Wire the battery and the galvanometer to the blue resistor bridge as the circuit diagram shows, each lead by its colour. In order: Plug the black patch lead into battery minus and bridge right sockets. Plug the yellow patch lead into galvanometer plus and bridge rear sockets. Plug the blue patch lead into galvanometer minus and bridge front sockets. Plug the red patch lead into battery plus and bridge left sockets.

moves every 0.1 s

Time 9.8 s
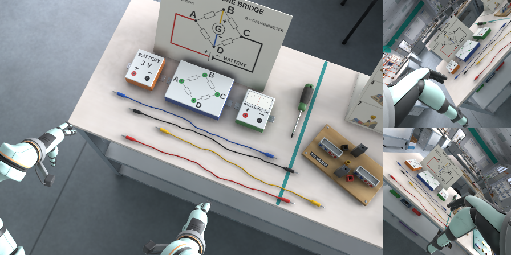C572 R495760277500600500544500590081t513490603i518589604m503590605e525756208 L408768329500600500456500410081t513510603i518411604m503410605e342772301

R500499499 L500498499
R499495498 L499495497e500496499
R499487496501500500500e497488494 L499487496501500500500e497486493
R498479494e495478490 L498478495e496476489
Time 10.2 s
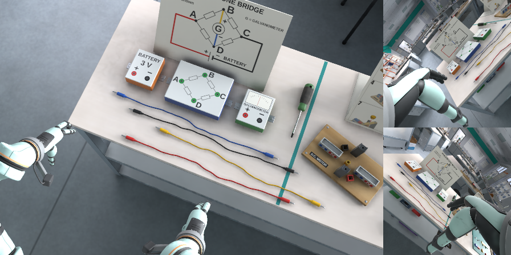C572 R495756277500600500544500590081t513490603i518589604m503590605e524753206 L408764329500600500456500410081t513510603i518411604m503410605e341768300

R498474494501500499500e493473491 L498473494501500499500e497472490
R499471496e492471493 L499470496e500471491
R500476499e494475495 L500476499e500474493
R501480501e496477496 L501481501e500477494
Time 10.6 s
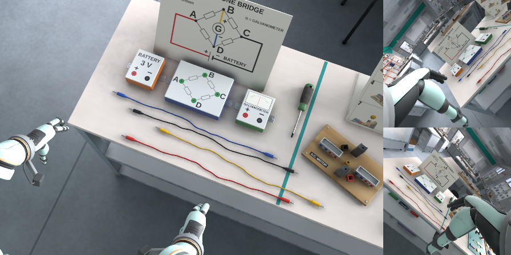C572 R494744275501600501544499590081t513490603i518589604m503590605e521740202 L408752328501600501456501410081t513510603i518411604m503410605e340755295

R501482502e496478496 L501482501e500478495
R500481500e496478496 L500481500e500478495
R500481499e497479497 L500481500e500478495
R501481500500500501500e497479498 L500481500500500500500e501478496
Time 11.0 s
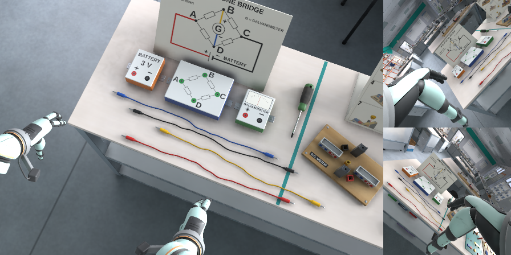C572 R494736276501600501544499590081t513490603i518589604m503590605e519730200 L408744329501600501456501410081t513510603i518411604m503410605e339745292

R502485501e498480498 L501486501e500480497
R502494502e500487499 L502493501499500500500e500487499
R501500502500500500500 L501499501
R501500501
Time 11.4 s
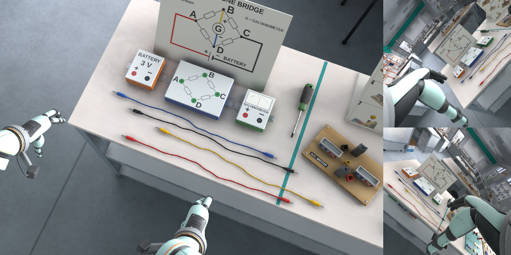C572 R495734277500600500544500590081t513490603i518589604m503590605e518724199 L408742329500600499456500410081t513510603i518411604m503410605e339739291

R500498500500500500500
hold
hold
B503500500
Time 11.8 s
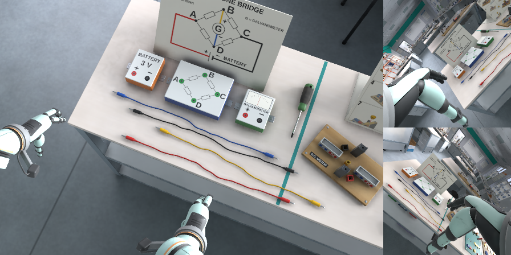C572 R495734278500600500544500590081t513490603i518589604m503590605e518724199 L408742329500600500456500410081t513510603i518411604m503410605e339740291

L500497498 B511498502
B522496504
B533494505
B542493506
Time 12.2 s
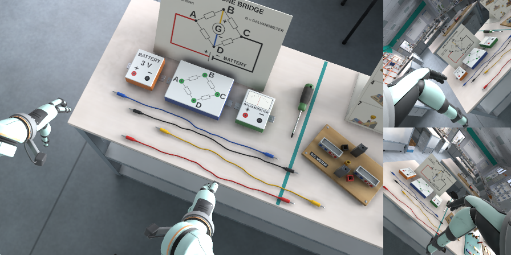C572 R500734287500600500543500590081t513490603i518589604m503590605e524725208 L413742338501600500457500410081t513510603i518411604m503410605e344740298

B549491507
B554490508
B556491509
B556491509
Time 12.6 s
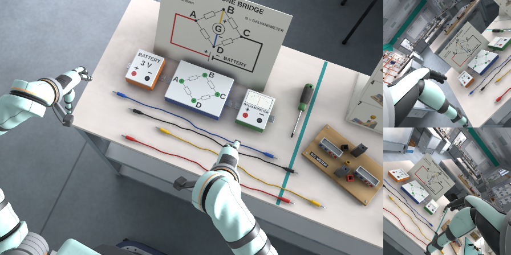C572 R513734311500600500541500591081t513490603i518589604m503590605e537724230 L425742359500600500459500409081t513510603i518411604m503410605e355740315

B553491508
B547492507
B539493506
B530495504
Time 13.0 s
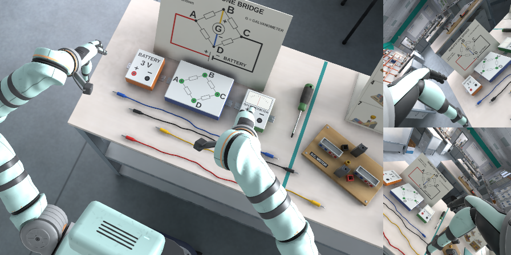C572 R522735330500600500539500592081t513490603i518589604m503590605e549724250 L433742376500600499461499408081t513510603i518411604m503410605e364739331

B519497503
B508498501
hold
hold
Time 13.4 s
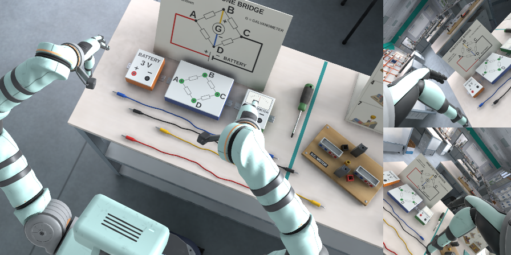C572 R523734331500600500539500592081t513490603i518589604m503590605e552724254 L434742378501600500461500408081t513510603i518411604m503410605e366739335

hold
hold
hold
hold
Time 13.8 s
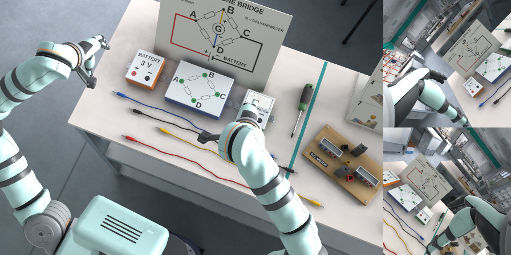C572 R524734332500600500539500592081t513490603i518589604m503590605e551724255 L434742379500600499461500408081t513510603i518411604m503410605e367740335

hold
hold
Lm500501500
L500499499i498500500m500513500
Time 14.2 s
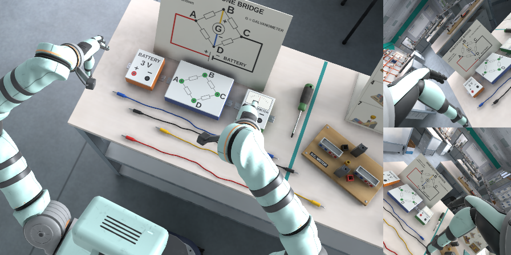C572 R523734331500600500539500592081t513490603i518589604m503590605e551724254 L434742378500600500461500408081t513510603i518411604m503411605e367739335

Li497500500m500540488
Li496500500m501546471
R500499499 Li497500500m502536460
L500498498m502516469
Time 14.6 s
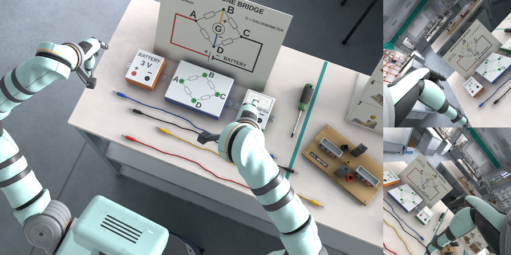C572 R524734332500600500539500592081t513490603i518589604m503590605e551724255 L434742378500600500461500408062t513510603i514411604m505461572e367740335

Li499500500
hold
Lm500500498
Rm500499500
Ri498500500m500487500
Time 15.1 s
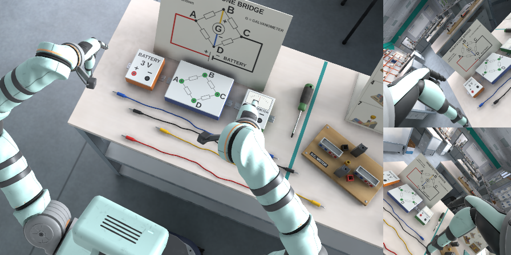C572 R524734332500600500539500592081t513490603i518589604m503589605e551724255 L434742378500600500461500408061t513511603i513411604m505463562e367740335

Ri497500500m500460488
Ri496500500m501453471
Ri497500500m502464460
Rm502484469
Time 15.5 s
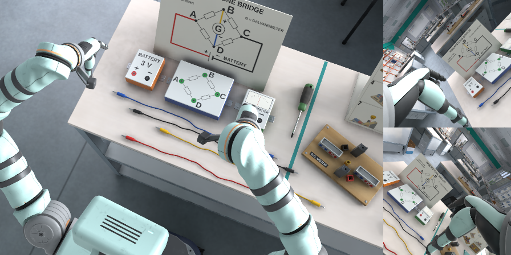C572 R523734332500600500539500592062t513490603i514589604m505539572e551724255 L434742378500600500461500408061t513511603i513411604m505463562e367740335

Ri499500500
Rm500499495
Rm500500498
hold
R498500500501500502500
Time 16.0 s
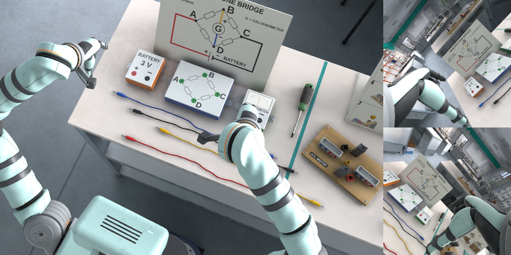C572 R524734332500600500539500592061t513489603i513589604m505537563e551724255 L434742378500600500461500408061t513511603i513411604m505463562e367740335

R495501503502499504500
R492503505502499507500e502503503
R487505508503499510500e502503503
R483506510504499514500e504505504
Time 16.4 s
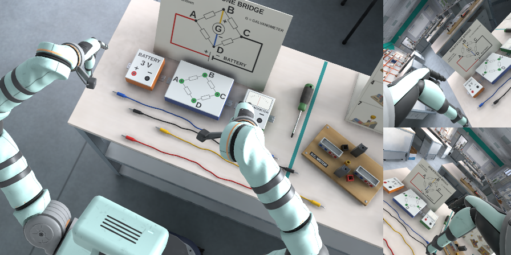C572 R519736335490599503537501593061t513489603i513589604m505537562e552726256 L434742378500600500461500408061t513511603i513411604m505463562e367740335

R478506511505499519500e506508505
R473505511505500524500e507509505
R470503511504501529500e508510505
R466499510503502535500e509512505
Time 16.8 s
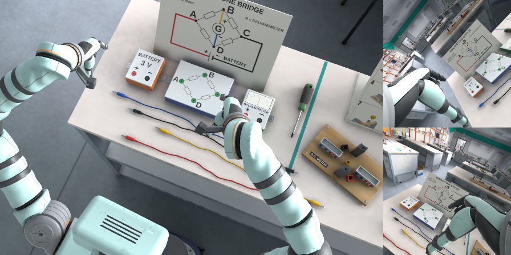C572 R507739341456589510536507593061t513489603i513589604m505537562e555729257 L434742378500600500461500408061t513511603i513411604m505463562e367740335

R464494509501503541500e510514506
R464488508499505546500e511515506
R468480507495507552500e511515505
R475474507490508557500e512517505
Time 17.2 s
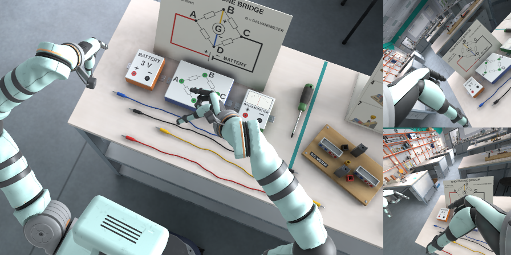C572 R489732346410542515530532590061t513489603i513589604m505537562e559734259 L434742378500600500461500408061t513511603i513411604m505463562e367740335

R487468508486509562500e512518505
R501465511482510566500e512519504
R516468515479510568500e512520504
R532474518476511571500
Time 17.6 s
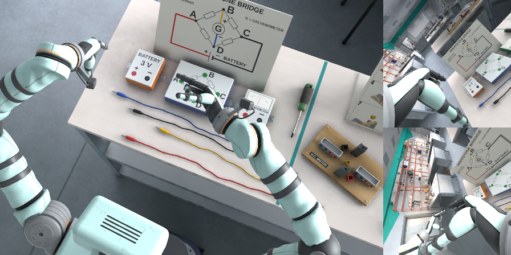C572 R489716352416455530491567574061t513489603i513589604m505537562e564741260 L434742378500600500461500408061t513511603i513411604m505463562e367740335

R547484522473511573500
R559499523473512573500
R567517522474514573500e510520501
R571534518476516572500e510519499
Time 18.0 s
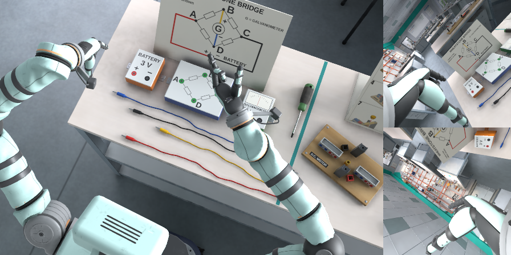C572 R517714363503425566432547557061t513489603i513589604m505537562e569750260 L434742378500600500461500408061t513511603i513411604m505463562e367740335

R570549511478518568500e509519499
R565561502480521565500e508518499
R558569492483524560500e508518498
R550572482485527553500e506515498
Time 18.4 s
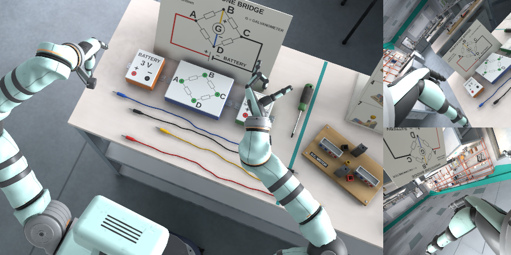C572 R548743365574487566432492573061t513489603i513589604m505537562e573758258 L434742378500600500461500408061t513511603i513411604m505463562e367740335

R541572473486529547500
R533567467488530540500
R526559463489530532500
R520551460490529525500e504512499
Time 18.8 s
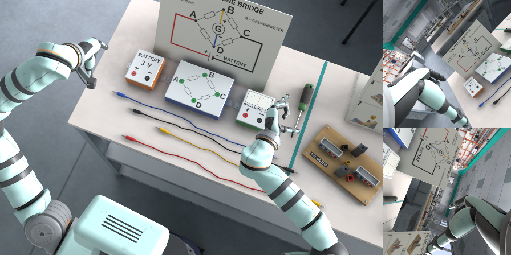C572 R564775350584547528481478596061t513489603i513589604m505537562e575763256 L434742378500600500461500408061t513511603i513411604m505463562e367740335

R515542460492526519500e504514499
R511534463493524514500e503511500
R509528467493521510500e502508500
R507521471494517507500e502508499
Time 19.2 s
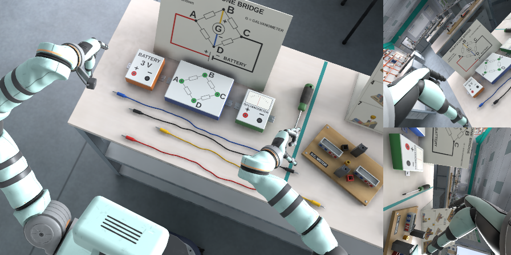C572 R569792333574567493520487597061t513489603i513589604m505537562e577768254 L434742378500600500461500408061t513511603i513411604m505463562e367740335

R505515475495514505500e501506500
R503511480496511503500e501504500
R502507485497508501500e501503500
R502503490498506500500e501504501
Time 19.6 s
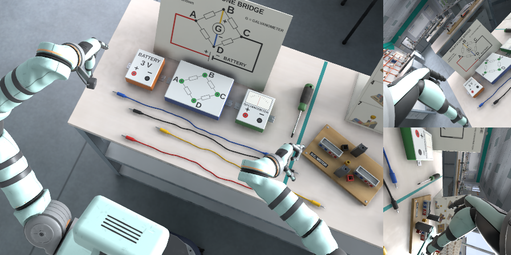C572 R571799323568569478536494593061t513489603i513589604m505537562e578770252 L434742378500600500461500408061t513511603i513411604m505463562e367740335

R501501494
hold
hold
hold
hold
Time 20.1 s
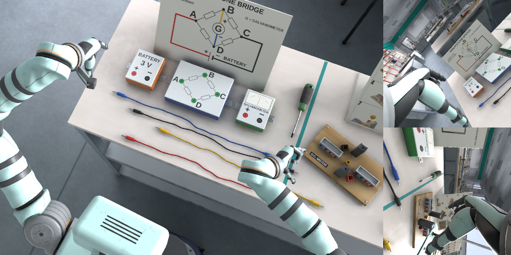C572 R571799322568569475539495592061t513489603i513589604m505537562e578770252 L434742378500600500461500408061t513511603i513411604m505463562e367739335

R499498499
R499497498
R499497498
hold
hold
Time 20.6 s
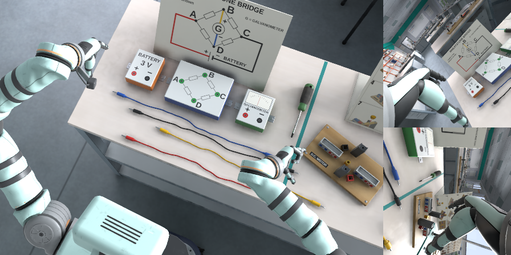C572 R571799322568569475539495592061t513489603i513589604m505537562e578770252 L434742378500600500461500408061t513511603i513411604m505463562e367739335

R499500499t500503501i500497501 L501504499501500503500t500497501i500503501
R500503500t500508501i500492501 L503511499503500506500t500491501i500508501
R500507501t500511501i500489501 L505522499504500508500t500489501i500511501
R500510501t500512500i500488500 L508533499504500509500t500488500i500512500
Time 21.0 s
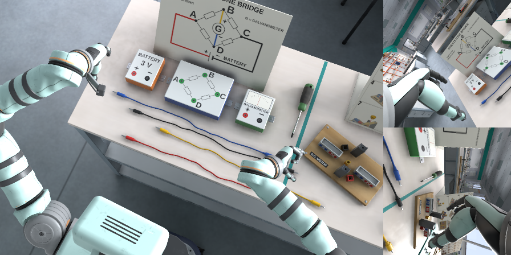C572 R571802322568569475539495592047t513499605i513579605m505537562e578771253 L436750378491599504461500408046t513501605i513421605m505463562e367740336

R501513501t500511500i500488500 L509541499504500509500t500489500i500512500
R501515502t500512500i500487500 L510546499505500510500t500488500i500513500
R501515502t500514500i500487500 L510548499505499510500t500486500i500513500
R501516502t500512500i500490500 L510548499505499510500t500488500i500510500
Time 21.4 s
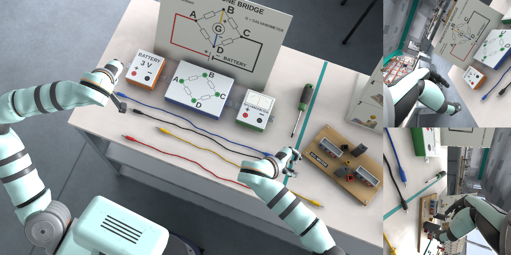C572 R572809324568569475539495592024t513513605i513563605m505537562e578775254 L440771379475596512462502407024t513486605i513437605m505463562e369745340

R500516501500500501500i500495500 L510549499504500510500t500493499i500507499m500500499
R500516501t500500499i500496500 L509549500504500510500t500503500i500501500m500501500
R501515502t501512497i502485496m500500498 L509549499505500509500t500499500i500501500
R501515502t500499500i500499500m499500500 L508549499505500509500t500493499i500507499
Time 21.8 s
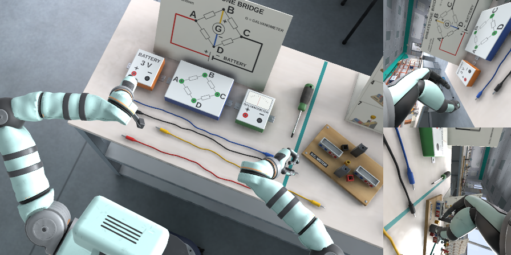C572 R573817325567570475539496592010t513522603i514553604m505537561e578779254 L444794379461590519462503408019t513484604i513440605m505464562e376750346

R500516502t501511498i501491498m500500499 L508549499504500510500t502478494i503521494m500500498
R500516502t499496501i498507502m500500501 L507549499504500510500t500498500i500501500m500499500
R501515501 L506548499505500510500t500505502i499492502
R501514501t499495501i499507501 L505546499505500509500t499510503
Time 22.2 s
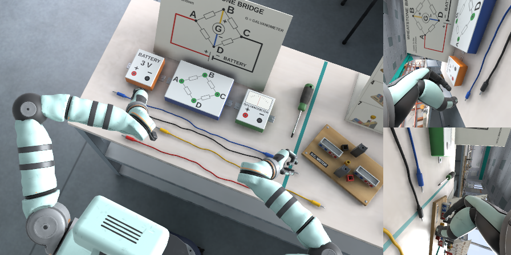C572 R574824326567570475539496592014t513520604i513557605m505537562e578783255 L447816379447581525462503408012t513478604i514444605m505463562e387758351

R500512501 L504539498505500509500
R499509501 L503531498505500509500
R499505500 L501519498504500509500
R499501499 L500509498503500508500
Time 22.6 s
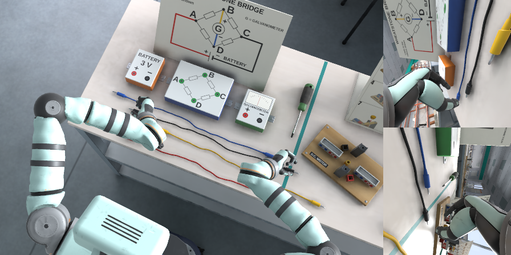C572 R574829327567570475539495592016t513519604i513559605m505537562e578786256 L448828379436571530461505408016t513481605i513440606m505463562e399764354

R499499499 L499503499502500504500
R499499499
hold
hold
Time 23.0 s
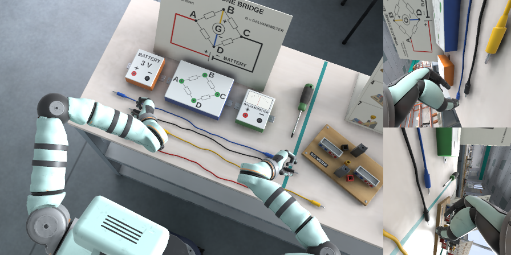C572 R574829327567570475539495592016t513519604i513559605m505537562e578786256 L448829379435569531461505408016t513481605i513440606m505463562e401765354

hold
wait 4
L498497498
hold
hold
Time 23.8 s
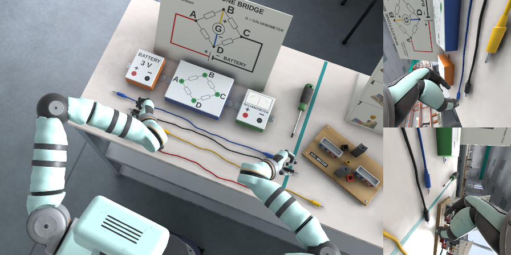C572 R574829327567570475539495592016t513519604i513559605m505537562e578786256 L447828379435569531461505408016t513481605i513440606m505463562e400764354

hold
R498505499t500501500i500498500 L499505499t500497500i500502500
R497512500t501509498i501492498m500500499 L499512499t501490498i501509498m500500499
R496518500500500499500t500502500i500499500m500500501 L499518499500499500500t500497500i500503500m500501500
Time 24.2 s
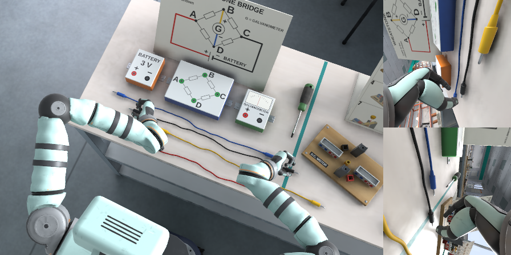C572 R573833327567570475539496592010t513523603i513555604m505537562e578788257 L447833379435569531462505408009t513475604i514445605m505463562e401766354

R497522499t500505499i500496499m500499500 L499520499t500493498i500507498e506518503
R498517499t501515495i502485495m500500498 L499515499t501486496i502513496m500500498e502517503
R498508499t500499500i500500501m500501500 L499508499t499502500i499499500m500500501e500511502
R499502499t501509498i501491498m500500499 Li499494502m500500501e500505501
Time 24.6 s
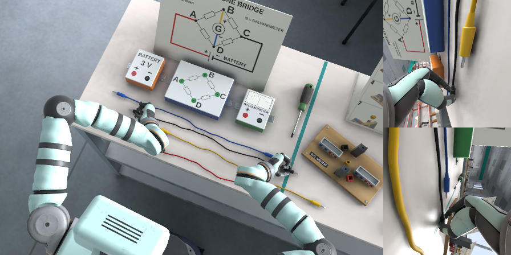C572 R573839327568569475539495592003t512528602i514550604m505537561e577792258 L447838379435569530462505408003t512471603i514449604m505464562e402772355

Rt503512496i502489496m500500497 Lt500509502i498492502
Rt502510498i501491497m500500497 Lt500505501i499496501
Rt502506499i501493498m500500497 Lt501502500i500499500
Rt502502500i501497499m500500497 L500499499t501500500i500501500
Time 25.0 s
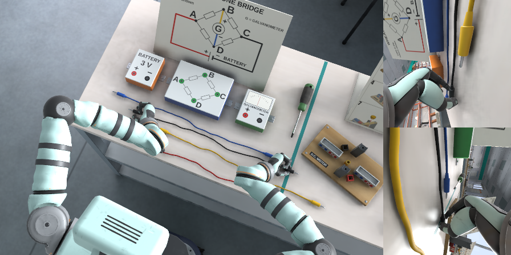C572 R573839327568569475539495592001t512530603i513550604m505537558e577792258 L447839379435569530462505408011t512477604i513444605m505464563e402772356

Rt502500500i500499500
R500500499t502498501i500501501m500500497
R500498499501500500500t502497501i500502501m500500499 L500500499
R500497499i500502501m500500501
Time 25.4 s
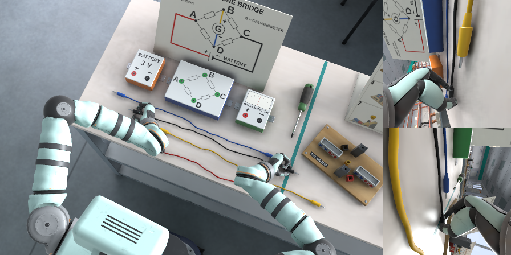C572 R573839327568569476539494592003t512528603i513551605m505537555e577792258 L447839379435569530462505408011t511477604i513444605m505464563e403772356

Rt502499501i499500500m500500503 Lt502500501
Rt501497501i500502500m500500503 Lt503500501
Ri500502500m500500503
L499500500t504500500
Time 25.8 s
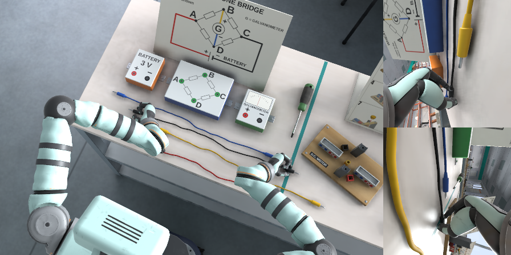C572 R573839327568569476539494592006t512527604i513553605m505537559e578792258 L447839379435569530462505408010t511477605i513444605m505464563e403772356

Rt500495501i499503501m500500502
Rt501495501m500500502
Rt501495501 Lt505499500
Rm500500502
Rt501505500i501493500 Lt503494500i501506500
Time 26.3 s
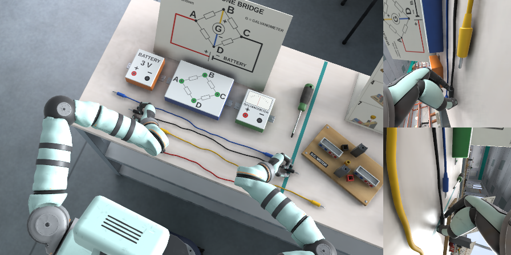C572 R573839327568569476539494592011t512523605i512556606m505536561e578792258 L447839379435569530462505408011t511477605i513444605m505464563e403772356

Rt501506500 Lt502494500
Rt501506500i501492500 Lt502494500i501506500
Rt501506500i501492500 Lt502494500i501506500
Rt501503499i500496499 Lt502494500i501507500
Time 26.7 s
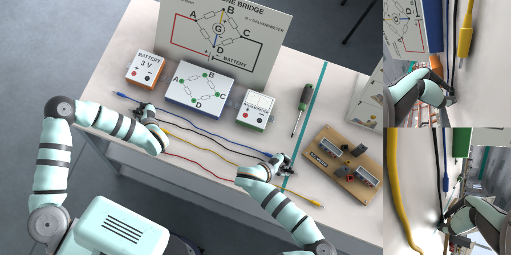C572 R573839327568569476539494592003t512527605i513549607m505536562e578792258 L448839379435569531462505408004t511473605i513449606m505464563e403772356

Rt502505498i501494497 L498500499t502494499i501508499
Rt502508497i501492496m500500497 Lt502496499i501506498
Rt502506498i501495498 Lt502492497i502510496m500500498
Lt502491497i502511496m500500497
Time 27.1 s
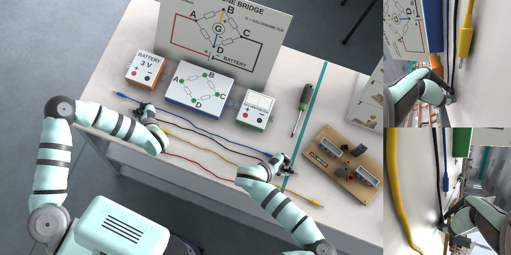C572 R573839327568569476539494592002t512528604i513548605m506537560e578792258 L448839379435569531462505408002t512471605i513451606m505464562e403772356

Rm500500498 Lt502489497i502512496
Rt501505499m500500498 Lt501490497m500500497
Lm500500497
hold
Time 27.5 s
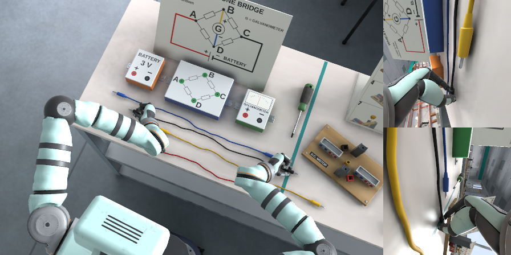C572 R573839327568569476539494592002t512528604i513548605m506537558e578792258 L447839379435569531462505408001t512470605i514451606m505464558e403772356

Lm500500497
R499498499
R499496499 L499498499
R499494499 L499496499m500500498
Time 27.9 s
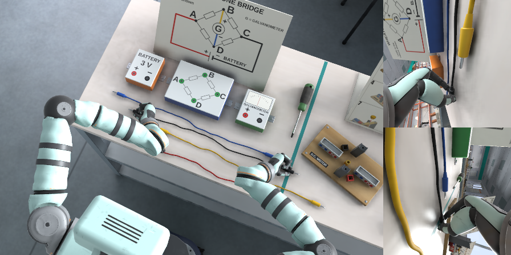C572 R573838327568569476539494592002t512528605i514548605m506537558e578792257 L448839379435569530462505408000t512470605i514451606m506464555e403772356

R499492500 L498493499t502492498i501511497
R499492499 L499492499t501494499i500508498m500499499
Lm500499501
Lm500500502
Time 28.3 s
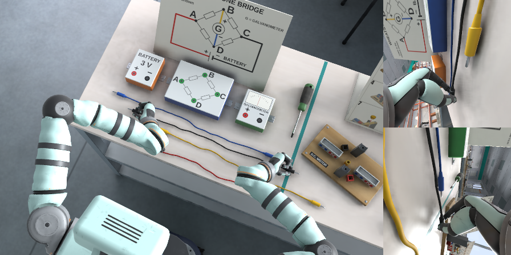C572 R573836327568569476539494592002t512528605i514548605m506537558e578791257 L447837379435569530462505408002t512472605i513452606m506463555e402770355

L499499499i501507498
hold
R498496500t501506498m500500499 L499498499t501492497i501508497m500500501
R498492500t501507498i501494498 L499495499t501491497
R497484501501500502500m500500498 L498490499499500497500m500499500
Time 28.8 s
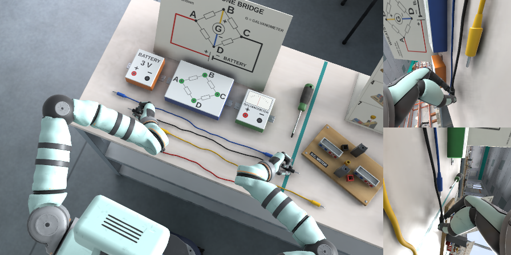C572 R573835327568569476539494592002t512528604i514548605m506537557e578790257 L447836379435569530462505408002t512472605i513452606m506463557e402770355

R496475503503500507500 L498485500498500493500m500500499
R492470507505500511500 L498481501496499489500
R487467513506500514500 L498478502495499486500
R483469518506500516500 L498476504494500484500
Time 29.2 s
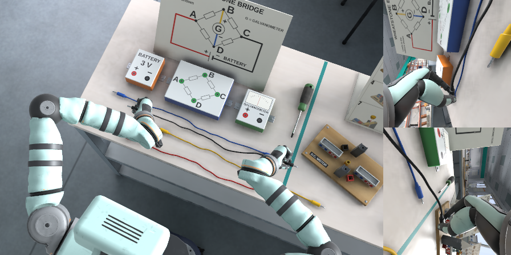C572 R569823331556581481540494592002t512528604i514548605m506537556e578784257 L448829380446580526464505407002t511471605i513452606m506463556e393766354

R481473521506500517500 L498477505494500483500
R479477523507500517500 L498477507494499483500i502509497
R477480525507499516500 L499478508494499483500m500500499
R477483525507499516500t501508498i501493498 L499479509494500483500
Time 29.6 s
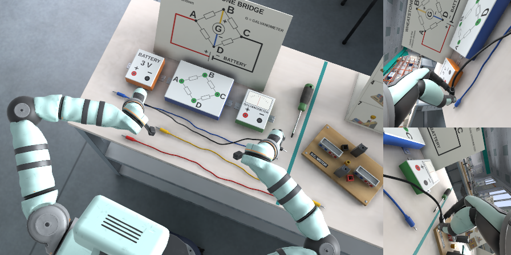C572 R560814342533594490541495591002t512528604i514548605m506537556e576781263 L448819383469594516466505406001t511471605i514452606m506463555e379765352

R477485526507500517500t501509497i501491497m500501499 L499479510494500483500
R476487526507500517500t501510497i501490497m500501498 L500481512494499483500t502490497i501509497
R475490526507500517500t502511496i502489496 L501483514494499483500t502491497
R476493527507500517500t502512496i502488495m500500498 L501484516494500482500
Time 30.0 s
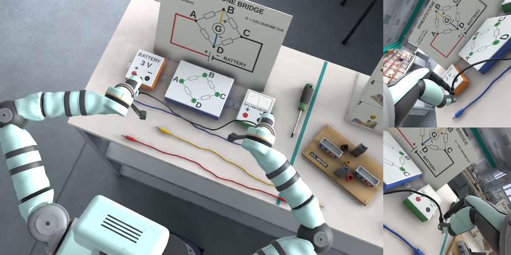C572 R548809355508600500542497591002t512529604i513548606m506538554e572782271 L449812388494600506468504405001t511471605i514452606m506463555e370765349

R476495527508499516500t502513496i502487495 L501486517494500482500t502490497i501510497
R476496527508499516500 L502490518494500483500t502488497i501511496m500499499
R476498527507500517500 L503493519494500483500t502487496i501513495
R476500527507500517500 L502496520495499483500t502486496i502514495m500499498
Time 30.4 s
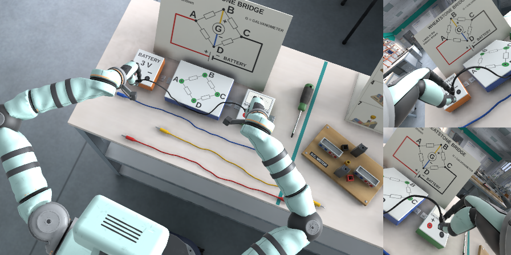C572 R537807368482598510542498591001t512529604i513548605m506538553e568787278 L452807396520598496468503405002t511471605i513452606m506462554e365769348

R475502527508500517500 L502501520495499483500t503484495i503515495
R475505526508500517500 L502506519494499483500t503485495
R476508526508500517500 L502510516494499482500i502515494
R477512525507500516500 L502514513495500482500
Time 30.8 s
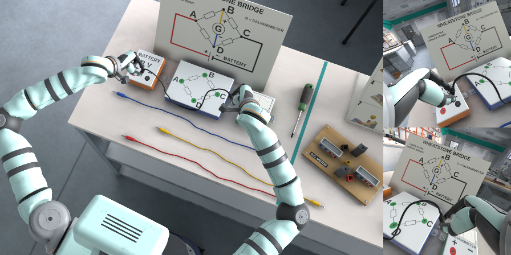C572 R525809382457588521542499591001t512529604i513548605m506538553e562794285 L454810405545588487470501405001t511471605i515452606m506462553e363775348

R479515524507500516500 L501518509495500483500
R483519519507500516500 L500518505494499484500
R489520512507501515500 L500515502495499485500t503487496i502513495
R495517505505501510500 L500510500497500490500t503491497i502509497
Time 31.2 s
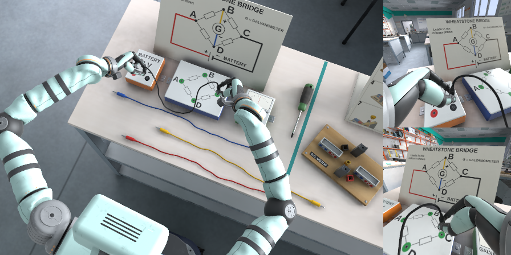C572 R517817391438573528542501591001t512529604i513548605m506538553e556805288 L454817408565573480471500404001t511471605i513452606m506462553e361785347

R498510500503500504500 L500505499499500496500t502492498i501508498m500501501
R499504499t501509497i502491497 Lm500501502
Rt501506498i501494498 L500499498
Rm500500501
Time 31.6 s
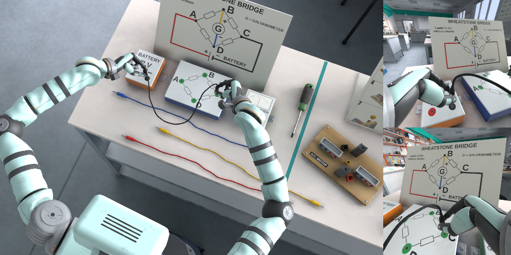C572 R516820392436570530542500591002t512528604i514548606m506538553e555808288 L454819408568570479471500404002t512471605i513452607m506463554e361787347

Rm500500502
Ri501494498
R501499498
hold
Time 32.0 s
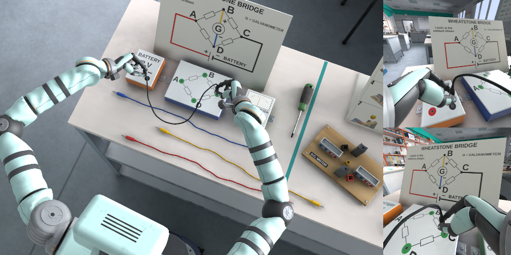C572 R516820392436570530542500591002t512528604i514548606m506537555e555808288 L454819408568570479471500404002t512471605i513452607m506463555e361787347

R500498498
hold
hold
hold
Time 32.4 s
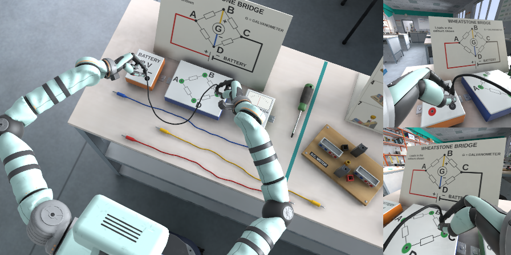C572 R516820392436570530542500591002t512528604i514548606m506538555e555808287 L454819408568570479471500404002t512471605i513452607m506463555e361787347

L501498498
R501498498 L502498498
hold
hold
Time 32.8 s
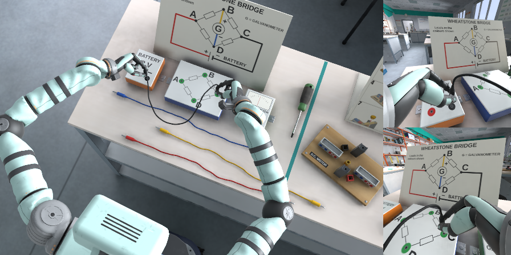C572 R517820392436570530542500591002t512528604i514548606m506538555e555808287 L455819408568571479471500404002t512471605i513452607m506463555e361787347

hold
R501500498500500501500 L501500498500500498500
R501502498500500502500 L501503497500500497500
R502503498 L501504497501500496500
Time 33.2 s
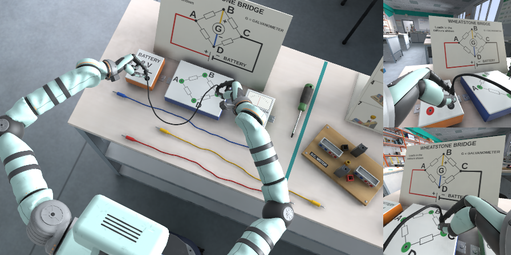C572 R517821391434569530542501591002t512528604i514548606m506538555e555809287 L455820408570568479471501404002t512471605i513452607m506463555e360788347

R502502498500500501500 L501504497501500496500
R501502498 L501504498
R500503498 L501503498
R500504498 L500503498
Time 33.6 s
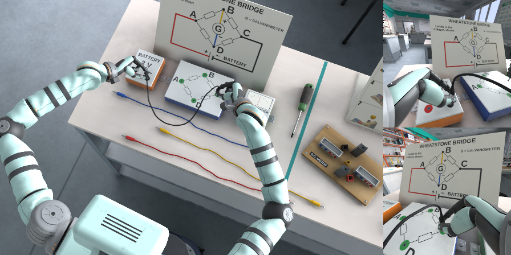C572 R517823391434569530542501591002t512528604i514548606m506538555e555810286 L455823408572566480471502404002t512471605i513452607m506463555e360790347

R501503498 L500503498
R500501498
R500500499 Lt501490497i502510496
Lt501489497i502511496
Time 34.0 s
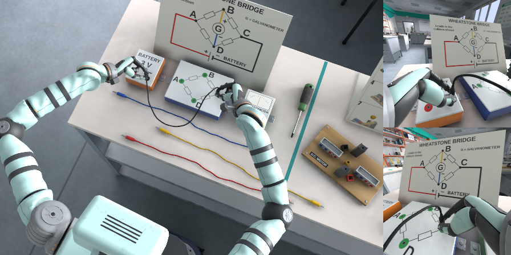C572 R517824391434569530542501591002t512528604i514548605m506538555e555811286 L455823407572566480471502404001t512471605i514452606m506463555e360790346

Lt501488496i502512495m500500499
Lt501486495i502513495
Lt501485495i502514495
Rt501508498i501493498 Li502515494m500499499
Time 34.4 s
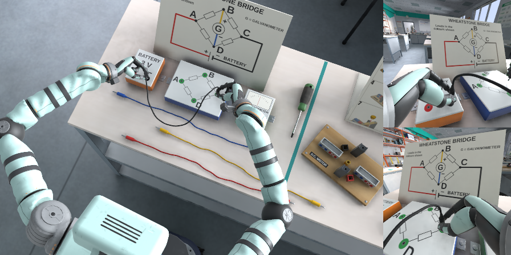C572 R517824391434569530542501591002t512528604i514548605m506538555e555811286 L455823408572566480471502404001t512471605i513452606m506463554e360790346

Rt501507498i501494498
Li503515494
hold
L500497499
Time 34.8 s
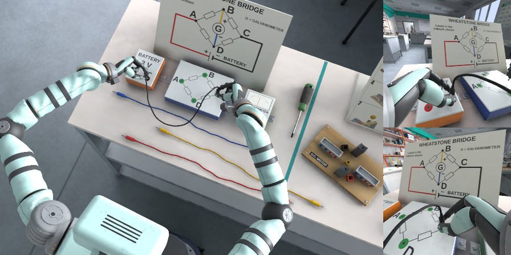C572 R517824391434569530542501591002t512528604i514548606m506538555e555811286 L455823408572566480471502404002t512471605i515453606m506462553e360790346

L500494499
Rt500507498 L501493499t502487496i501513495
Rt500508498i501492498 L501493498t503491498i500509497
Rt500510497i501491497m500500499 Lt504492498i500507498m500501501
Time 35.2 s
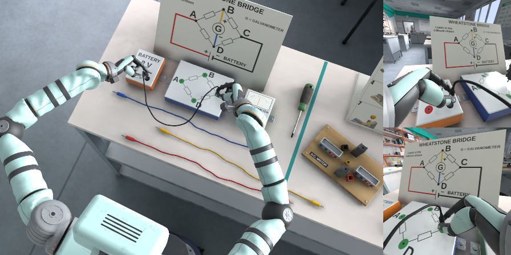C572 R517824391434569530542501591002t512528604i514548606m506538555e555810286 L455821408572566480471502404002t510471605i514452606m506462553e360789346

Rt500506498i500494498
hold
Ri501494498m500500501 Lm500500501
Rt501508498i501493498
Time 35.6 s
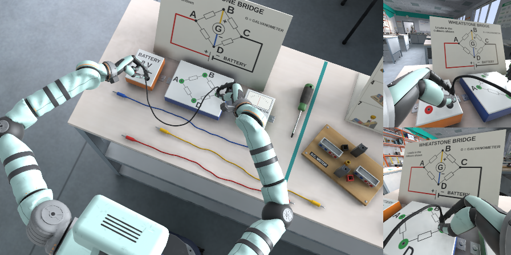C572 R517824391434569530542501591002t512528604i513548605m506538554e555810286 L455821408572566480471502404002t512471605i514452606m506463554e360789346

Rt501509497i501492497m499500500
Rt501511497i501490497m500500499
Rt501512497i502489496m500500498 L500498499
Rt501508498i501493498
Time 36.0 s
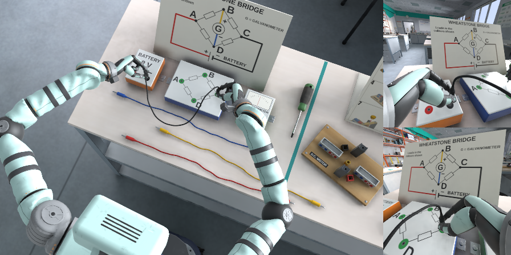C572 R517824391434569530542501591002t512528604i513548606m506538554e555810286 L455821408572566480471502404002t512471605i514452606m506463555e360789346

Rt501509498i501492497
Rt501510497i502490497
Rt501512496i502488496
Rt501514495i502487495 L501499499500500502500
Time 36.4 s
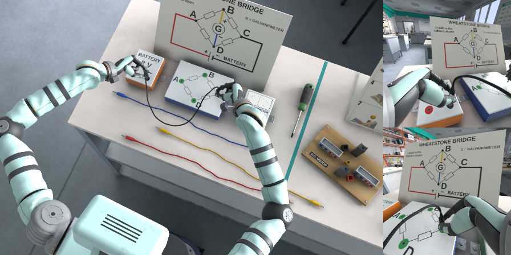C572 R517824391434569530542501591001t512528604i514547606m506538553e555810286 L455821408572567480471502404002t512471605i514452606m506463555e360789346

L501499499499500503500e505495503
L501499499499500503500
Rt502513496 L500500499499500503500
Rt502511497i502489496 L500501498
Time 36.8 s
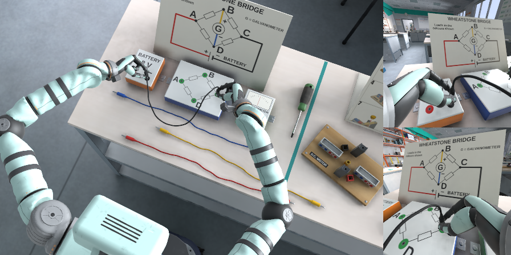C572 R517824391434569530542501591001t512529604i513547606m506538553e555810286 L455822408569569478471499404002t512471605i514452606m506463555e361787347

Rt502513496i502488495 L500502498500500501500
L500504499
L501504499
Rt501511496i502490496
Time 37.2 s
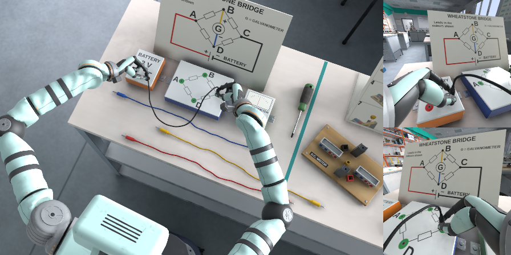C572 R517824391434569530542501591001t512528604i513547605m506538553e555810286 L455824408568570478471499404002t512471605i514452606m506463555e361788347

Rt501510497i502491497
Rt501509497i501492497
Rt501506498i501495498
Rm500500501
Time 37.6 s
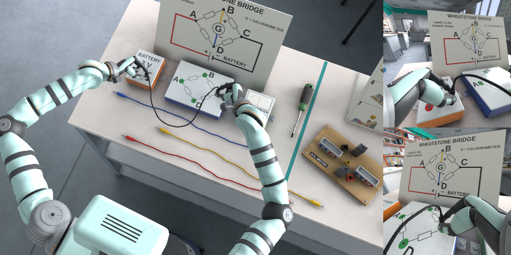C572 R517824391434569530542501591002t512528604i514548605m506538553e555810286 L455824408568570478471499404002t512471605i514452606m506463555e361788347

Rm500500502
hold
hold
hold
Rt500508498i500492498 L500499499t502490497i501511496
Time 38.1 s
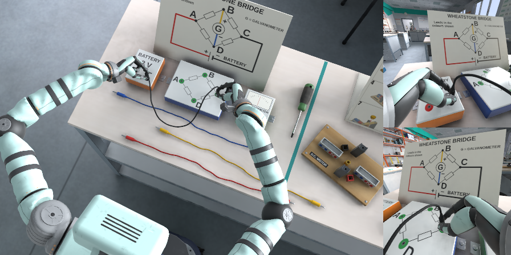C572 R517824391434569530542501591002t512528604i514548605m506538555e555811286 L455824408568570478471499404002t512471605i514452606m506463555e361788347

R500500499t501509498m500500499 L500500499t502489497m500500499
Ri501491497
R501501499t501509497i502490496m500500498 L501501499
R501502499t501511497i502488496 L501502499
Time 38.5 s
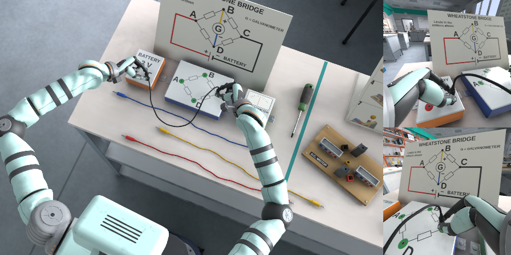C572 R518824391434569530542501591002t513528604i514547605m506538553e555811286 L455824408568570478471499404002t512472605i513452606m506463554e361789347

R500503499t501514495i502488495 L500502499t502488496i502511496m500500499
R500504500t501516495i502486495 L500503499t501486495i502513495
R500505500t501517494i503484494 L501504499t501484494i502514494
R499504500t501519493i503483493 L501505500t501482494i503516494
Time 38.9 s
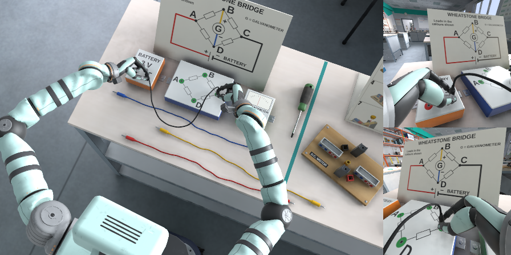C572 R518826391434569530542501591001t513529604i517547606m506538553e555811286 L455826408568570478471499404001t512471605i513452606m506462553e362789347

R499503499t501518493i502482492 L500504500t502481493i503518493
L500502499t502479492i503520491
R500502500 Lt502480492i501520491
Li499521490
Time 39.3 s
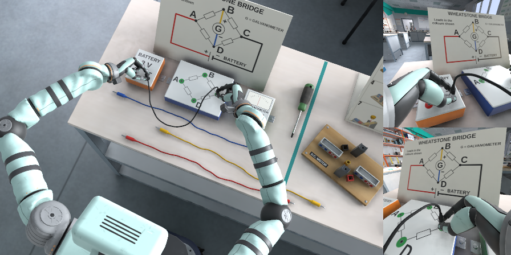C572 R518826391434569530542501591000t513529604i513547606m506537553e555812286 L455826408568570478471499404000t513470605i516452606m506463553e362790347

hold
hold
hold
hold
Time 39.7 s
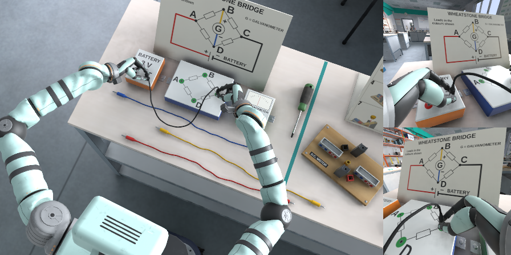C572 R518826391434569530542501591000t513529604i513547606m506537553e555812286 L455826408568570478471499404000t512470605i515452606m506463553e362790348

R499500499t501515495i503485494 L501500499t502483494i501518493
R499498499t500506498i501494498 L501498499t501493498i500507498
R500495499502500499500t500499500i499500500 L501494499502500499500t500501500i498500500
R500491498504500499500t500499500i499501500 L501490498505500499500i495498500
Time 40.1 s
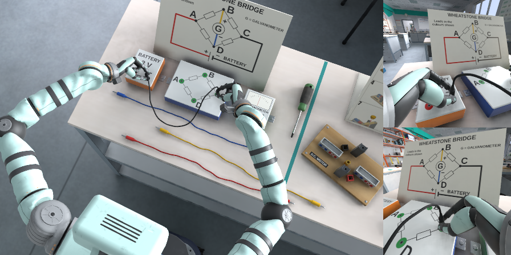C572 R518825392435569531543499591003t512527605i513548606m506537553e555812286 L455825408569570480471501404003t511472605i516451607m506463553e361789347

R499486497507500498500t501499500i499501500 L501485497507500498500t501501500i499498500
R498482495509500496500t501499500i500502500 L499481495509500497500t501502499i499498499
R497481492510500496500t501496499i499505499 L498482492510500497500t501504499i499495499
R495484489509500496500t500492500i499510499m500500502e506501492 L498485489510500497500t500509500i498490499m500501504
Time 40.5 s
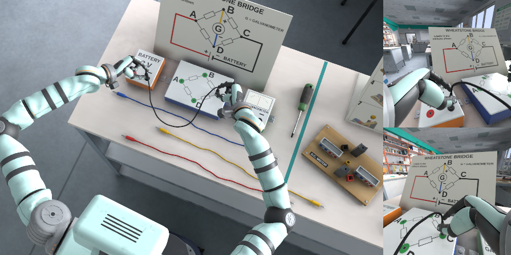C572 R517818390439568541542485589007t512525604i513551605m506537553e557812283 L455818406572569490471516406007t512475604i515448606m506463553e358787345

R495491489507500497500t500494500m500499506 L498491488508500498500t500506500i498492499m500501506
R496497489505500498500m500499504 L498497488505500499500i498495500m500501507
R497501492m500498504 L499500491502500499500i499499500m499500505
R498502496m500499503 L500502495m499500504
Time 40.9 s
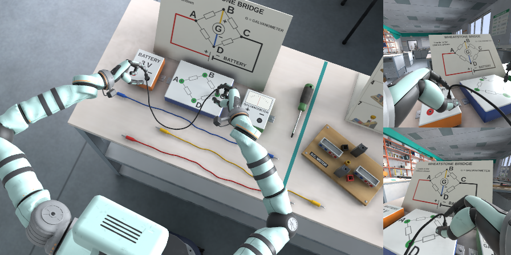C572 R515817386441567545542478588015t512520604i512560605m506536558e559814280 L454817403573568494472522407015t512480604i513440606m505464561e354786343

R499504498i501498500m500500505 L500505497m500500502
R500507499 L501507498
R501509499 L501508499i499501500
R501510500 L501510500
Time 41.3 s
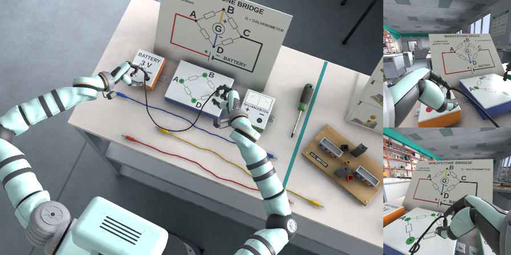C572 R515819386441566545542477588015t512520604i514559605m506536562e559815279 L454819402574567494472523407015t512480604i513441605m506464562e354788343

R501511501 L501511501i499502500
R501512502i498499501 L501512502
R501511503 L501512502i498502500
R501511503 L501512502
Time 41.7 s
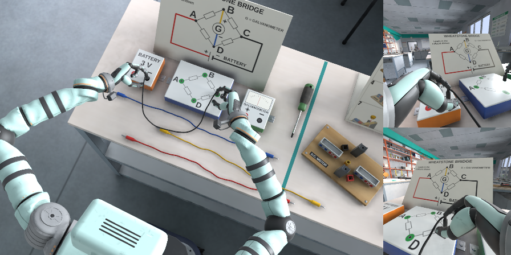C572 R515821386440566546542477588015t512519604i514559606m506536562e558817279 L454820402574567495472524407015t512480604i514441605m506464562e354789343

R500509503 L501512502
hold
Ri497498499 Li497502500
hold
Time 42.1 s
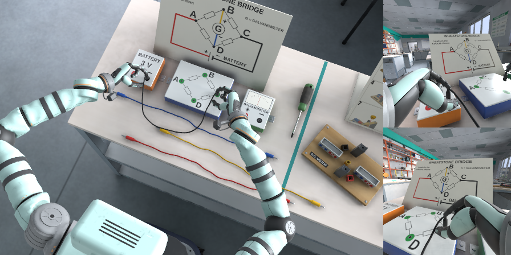C572 R515821386440566546542476588016t512519604i514559606m506536562e558817279 L454820402574567495472524407015t512480604i514441605m506464562e354790343

hold
Ri497498500 L501512502i497502500
R501508502t501501500 L501510502
Rt501506499i500495499m500500499 L501511500i497502500
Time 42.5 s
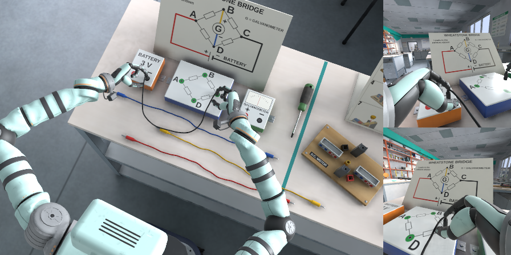C572 R515821386440566546541476588015t513520604i514559606m506536562e558817279 L454821403574567495472524407015t512480604i513441605m506464562e354790343

Rt501511498i500489498m500500497 L501512499
L501512500
Rt500505499i499492498m500500497 L501512502498500502500i497504500
Rt500501500i499494499m500500497
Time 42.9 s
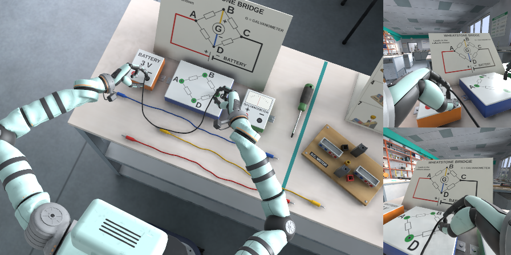C572 R515821386440566546542476588005t513529603i514557605m506536559e558817279 L454821403574567496472525407015t512480604i513440605m506464562e354790343

Rt500498501i499495499 Li497504500
Rt500496501i499497500m500500498 Li497504500
Rm500501499 L501512501
R500507502t500497501i499497500m500501500 L501511501t500501500
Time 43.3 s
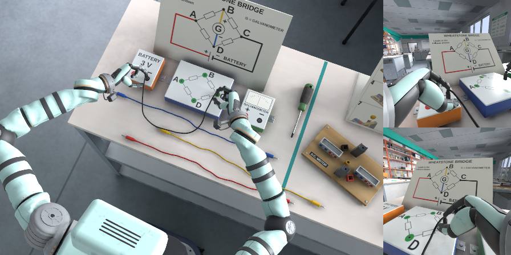C572 R515821386440566546542476588009t513526604i515558605m506537557e558817279 L454821402574567496472525407015t512480604i513440605m506464562e354790343

R500502502t499497501i498498500m500500502 L501504501
R500496502t500495501i499500500m500500504 L501497501
R502492501t500495500i498502500m500500505 L498494501
R504492497499500499500 L495493499i498502500
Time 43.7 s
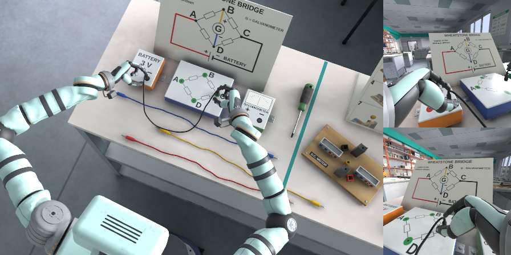C572 R516819387441567545542478588014t513521604i513558605m506537561e559816280 L453820404573568494472523407015t512481604i512443606m506464562e354788343

R506491493498500496500t500497500i499503500 L493493497500500504500i498500499
R508489490496501493500 L492493497502499508500i498500499
R512482486494502491500t500499500 L489488497503499511500i499498499
R518475482493502489500 L488481496503499513500i500498500
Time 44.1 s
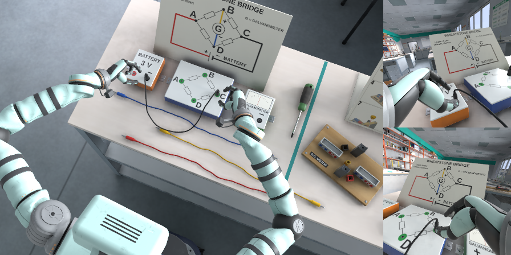C572 R521813382450576541541479589017t513519604i513560605m506537562e562810279 L448816403564577498470522407015t512481604i512442605m506464562e352783342

R522469477493502488500 L491474493503499514500
R525467473492502487500i500499500 L497469490503499514500
R527468470492502487500 L503468487504499515500e508477503
R529471467492502488500 L507469484504499515500i500499500e510481505
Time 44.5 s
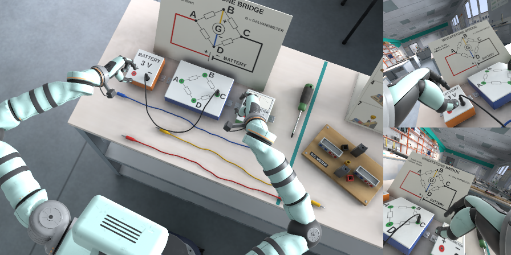C572 R532800369467589533541481590016t513519604i513559605m506537562e570795273 L447803399546589504467521408016t512481604i512441605m506464562e352773341

R530476465492502488500 L510472481503499514500e514485508
R531480465492502487500 L513476478503499514500e517485510
R531483464492502487500 L516478476504499514500
R531486462492502488500 L518483475504499514500
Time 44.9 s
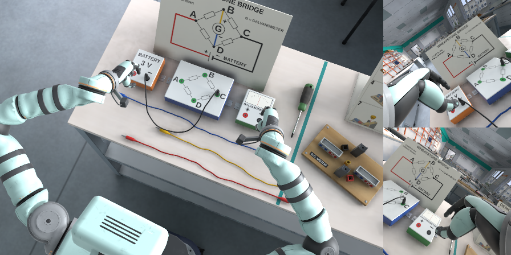C572 R546792353486596523540484590016t513519604i513559605m506537562e576782262 L452793389526596510464519409016t512481604i512440605m506464562e359766344

R532490462491502488500 L519489473503499514500
R533493463491502487500 L520493472503499514500
R532496462492502487500 L520498473503498514500
R532499462492503488500 L520503473504498514500
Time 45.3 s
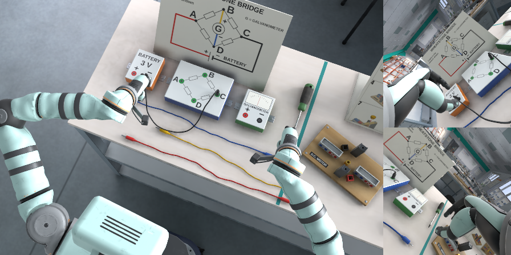C572 R561790336506599512541487590016t513519604i513559605m506537562e579774247 L461792377505599516463516409016t512481604i512440605m506464562e372759348

R532502462492503488500 L519509473504499514500
R532505462492502487500 L517515475503499514500
R531509463492502487500 L515520478503499514500
R529513464492503488500 L513524481503499514500
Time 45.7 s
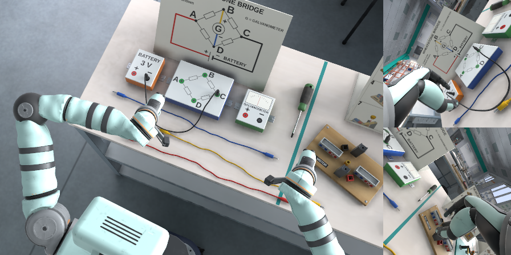C572 R576794319525597500542490590016t513519604i513559605m506537562e579769230 L468799367483596522461514409016t512481604i512440605m506464562e389754350

R528518465492503488500 L510527486503499514500
R527524467492502487500 L508530489503499514500
R523530471492502487500 L506531491504499514500
R518536476492503488500 L504532493504499514500
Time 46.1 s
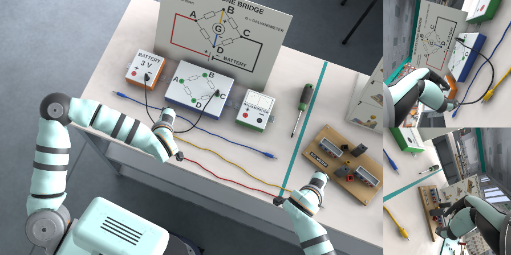C572 R588806304543589487544492590016t513519604i513559605m506537562e576763217 L471813363462589527460510409016t512481604i512440605m506464562e406754350

R513541483492503488500 L502532495503499513500
R508543489492502488500 L501530498503499513500
R502539495493502487500 L501526499503499513500
R499532498493503487500 L501520498503499513500
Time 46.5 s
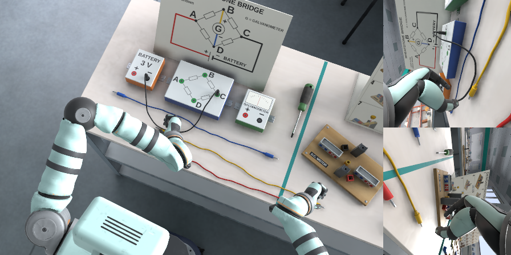C572 R592824300558578475546494589016t513519604i513559605m506537562e578770220 L471826362444577530460506409016t512481604i512440605m506464562e421758349

R497520500493502489500 L500512498503499512500
R497509500494501491500 L500506499503499510500
R497502500497501494500 L499502499502500506500
hold
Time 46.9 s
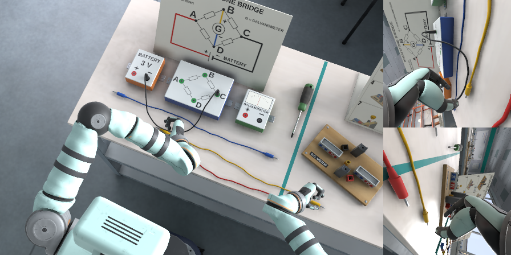C572 R592829300565569469547495588016t513519604i513559605m506537562e581779226 L471829362434568533460505409016t512481604i512440605m506464562e429760346

hold
R499498499
hold
hold
hold
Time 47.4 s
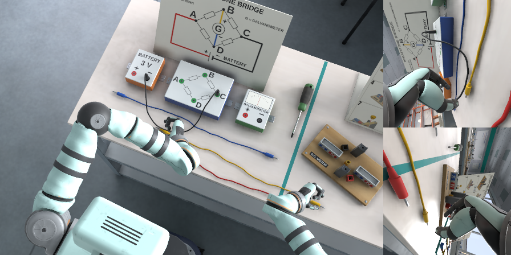C572 R592829300565569469547496588016t513519604i513559605m506537562e581780226 L471829362435568532460505409016t512481604i512440605m506464562e429760346

hold
hold
R497498500 L497499500
hold
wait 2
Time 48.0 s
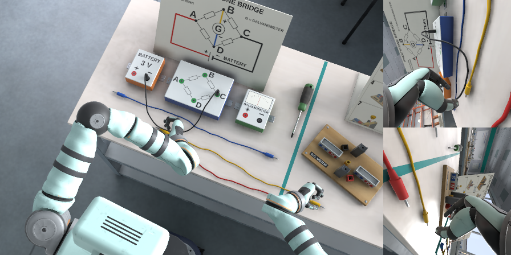C572 R592829300565569469547496588016t513519604i513559605m506537562e581780227 L471829362435568532460505409016t512481604i512440605m506464562e429760346

R499505498t500504500i500496500
R499512497t501508498i501491498m500500499
R498517497501500500500t500501500i500498500m499500500
R498520498t500504499i500495499
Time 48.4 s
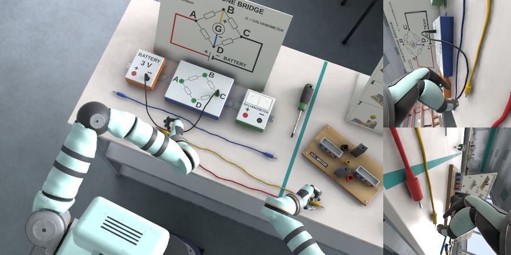C572 R592835299565569469547495588009t513523604i513554605m505537562e581782227 L471829362435568532460505409016t512481604i512440605m506464562e429760346

R499516499t501514496i502486495m500500498
R499508499t500501500i500499500m500500501
R498502499t501507498i501493498m500500499
Rt500494502i499509502m500500501
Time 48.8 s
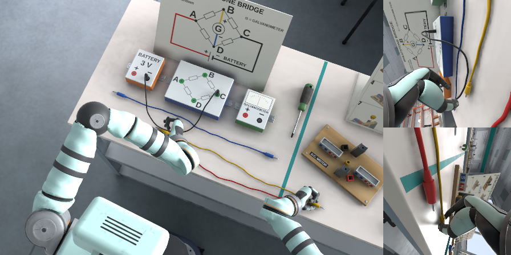C572 R592839299566569469547495588002t512528603i514549604m505537561e581785227 L471829362435568532460505409016t512481604i512440605m506464562e429760346

Rt500493502i498508502m500500501
Rt501492502i499509502
Rt501493502i499503501
Rt502494502i500499500
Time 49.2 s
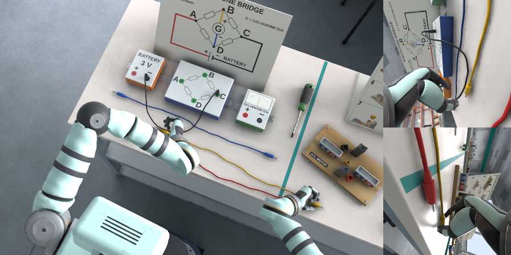C572 R592839299565569469547495588012t511523604i512558606m505537563e581785227 L471829362435568532460505409016t512481604i512440605m506464562e429760346

hold
Rt503502501i501495500
Rt503507500i501493500
Rt502508499i500493499
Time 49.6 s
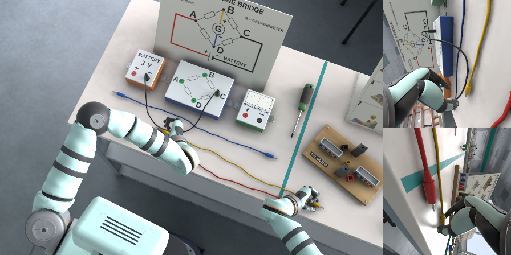C572 R591839299565569469547495588008t511524605i513552606m505537563e581785227 L471829362435568532460505409016t512481604i512440605m506464562e429760346

Rt502510499i500492499
Rt502508499i501493499
Rt502503499i500498499
Rt502506498i501494498m500500499
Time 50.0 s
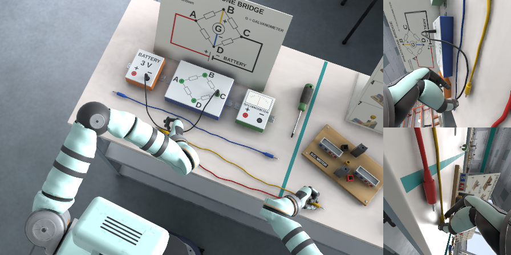C572 R592839299566569469547495588002t511528605i513550606m505537563e581785227 L471829362435568532460505409016t512481604i512440605m506464562e429760346

Rt503509497i502491497m500500497
hold
Rm500500497
Rm500500497
hold
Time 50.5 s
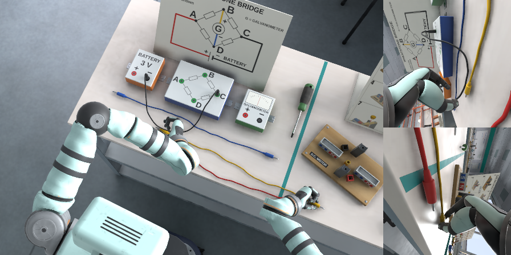C572 R592839299566569469547495588001t512529604i514549606m505537558e581785227 L471829362435568532460505409016t512481604i512440605m506464562e429760346

hold
Rt501508498m500500497
hold
R499498500
R499496500m500500498
R499493499
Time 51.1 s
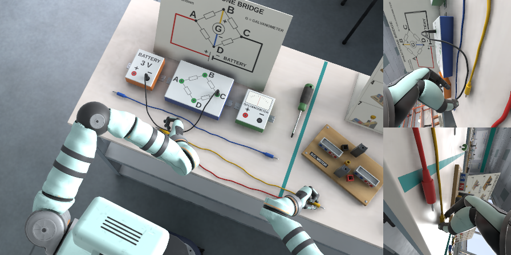C572 R592839299565569469547495588001t511529605i514549606m505537555e581785227 L471829362435568532460505409016t512481604i512440605m506464562e429760346

R498491499t501506498i500493498
Rt501505499i500495499m500500501
Ri500495498
Rm500500502
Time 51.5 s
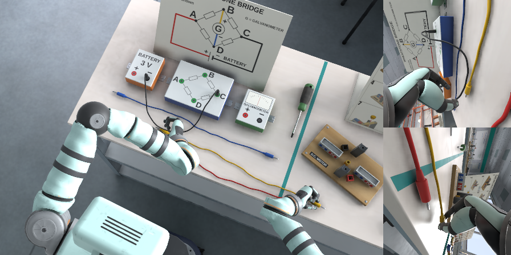C572 R591837299565569469547495588002t511529605i513549606m505537555e581784227 L471829362435568532460505409016t512481604i512440605m506464562e429760346

Rm500500502
hold
R499498499
R502497498 L501499498
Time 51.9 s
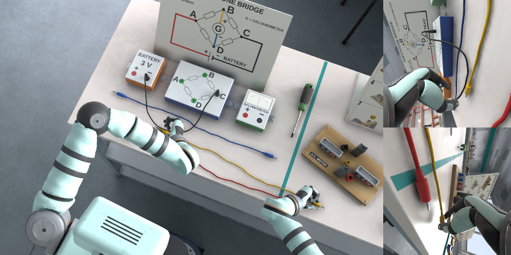C572 R592837299565569469547495588002t511529605i513549605m505537556e581784227 L471829362435568532460505409016t512481604i512440605m506464562e429760346

R505498497 L504499496
R510498494 L509498494
R515498491 L514498492
R519498489 L518499489e517506493
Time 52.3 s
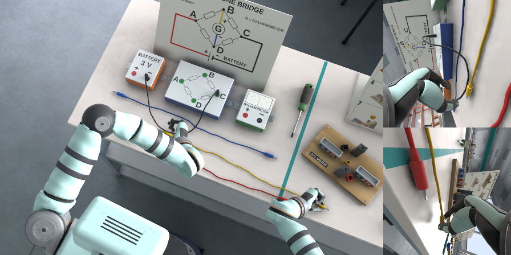C572 R596837297565569469547495588002t511528605i513549605m505537557e580780223 L475829360434568532460505409016t512481604i512440605m506464562e433760344

R521498488 L520499488e518507492
R521498488 L520498489e518507491
R519497489 L518498490
R513497492 L512499492
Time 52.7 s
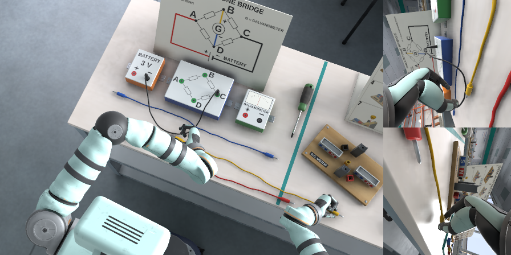C572 R606837292565569469547495588002t511528605i513549605m505537557e579774218 L485829355434568532460505409016t512481604i512440605m506464562e441762339

R507498495 L506499495
R502498498
hold
hold
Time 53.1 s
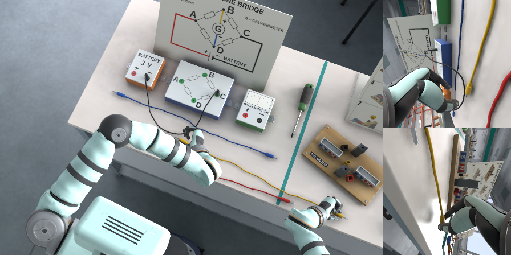C572 R608837290565569469547495588002t511528605i513549605m505537557e578773217 L487829354435568532460505409016t512481604i512440605m506464562e443763338

hold
hold
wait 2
L499504497500501499500t500496500i500505500
L499511495500503499500t501492499i501508499
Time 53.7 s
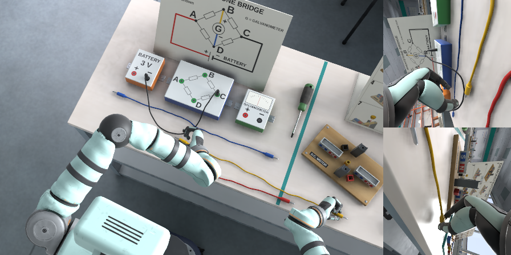C572 R608837290565569469547495588002t511528605i513549605m505537557e578773217 L487830353435569533459505409015t512480604i512441605m506464562e443763338

L499517495500504499500t500499500i500501500
L499520496500504499500t501497499i501504499
L499516497t501486496i502515495m500500498
L498509498t500499500i500502500m500499500
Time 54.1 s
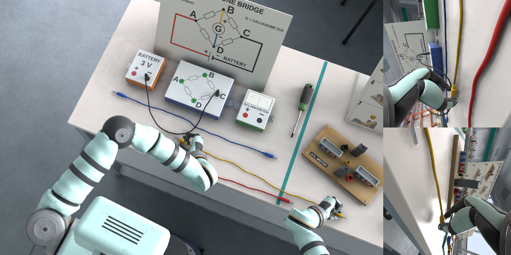C572 R608837290565569469547495588002t511528605i513549605m505537557e578773217 L487838352437569536455505411004t513473603i513449604m506464562e444768339

Lt501490498i501509498m500500499
Lt502493498m500500497
Rt500505498m500500501 Lt502493499m500500497
Lt502496500i501504499m500500497
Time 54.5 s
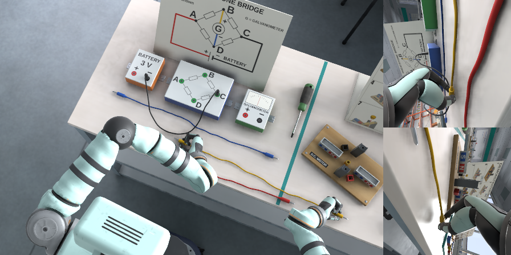C572 R608837290565569469547495588002t511528605i513549605m505537557e578773217 L487839352438569536455505411001t512471603i513451604m506464559e444769339

Lt501500501i500501500m500500497
L498498500t502501500i499500500
L498498500500500499500t502502500i500499500
L498498500i500499500m500500501
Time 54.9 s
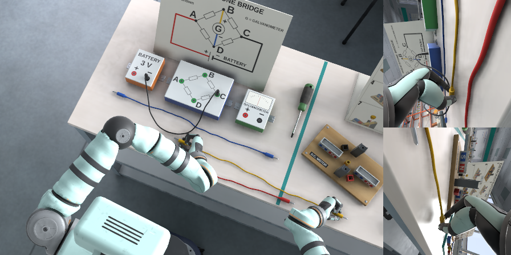C572 R608837290565569469547495588002t511528604i513549605m505537557e578773217 L487839352438570536455505411003t512472604i513450605m506463556e444769339

hold
L499498499501500500500t500500501m500500503
Lt500501501
Lt500502501i500497501m499500502
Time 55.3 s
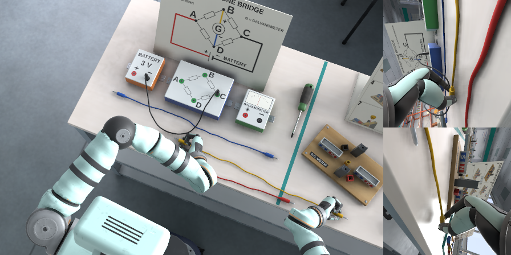C572 R608837290565569469547495588002t511528604i513549605m505537557e578773217 L487839352438569537455506411004t513473604i513449605m506464559e444769339

Lm499500502
L498500500t500503500i499497500
Lt500504500m500500502
Lm500500502
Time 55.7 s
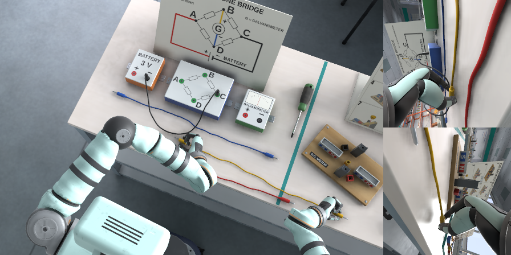C572 R608837290565569469547495588002t511528604i513549605m505537557e578773217 L487839352438569537455506411007t512474604i513446605m505464561e444769339

L499500499i500499500
Lt502503501
hold
Lt503504501
hold
Lt504504501
hold
Lt505504501
Lt503498501i500503501
L498499499t502496500i500504500
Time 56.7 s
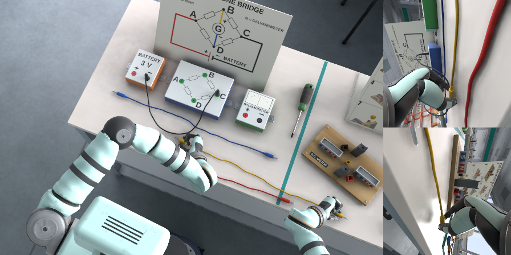C572 R608837290565569469547495588002t511528604i513549605m505537557e578773217 L487839352438569537454506411009t511476604i513446605m505464562e444769339

Lt502495500i501505500
L499499500t502494500i501506500
hold
Lt502498500i500503500
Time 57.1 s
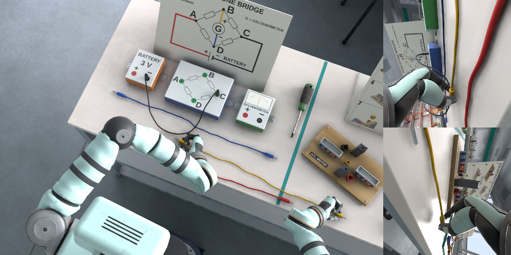C572 R608837290565569469547495588002t511528604i513549605m505537557e578773217 L487839352438569536455506411003t511472605i514451606m505464562e444769339

Lt502495498i501505498
Lt502491497i501509497m500500497
Li501508497
Lt502490497i501509497
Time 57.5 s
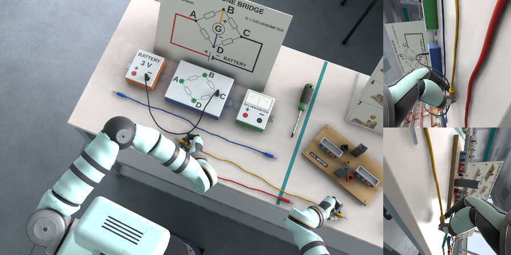C572 R608837290565569469547495588002t511528604i513549605m505537557e578773217 L487839352438569537455506411001t511471604i513452606m505464560e444769339

Lt502493498i501507498m500500497
Lt502495499i501505499
Lm500500497
Li501505498
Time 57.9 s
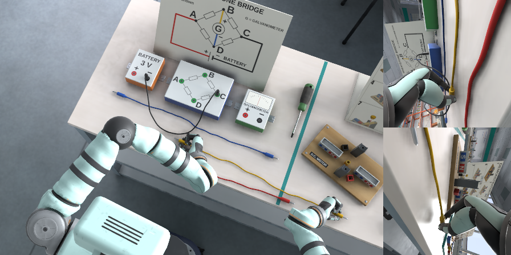C572 R608837290565569469547495588002t511528604i513549605m505537557e578773217 L487839352438569537455506411002t511472605i513451606m505463557e444769339

Lt502494499i501506498m500500499
L498497500t502493498
L498495500t502492498i501507498
L499493499t501494498i501505498
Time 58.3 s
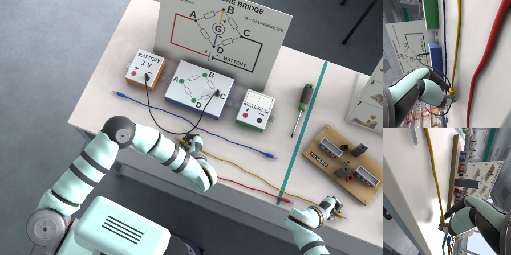C572 R608837290565569469547495588002t511528604i513549605m505537557e578773217 L487838352438569536455506411002t512471605i514451606m505463556e444768339

L499492499t500495499
hold
Lm500500501
Li500505499
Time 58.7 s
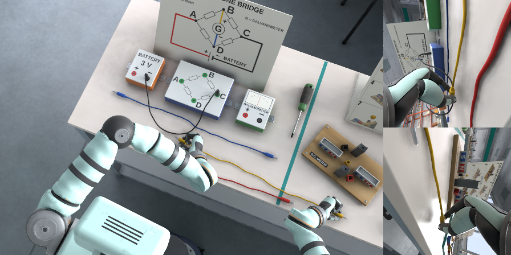C572 R608837290565569469547495588002t511528604i513549605m505537557e578773217 L487837352438569537455506411002t512472605i514451605m505463557e444767339

hold
R499496499t500506498i501494498 L498497499t501493498i500506498
R498491499t500507498m500500499 L498493499i501507498m500500499
R496483500501500501500t501507498i501493498 L499486499500500499500
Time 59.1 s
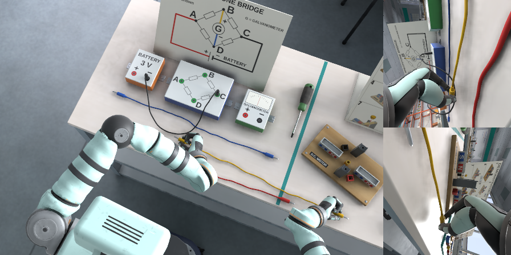C572 R608834290565570469547495588002t510529604i513549605m505537557e578772217 L487835352438570537454506411002t512471605i513451606m505463557e444766338

R493471502502500504500m500500498 L498477499498500496500
R488461504504500508500 L497469500496500492500m500500499
R480455507505500511500 L496462500495499488500t501492497i501508497e474480510
R473454510506500513500t501508498i501493498 L495457500494499486500t501491497i501509497m500499498e470481511
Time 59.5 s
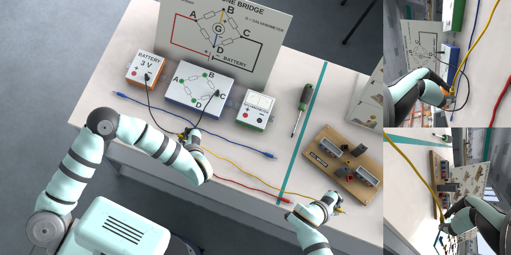C572 R601818293555579474547495588002t510528604i513548605m505537555e574763213 L486821352449580531456507411002t512472605i513452606m505463556e436757341

R467457513507500514500t502510498i502491497m500500499 L495457501493500486500t501489496i501510496
R463462515507500514500t502511497i502490496m500500498 L495457502493500487500t502488496i502511496m500499498
R460468516507499514500t502512497i502489496 L495458503494499487500t502487496i502512495
R458470518507499514500t502513496i501488496 L495458505494499486500t502486496i502513495
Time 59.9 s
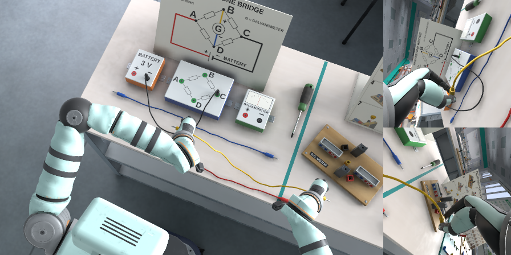C572 R584803301537591485548495588001t510529605i514548605m505537554e574760214 L485802353467592522457507410002t511471604i513452605m505462554e421748344

R457474520506500514500t503514495i502487495m500501499 L495459509494499486500m500500499e471497506
R456477521506500515500 L496463516494499487500
R455479523507500515500 L501471525493500487500t502486495
R455480525507500514500t503513496 L505478533494500486500t502489496i502510496
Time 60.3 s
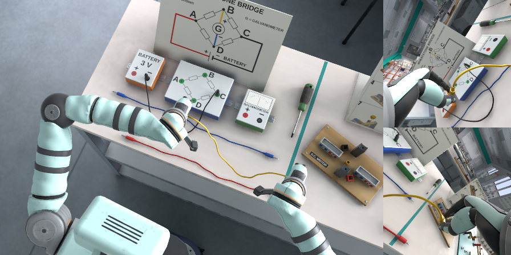C572 R565793312516599495549496587001t510530604i515548605m505538553e578767226 L486788362487598512459505409001t511471605i513452605m505462553e409749348

R456483526507500514500 L507489537494499486500
R457485528507500514500 L509495538494499486500t502488496i502511496
R459487531507499514500 L510499538494500486500t502486495i502513495
R462489535507499514500 L511503539494500485500
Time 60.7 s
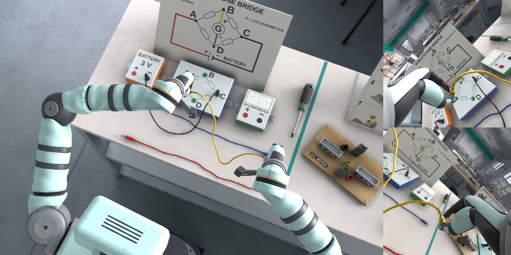C572 R546788326495600505549498587001t510529604i515548605m505538553e579770245 L492786378508600501461504408001t511471604i514452605m505462553e406758352

R466492539507500514500t505514496 L511506539495500485500
R471496543508500514500 L511509537495500486500
R480500547508500514500 L511512536494499485500
R490504549508500514500 L512515535494499485500
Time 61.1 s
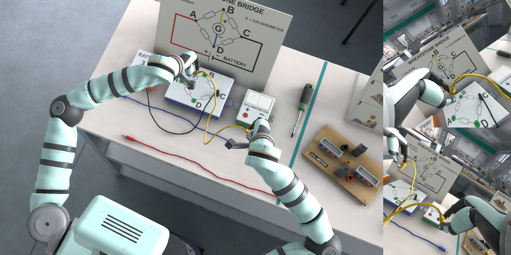C572 R535787347474595515549500587001t511529605i515548605m505538553e575776263 L498790395529595491462502407001t511471604i513452605m505462553e408769354

R499511550508500513500 L511519534495499486500
R506519547508500513500 L510524530495499485500
R511528541509500514500 L508531524495500485500
R512537533509500514500e491547506 L506536518494500486500
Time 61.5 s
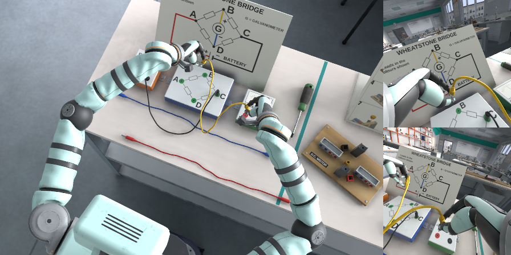C572 R537796367454586525548501588001t511529605i515548605m505538553e571789273 L503801408548586482463501407001t511471604i513452605m505462553e411780355

R510545521508500513500 L503538510494499486500
R507548510508501513500 L501538504494499486500
R504543503508501512500 L499533501495499487500
R502532499506501509500 L498524499496499489500t502489497i502510497
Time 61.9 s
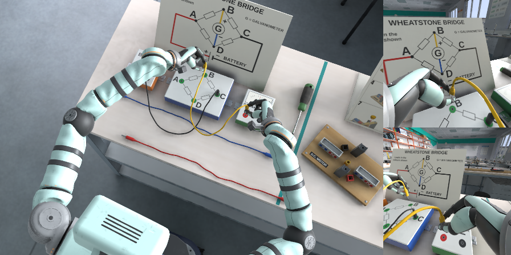C572 R539816372439572533548500587001t511529605i515548605m505538553e569809269 L504817411564573476464500407001t511471604i513452605m505462553e409794355

R501519498503500505500t505511496i500490496 L498515498t502493498i501507498
R500509499t504507498i499494498 L499506498t502494498i501506498m500500501
Ri500495498m500499501
R499499499 L499500498m500501502
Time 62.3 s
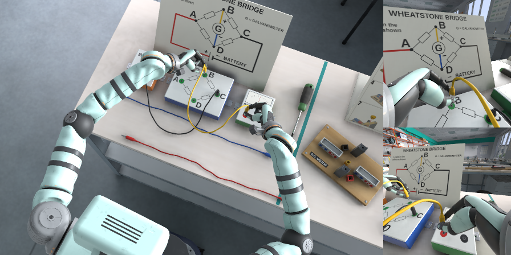C572 R540820372437570534548500588002t513529605i513549605m506538553e568813267 L505819410566570475465500406002t511472604i514452605m505462554e408798354

Rt501507498i501494498
Rm500500501
hold
hold
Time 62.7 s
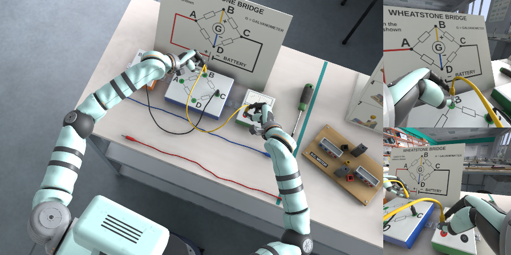C572 R540820372437570534548500588002t513529605i513549605m506537554e568813267 L504820410566570475465500406002t511472604i514452605m505463555e408798354

hold
hold
hold
L499497498
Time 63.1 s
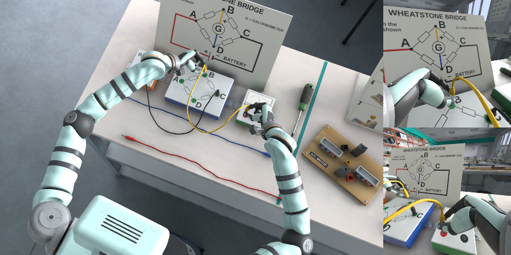C572 R540820372437570534548500588002t513529605i513549605m506537554e568813267 L505820410566570475465500406002t511472604i514452605m505463555e408798354

hold
Rt500507498 L499498498
hold
hold
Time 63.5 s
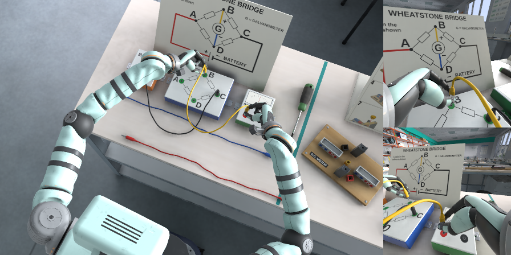C572 R540820372437570534548500588002t512529605i513549605m506537554e568813267 L505820410566570475465500406002t511472604i514452605m505463555e408798354

hold
hold
hold
R499501499 L499500498499500499500
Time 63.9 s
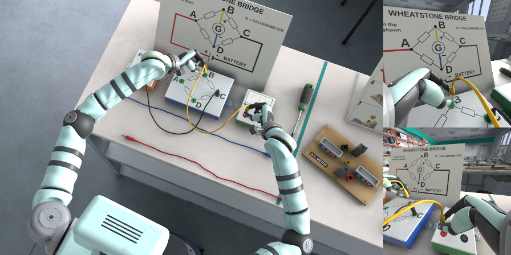C572 R540820372437570534548500588002t512529605i513549605m506537554e568813267 L505820410566570475465500406002t511472604i514452605m505463555e408798354

R499503499501500499500 L499502499497500499500
R500503499 L500503499497500500500
R500504499 L500503498497500500500
R499504499t500506498i501493498 L499503499
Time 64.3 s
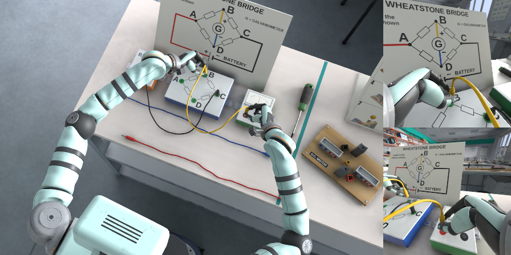C572 R540822372438570535548499588002t512529605i513549605m506537554e568815266 L505822410567569471465495407002t511472604i514452605m505463555e409799354

R499503499 L498502499
R499503499 L498502498
R499503499 L499503498
hold
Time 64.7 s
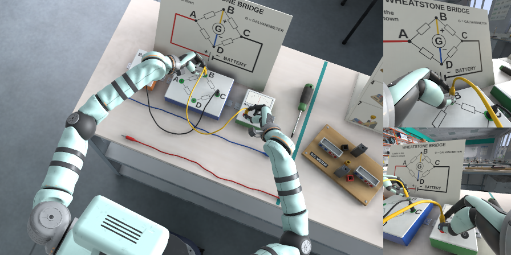C572 R540824372438570535548499588002t512528605i513548605m506537554e567816266 L505824410567569471465495407002t511472604i514452605m505463555e410800354

R499500499
Rt500507498 L499499499
Rt500508498i501493498
R499499499t500509497i501492497
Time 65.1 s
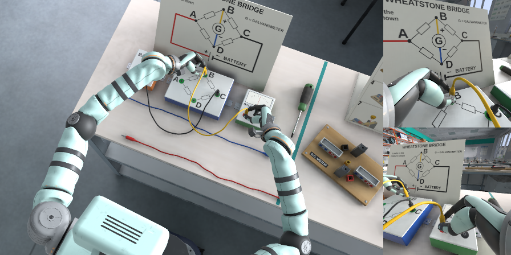C572 R540824372438570535548499588002t512529605i513548605m506537554e567816266 L505824410567569471465495407002t511472604i514452605m505463555e410800354

Rt500510497i501490496m500500499
Rt501511497i502489496
Rt501513496i502488496
Rt501514495i502487495m500500499
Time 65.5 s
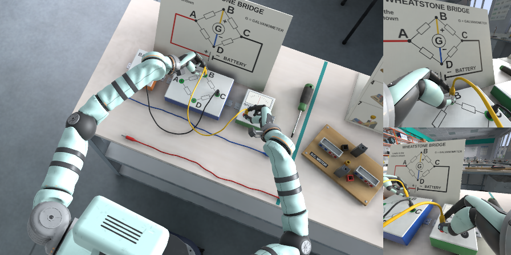C572 R540824372438570535548499588001t511529605i513548605m506537554e567816265 L505824410567569471465495407002t511472604i514452605m505463555e410800354

hold
hold
Rt501514496
hold
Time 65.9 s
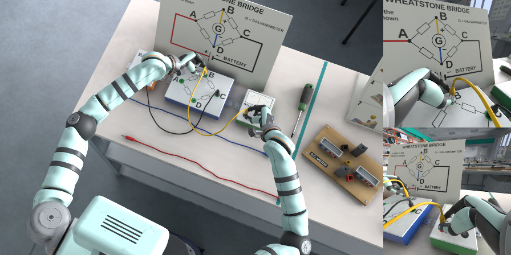C572 R540824372438570535548499588001t511529604i513548605m506537553e567816265 L505824410567569471465495407002t511472604i514452605m505463555e410800354

Rt502515495i503486494 Lt502492499i501507498
Rt502518493i503483493 Lt502491498i501509497
R499500500t502519493 L499499499m500499499
R499500500t502517494i501485493 L499500499
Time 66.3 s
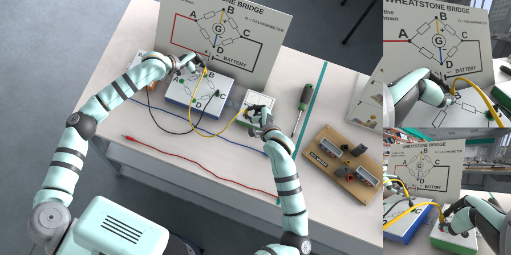C572 R540824372438570535548499588000t511530604i518547606m506537553e567816266 L505824410567569471465496407002t511471605i513452605m505463554e410800354

R499501500t502518494i499483492 L500501499m500499498
L500502499
R500502501 L499502499t502489496i502510496
R500504501 L499503500t501487496i502512496
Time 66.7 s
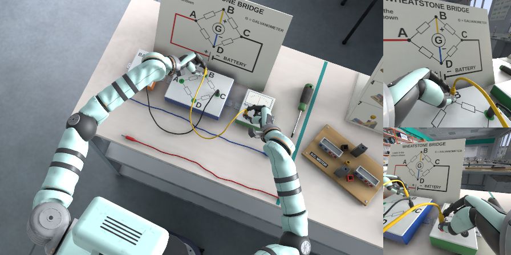C572 R540825372438570535548499588000t512530605i519547605m506537553e567816266 L505824410567569471465496407002t512471605i514452605m505462553e410800353

R499505501t503518493i498483492 L499505500t501485495i502514495
R499506501 L499505500t501484494i502515494
R500507501 L500506500t502482494i503517493
Lt502481493i503518492
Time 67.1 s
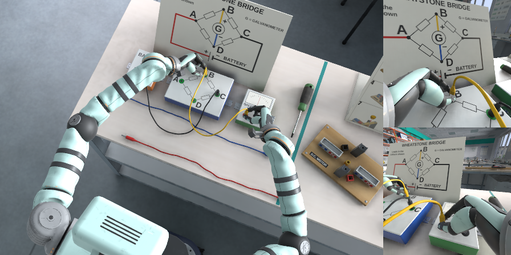C572 R540826372438570535548499588001t513529605i513548605m506537553e567817265 L505826410567568471465496407001t512471605i514453605m505462553e411801353

hold
R499502500
L500501499
hold
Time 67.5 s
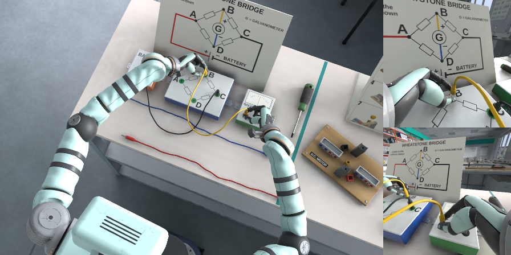C572 R540826372438570535548499588001t513529605i513548605m506537553e567817265 L505826410567569471465495407001t512470604i518453606m505462553e411801353

hold
hold
Rt501517494i503484493 Lt502483494
R500500499t500509497i501492497 L500499499t501492497i498509496
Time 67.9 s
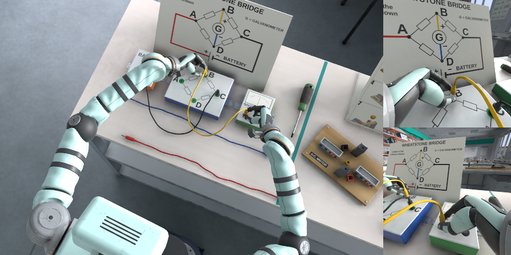C572 R540826372438570535548499588001t513529605i515548605m506537553e567817265 L505826410567569471465495407001t513471604i518453606m505462553e411801353

R499498499t500499500i499500500 L500497499t499500500i500499500
R499495500502500499500i499501500 L500494498503501499500t500501500
R499491499504500498500t501498500i500501500 L500490498505501498500t500501500i501498500
R498485497506500497500t501499500i500502500 L499485497508500497500t501502500i501498500
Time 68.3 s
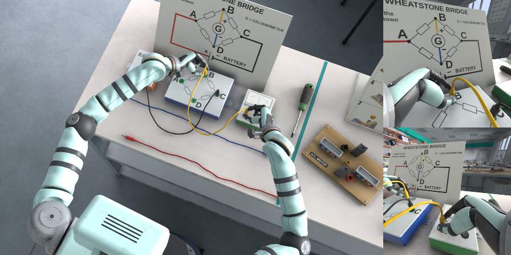C572 R540824372440570538548494587005t512526605i514550606m506537553e567817265 L505824411568569474464501407005t512473605i518450606m505462553e409801353

R497481496508500496500t501498500i500503500 L498482495511499496500t501502500i500496500m500500501
R495481493508500495500t500493500i499508500m500499503 L496482492511500496500t501508500i498491500m500501504
R494484491508500495500m500499506 L495485489511500496500t500506500i497492500m500500505
R494491490507500497500t500496500m500499506 L495491488509500497500m500500505
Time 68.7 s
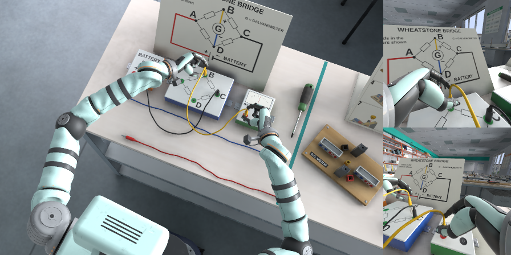C572 R538817370445569546547480586013t512521605i513557606m506536557e568817262 L504817408572568487465519408014t512479605i516442606m505462557e402802354

R494496491505500498500m500500502 L496497489505501498500i497498500m500500505
R495500494i500501500m500500502 L498500492502501498500i497500500m500501504e494503500
R497502496m500500502 L499501495501500499500m500501503
R499504498m500499503 L499504497i498501499
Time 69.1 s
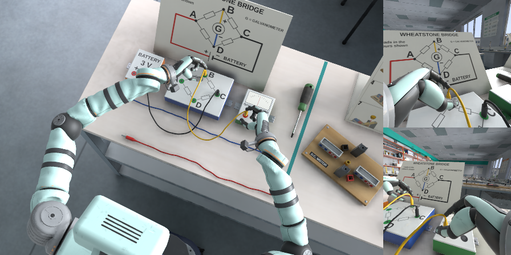C572 R537818368446569549547477585015t513520605i513560606m506536560e569820259 L503817405573567489465523409015t512480605i513441606m505463562e398803354

R499506499m500500502 L499507499m500500501
R499509500i500498499m500501502 L499510500
R500510501 L500511500i499501500
R500510502 L500511501
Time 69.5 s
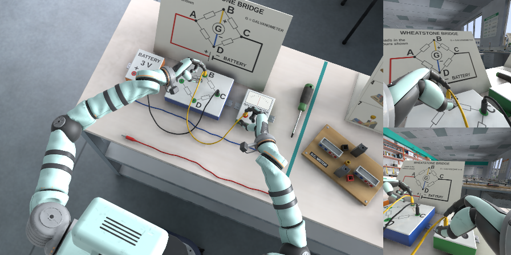C572 R537819367446568549547476585015t513520605i514559605m506537562e568821259 L503819405574567489465524409015t512480605i513442605m505463562e398805354

R500511502 L500512502
R501512503 L501513502
R501512503i498498501 L502513503i497501501
hold
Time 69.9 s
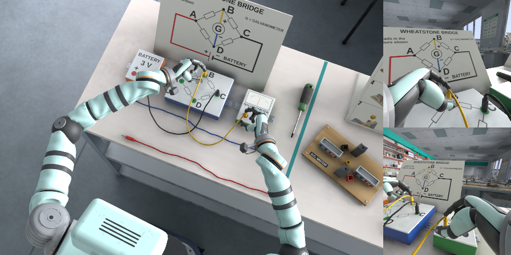C572 R537821367446568550547475585015t513520605i514559605m506537562e567822259 L503821405574566490465525409015t512480605i514441605m505463562e398806353

R500508502
Ri497497500 Li497501500
hold
R500508503t500499500i497498500 L501508502t500501500i497500500
R500503503i497498500 L501503502
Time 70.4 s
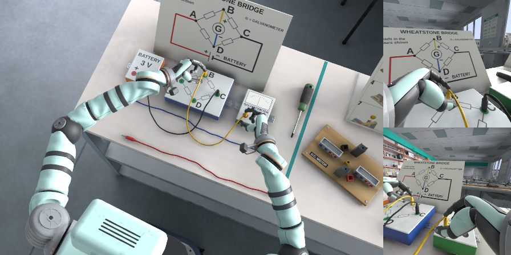C572 R537821367446568550547475585015t513520605i513559606m506537562e567822259 L503821405574566490465525409016t512480605i513441606m505463562e398806353

R501497502 L501498502i497500499
R502494500 L498494502
R503492497 L494493501499500502500
R504492494497501496500i498501500 L491492499501499505500
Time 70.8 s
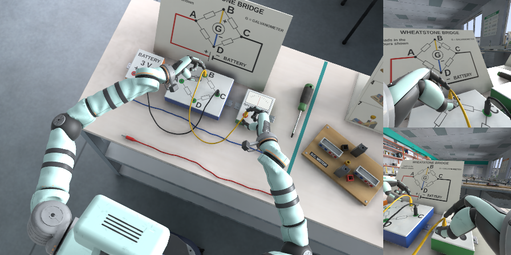C572 R538819368446569548547477585015t512519605i512558606m506537562e569820259 L502819406572569489465523409016t512481605i512441605m505463562e397804354

R504491492494501492500i498501499 L488489498502498509500i498499500
R507485489492502488500i500501499 L483481498503498513500i500499500
R509478488491502485500 L479472498505498517500i501500500
R510472488491502485500 L475465497505498518500
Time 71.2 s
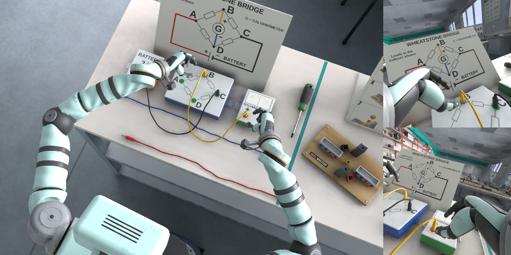C572 R543812363463584540545479587016t512519605i512559605m506537562e573810260 L493810406556583497463521409016t512481605i513440605m505463562e394795356

R509467488491502485500 L471462496505498518500
R508465488490502484500 L468463494504498518500
R507465488490502484500 L465466492504498518500
R508466485490502485500 L461472491505498518500
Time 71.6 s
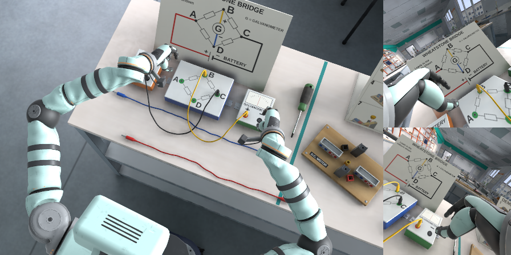C572 R547798357485595528544481588016t512519605i512559605m506537562e575793263 L478795404532594506461519410016t512481605i513441605m505463562e388780356

R509470482490502485500 L458478490505498518500e481473494
R512482478490502485500 L455486489504498518500e478476492
R514495475490501485500 L454494489504498518500e476484491
R512511477490501485500 L455502489504498519500
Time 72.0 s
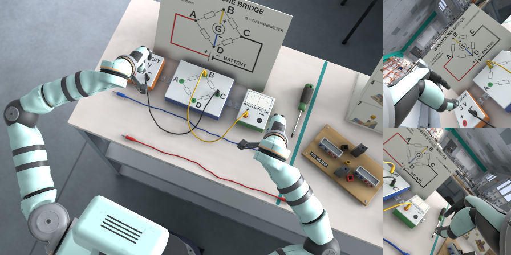C572 R554792347508599513542485590016t512519605i512559605m506537562e576781261 L457791400506599515460516410016t512481605i513441605m505463562e377770352

R509525483490502484500 L457511489504498519500
R506532489491502484500 L461521490504498518500
R503535493490502485500 L465529492504498518500
R501536495490502485500 L472537494504497518500
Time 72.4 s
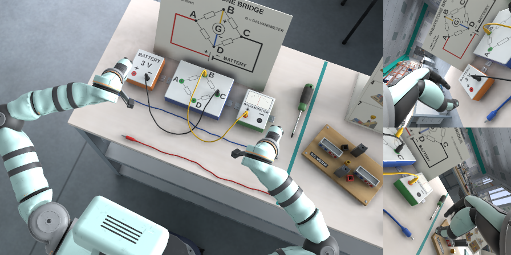C572 R557807342531595497542489590016t512519605i512559605m506537562e576783261 L440802397479595522459512410016t512481605i513441605m505463562e367769349

R500536496491502485500 L479543494504497518500
R499535498491502485500 L487545495505498518500
R498533499490502485500 L493544496505498518500
R498529500490502485500 L498539497505498518500
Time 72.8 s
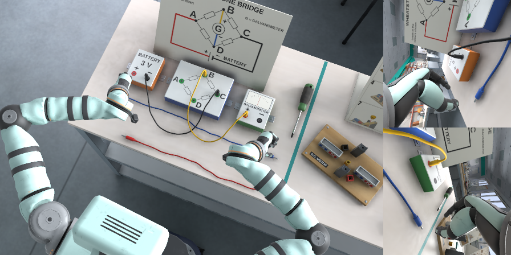C572 R557823341552584482542493590016t512519605i512559605m506537562e573789268 L433822396453584528460508409016t512481605i513441605m505463562e369776351

R498523500491502485500 L501531498505498518500
R497514499492502486500 L502519498504498516500
R498507499493501488500 L501509498504498513500
R498502499 L501503498502499507500
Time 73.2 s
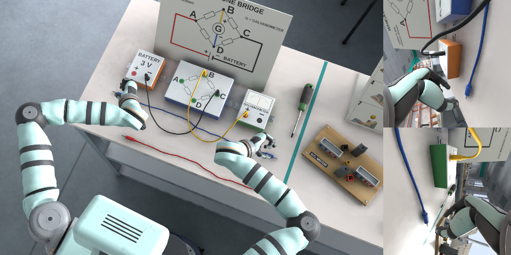C572 R557829341566569472543495590016t512519605i512559605m506537562e569792276 L434829396435569532461506408016t512481605i513441605m505463562e379782354

R499499499499500498500
hold
hold
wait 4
R499499498
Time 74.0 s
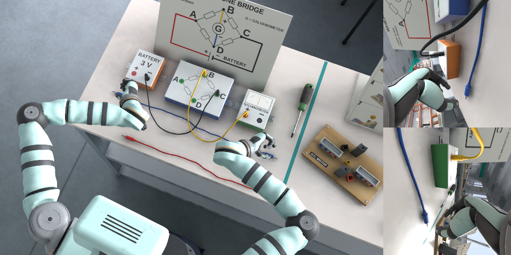C572 R557829341567569472543495590016t512519605i512559605m506537562e568792277 L434829396435569532461505408016t512481605i513441605m505463562e380782354

R500499497 L500499499
R500499497
hold
hold
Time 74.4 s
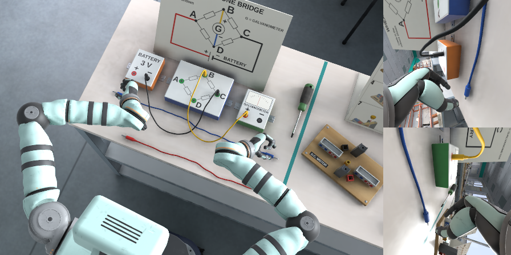C572 R558829340567569472543495590016t512519605i512559605m506537562e568792276 L434829396435569532461505408016t512481605i513441605m505463562e380782354

R499505498t500504500i500498501 L498505498t501496500i500502500
R498511497t501506499i501497500 L497511497t501495499i500503499
R498517497501500501500t501516496i502487497m500500498 L497517496t502484496i502514497m500500498
R499520497t500504499i501496499m499500500 L498520497501501500500t500499500i500501500m500500501
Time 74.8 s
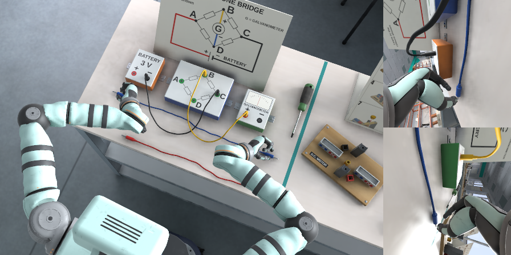C572 R557836340566570472543495590002t513529603i513551604m506537561e568795276 L433836395435569532460505408003t514472603i514448604m505463561e380785354

R499515498t500497501i500501501 L500515498t501490497i501509498m500500499
R499508498m500500501 L500508498t499506502i499495502m500500501
R499503498 L499502499
Lt500508502i499495501
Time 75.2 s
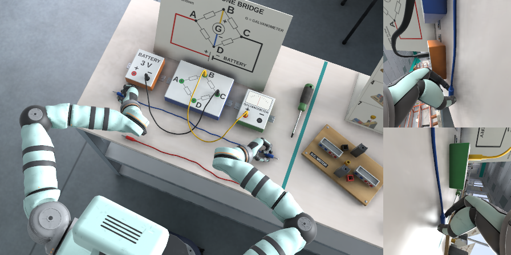C572 R557839339566570472543495590007t511526604i513555606m505537562e568798276 L433839395435569533460506409006t511473604i513445605m505463562e380788354

R500500499t502496501 Lt501507501i499498500
Lt502507501
Rt503495501
Rt503495500 Lt503505501
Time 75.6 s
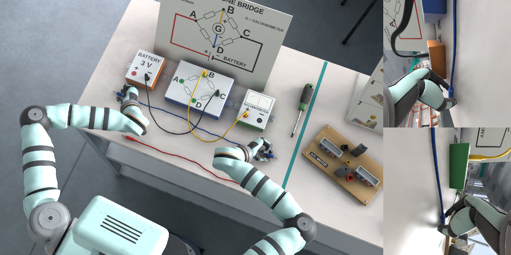C572 R557839340566570472543495590008t511525604i513555606m506537562e568798276 L433839395435569533460506409010t510476604i513444605m505463562e380788354

Ri499501499 Lt504505501
Rt503498501i499499500 Lt504503501i500501500
Rt502503501i500495500 Lt502497501i500505500
Ri501496500 Lt502496500
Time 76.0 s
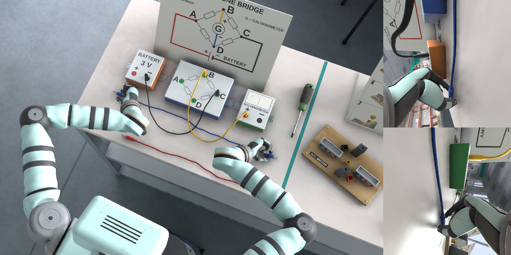C572 R557839339566570472543495590007t511525604i513553606m506537562e568798276 L433839395435569533460506409008t510476605i513446605m505463562e380788354

R500499499t502505500i501494500 Lt502495500i500505500
R501499499t502506500i501495500 Lt502494500i500505500
Rt502506500i501495500 Li500505500
Rt501501500 Lt502495500i501506500
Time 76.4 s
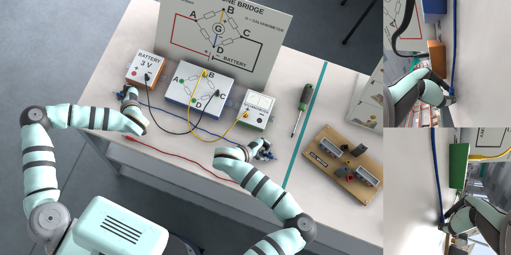C572 R557839339566570472543495590002t511528605i513550606m506537562e568798276 L433839395435569533460506409003t511472605i513450606m505463562e380788354

Rt502505498i501494498m500500499 Lt502497499i500504499
Rt502509497i501490496m500500497 Lt502493498i501507497m500500499
Lt503491497i502509496m500500497
Rt502509497m500500497
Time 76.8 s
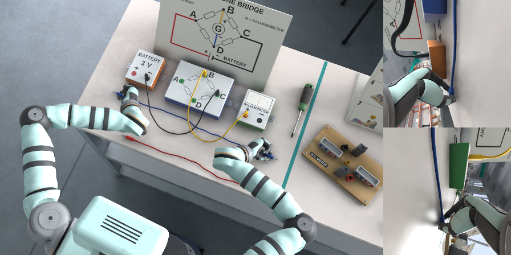C572 R557839340566570472543495590001t511529604i513548605m506537560e568798276 L433839395435569533460506409001t511471604i513451606m505463561e380788354

Rm500500497 Lt503491498i502510497m500500497
Lt502491498m500500497
hold
Rm500500497
Lm500500497
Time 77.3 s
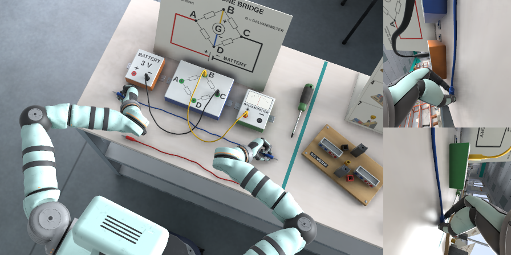C572 R557839339566570473543495590001t511529604i513549605m506537556e568798276 L433839395435569533460506409001t511470605i513451606m505463557e380788354

hold
R500498499m500500498 L499499499
R500496499 L499498499m500500498
R500494499t502508498m500501498 L499495499
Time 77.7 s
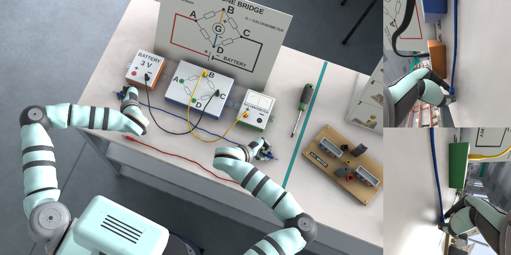C572 R557838340566570472543495590001t512529604i513548605m506537554e568798276 L433839395435569533460506409001t511470605i514451606m506463554e380787354

R499492499t501506499i501494499m500501500 L499492499t501492498i501509497m500499498
R499493498t501505499i501495499m500500501 L500493498t501495498i500507498m500499500
R499495498m500499503 L500496498i500506498m500500501
Lm500501503
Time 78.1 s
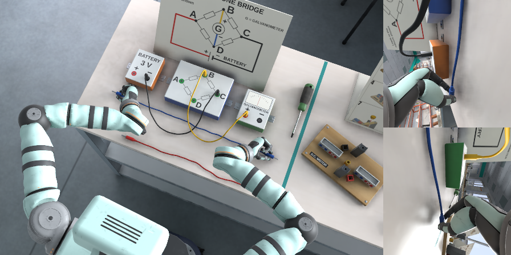C572 R557836339566570472543495590002t512528605i514549606m506537555e568797276 L433837395435569533460506409002t511471605i513451606m506462554e380786354

hold
hold
R498499497t501506498i501493498m500500501 L499498496t501493498i501506498m500500501
R497499494 L497497493
R495498488 L495497486
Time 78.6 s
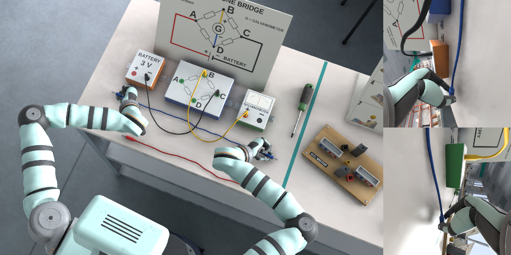C572 R557837339566570473543495590002t512528604i514549606m506537557e568797275 L432837394435569533460506409002t511471604i513451606m506463556e379786354

R492497481m500500499 L492497479e495494499
R489496475t501507498e504484498 L488496471i501507498
R487495469t501509498i501492497e504470500 L486494463t501492498i501508498m500500499
R485490464501500503500t501510498i501491497m500500499e504460497 L485488458498499497500t502491497i502509497m500500498
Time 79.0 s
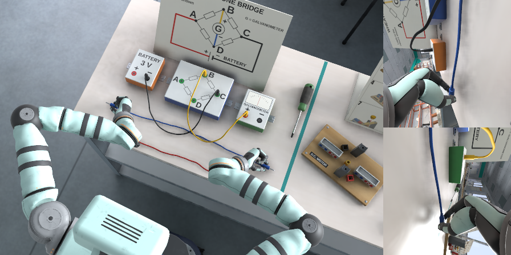C572 R552836328567570473542494590002t512528604i514548606m506537556e570789274 L427835382436569534459506409002t511471604i513451606m506463556e375783353

R484484462503501508500t501511497i502490496m500501498e505455491 L485481456496499493500t502489497i502511496
R487474468505501512500t501512496i502489496e507460482 L493469464494499489500t502488497i502512496m500499498
R490464479506501515500t501513495i502488495m500501498e509471474 L505458475493499485500t502487496i502512495
R494457492506501517500e510480470 L517455486493499484500
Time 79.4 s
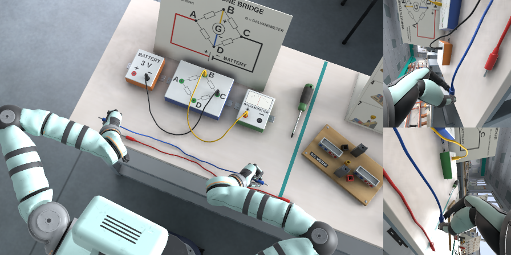C572 R546825315554581480543494590001t511529605i514548606m506538554e574772265 L425823367449581528460506408001t511471605i514452606m506462554e367772349

R497455503506501517500t502513496e508482472 L526455493492500484500m500500499
R497456510507501517500e505489479 L532458497492500483500
R497456515508500516500e504494485 L535461499493500483500
R497459518508500516500 L537465499493500483500
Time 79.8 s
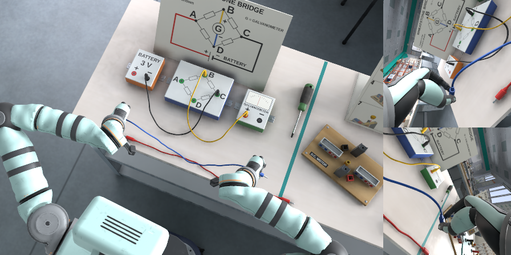C572 R544807320531594489545495589001t511529605i514548605m506538553e576767255 L439806364471594517462505408001t511471604i515452605m506462553e369764348

R497461521508500516500 L539468499493500483500
R498465526508500516500 L541472501493500483500
R499470531508500516500 L543474502494500483500
R502477536508500516500 L544479505494500483500e525510510
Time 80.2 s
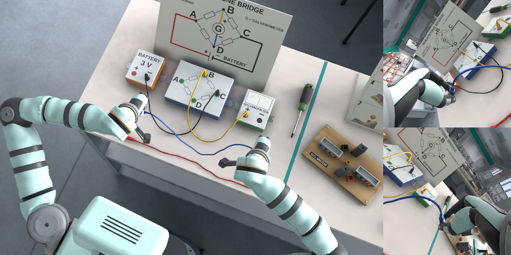C572 R542792332507600500546496589001t511529605i514548605m506538553e576765256 L459793364495600506463503407001t511471604i515452605m506462553e379761351

R504486539508500516500 L545483508493500482500
R507495540508500516500 L545488514493500482500
R510503540509500516500 L545493519494500482500
R513512538509501516500 L541503524494500482500
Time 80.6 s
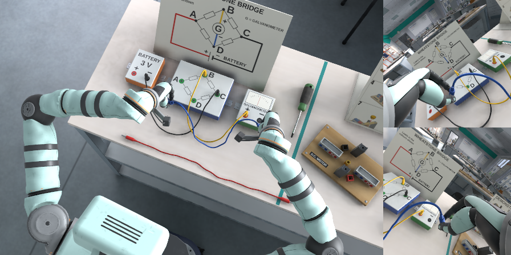C572 R545789351481598512547498588001t511529605i514548605m506538553e575772262 L480788370521598493464502407001t511471604i515452605m506462553e391768355

R513519535509501516500 L535512530494500482500
R511528529509500516500 L526523532494500482500
R509536522509500516500 L518535530494500482500
R507541514508501516500 L510543522494500482500t504487496
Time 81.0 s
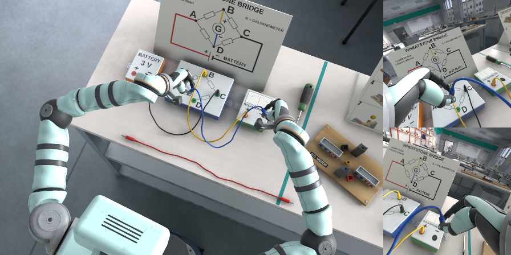C572 R550800365458587524547499588001t511529605i514548605m506538553e575786265 L495797383545588482464500407001t510471604i515452605m506462553e396784356

R504543507508501516500 L503548513494500483500
R501538502508500515500 L499545506495499484500
R501531499507500513500 L498537501495499485500
R500521498504500509500t503510497i501491497 L498525499497500490500
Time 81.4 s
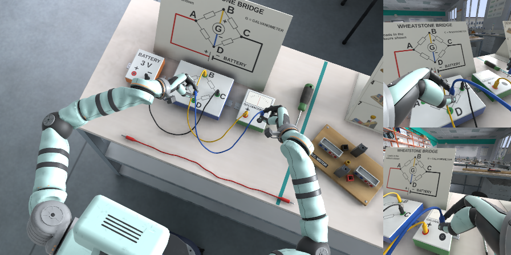C572 R551816367440572533548500588001t511529605i514548605m506538553e575801259 L496816386564572475464499407001t511471605i515452605m506462553e390804354

R499511499t502507498i500495499 L498513500
R499504499m500499501 L498505499t504490497i500509497
Lt504493498i499506498
Rt502506498i501493498m500499502 L499499499i500505498m500500501
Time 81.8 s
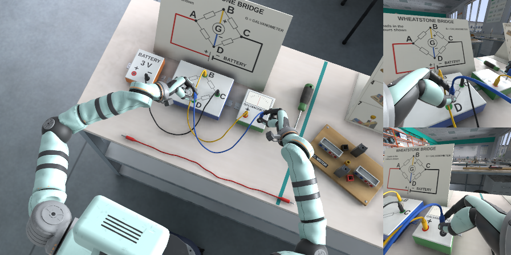C572 R551820367437570534548500588002t511529605i513549606m506537554e575804259 L496820386567570474464500407002t512471605i513452605m506462553e389807352

Lt503493498m500500502
hold
Lt501493498
hold
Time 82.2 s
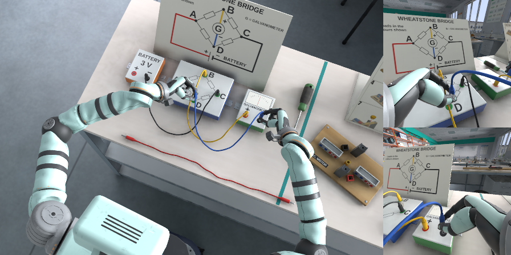C572 R551820367438570534548500588002t512529604i513549606m506537555e575804259 L496820386567570474464500407002t513471605i514451605m506462555e389807352

hold
hold
hold
R498498500 Lt500494498m500501501
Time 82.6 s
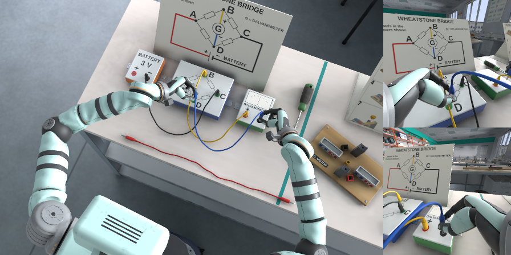C572 R551820367438570534548500588002t512529604i513549606m506537555e575804259 L496820386567570474464500407002t513471605i514451605m506462555e389807352

hold
hold
hold
R499500498502500500500 L498501499
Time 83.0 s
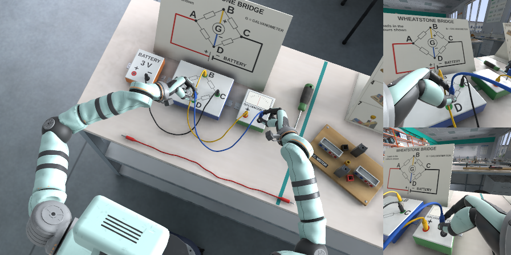C572 R551820367438570534548500588002t512529604i513549606m506537555e575804259 L496820386567570474464500407002t512471604i514451605m506463556e389807352

R500501498503500500500t500507499 L497503500501500500500
R500502498503501500500 L496503500502500500500
R499503498 L496503499502500500500
R499502499501500500500 L497503499
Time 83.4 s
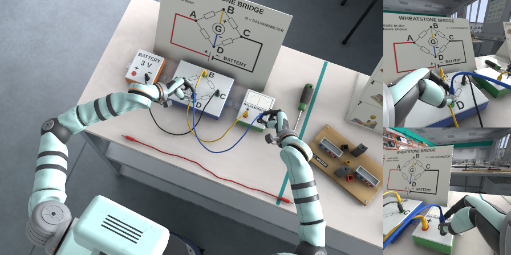C572 R551821367438569537549497587002t511529605i513549606m506537555e575805257 L495822387567571476464502407002t512471604i514451605m506463556e388809352

R499503499 L499503499
R499504499 L499504499
R500503499 L499504499
R500502499
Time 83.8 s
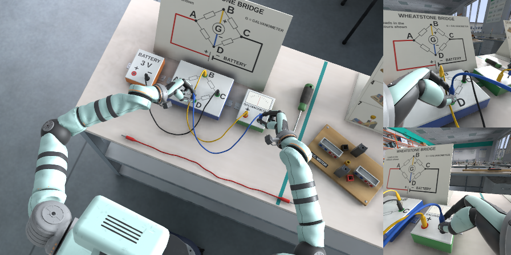C572 R551823367438569537548496587001t511529605i513549606m506537555e575807257 L495824387567571476464502407002t512471604i514451605m506463556e388810351

hold
hold
hold
hold
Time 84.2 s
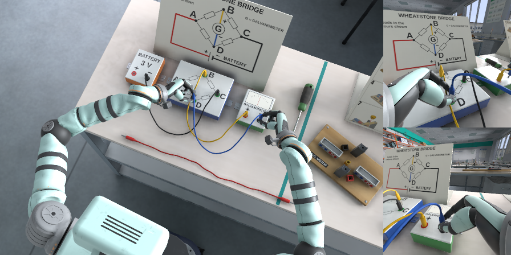C572 R552824367438569537548496587002t511529605i513549606m506537555e575807257 L495824387567571476464502407002t512471604i514451605m506463556e388810351

hold
Rt500508497i501492497
Rt501509497i502491497m500500499
Rt500507498i501494498
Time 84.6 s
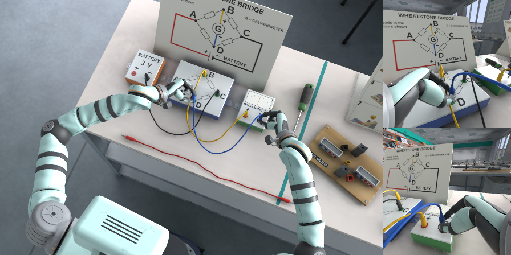C572 R552824367438569537548496587001t511529605i513548606m506537555e575807257 L495824387567571476464502407002t512471604i514451605m506463556e388810351

Rm499500500
Rm500500501
hold
hold
Rt501508497i501492497 Lt501492498i501508498
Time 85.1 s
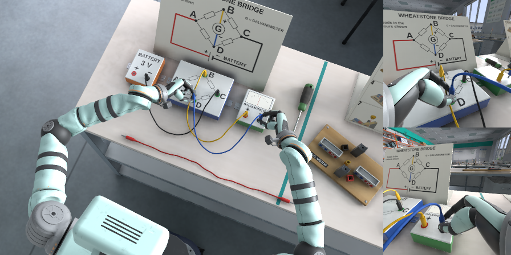C572 R552824367438569537548496587002t511529605i513548606m506537555e575807257 L495824387567571476464502407002t512471604i514451605m506463556e388810351

R499500500t501509497i501491497m500500499 L500500499t501491498i501509498m500499499
L500501500i501510497m500499498
R499501500t501510497m500501498 L499501500t501490497
R499502500t501511496i502490496 L499502499t501488496i502512496
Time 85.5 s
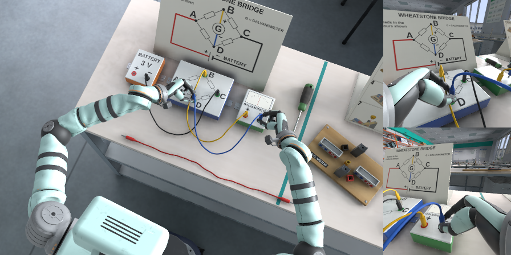C572 R552824367438569537548496587001t512529604i513548606m506538554e575807257 L495824387567571476464502407002t513471605i513452606m506462554e388810351

R499502500t501513496i502488496 L500503500t501486495i502514495m500500499
R499503500t501515495i503486495 L500504500500500501500t502484494i503515494
R499504500t501516494i503485494m500500499 L500505500t502483494i503517493
R499505500t501518494i503483493 L500505500t502481493i503519492
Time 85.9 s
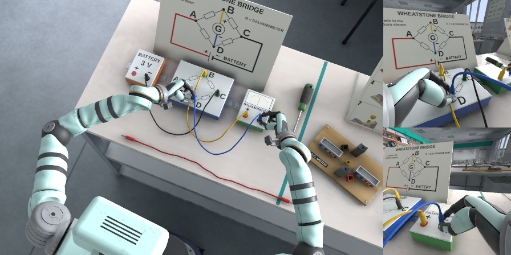C572 R552826367438569537548496587001t512530604i517548606m506538553e574808257 L495826387566571476464502407001t513471605i514452606m506462553e388811351

R499503500t501518493i501482492 L499503499
R499502500 L499503499
hold
L500501500500500500500
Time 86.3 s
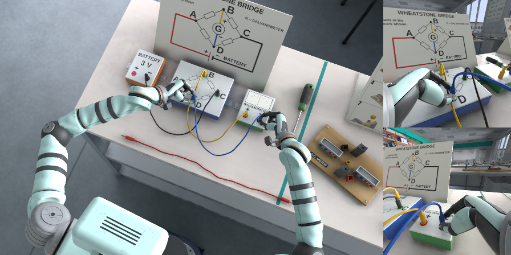C572 R551826367438569537548496587000t511530604i515548606m506538553e574808257 L494827387566571476464502407000t514470605i517452606m506462553e388811351

Rt504517494
hold
hold
hold
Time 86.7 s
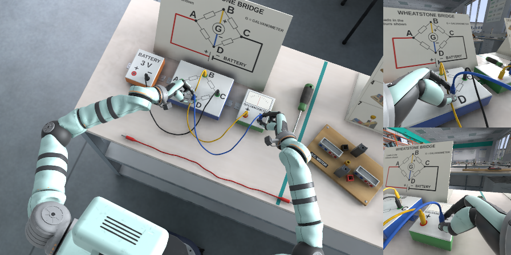C572 R552826367438569538548496587001t512530604i515548606m506538553e574808257 L495826387566571476464502407000t514470605i517452606m506462553e388811351

R499499500t503515495i502485494 L501500499
R499497500t501507498i500494498 L501498499t501486495i499515494m500500501
R499495500502500499500t500499500i499500500 L500494499502500499500t500498498i497503497m500501505
R499491499504500498500i499501500 L500490499504500498500t499508500i496492499m500501507
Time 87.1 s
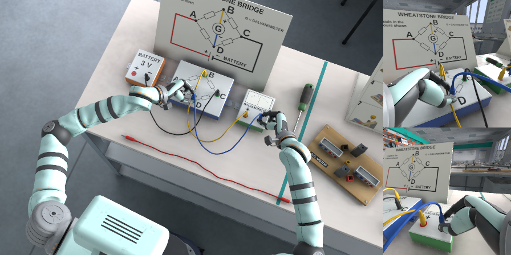C572 R552825368438569539548494587003t511527605i514549606m506538553e574808257 L495825387567571478464504407002t512472604i515451605m506463556e388811351

R498485497505500497500t501499500i500502500 L499485498506500498500t500509500i497489500
R497481496507500497500t501499500i500502500 L498481495508500497500t501509500i498488500m499500505
R495482493508500496500t501496500i500505500 L496482492509500497500t500505500i499494500m499500502
R493485491507500496500t501493500i499509500m500499504 L496485490508500497500t500501500i500499500m500500502
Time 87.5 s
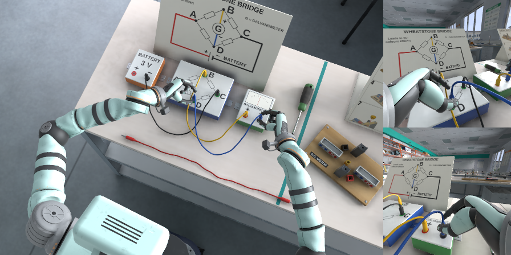C572 R550818366442568546548483586008t512525605i514553606m506538553e576807254 L494818385570570486465517408016t513481604i513440605m505463561e386811351

R493490490506500497500m500500505 L496491489506500497500m500500501
R494497490504499498500m500500505 L496497490504500498500
R495500494i499501499m499500505 L498500493502500499500
R497502497m499499504 L499501496
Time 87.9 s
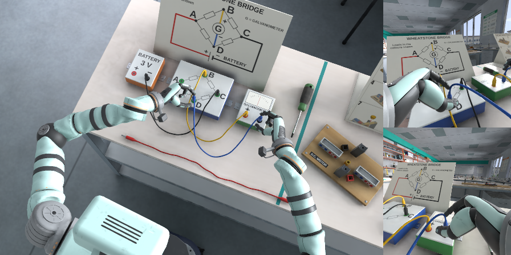C572 R549817363444567549547477585016t512520605i513560606m505537559e576808250 L493817382571569490465523409015t513480604i513440606m505464562e384814349

R498504498m500499504 L499504498
R499506498m500500502 L499506499i500502500
R499508499i499498500 L499508499
R500510501 L500509500
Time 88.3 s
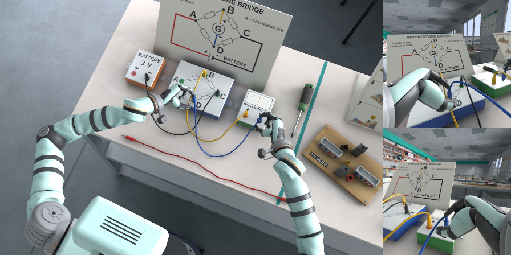C572 R548819362444567549547477585015t512520605i513559605m505537562e576809249 L493820382572569490465523409016t513480604i513440606m505464562e383815349

R500510501 L501509501
R500511501 L501510501i499503499
R501512502 L502511501i498505499
R501511502i498497500 L503507501i499507499
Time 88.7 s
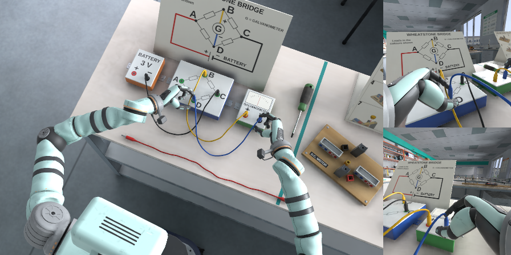C572 R548821363444566549547476585015t512520605i513559605m505537562e575811250 L493822382572569490466523409017t513480604i512438605m505464562e383817348

Li500508499
R500506499
Ri498497500 Li500508499
Li501509499
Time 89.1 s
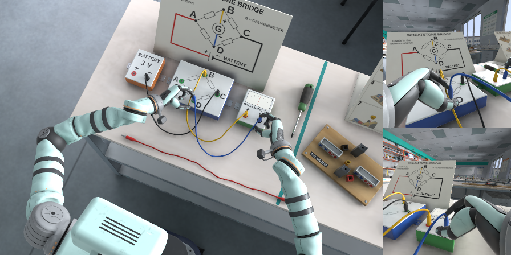C572 R548821363444566549547476585016t512520605i513560605m505537562e575811250 L493822382572569491466523409016t513480604i512438605m505464562e383817348

hold
Ri498496500 L502503498i501510499
hold
Li501511499
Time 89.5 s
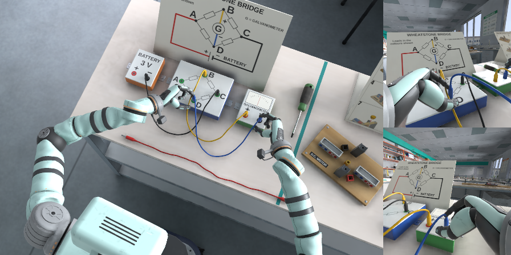C572 R548821363444566550547476585015t512520605i513559606m505537562e575811250 L493822382572569491466524409016t513480604i512439606m505464562e383817348

R501507500i498496499
R501509501 Li501512498
R500511500
R500512499 Li501512498
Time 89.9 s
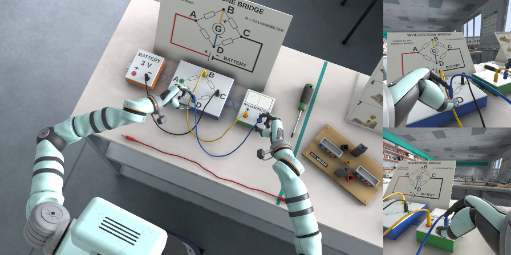C572 R548821363444566550547475585015t512520605i513559605m505537562e575811250 L492822382572569491466524409016t513480604i512439606m505464562e383817348

R500512499
Li501513497
hold
hold
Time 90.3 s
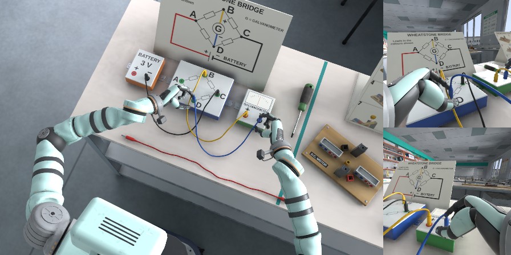C572 R548822363444566550547475585016t512520605i513559605m505537562e575812249 L492822383572569491466524409016t513480604i512440605m505464562e384817348

Li502513497
Li502513497
Ri498495500 L503502498
L503501498
L503499497i501513497
L503498497
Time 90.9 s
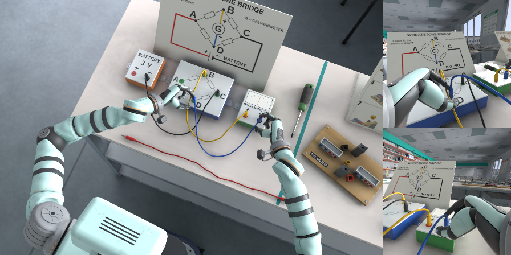C572 R548822363444566550547475585015t512520605i513559605m505537562e575812249 L492822383572569491466523409015t513480604i512441605m505464562e384817348

L503497497i502513497
Ri498495500
hold
hold
hold
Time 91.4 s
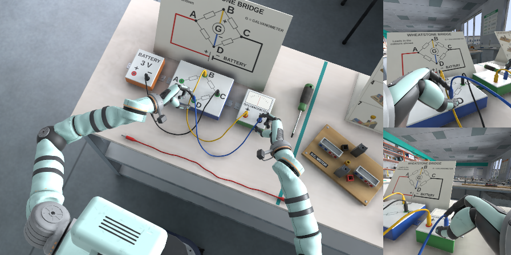C572 R548821363444566550547475585015t512520605i513559606m505537562e575812249 L492822383572569490466523409015t513480604i512442605m505464562e384816348

hold
Ri498495499 Li502512498
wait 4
Li503511497
hold
Li503510497
Ri497496500 L503499497i502510497
hold
L503498497
L503497497i501509498
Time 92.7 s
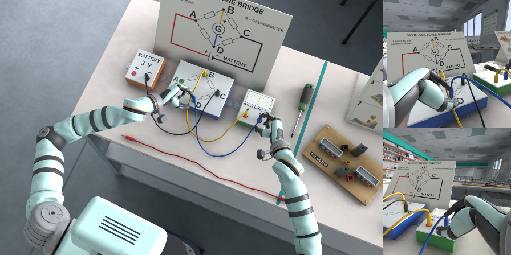C572 R548821363444566550547475585015t512520605i512559606m505537562e575812249 L492821383571569490466523409014t513480604i513443605m505464562e384816348

L503496497
Ri498495499 L503494497
L503492497i502508498
L504491497i502507498
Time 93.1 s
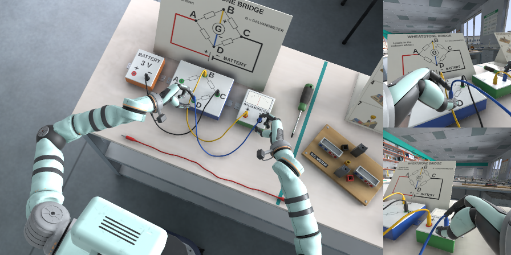C572 R548821363444566550546475585015t512520605i513559605m505537562e575812249 L492819382572569490466523409013t513480604i513445605m505464562e384815349

L504492497
L503493497i500503500
L502496497i500499501
L502500498i499495502
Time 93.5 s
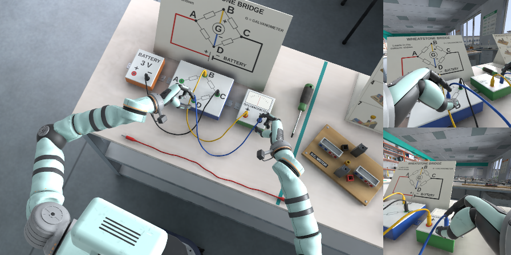C572 R548821363444566550546475585016t512520605i513559605m505537562e575812249 L493817381572569490465523409011t513480604i514449604m505464562e384814349

Li499493501
L502503500i499494501
Ri498494499 L501506500i499495500
L501508500
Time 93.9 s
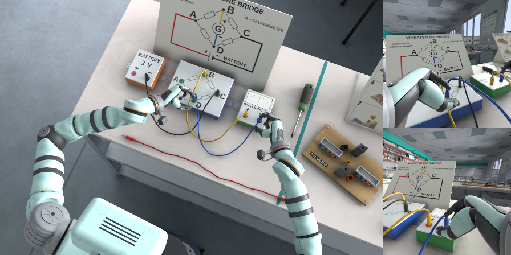C572 R548821363444566550546475585015t512520605i513559605m505537562e575812249 L493819380572569490465523409014t513480604i513442605m505463562e384815349

L501508501
L501508501
L501508501i499498501
Ri498494500 L502508502
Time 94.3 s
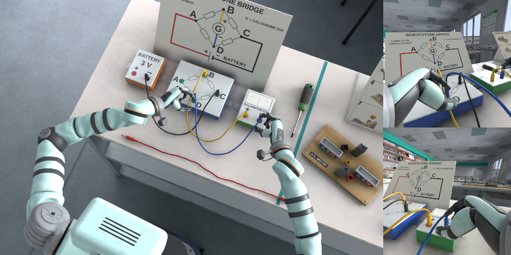C572 R548821363444566550546475585016t512520605i513559605m505537562e575812249 L493822380572569490465523409014t513480604i513444605m505463562e384817348

L502506502
L501506502
Ri498492499 Li498495501
Li498494501
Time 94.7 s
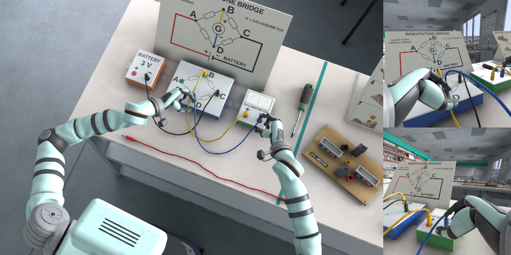C572 R548821363444566550547475585016t512520605i512559606m505537562e575812249 L493823380572569490465523409013t513480604i513445605m505463562e384818347

L502502502i498492501
Ri499492499
Li498491500
Ri499492498 Li498490500
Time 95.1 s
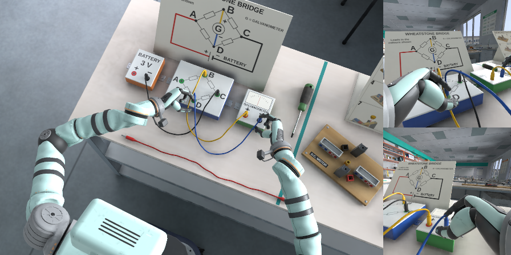C572 R548821363444566550547475585016t512520605i513559606m505537562e575812250 L493824380572569490465523409013t513480604i513445605m505463562e384818347

Li498489500
Li498488501
Li498487501
L502500503
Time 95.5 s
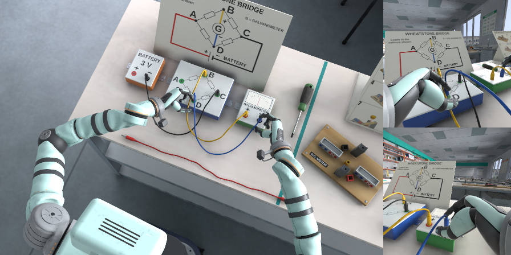C572 R548822363444566550547475585015t512520605i513559605m505537562e575812250 L493824380572569490465523409013t513480604i513445604m505463562e384818347

L502499503i498486502
hold
Ri498492499 Li498485502
L501500503i498485501
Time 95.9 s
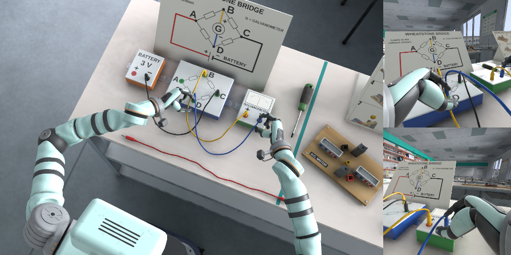C572 R548821363444566550547475585015t512520605i513559605m505537562e575812250 L493823380572569490465523409014t513480604i513444605m505463562e384818347

Ri499491499
L502500503i498485501
Li498484501
hold
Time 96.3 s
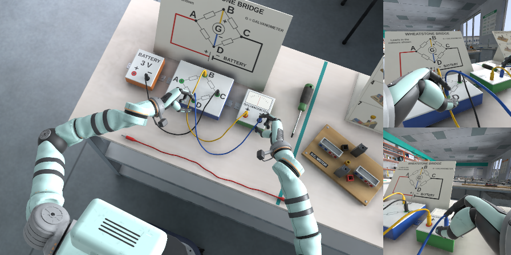C572 R548821363444566550547475585015t512520605i513559605m505537562e575812250 L493823380572569490465523409014t513480604i513443606m505463562e384818348

Li498484500
Li498484500
Li498483500
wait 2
L500500501i498482500
L497500498
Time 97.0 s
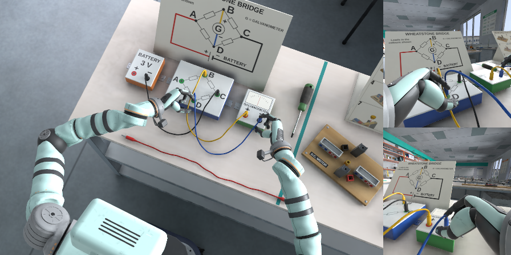C572 R548821363444566550547475585015t512520605i513558605m505537562e575812250 L493823379572569490465523409016t513480604i512440605m505463562e384818347

L494498500i499484500
L492495503
L491491507i499490500
L492489509i499495500
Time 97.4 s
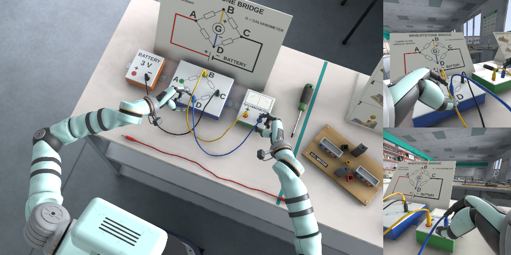C572 R548821363444566550547475585015t512520605i513557605m505537562e575812250 L489821381572569490465523409022t513480604i511427605m505463562e381817347

L496489511i501509500
Ri498493499 L501490513i501513500
Ri498494499 L506493512i501512500
L510497510
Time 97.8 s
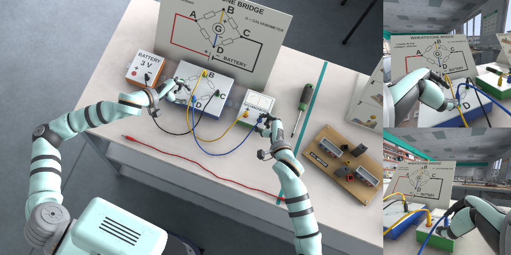C572 R548821363444566550547475585015t512520605i513558605m505537562e575812249 L490817386572569490465523409016t513480604i512439606m505464562e381813349

L512498504
Ri498494499 L511499499
L509499498
L507499497
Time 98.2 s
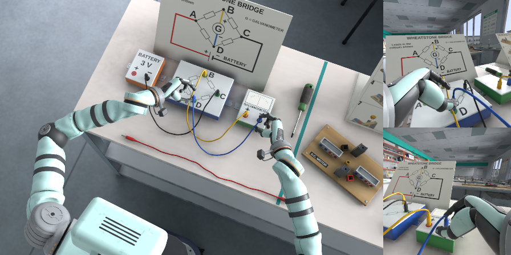C572 R548821363444566550547475585015t512520605i513558605m505537562e575812249 L494817386571569490465522409015t513480604i513441606m505464562e386813350

Ri498495499
hold
hold
hold
L501500500
Ri498495500
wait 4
L502500502
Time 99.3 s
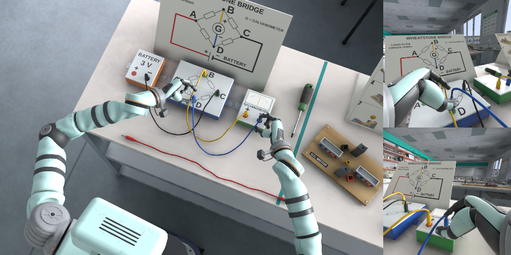C572 R548821363444566550547475585015t512520605i513558605m505537562e575812249 L494817386572569490465523409015t513480604i513441605m505464562e386813350

L502501502
hold
hold
L499498497
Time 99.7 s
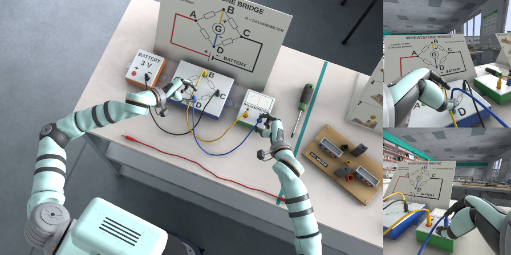C572 R548821363444566550547475585015t512520605i513558605m505537562e575812249 L495817386572569490465523409015t513480604i513441605m505464562e387813350

L498497493
Ri497495499 L498498491
L498499492
L498501495
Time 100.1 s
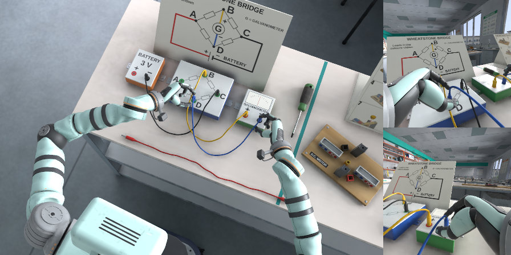C572 R548821363444566550546475585015t512520605i512558605m505537562e575812249 L493817382572569490465523409015t513480604i513441606m505464562e385814349

Ri498496499 L499502497
L501503498
L501505499
L501505500i500502500
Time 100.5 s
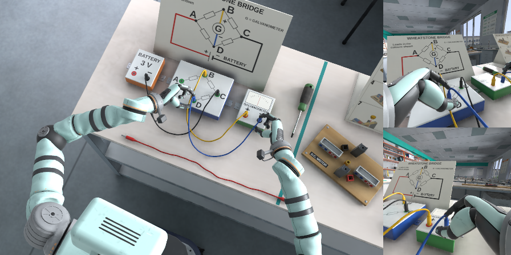C572 R548821363444566550546475585015t512520605i512559605m505537562e575812249 L493818381572569490465523409016t513480604i513440606m505464562e384815349

L501505501
Ri498495500
L502504501i499502499
Li499502499
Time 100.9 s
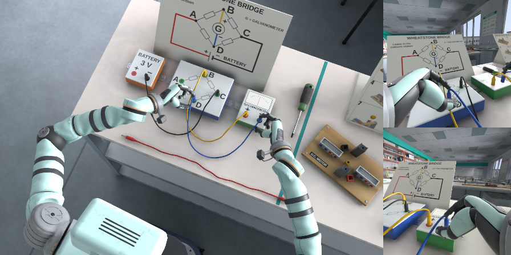C572 R548821363444566550546475585016t512520605i512559605m505537562e575812249 L493818381572569490465523409015t513480604i513441605m505464562e384815349

hold
L501503501
Ri498494500
hold
Li499501501
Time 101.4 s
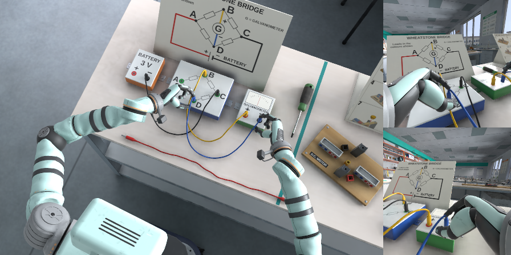C572 R548821363444566550547475585015t512520605i512559606m505537562e575812249 L493818381572569490465523409015t513480604i513442605m505464562e384815349

Ri499494499
hold
hold
L501505502i498500500
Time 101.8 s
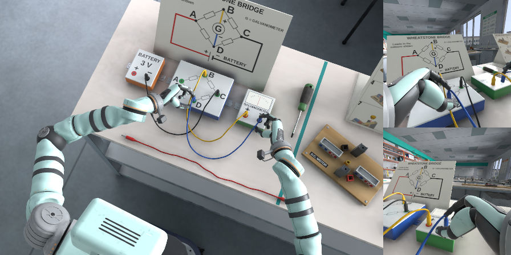C572 R548821363444566550547475585015t512520605i513559606m505537562e575812249 L493818381572569490465523409014t513480604i513442605m505464562e384815349

L502506502
L502508502
Ri498494499 L501509502
L501510502i499499500
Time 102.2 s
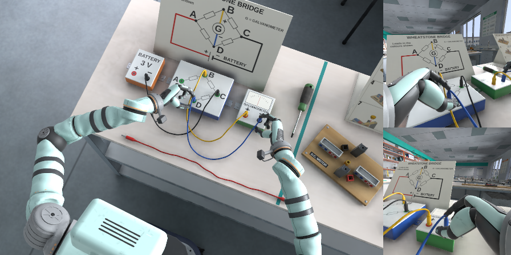C572 R548821363444566550547475585015t512520605i513559606m505537562e575812250 L493819382572569490465524409014t513480604i513442605m505464562e384816348

L502512502
L502510501
L502510501
Li498499501
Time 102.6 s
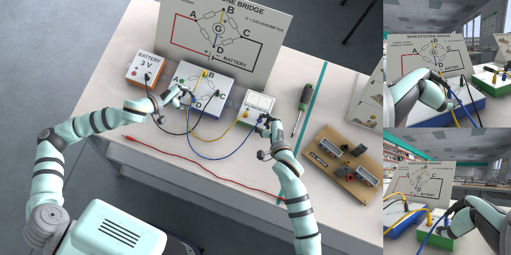C572 R548821362444566550547475585016t512520605i513560606m505537562e575812250 L493821382572568491466524409015t513480604i514441605m505463562e384817348

hold
Ri498493498 L503510502
L503510502i497500500
R501510502t500499500 L503509502t500501500i497499500
R501504502i498493499 L503503502
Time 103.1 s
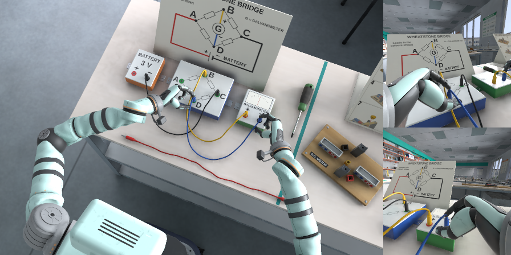C572 R548822362444566550546475585016t512520605i513560605m505537562e575812250 L493821382573568491466525409015t513480604i513441605m505463562e384817348

R501497501 L502497502e500491504
R503493499 L500494501i497498500
R504491496 L496493500499500502500
R504491492497501496500 L492492499501500505500i498496500
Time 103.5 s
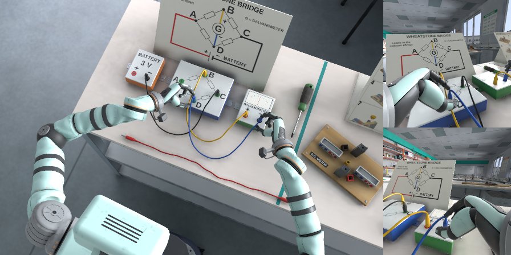C572 R550820363444567548547477586015t512519605i512557605m505537562e576809249 L493819383571570490465522409016t512481604i512441605m505464562e383814349

R506490489495502491500i499497500 L489490497503499509500i499499500
R509483486493502488500i499499500 L485483497504498513500i500501500
R511474484491502485500i500504501 L481475498504498516500i501501500
R511468480490502484500 L479468495504498518500
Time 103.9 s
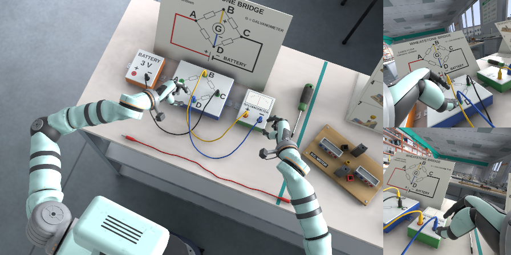C572 R554813357458580542545478586015t512519605i512556605m505537562e579799247 L486812383557582496463521409016t512481604i512440605m505463562e381803352

R509463477491501484500i500504500 L478464491505498518500
R508463472491501484500 L477463487505498518500
R507466468490502484500 L475465483504497518500
R507471464490502485500 L473471480504497518500
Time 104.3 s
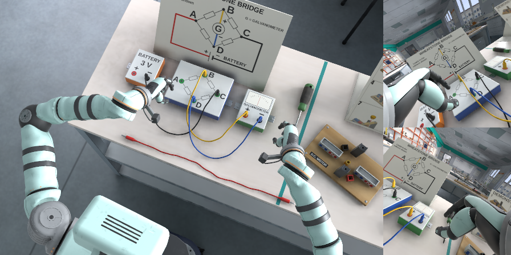C572 R559798345481593531543480588017t512519605i513559605m505537562e581782242 L475797378533594505462518409016t512481604i513440605m505463562e380784354

R507477462490501485500 L470477478504498517500
R507484459490502484500 L467485475504498518500
R506492457490502484500 L466494473504498518500
R506503457490501485500 L467505474504498518500
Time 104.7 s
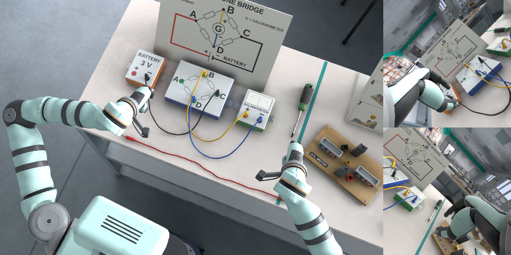C572 R563791326505598517541483590017t512519605i513560605m505537562e580770231 L460791368508599514460516410016t512481604i513440605m505463562e375769352

R507512458490502485500 L469515476504498518500
R506522462490502484500 L474525479504497518500
R505530468489502484500 L478533482504497518500
R503537476489502485500 L484538486504498518500
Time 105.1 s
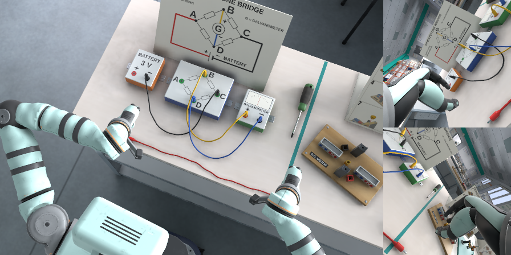C572 R566800309529596502540486591017t512519605i513560605m505537562e576764219 L447801359481596521460512409016t512481604i513440605m505463562e374763350

R502542483490502485500 L490541490504498518500
R501544489490502484500 L494543493504497518500
R499543494490502484500 L498542495504497518500
R498537497491502485500 L500535497504498518500e546496505
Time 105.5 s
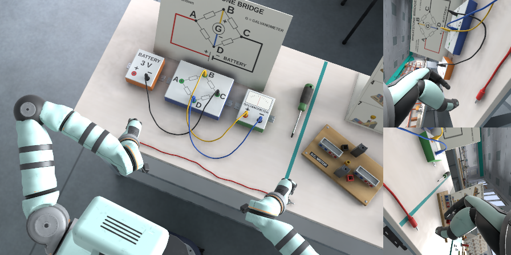C572 R568820303551585486540491591017t512519605i513560605m505537562e580775228 L443820356455585527461508408016t512481604i513440605m505463562e388764353

R497529499491502485500 L501527498505498517500e548486500
R497518499492502486500 L500517497504498515500e546485495
R497509500493501488500 L500508498503498512500e537487493
R497503500496500492500 L499503499502499507500
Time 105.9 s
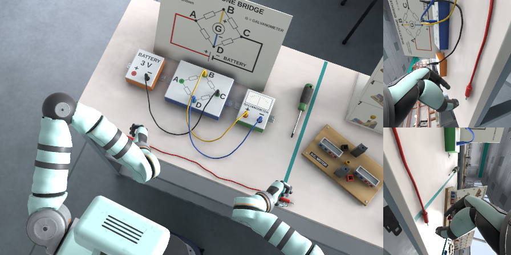C572 R568829303566571475541494591017t512519605i513560605m505537562e581787240 L443829356435570531462506408016t512481604i513440605m505463562e408757351

hold
hold
hold
hold
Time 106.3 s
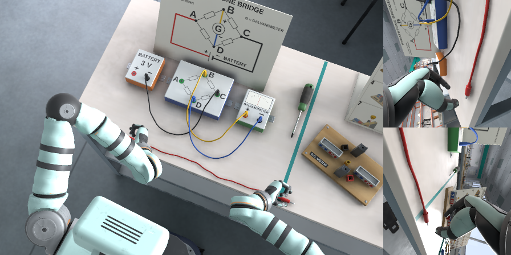C572 R567829303568569475540494591017t512519605i513560605m505537562e581788241 L443829356434568531462505408016t512481604i513440605m505463562e410756351

hold
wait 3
L498499498
L497499497
hold
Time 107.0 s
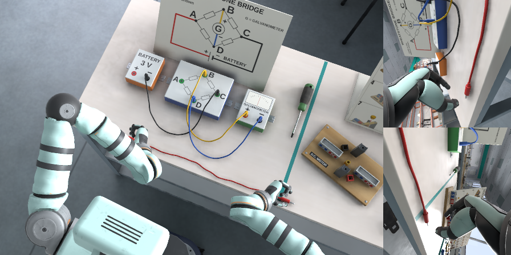C572 R568829303568569475540494591017t512519605i513560605m505537562e581788241 L443829356434569531462505408016t512481604i513440605m505463562e410756351

hold
R498505499499500500500t500502500i500499500 L498504498t500499500i500502500e501502499
R497512498 L497511498499500499500t500497499i500504499e507501500
R498518498500499501500t501511498i501490498m500500499e499507502 L497518498t501486496i501514496m500500498e507509502
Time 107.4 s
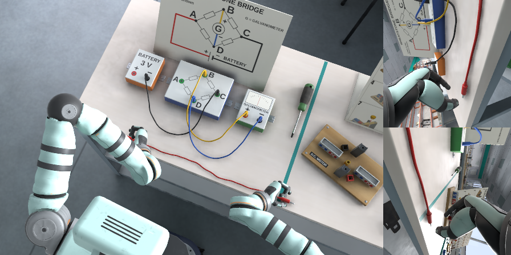C572 R567832303568569474540495591015t512520605i513559605m505537562e581790241 L442832355434569531462505408015t513480604i513442605m505464562e411756350

R499520498t500503500i500498500m500499500e499514498 L498521498500500499500t500499500i500502500m500499500e506517505
R499515499t501507499i501494499 L498516499t501489497i501510497m500500499e504516504
R498508499t501516495i502486495m500500498 L498508499t500504502i500495502m500500501
R498502499t500498501i500501501m500500501 Lt501495499i501505499m500501500
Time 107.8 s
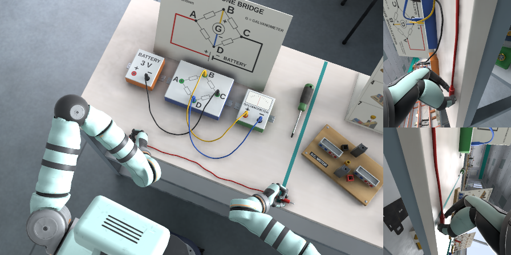C572 R567839302568569475540495592002t512529603i514550604m505536561e581794241 L442839355435569531462505408003t512472603i513450604m505463561e414761352

Rt501493502i499505502 L499500499t500506502i499494502m500500501
Rt502491502i499506502 Lt501507502i499496501
Rt502492501i499504501 Lt501508502i499495501
Rt503493501i500501500 Lt502508502i499497501
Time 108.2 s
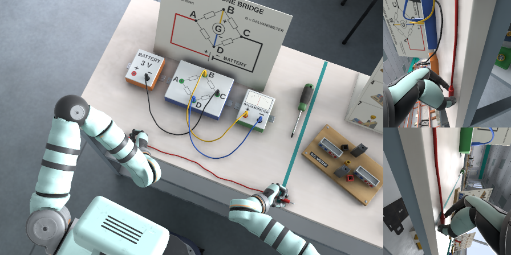C572 R567839302568569475539495592009t511525604i513556606m505536563e581794241 L442839355435569531462505408008t511474604i513445605m505463562e414761352

hold
Rt503501501i500495500 Lt503500501i500502500
Rt502505500i500494500 Lt503496500i501507499
Rt502506500i500494500 Lt502495500i501508499
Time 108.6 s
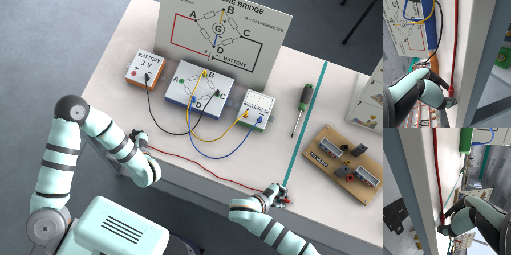C572 R567839302568569475539495592007t510525605i513552606m505536563e581794241 L442839355435570531462505408007t510475604i513447605m505463562e414761352

Rt502507500i501493500 Lt502495500
Rt502506500i501493500 Lt502495500i500504500
Rt502506500i501492499 Lt502494500i500504500
Rt502504499i501494498m500500499 Lt502497499i500502499
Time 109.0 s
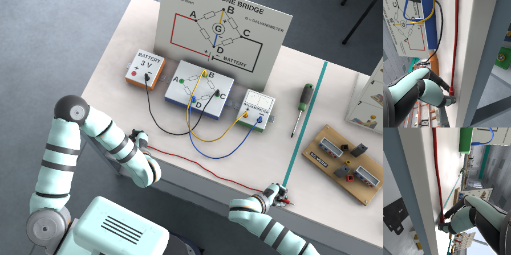C572 R567839302568569475539495592002t511528605i513549607m505536563e581794241 L442839355435570531462505408003t510472605i513451606m505463562e414761352

Rt503508497i502490496m500500498 Lt503493498i501506498m500500498
Rt503510496i502489495m500500497 Lt503491497i502508497m500500497
Rt502511497i502488496m500500497
Rm500500497 Lm500500497
Rm500500497
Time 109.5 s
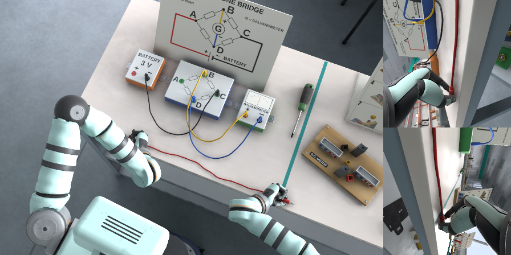C572 R567839302568569475539494592001t511529605i513549606m505536559e581794241 L442839355435569531462506408001t511471604i514451605m505463559e414761352

hold
Rm500500497 Lm500500497
hold
R499498499 L499499500
R499497499i502488496m500500498 L499497500t501492498i501509497m500500498
R499494500t502509498i502489497 L499494499
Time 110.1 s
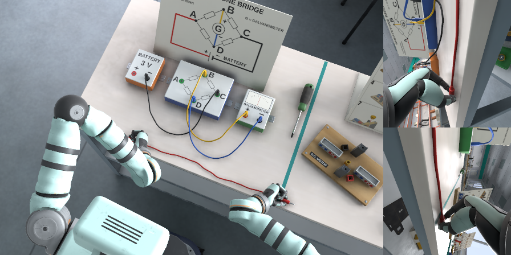C572 R567839302568569475539495592001t511529605i513548606m505537555e581794241 L442839355435570531462505408001t512471604i514451605m505463555e413761352

R498491500t502506498i501492498m500501499 L499492499t501493498i501507498m500500498
R498493499i501493498m500501501 L498494499t501495499i500504499
Rm500500502 Lt501496499m500500501
L499498499m500500502
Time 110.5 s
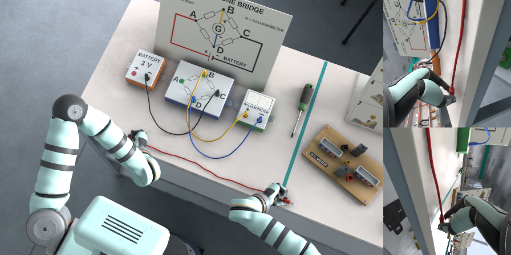C572 R567837302568569475539495592002t512528605i513548606m505537555e581793241 L442837355435570531462505408002t511471605i513451605m505463554e413759351

Lm500500503
hold
hold
R498492499t501509498i502492498 L498495499t501494498i501506498
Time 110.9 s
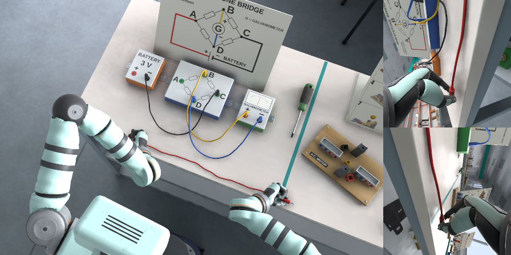C572 R567837302568569475539495592002t512528605i513548606m505537556e581793241 L442837355435570531462505408002t511471605i513451605m505463557e413759351

R497484499 L498490499i501507498m500500499
R493473501501500503500i501491497 L498482500499500497500t501493498
R488463504503500507500m500500499 L497475500498500493500
R479458508504500510500t501510497i501490497 L496469500497500490500i501507498m500500499e461489500
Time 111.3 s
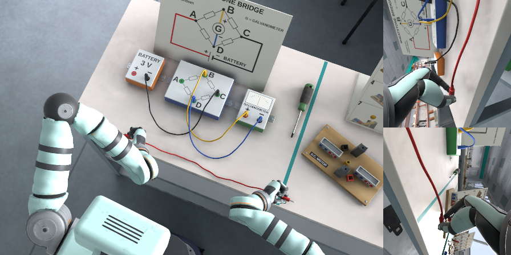C572 R565826303564574477539495592001t512528605i513548606m505537556e581786241 L442830355439573530462506408002t511471604i513451605m505463556e407754350

R471456511504500511500t501512496i502489496m500501498 L494465501495499488500t501491498i502509497m500500499
R465459514504500512500t501513496i502488496 L492464503495499488500t501490497i502510496m500499498
R461464516505500513500t502514496i502486495m500501498 L492465503496500488500t501488497i502511496
R458469517505500513500t502515495i502485494 L491464503496500488500t502487496i502512496m500500498
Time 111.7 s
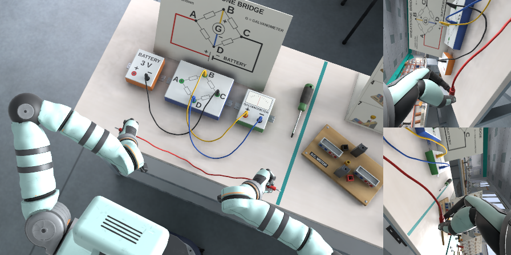C572 R550809310549585483540495592001t511529605i513548606m505538554e579775251 L439814356454585523464506407002t511471605i514452605m505462554e386749348

R457472518505500512500t503516494i503484493 L490464504496499488500t502486495i501513495m500500499
R456474520505500512500i503484494 L488466506496499487500i502513495
R455477520505500513500e482487535 L487467508495500487500t503486495
R454480521505500513500e479492536 L486468511495500488500t503488496i502512495
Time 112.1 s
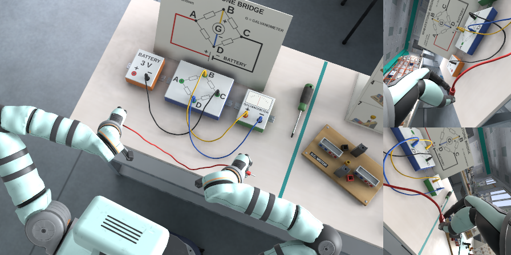C572 R530799319532594490541496591001t511530604i515548606m505538553e572765267 L435800359471594516465506406001t510470604i515452605m506462553e366749341

R455482523505500513500e479495534 L486470515496500488500t504487496i501513495
R456483524505499513500e478498532 L488474520496499488500t504489497i500511496
R457485525506499513500e476501531 L491479525496499488500t504493498i501507497
R458487527506500513500e476507531 L496485530496500487500t504494499i501506498
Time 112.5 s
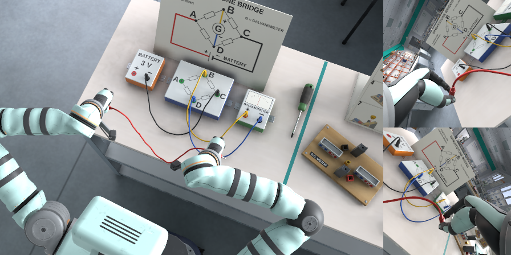C572 R509792331514599497541497591001t511530604i515548607m505538553e561762282 L431789368489599509467505406001t510471604i514452605m506462553e353752334

R459488529506500513500e474512531 L499491533496500487500t503493498m500500501
R461490532506500513500e474516529 L502495533496500488500t502491497i500508497
R463491535506500513500e473522528 L505498533496500488500t502490497i501510497
R467493538506499513500t505515495 L508502532496499487500t502489497i501511496m500500499
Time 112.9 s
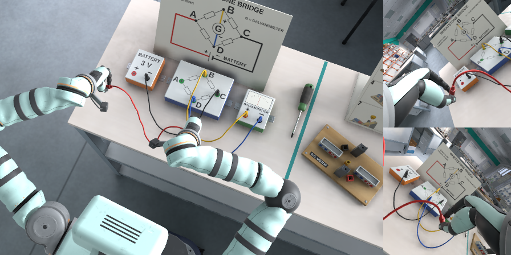C572 R491787346495600504542498591001t510530604i515548607m505538553e549767295 L432786383508600501468503405002t511471604i513452605m506462554e352756334

R472496541506499513500 L509504531496499487500t502487496i502512495
R479499545507500513500 L510507531497500487500t502486496i502513495
R485500549507500513500 L511510530497500487500t503486495
R493504551507500513500 L510513529496499487500
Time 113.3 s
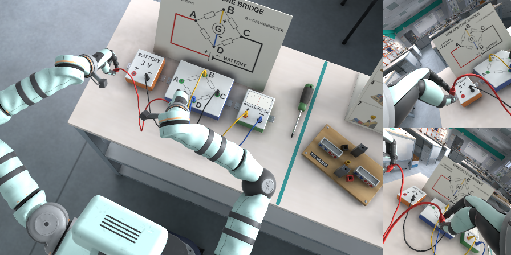C572 R480786367475596511542500591001t511530605i515548607m505538553e537779304 L437789398528596494469503405001t511471605i513452605m506462553e355760339

R500508551507500512500 L510515527496499487500
R507512551507501512500 L510520524496500488500
R512517549507501513500 L509525520496500488500
R515526544507500513500 L507529515496499487500
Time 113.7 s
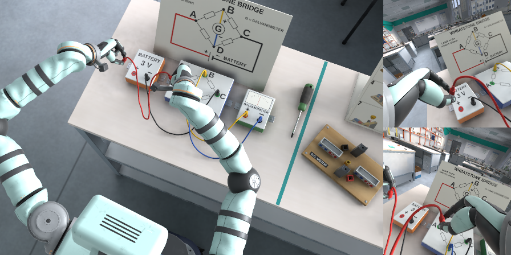C572 R481791391457589518542501591001t512530605i515548607m505538553e529787307 L441798410545588487470502405001t511471604i513452605m506462553e358767343

R516534537508501512500 L505532509496499487500
R514542526508501512500 L503534505495500487500
R510547515507500512500 L502532502496500487500
R508543506506501511500 L501528499496499489500t502491497i502510496
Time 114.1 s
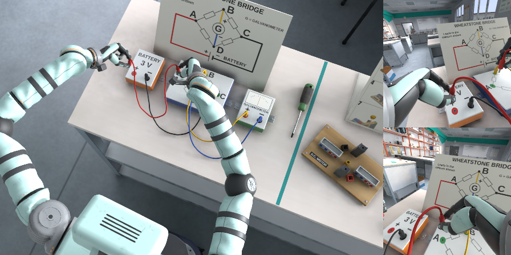C572 R485808404442577526541500591001t512530605i515548607m505538553e529800305 L443813413562577481470501405001t511471604i513452605m506462553e357778345

R505535500505501510500 L500521498497499491500t502494499i501506498
R503522498t504513496i501485495 L500513498498500494500m500500501
R502511498t504509497i500489496 L500506498
R501504498t503508498i500491497
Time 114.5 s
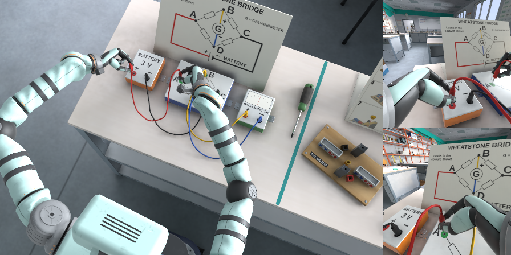C572 R486819404436571530542500591001t513529605i513548607m505538553e530809302 L443820413568570479471500404002t511472605i514452605m506462554e356784344

Rm500499501 L501499498
hold
R501498498500500501500
hold
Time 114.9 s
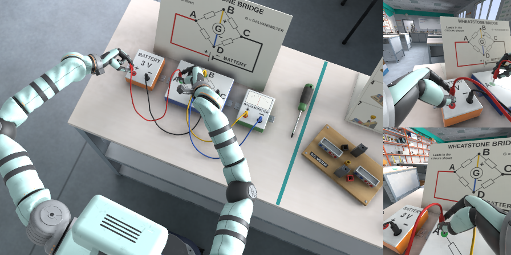C572 R486820404435570530542500591002t513528605i513548606m505537554e530810302 L443820413568570479471500404002t511472605i514452605m506462554e356784345

hold
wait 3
R502498498 L502497498
Rt500509497m500500501
hold
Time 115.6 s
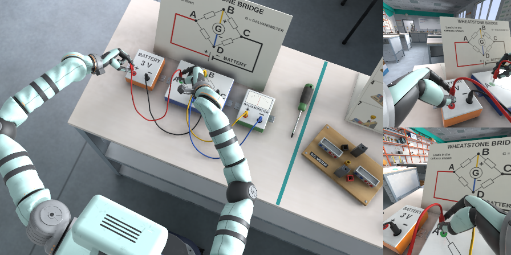C572 R486820404435570530542500591002t513528605i513548606m505537554e530810302 L443820413568570479471500404002t511472605i514452605m506462554e357784345

hold
hold
hold
R501500497502500499500 L501500498498500500500
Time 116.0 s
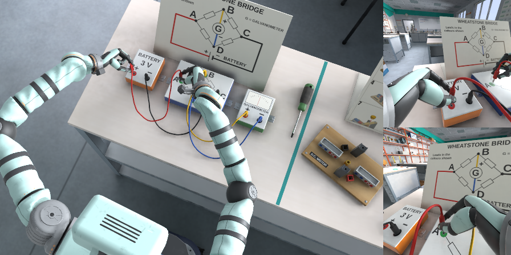C572 R486820404435570530542500591001t512528605i513548606m505537555e530810302 L443820413568570479471500404002t511472605i514452605m506462554e357784345

R501502497504500499500 L501502498496500499500
R501503497505500499500 L501504499495500498500
R501503497504500499500 L501504499495500498500
R501503498502500499500 L501503498
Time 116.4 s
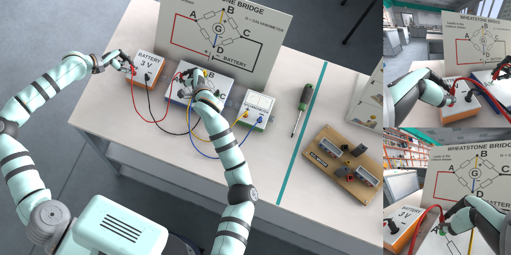C572 R487822404437570534542494591001t512528605i513548606m505537555e531813300 L443822413570567474471493405002t511472605i514452605m506462554e358786345

R501502498 L501502498
R501503498 L501503498
R501503498 L500503498
R500502498 L500501499
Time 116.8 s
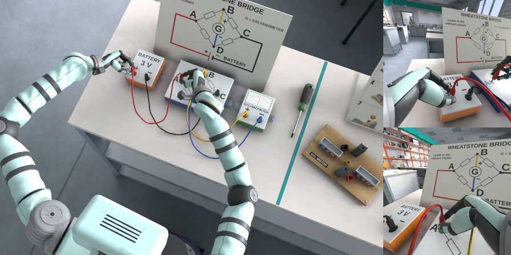C572 R487823404437570534542493591001t512529605i513548606m505537555e531814300 L443824413570566474471493405002t511472605i514452605m506462554e358787345

hold
Rt500509498i501490497
Rt500511497i502489496m500500499 L501499498
Rt500512496i502487495
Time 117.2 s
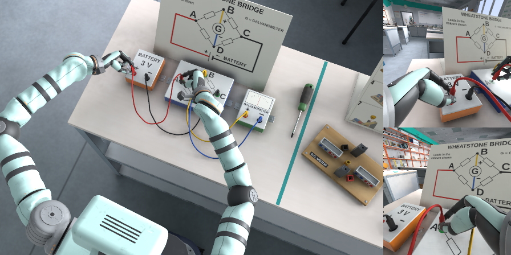C572 R487824404437570534542493591001t512529605i513548606m505537555e531814300 L443824413570566474471493405002t511472605i514452605m506462554e358787345

Rt501514496i502486495m500501498
Rt501515495i502486495
Rt502517494i503484494
Rt502518493i504482492 Lt501491497i501507498m500501501
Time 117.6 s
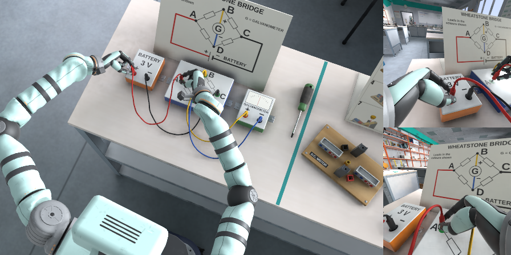C572 R487824404437570534542493591001t512529605i513548606m505538553e531814300 L443824413570566474471493405002t511472605i514452605m506462554e358787345

R501499499t502521492i504479491 L501499499t501490497i501508498
R501500499 Li501508497m500500499
R501500499i504479491 L501500499
R501501499 L501501499t502489497i502511496
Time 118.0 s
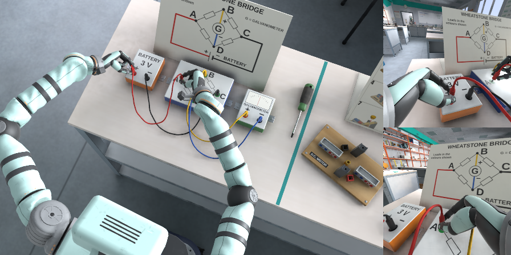C572 R487824404437570534542493591001t512529605i513547606m505538553e531814300 L443824413570566474471493405001t511471605i513452605m506463553e358787346

R501502499 L501502499t502487495i502512495
R501503499 L501502499t502485495i502514495
R500504500 L501503500t503483494i503515494
R500505500 L501504500t503481493i503517493
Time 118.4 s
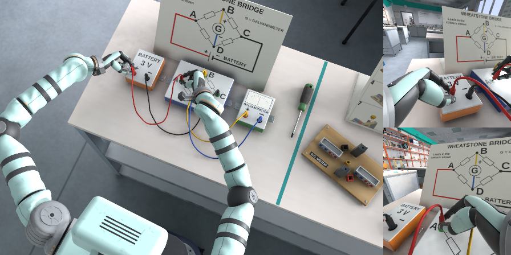C572 R487825404437569534542493591001t512529605i514547606m505538553e531815300 L443825413570566474471493405001t511471605i514452605m506462553e358788346

R501506500 L501505499i503518492
R501504499 L501503499
R501503499
hold
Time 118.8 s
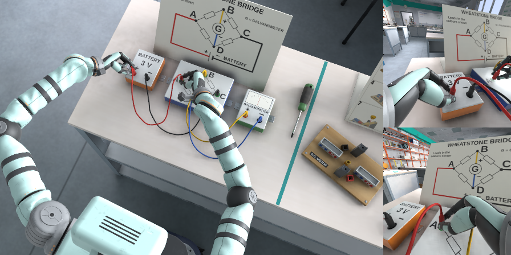C572 R487826404437569534542493591001t513530605i514547606m505538553e531815299 L443826413570566474471493405000t511471604i514453605m506462553e358789346

L501502500
hold
hold
R501501499t502520492 L501500499t502485495i502513495
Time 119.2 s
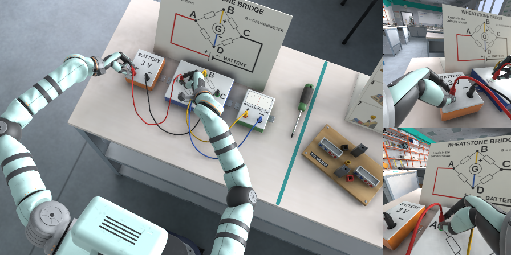C572 R487826404437569534542493591001t513530605i514547606m505538553e531815299 L443826413570566474471493405000t511471605i514453605m506463553e359789346

R501499499t501514495i502486494m500500501 L501498499t501495499i501505499
R500496499501500499500t500501498i500500498m500499504 L501494499502500500500t500501500i500499500
R500492499503500499500t500492500i500510499m500499505 L501490498505500499500t500501500
R500486497505500498500t500491500i499511499m500499507 L500485496509500497500t501502499i500499499
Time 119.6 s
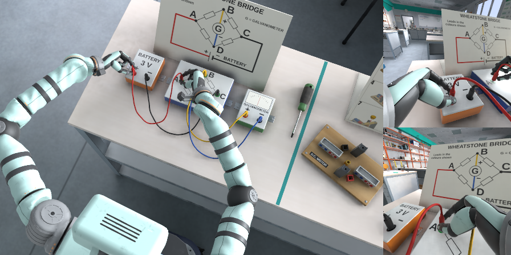C572 R487824404438569536542490590007t513525604i513552605m505537557e531815299 L444824413571567477471499404004t510473605i514451605m506463553e357788345

R499481495506500497500t500491500i499511500 L499481494512500497500t501501500i500498500
R497482492507500497500t500495500i499505500m500500504 L499481491512500497500t501505500i499494500m500500501e490493493
R496485490507500498500t500499500i500501500 L498483489512500496500t501507500i499491500m500501504
R495491489505500499500 L497490489510500497500
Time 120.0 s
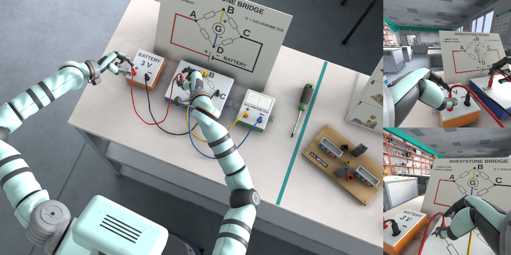C572 R486817401441568543541480589016t513519604i513559605m506537562e533816298 L442817410574566490471518406012t512478605i513444605m506463555e352785341

R495496490503499499500 L498497489506500498500t501503500m500501506
R497500493 L499500491503500499500m500500505
R499502496i500499500 L500501495m500500505
R500504497 L501504497m500500502
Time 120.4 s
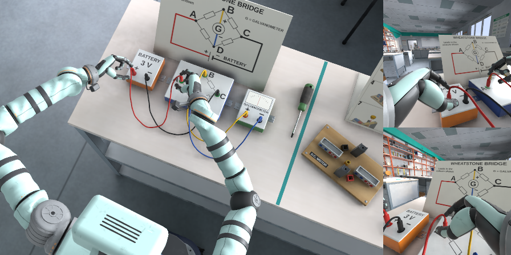C572 R484818399441568544541478589016t513520605i513560605m506537562e533819297 L442818408575565493472522407016t512480605i513440605m506464561e349784339

R500506498i500498500 L501506498i500502500m500500502
R500509499 L501508499
R501511500i499498500 L501511500
R501512502i499498500 L501511501
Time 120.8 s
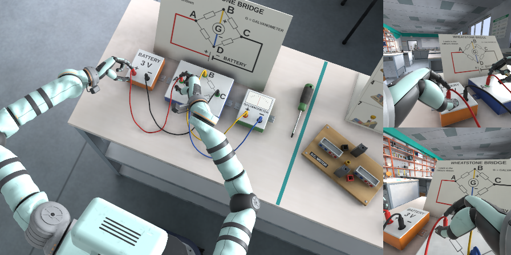C572 R484819398441567545540476588016t513520605i514560605m506537562e533820296 L442819407576565493472523407015t512480605i514441605m506464563e349786339

R501513503 L501511501i499501501
R501513503i498497500 L502512502
R501513503 L502512503i498503500
hold
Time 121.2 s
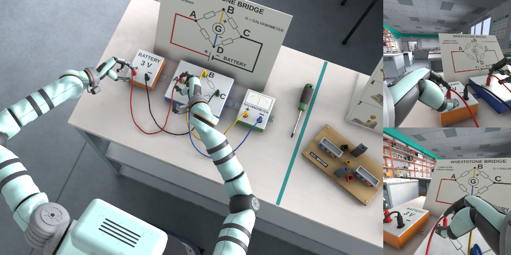C572 R485821399441567545540476588016t513520605i514560605m506537562e533821296 L442821408576564494472524407015t512480605i514442606m506464563e350788340

hold
Ri497496500 Li497502500
hold
R500508502t500497500i496499500 Lt500502500i496499500
R500503503t500495500i496502500 L500503501t500505500i496496500
R501497503 L500497501i496495499
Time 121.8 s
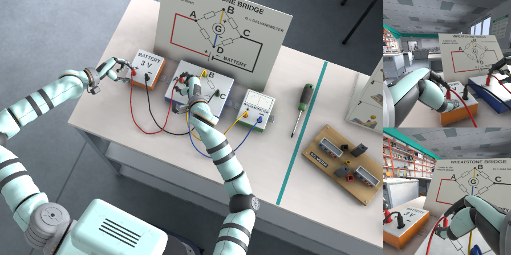C572 R484820399441567545540476588019t513517605i512560606m506537562e533821296 L442820408576565493472523407018t512483605i512440606m506464563e350788340

R502493500i497503500 L498494501i497495499
R504492497i498504500 L496493500i497494500
R507491493498501499500 L495492499499500502500i499496500
R510489489497501497500i500502499 L493491497500500504500i501500500
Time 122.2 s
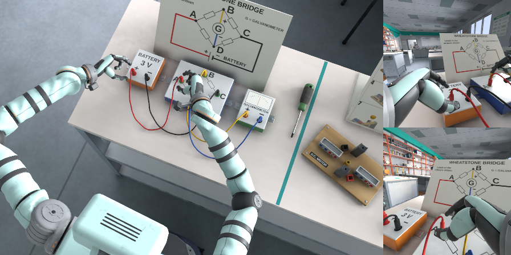C572 R487818398443569543541478589023t513515605i511564606m506537562e535819296 L440818409574567492471521407023t512485605i511434605m506464563e348785339

R514481486496500496500i501500500e514486500 L490487496500501506500
R519472484495500495500i501500500e518480501 L487483498500501508500
R523466481495500495500e520477500 L488477499499500508500i501501500
R526462478494500495500 L490471498499500508500
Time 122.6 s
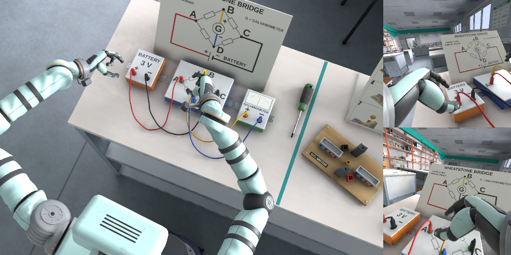C572 R496805390448576538540482590023t513515605i512564606m506537562e542812295 L434810408566574491469517407023t512485605i513436605m506464563e347779337

R529463474494500495500 L493468495500501508500
R531466471494500495500 L495468493500501508500
R532471468494500495500 L496468492500500508500
R534476466494500495500 L498469490500500508500
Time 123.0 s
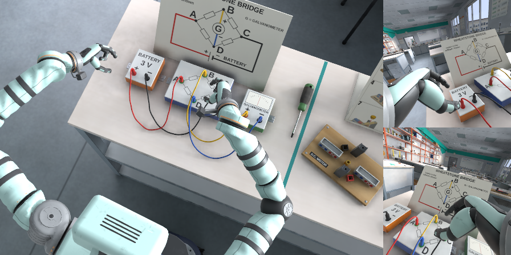C572 R509792377454583532539486591023t513515605i512564606m506537562e554802291 L431797406557582491466513407023t512485605i513436605m506464563e346771335

R535480464494500495500 L499471485499501508500
R535484462494500495500 L499473481499501508500
R534487461494500495500 L498478476500501508500
R533491460493501495500 L497484472500500508500
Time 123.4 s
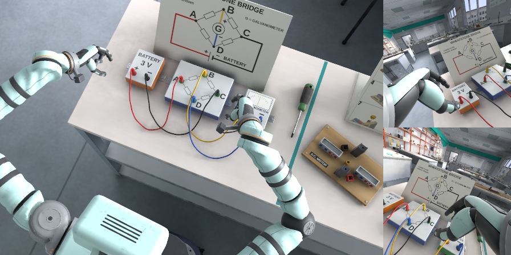C572 R524786360461589526539491592023t513515605i512564606m506537562e566794280 L430787397546588491464509407023t512485605i513436605m506464563e345766332

R532494458493501495500 L496491470499500508500
R531496457494500495500e521490465 L494496470499501507500
R527498456494500495500e518491464 L493499470499501508500
R521500456493500495500e515489465 L493501471499501508500
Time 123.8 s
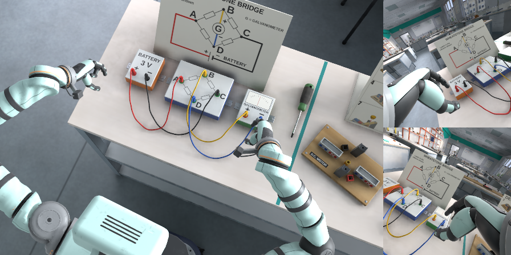C572 R537785341469593518540495592023t513515605i512564606m506537562e576789263 L426786384535593490463504407023t512485605i513436605m506464563e341762327

R513500461493500495500e511486470 L494501475499501508500
R506500468494500495500 L494500481499501508500
R501500480494500495500 L496499488499501507500
R498499490495500496500 L498499494499501506500
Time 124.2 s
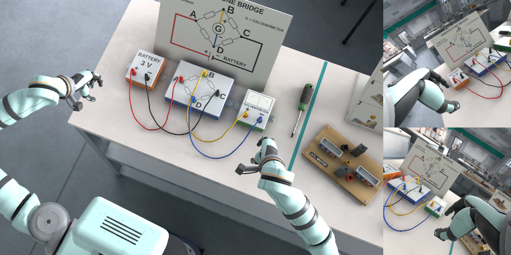C572 R539786329476597510540500592023t513515605i512564606m506537562e579783252 L424786377525596490462500408023t512485605i513436605m506464563e340760324

R499499496497500498500
L500499499
hold
hold
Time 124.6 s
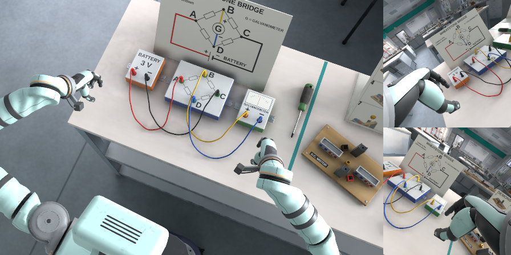C572 R539786328477597509540501592023t513515605i512564606m506537562e579781252 L424786377523597489462499408023t512485605i513436605m506464563e340760325

hold
hold
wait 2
L500499499
R498499500 L500500499
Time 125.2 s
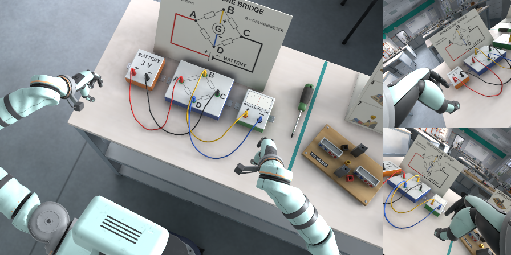C572 R539786328477597509540501592023t513515605i512564606m506537562e579781252 L424786377523597489462499408023t512485605i513436605m506464563e340760325

hold
hold
hold
hold
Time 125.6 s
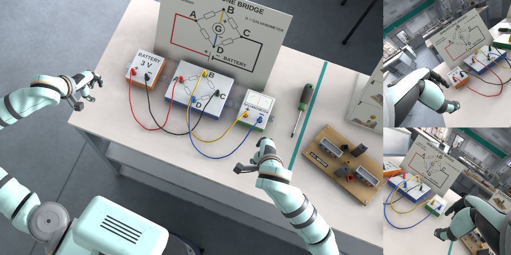C572 R539786329477597509540501592023t513515605i512564606m506537562e579781252 L424787377523597489462499408023t512485605i513436605m506464563e340760325

hold
hold
hold
hold
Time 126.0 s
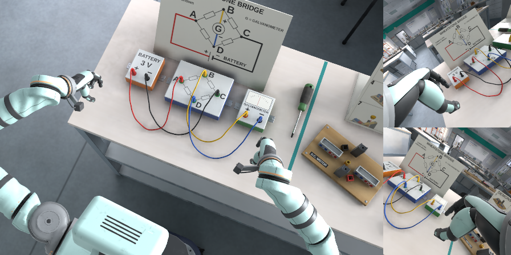C572 R539786329477597509540501592023t513515605i512564606m506537562e579781252 L424787377523597489462499408023t512485605i513436605m506464563e340760325

done
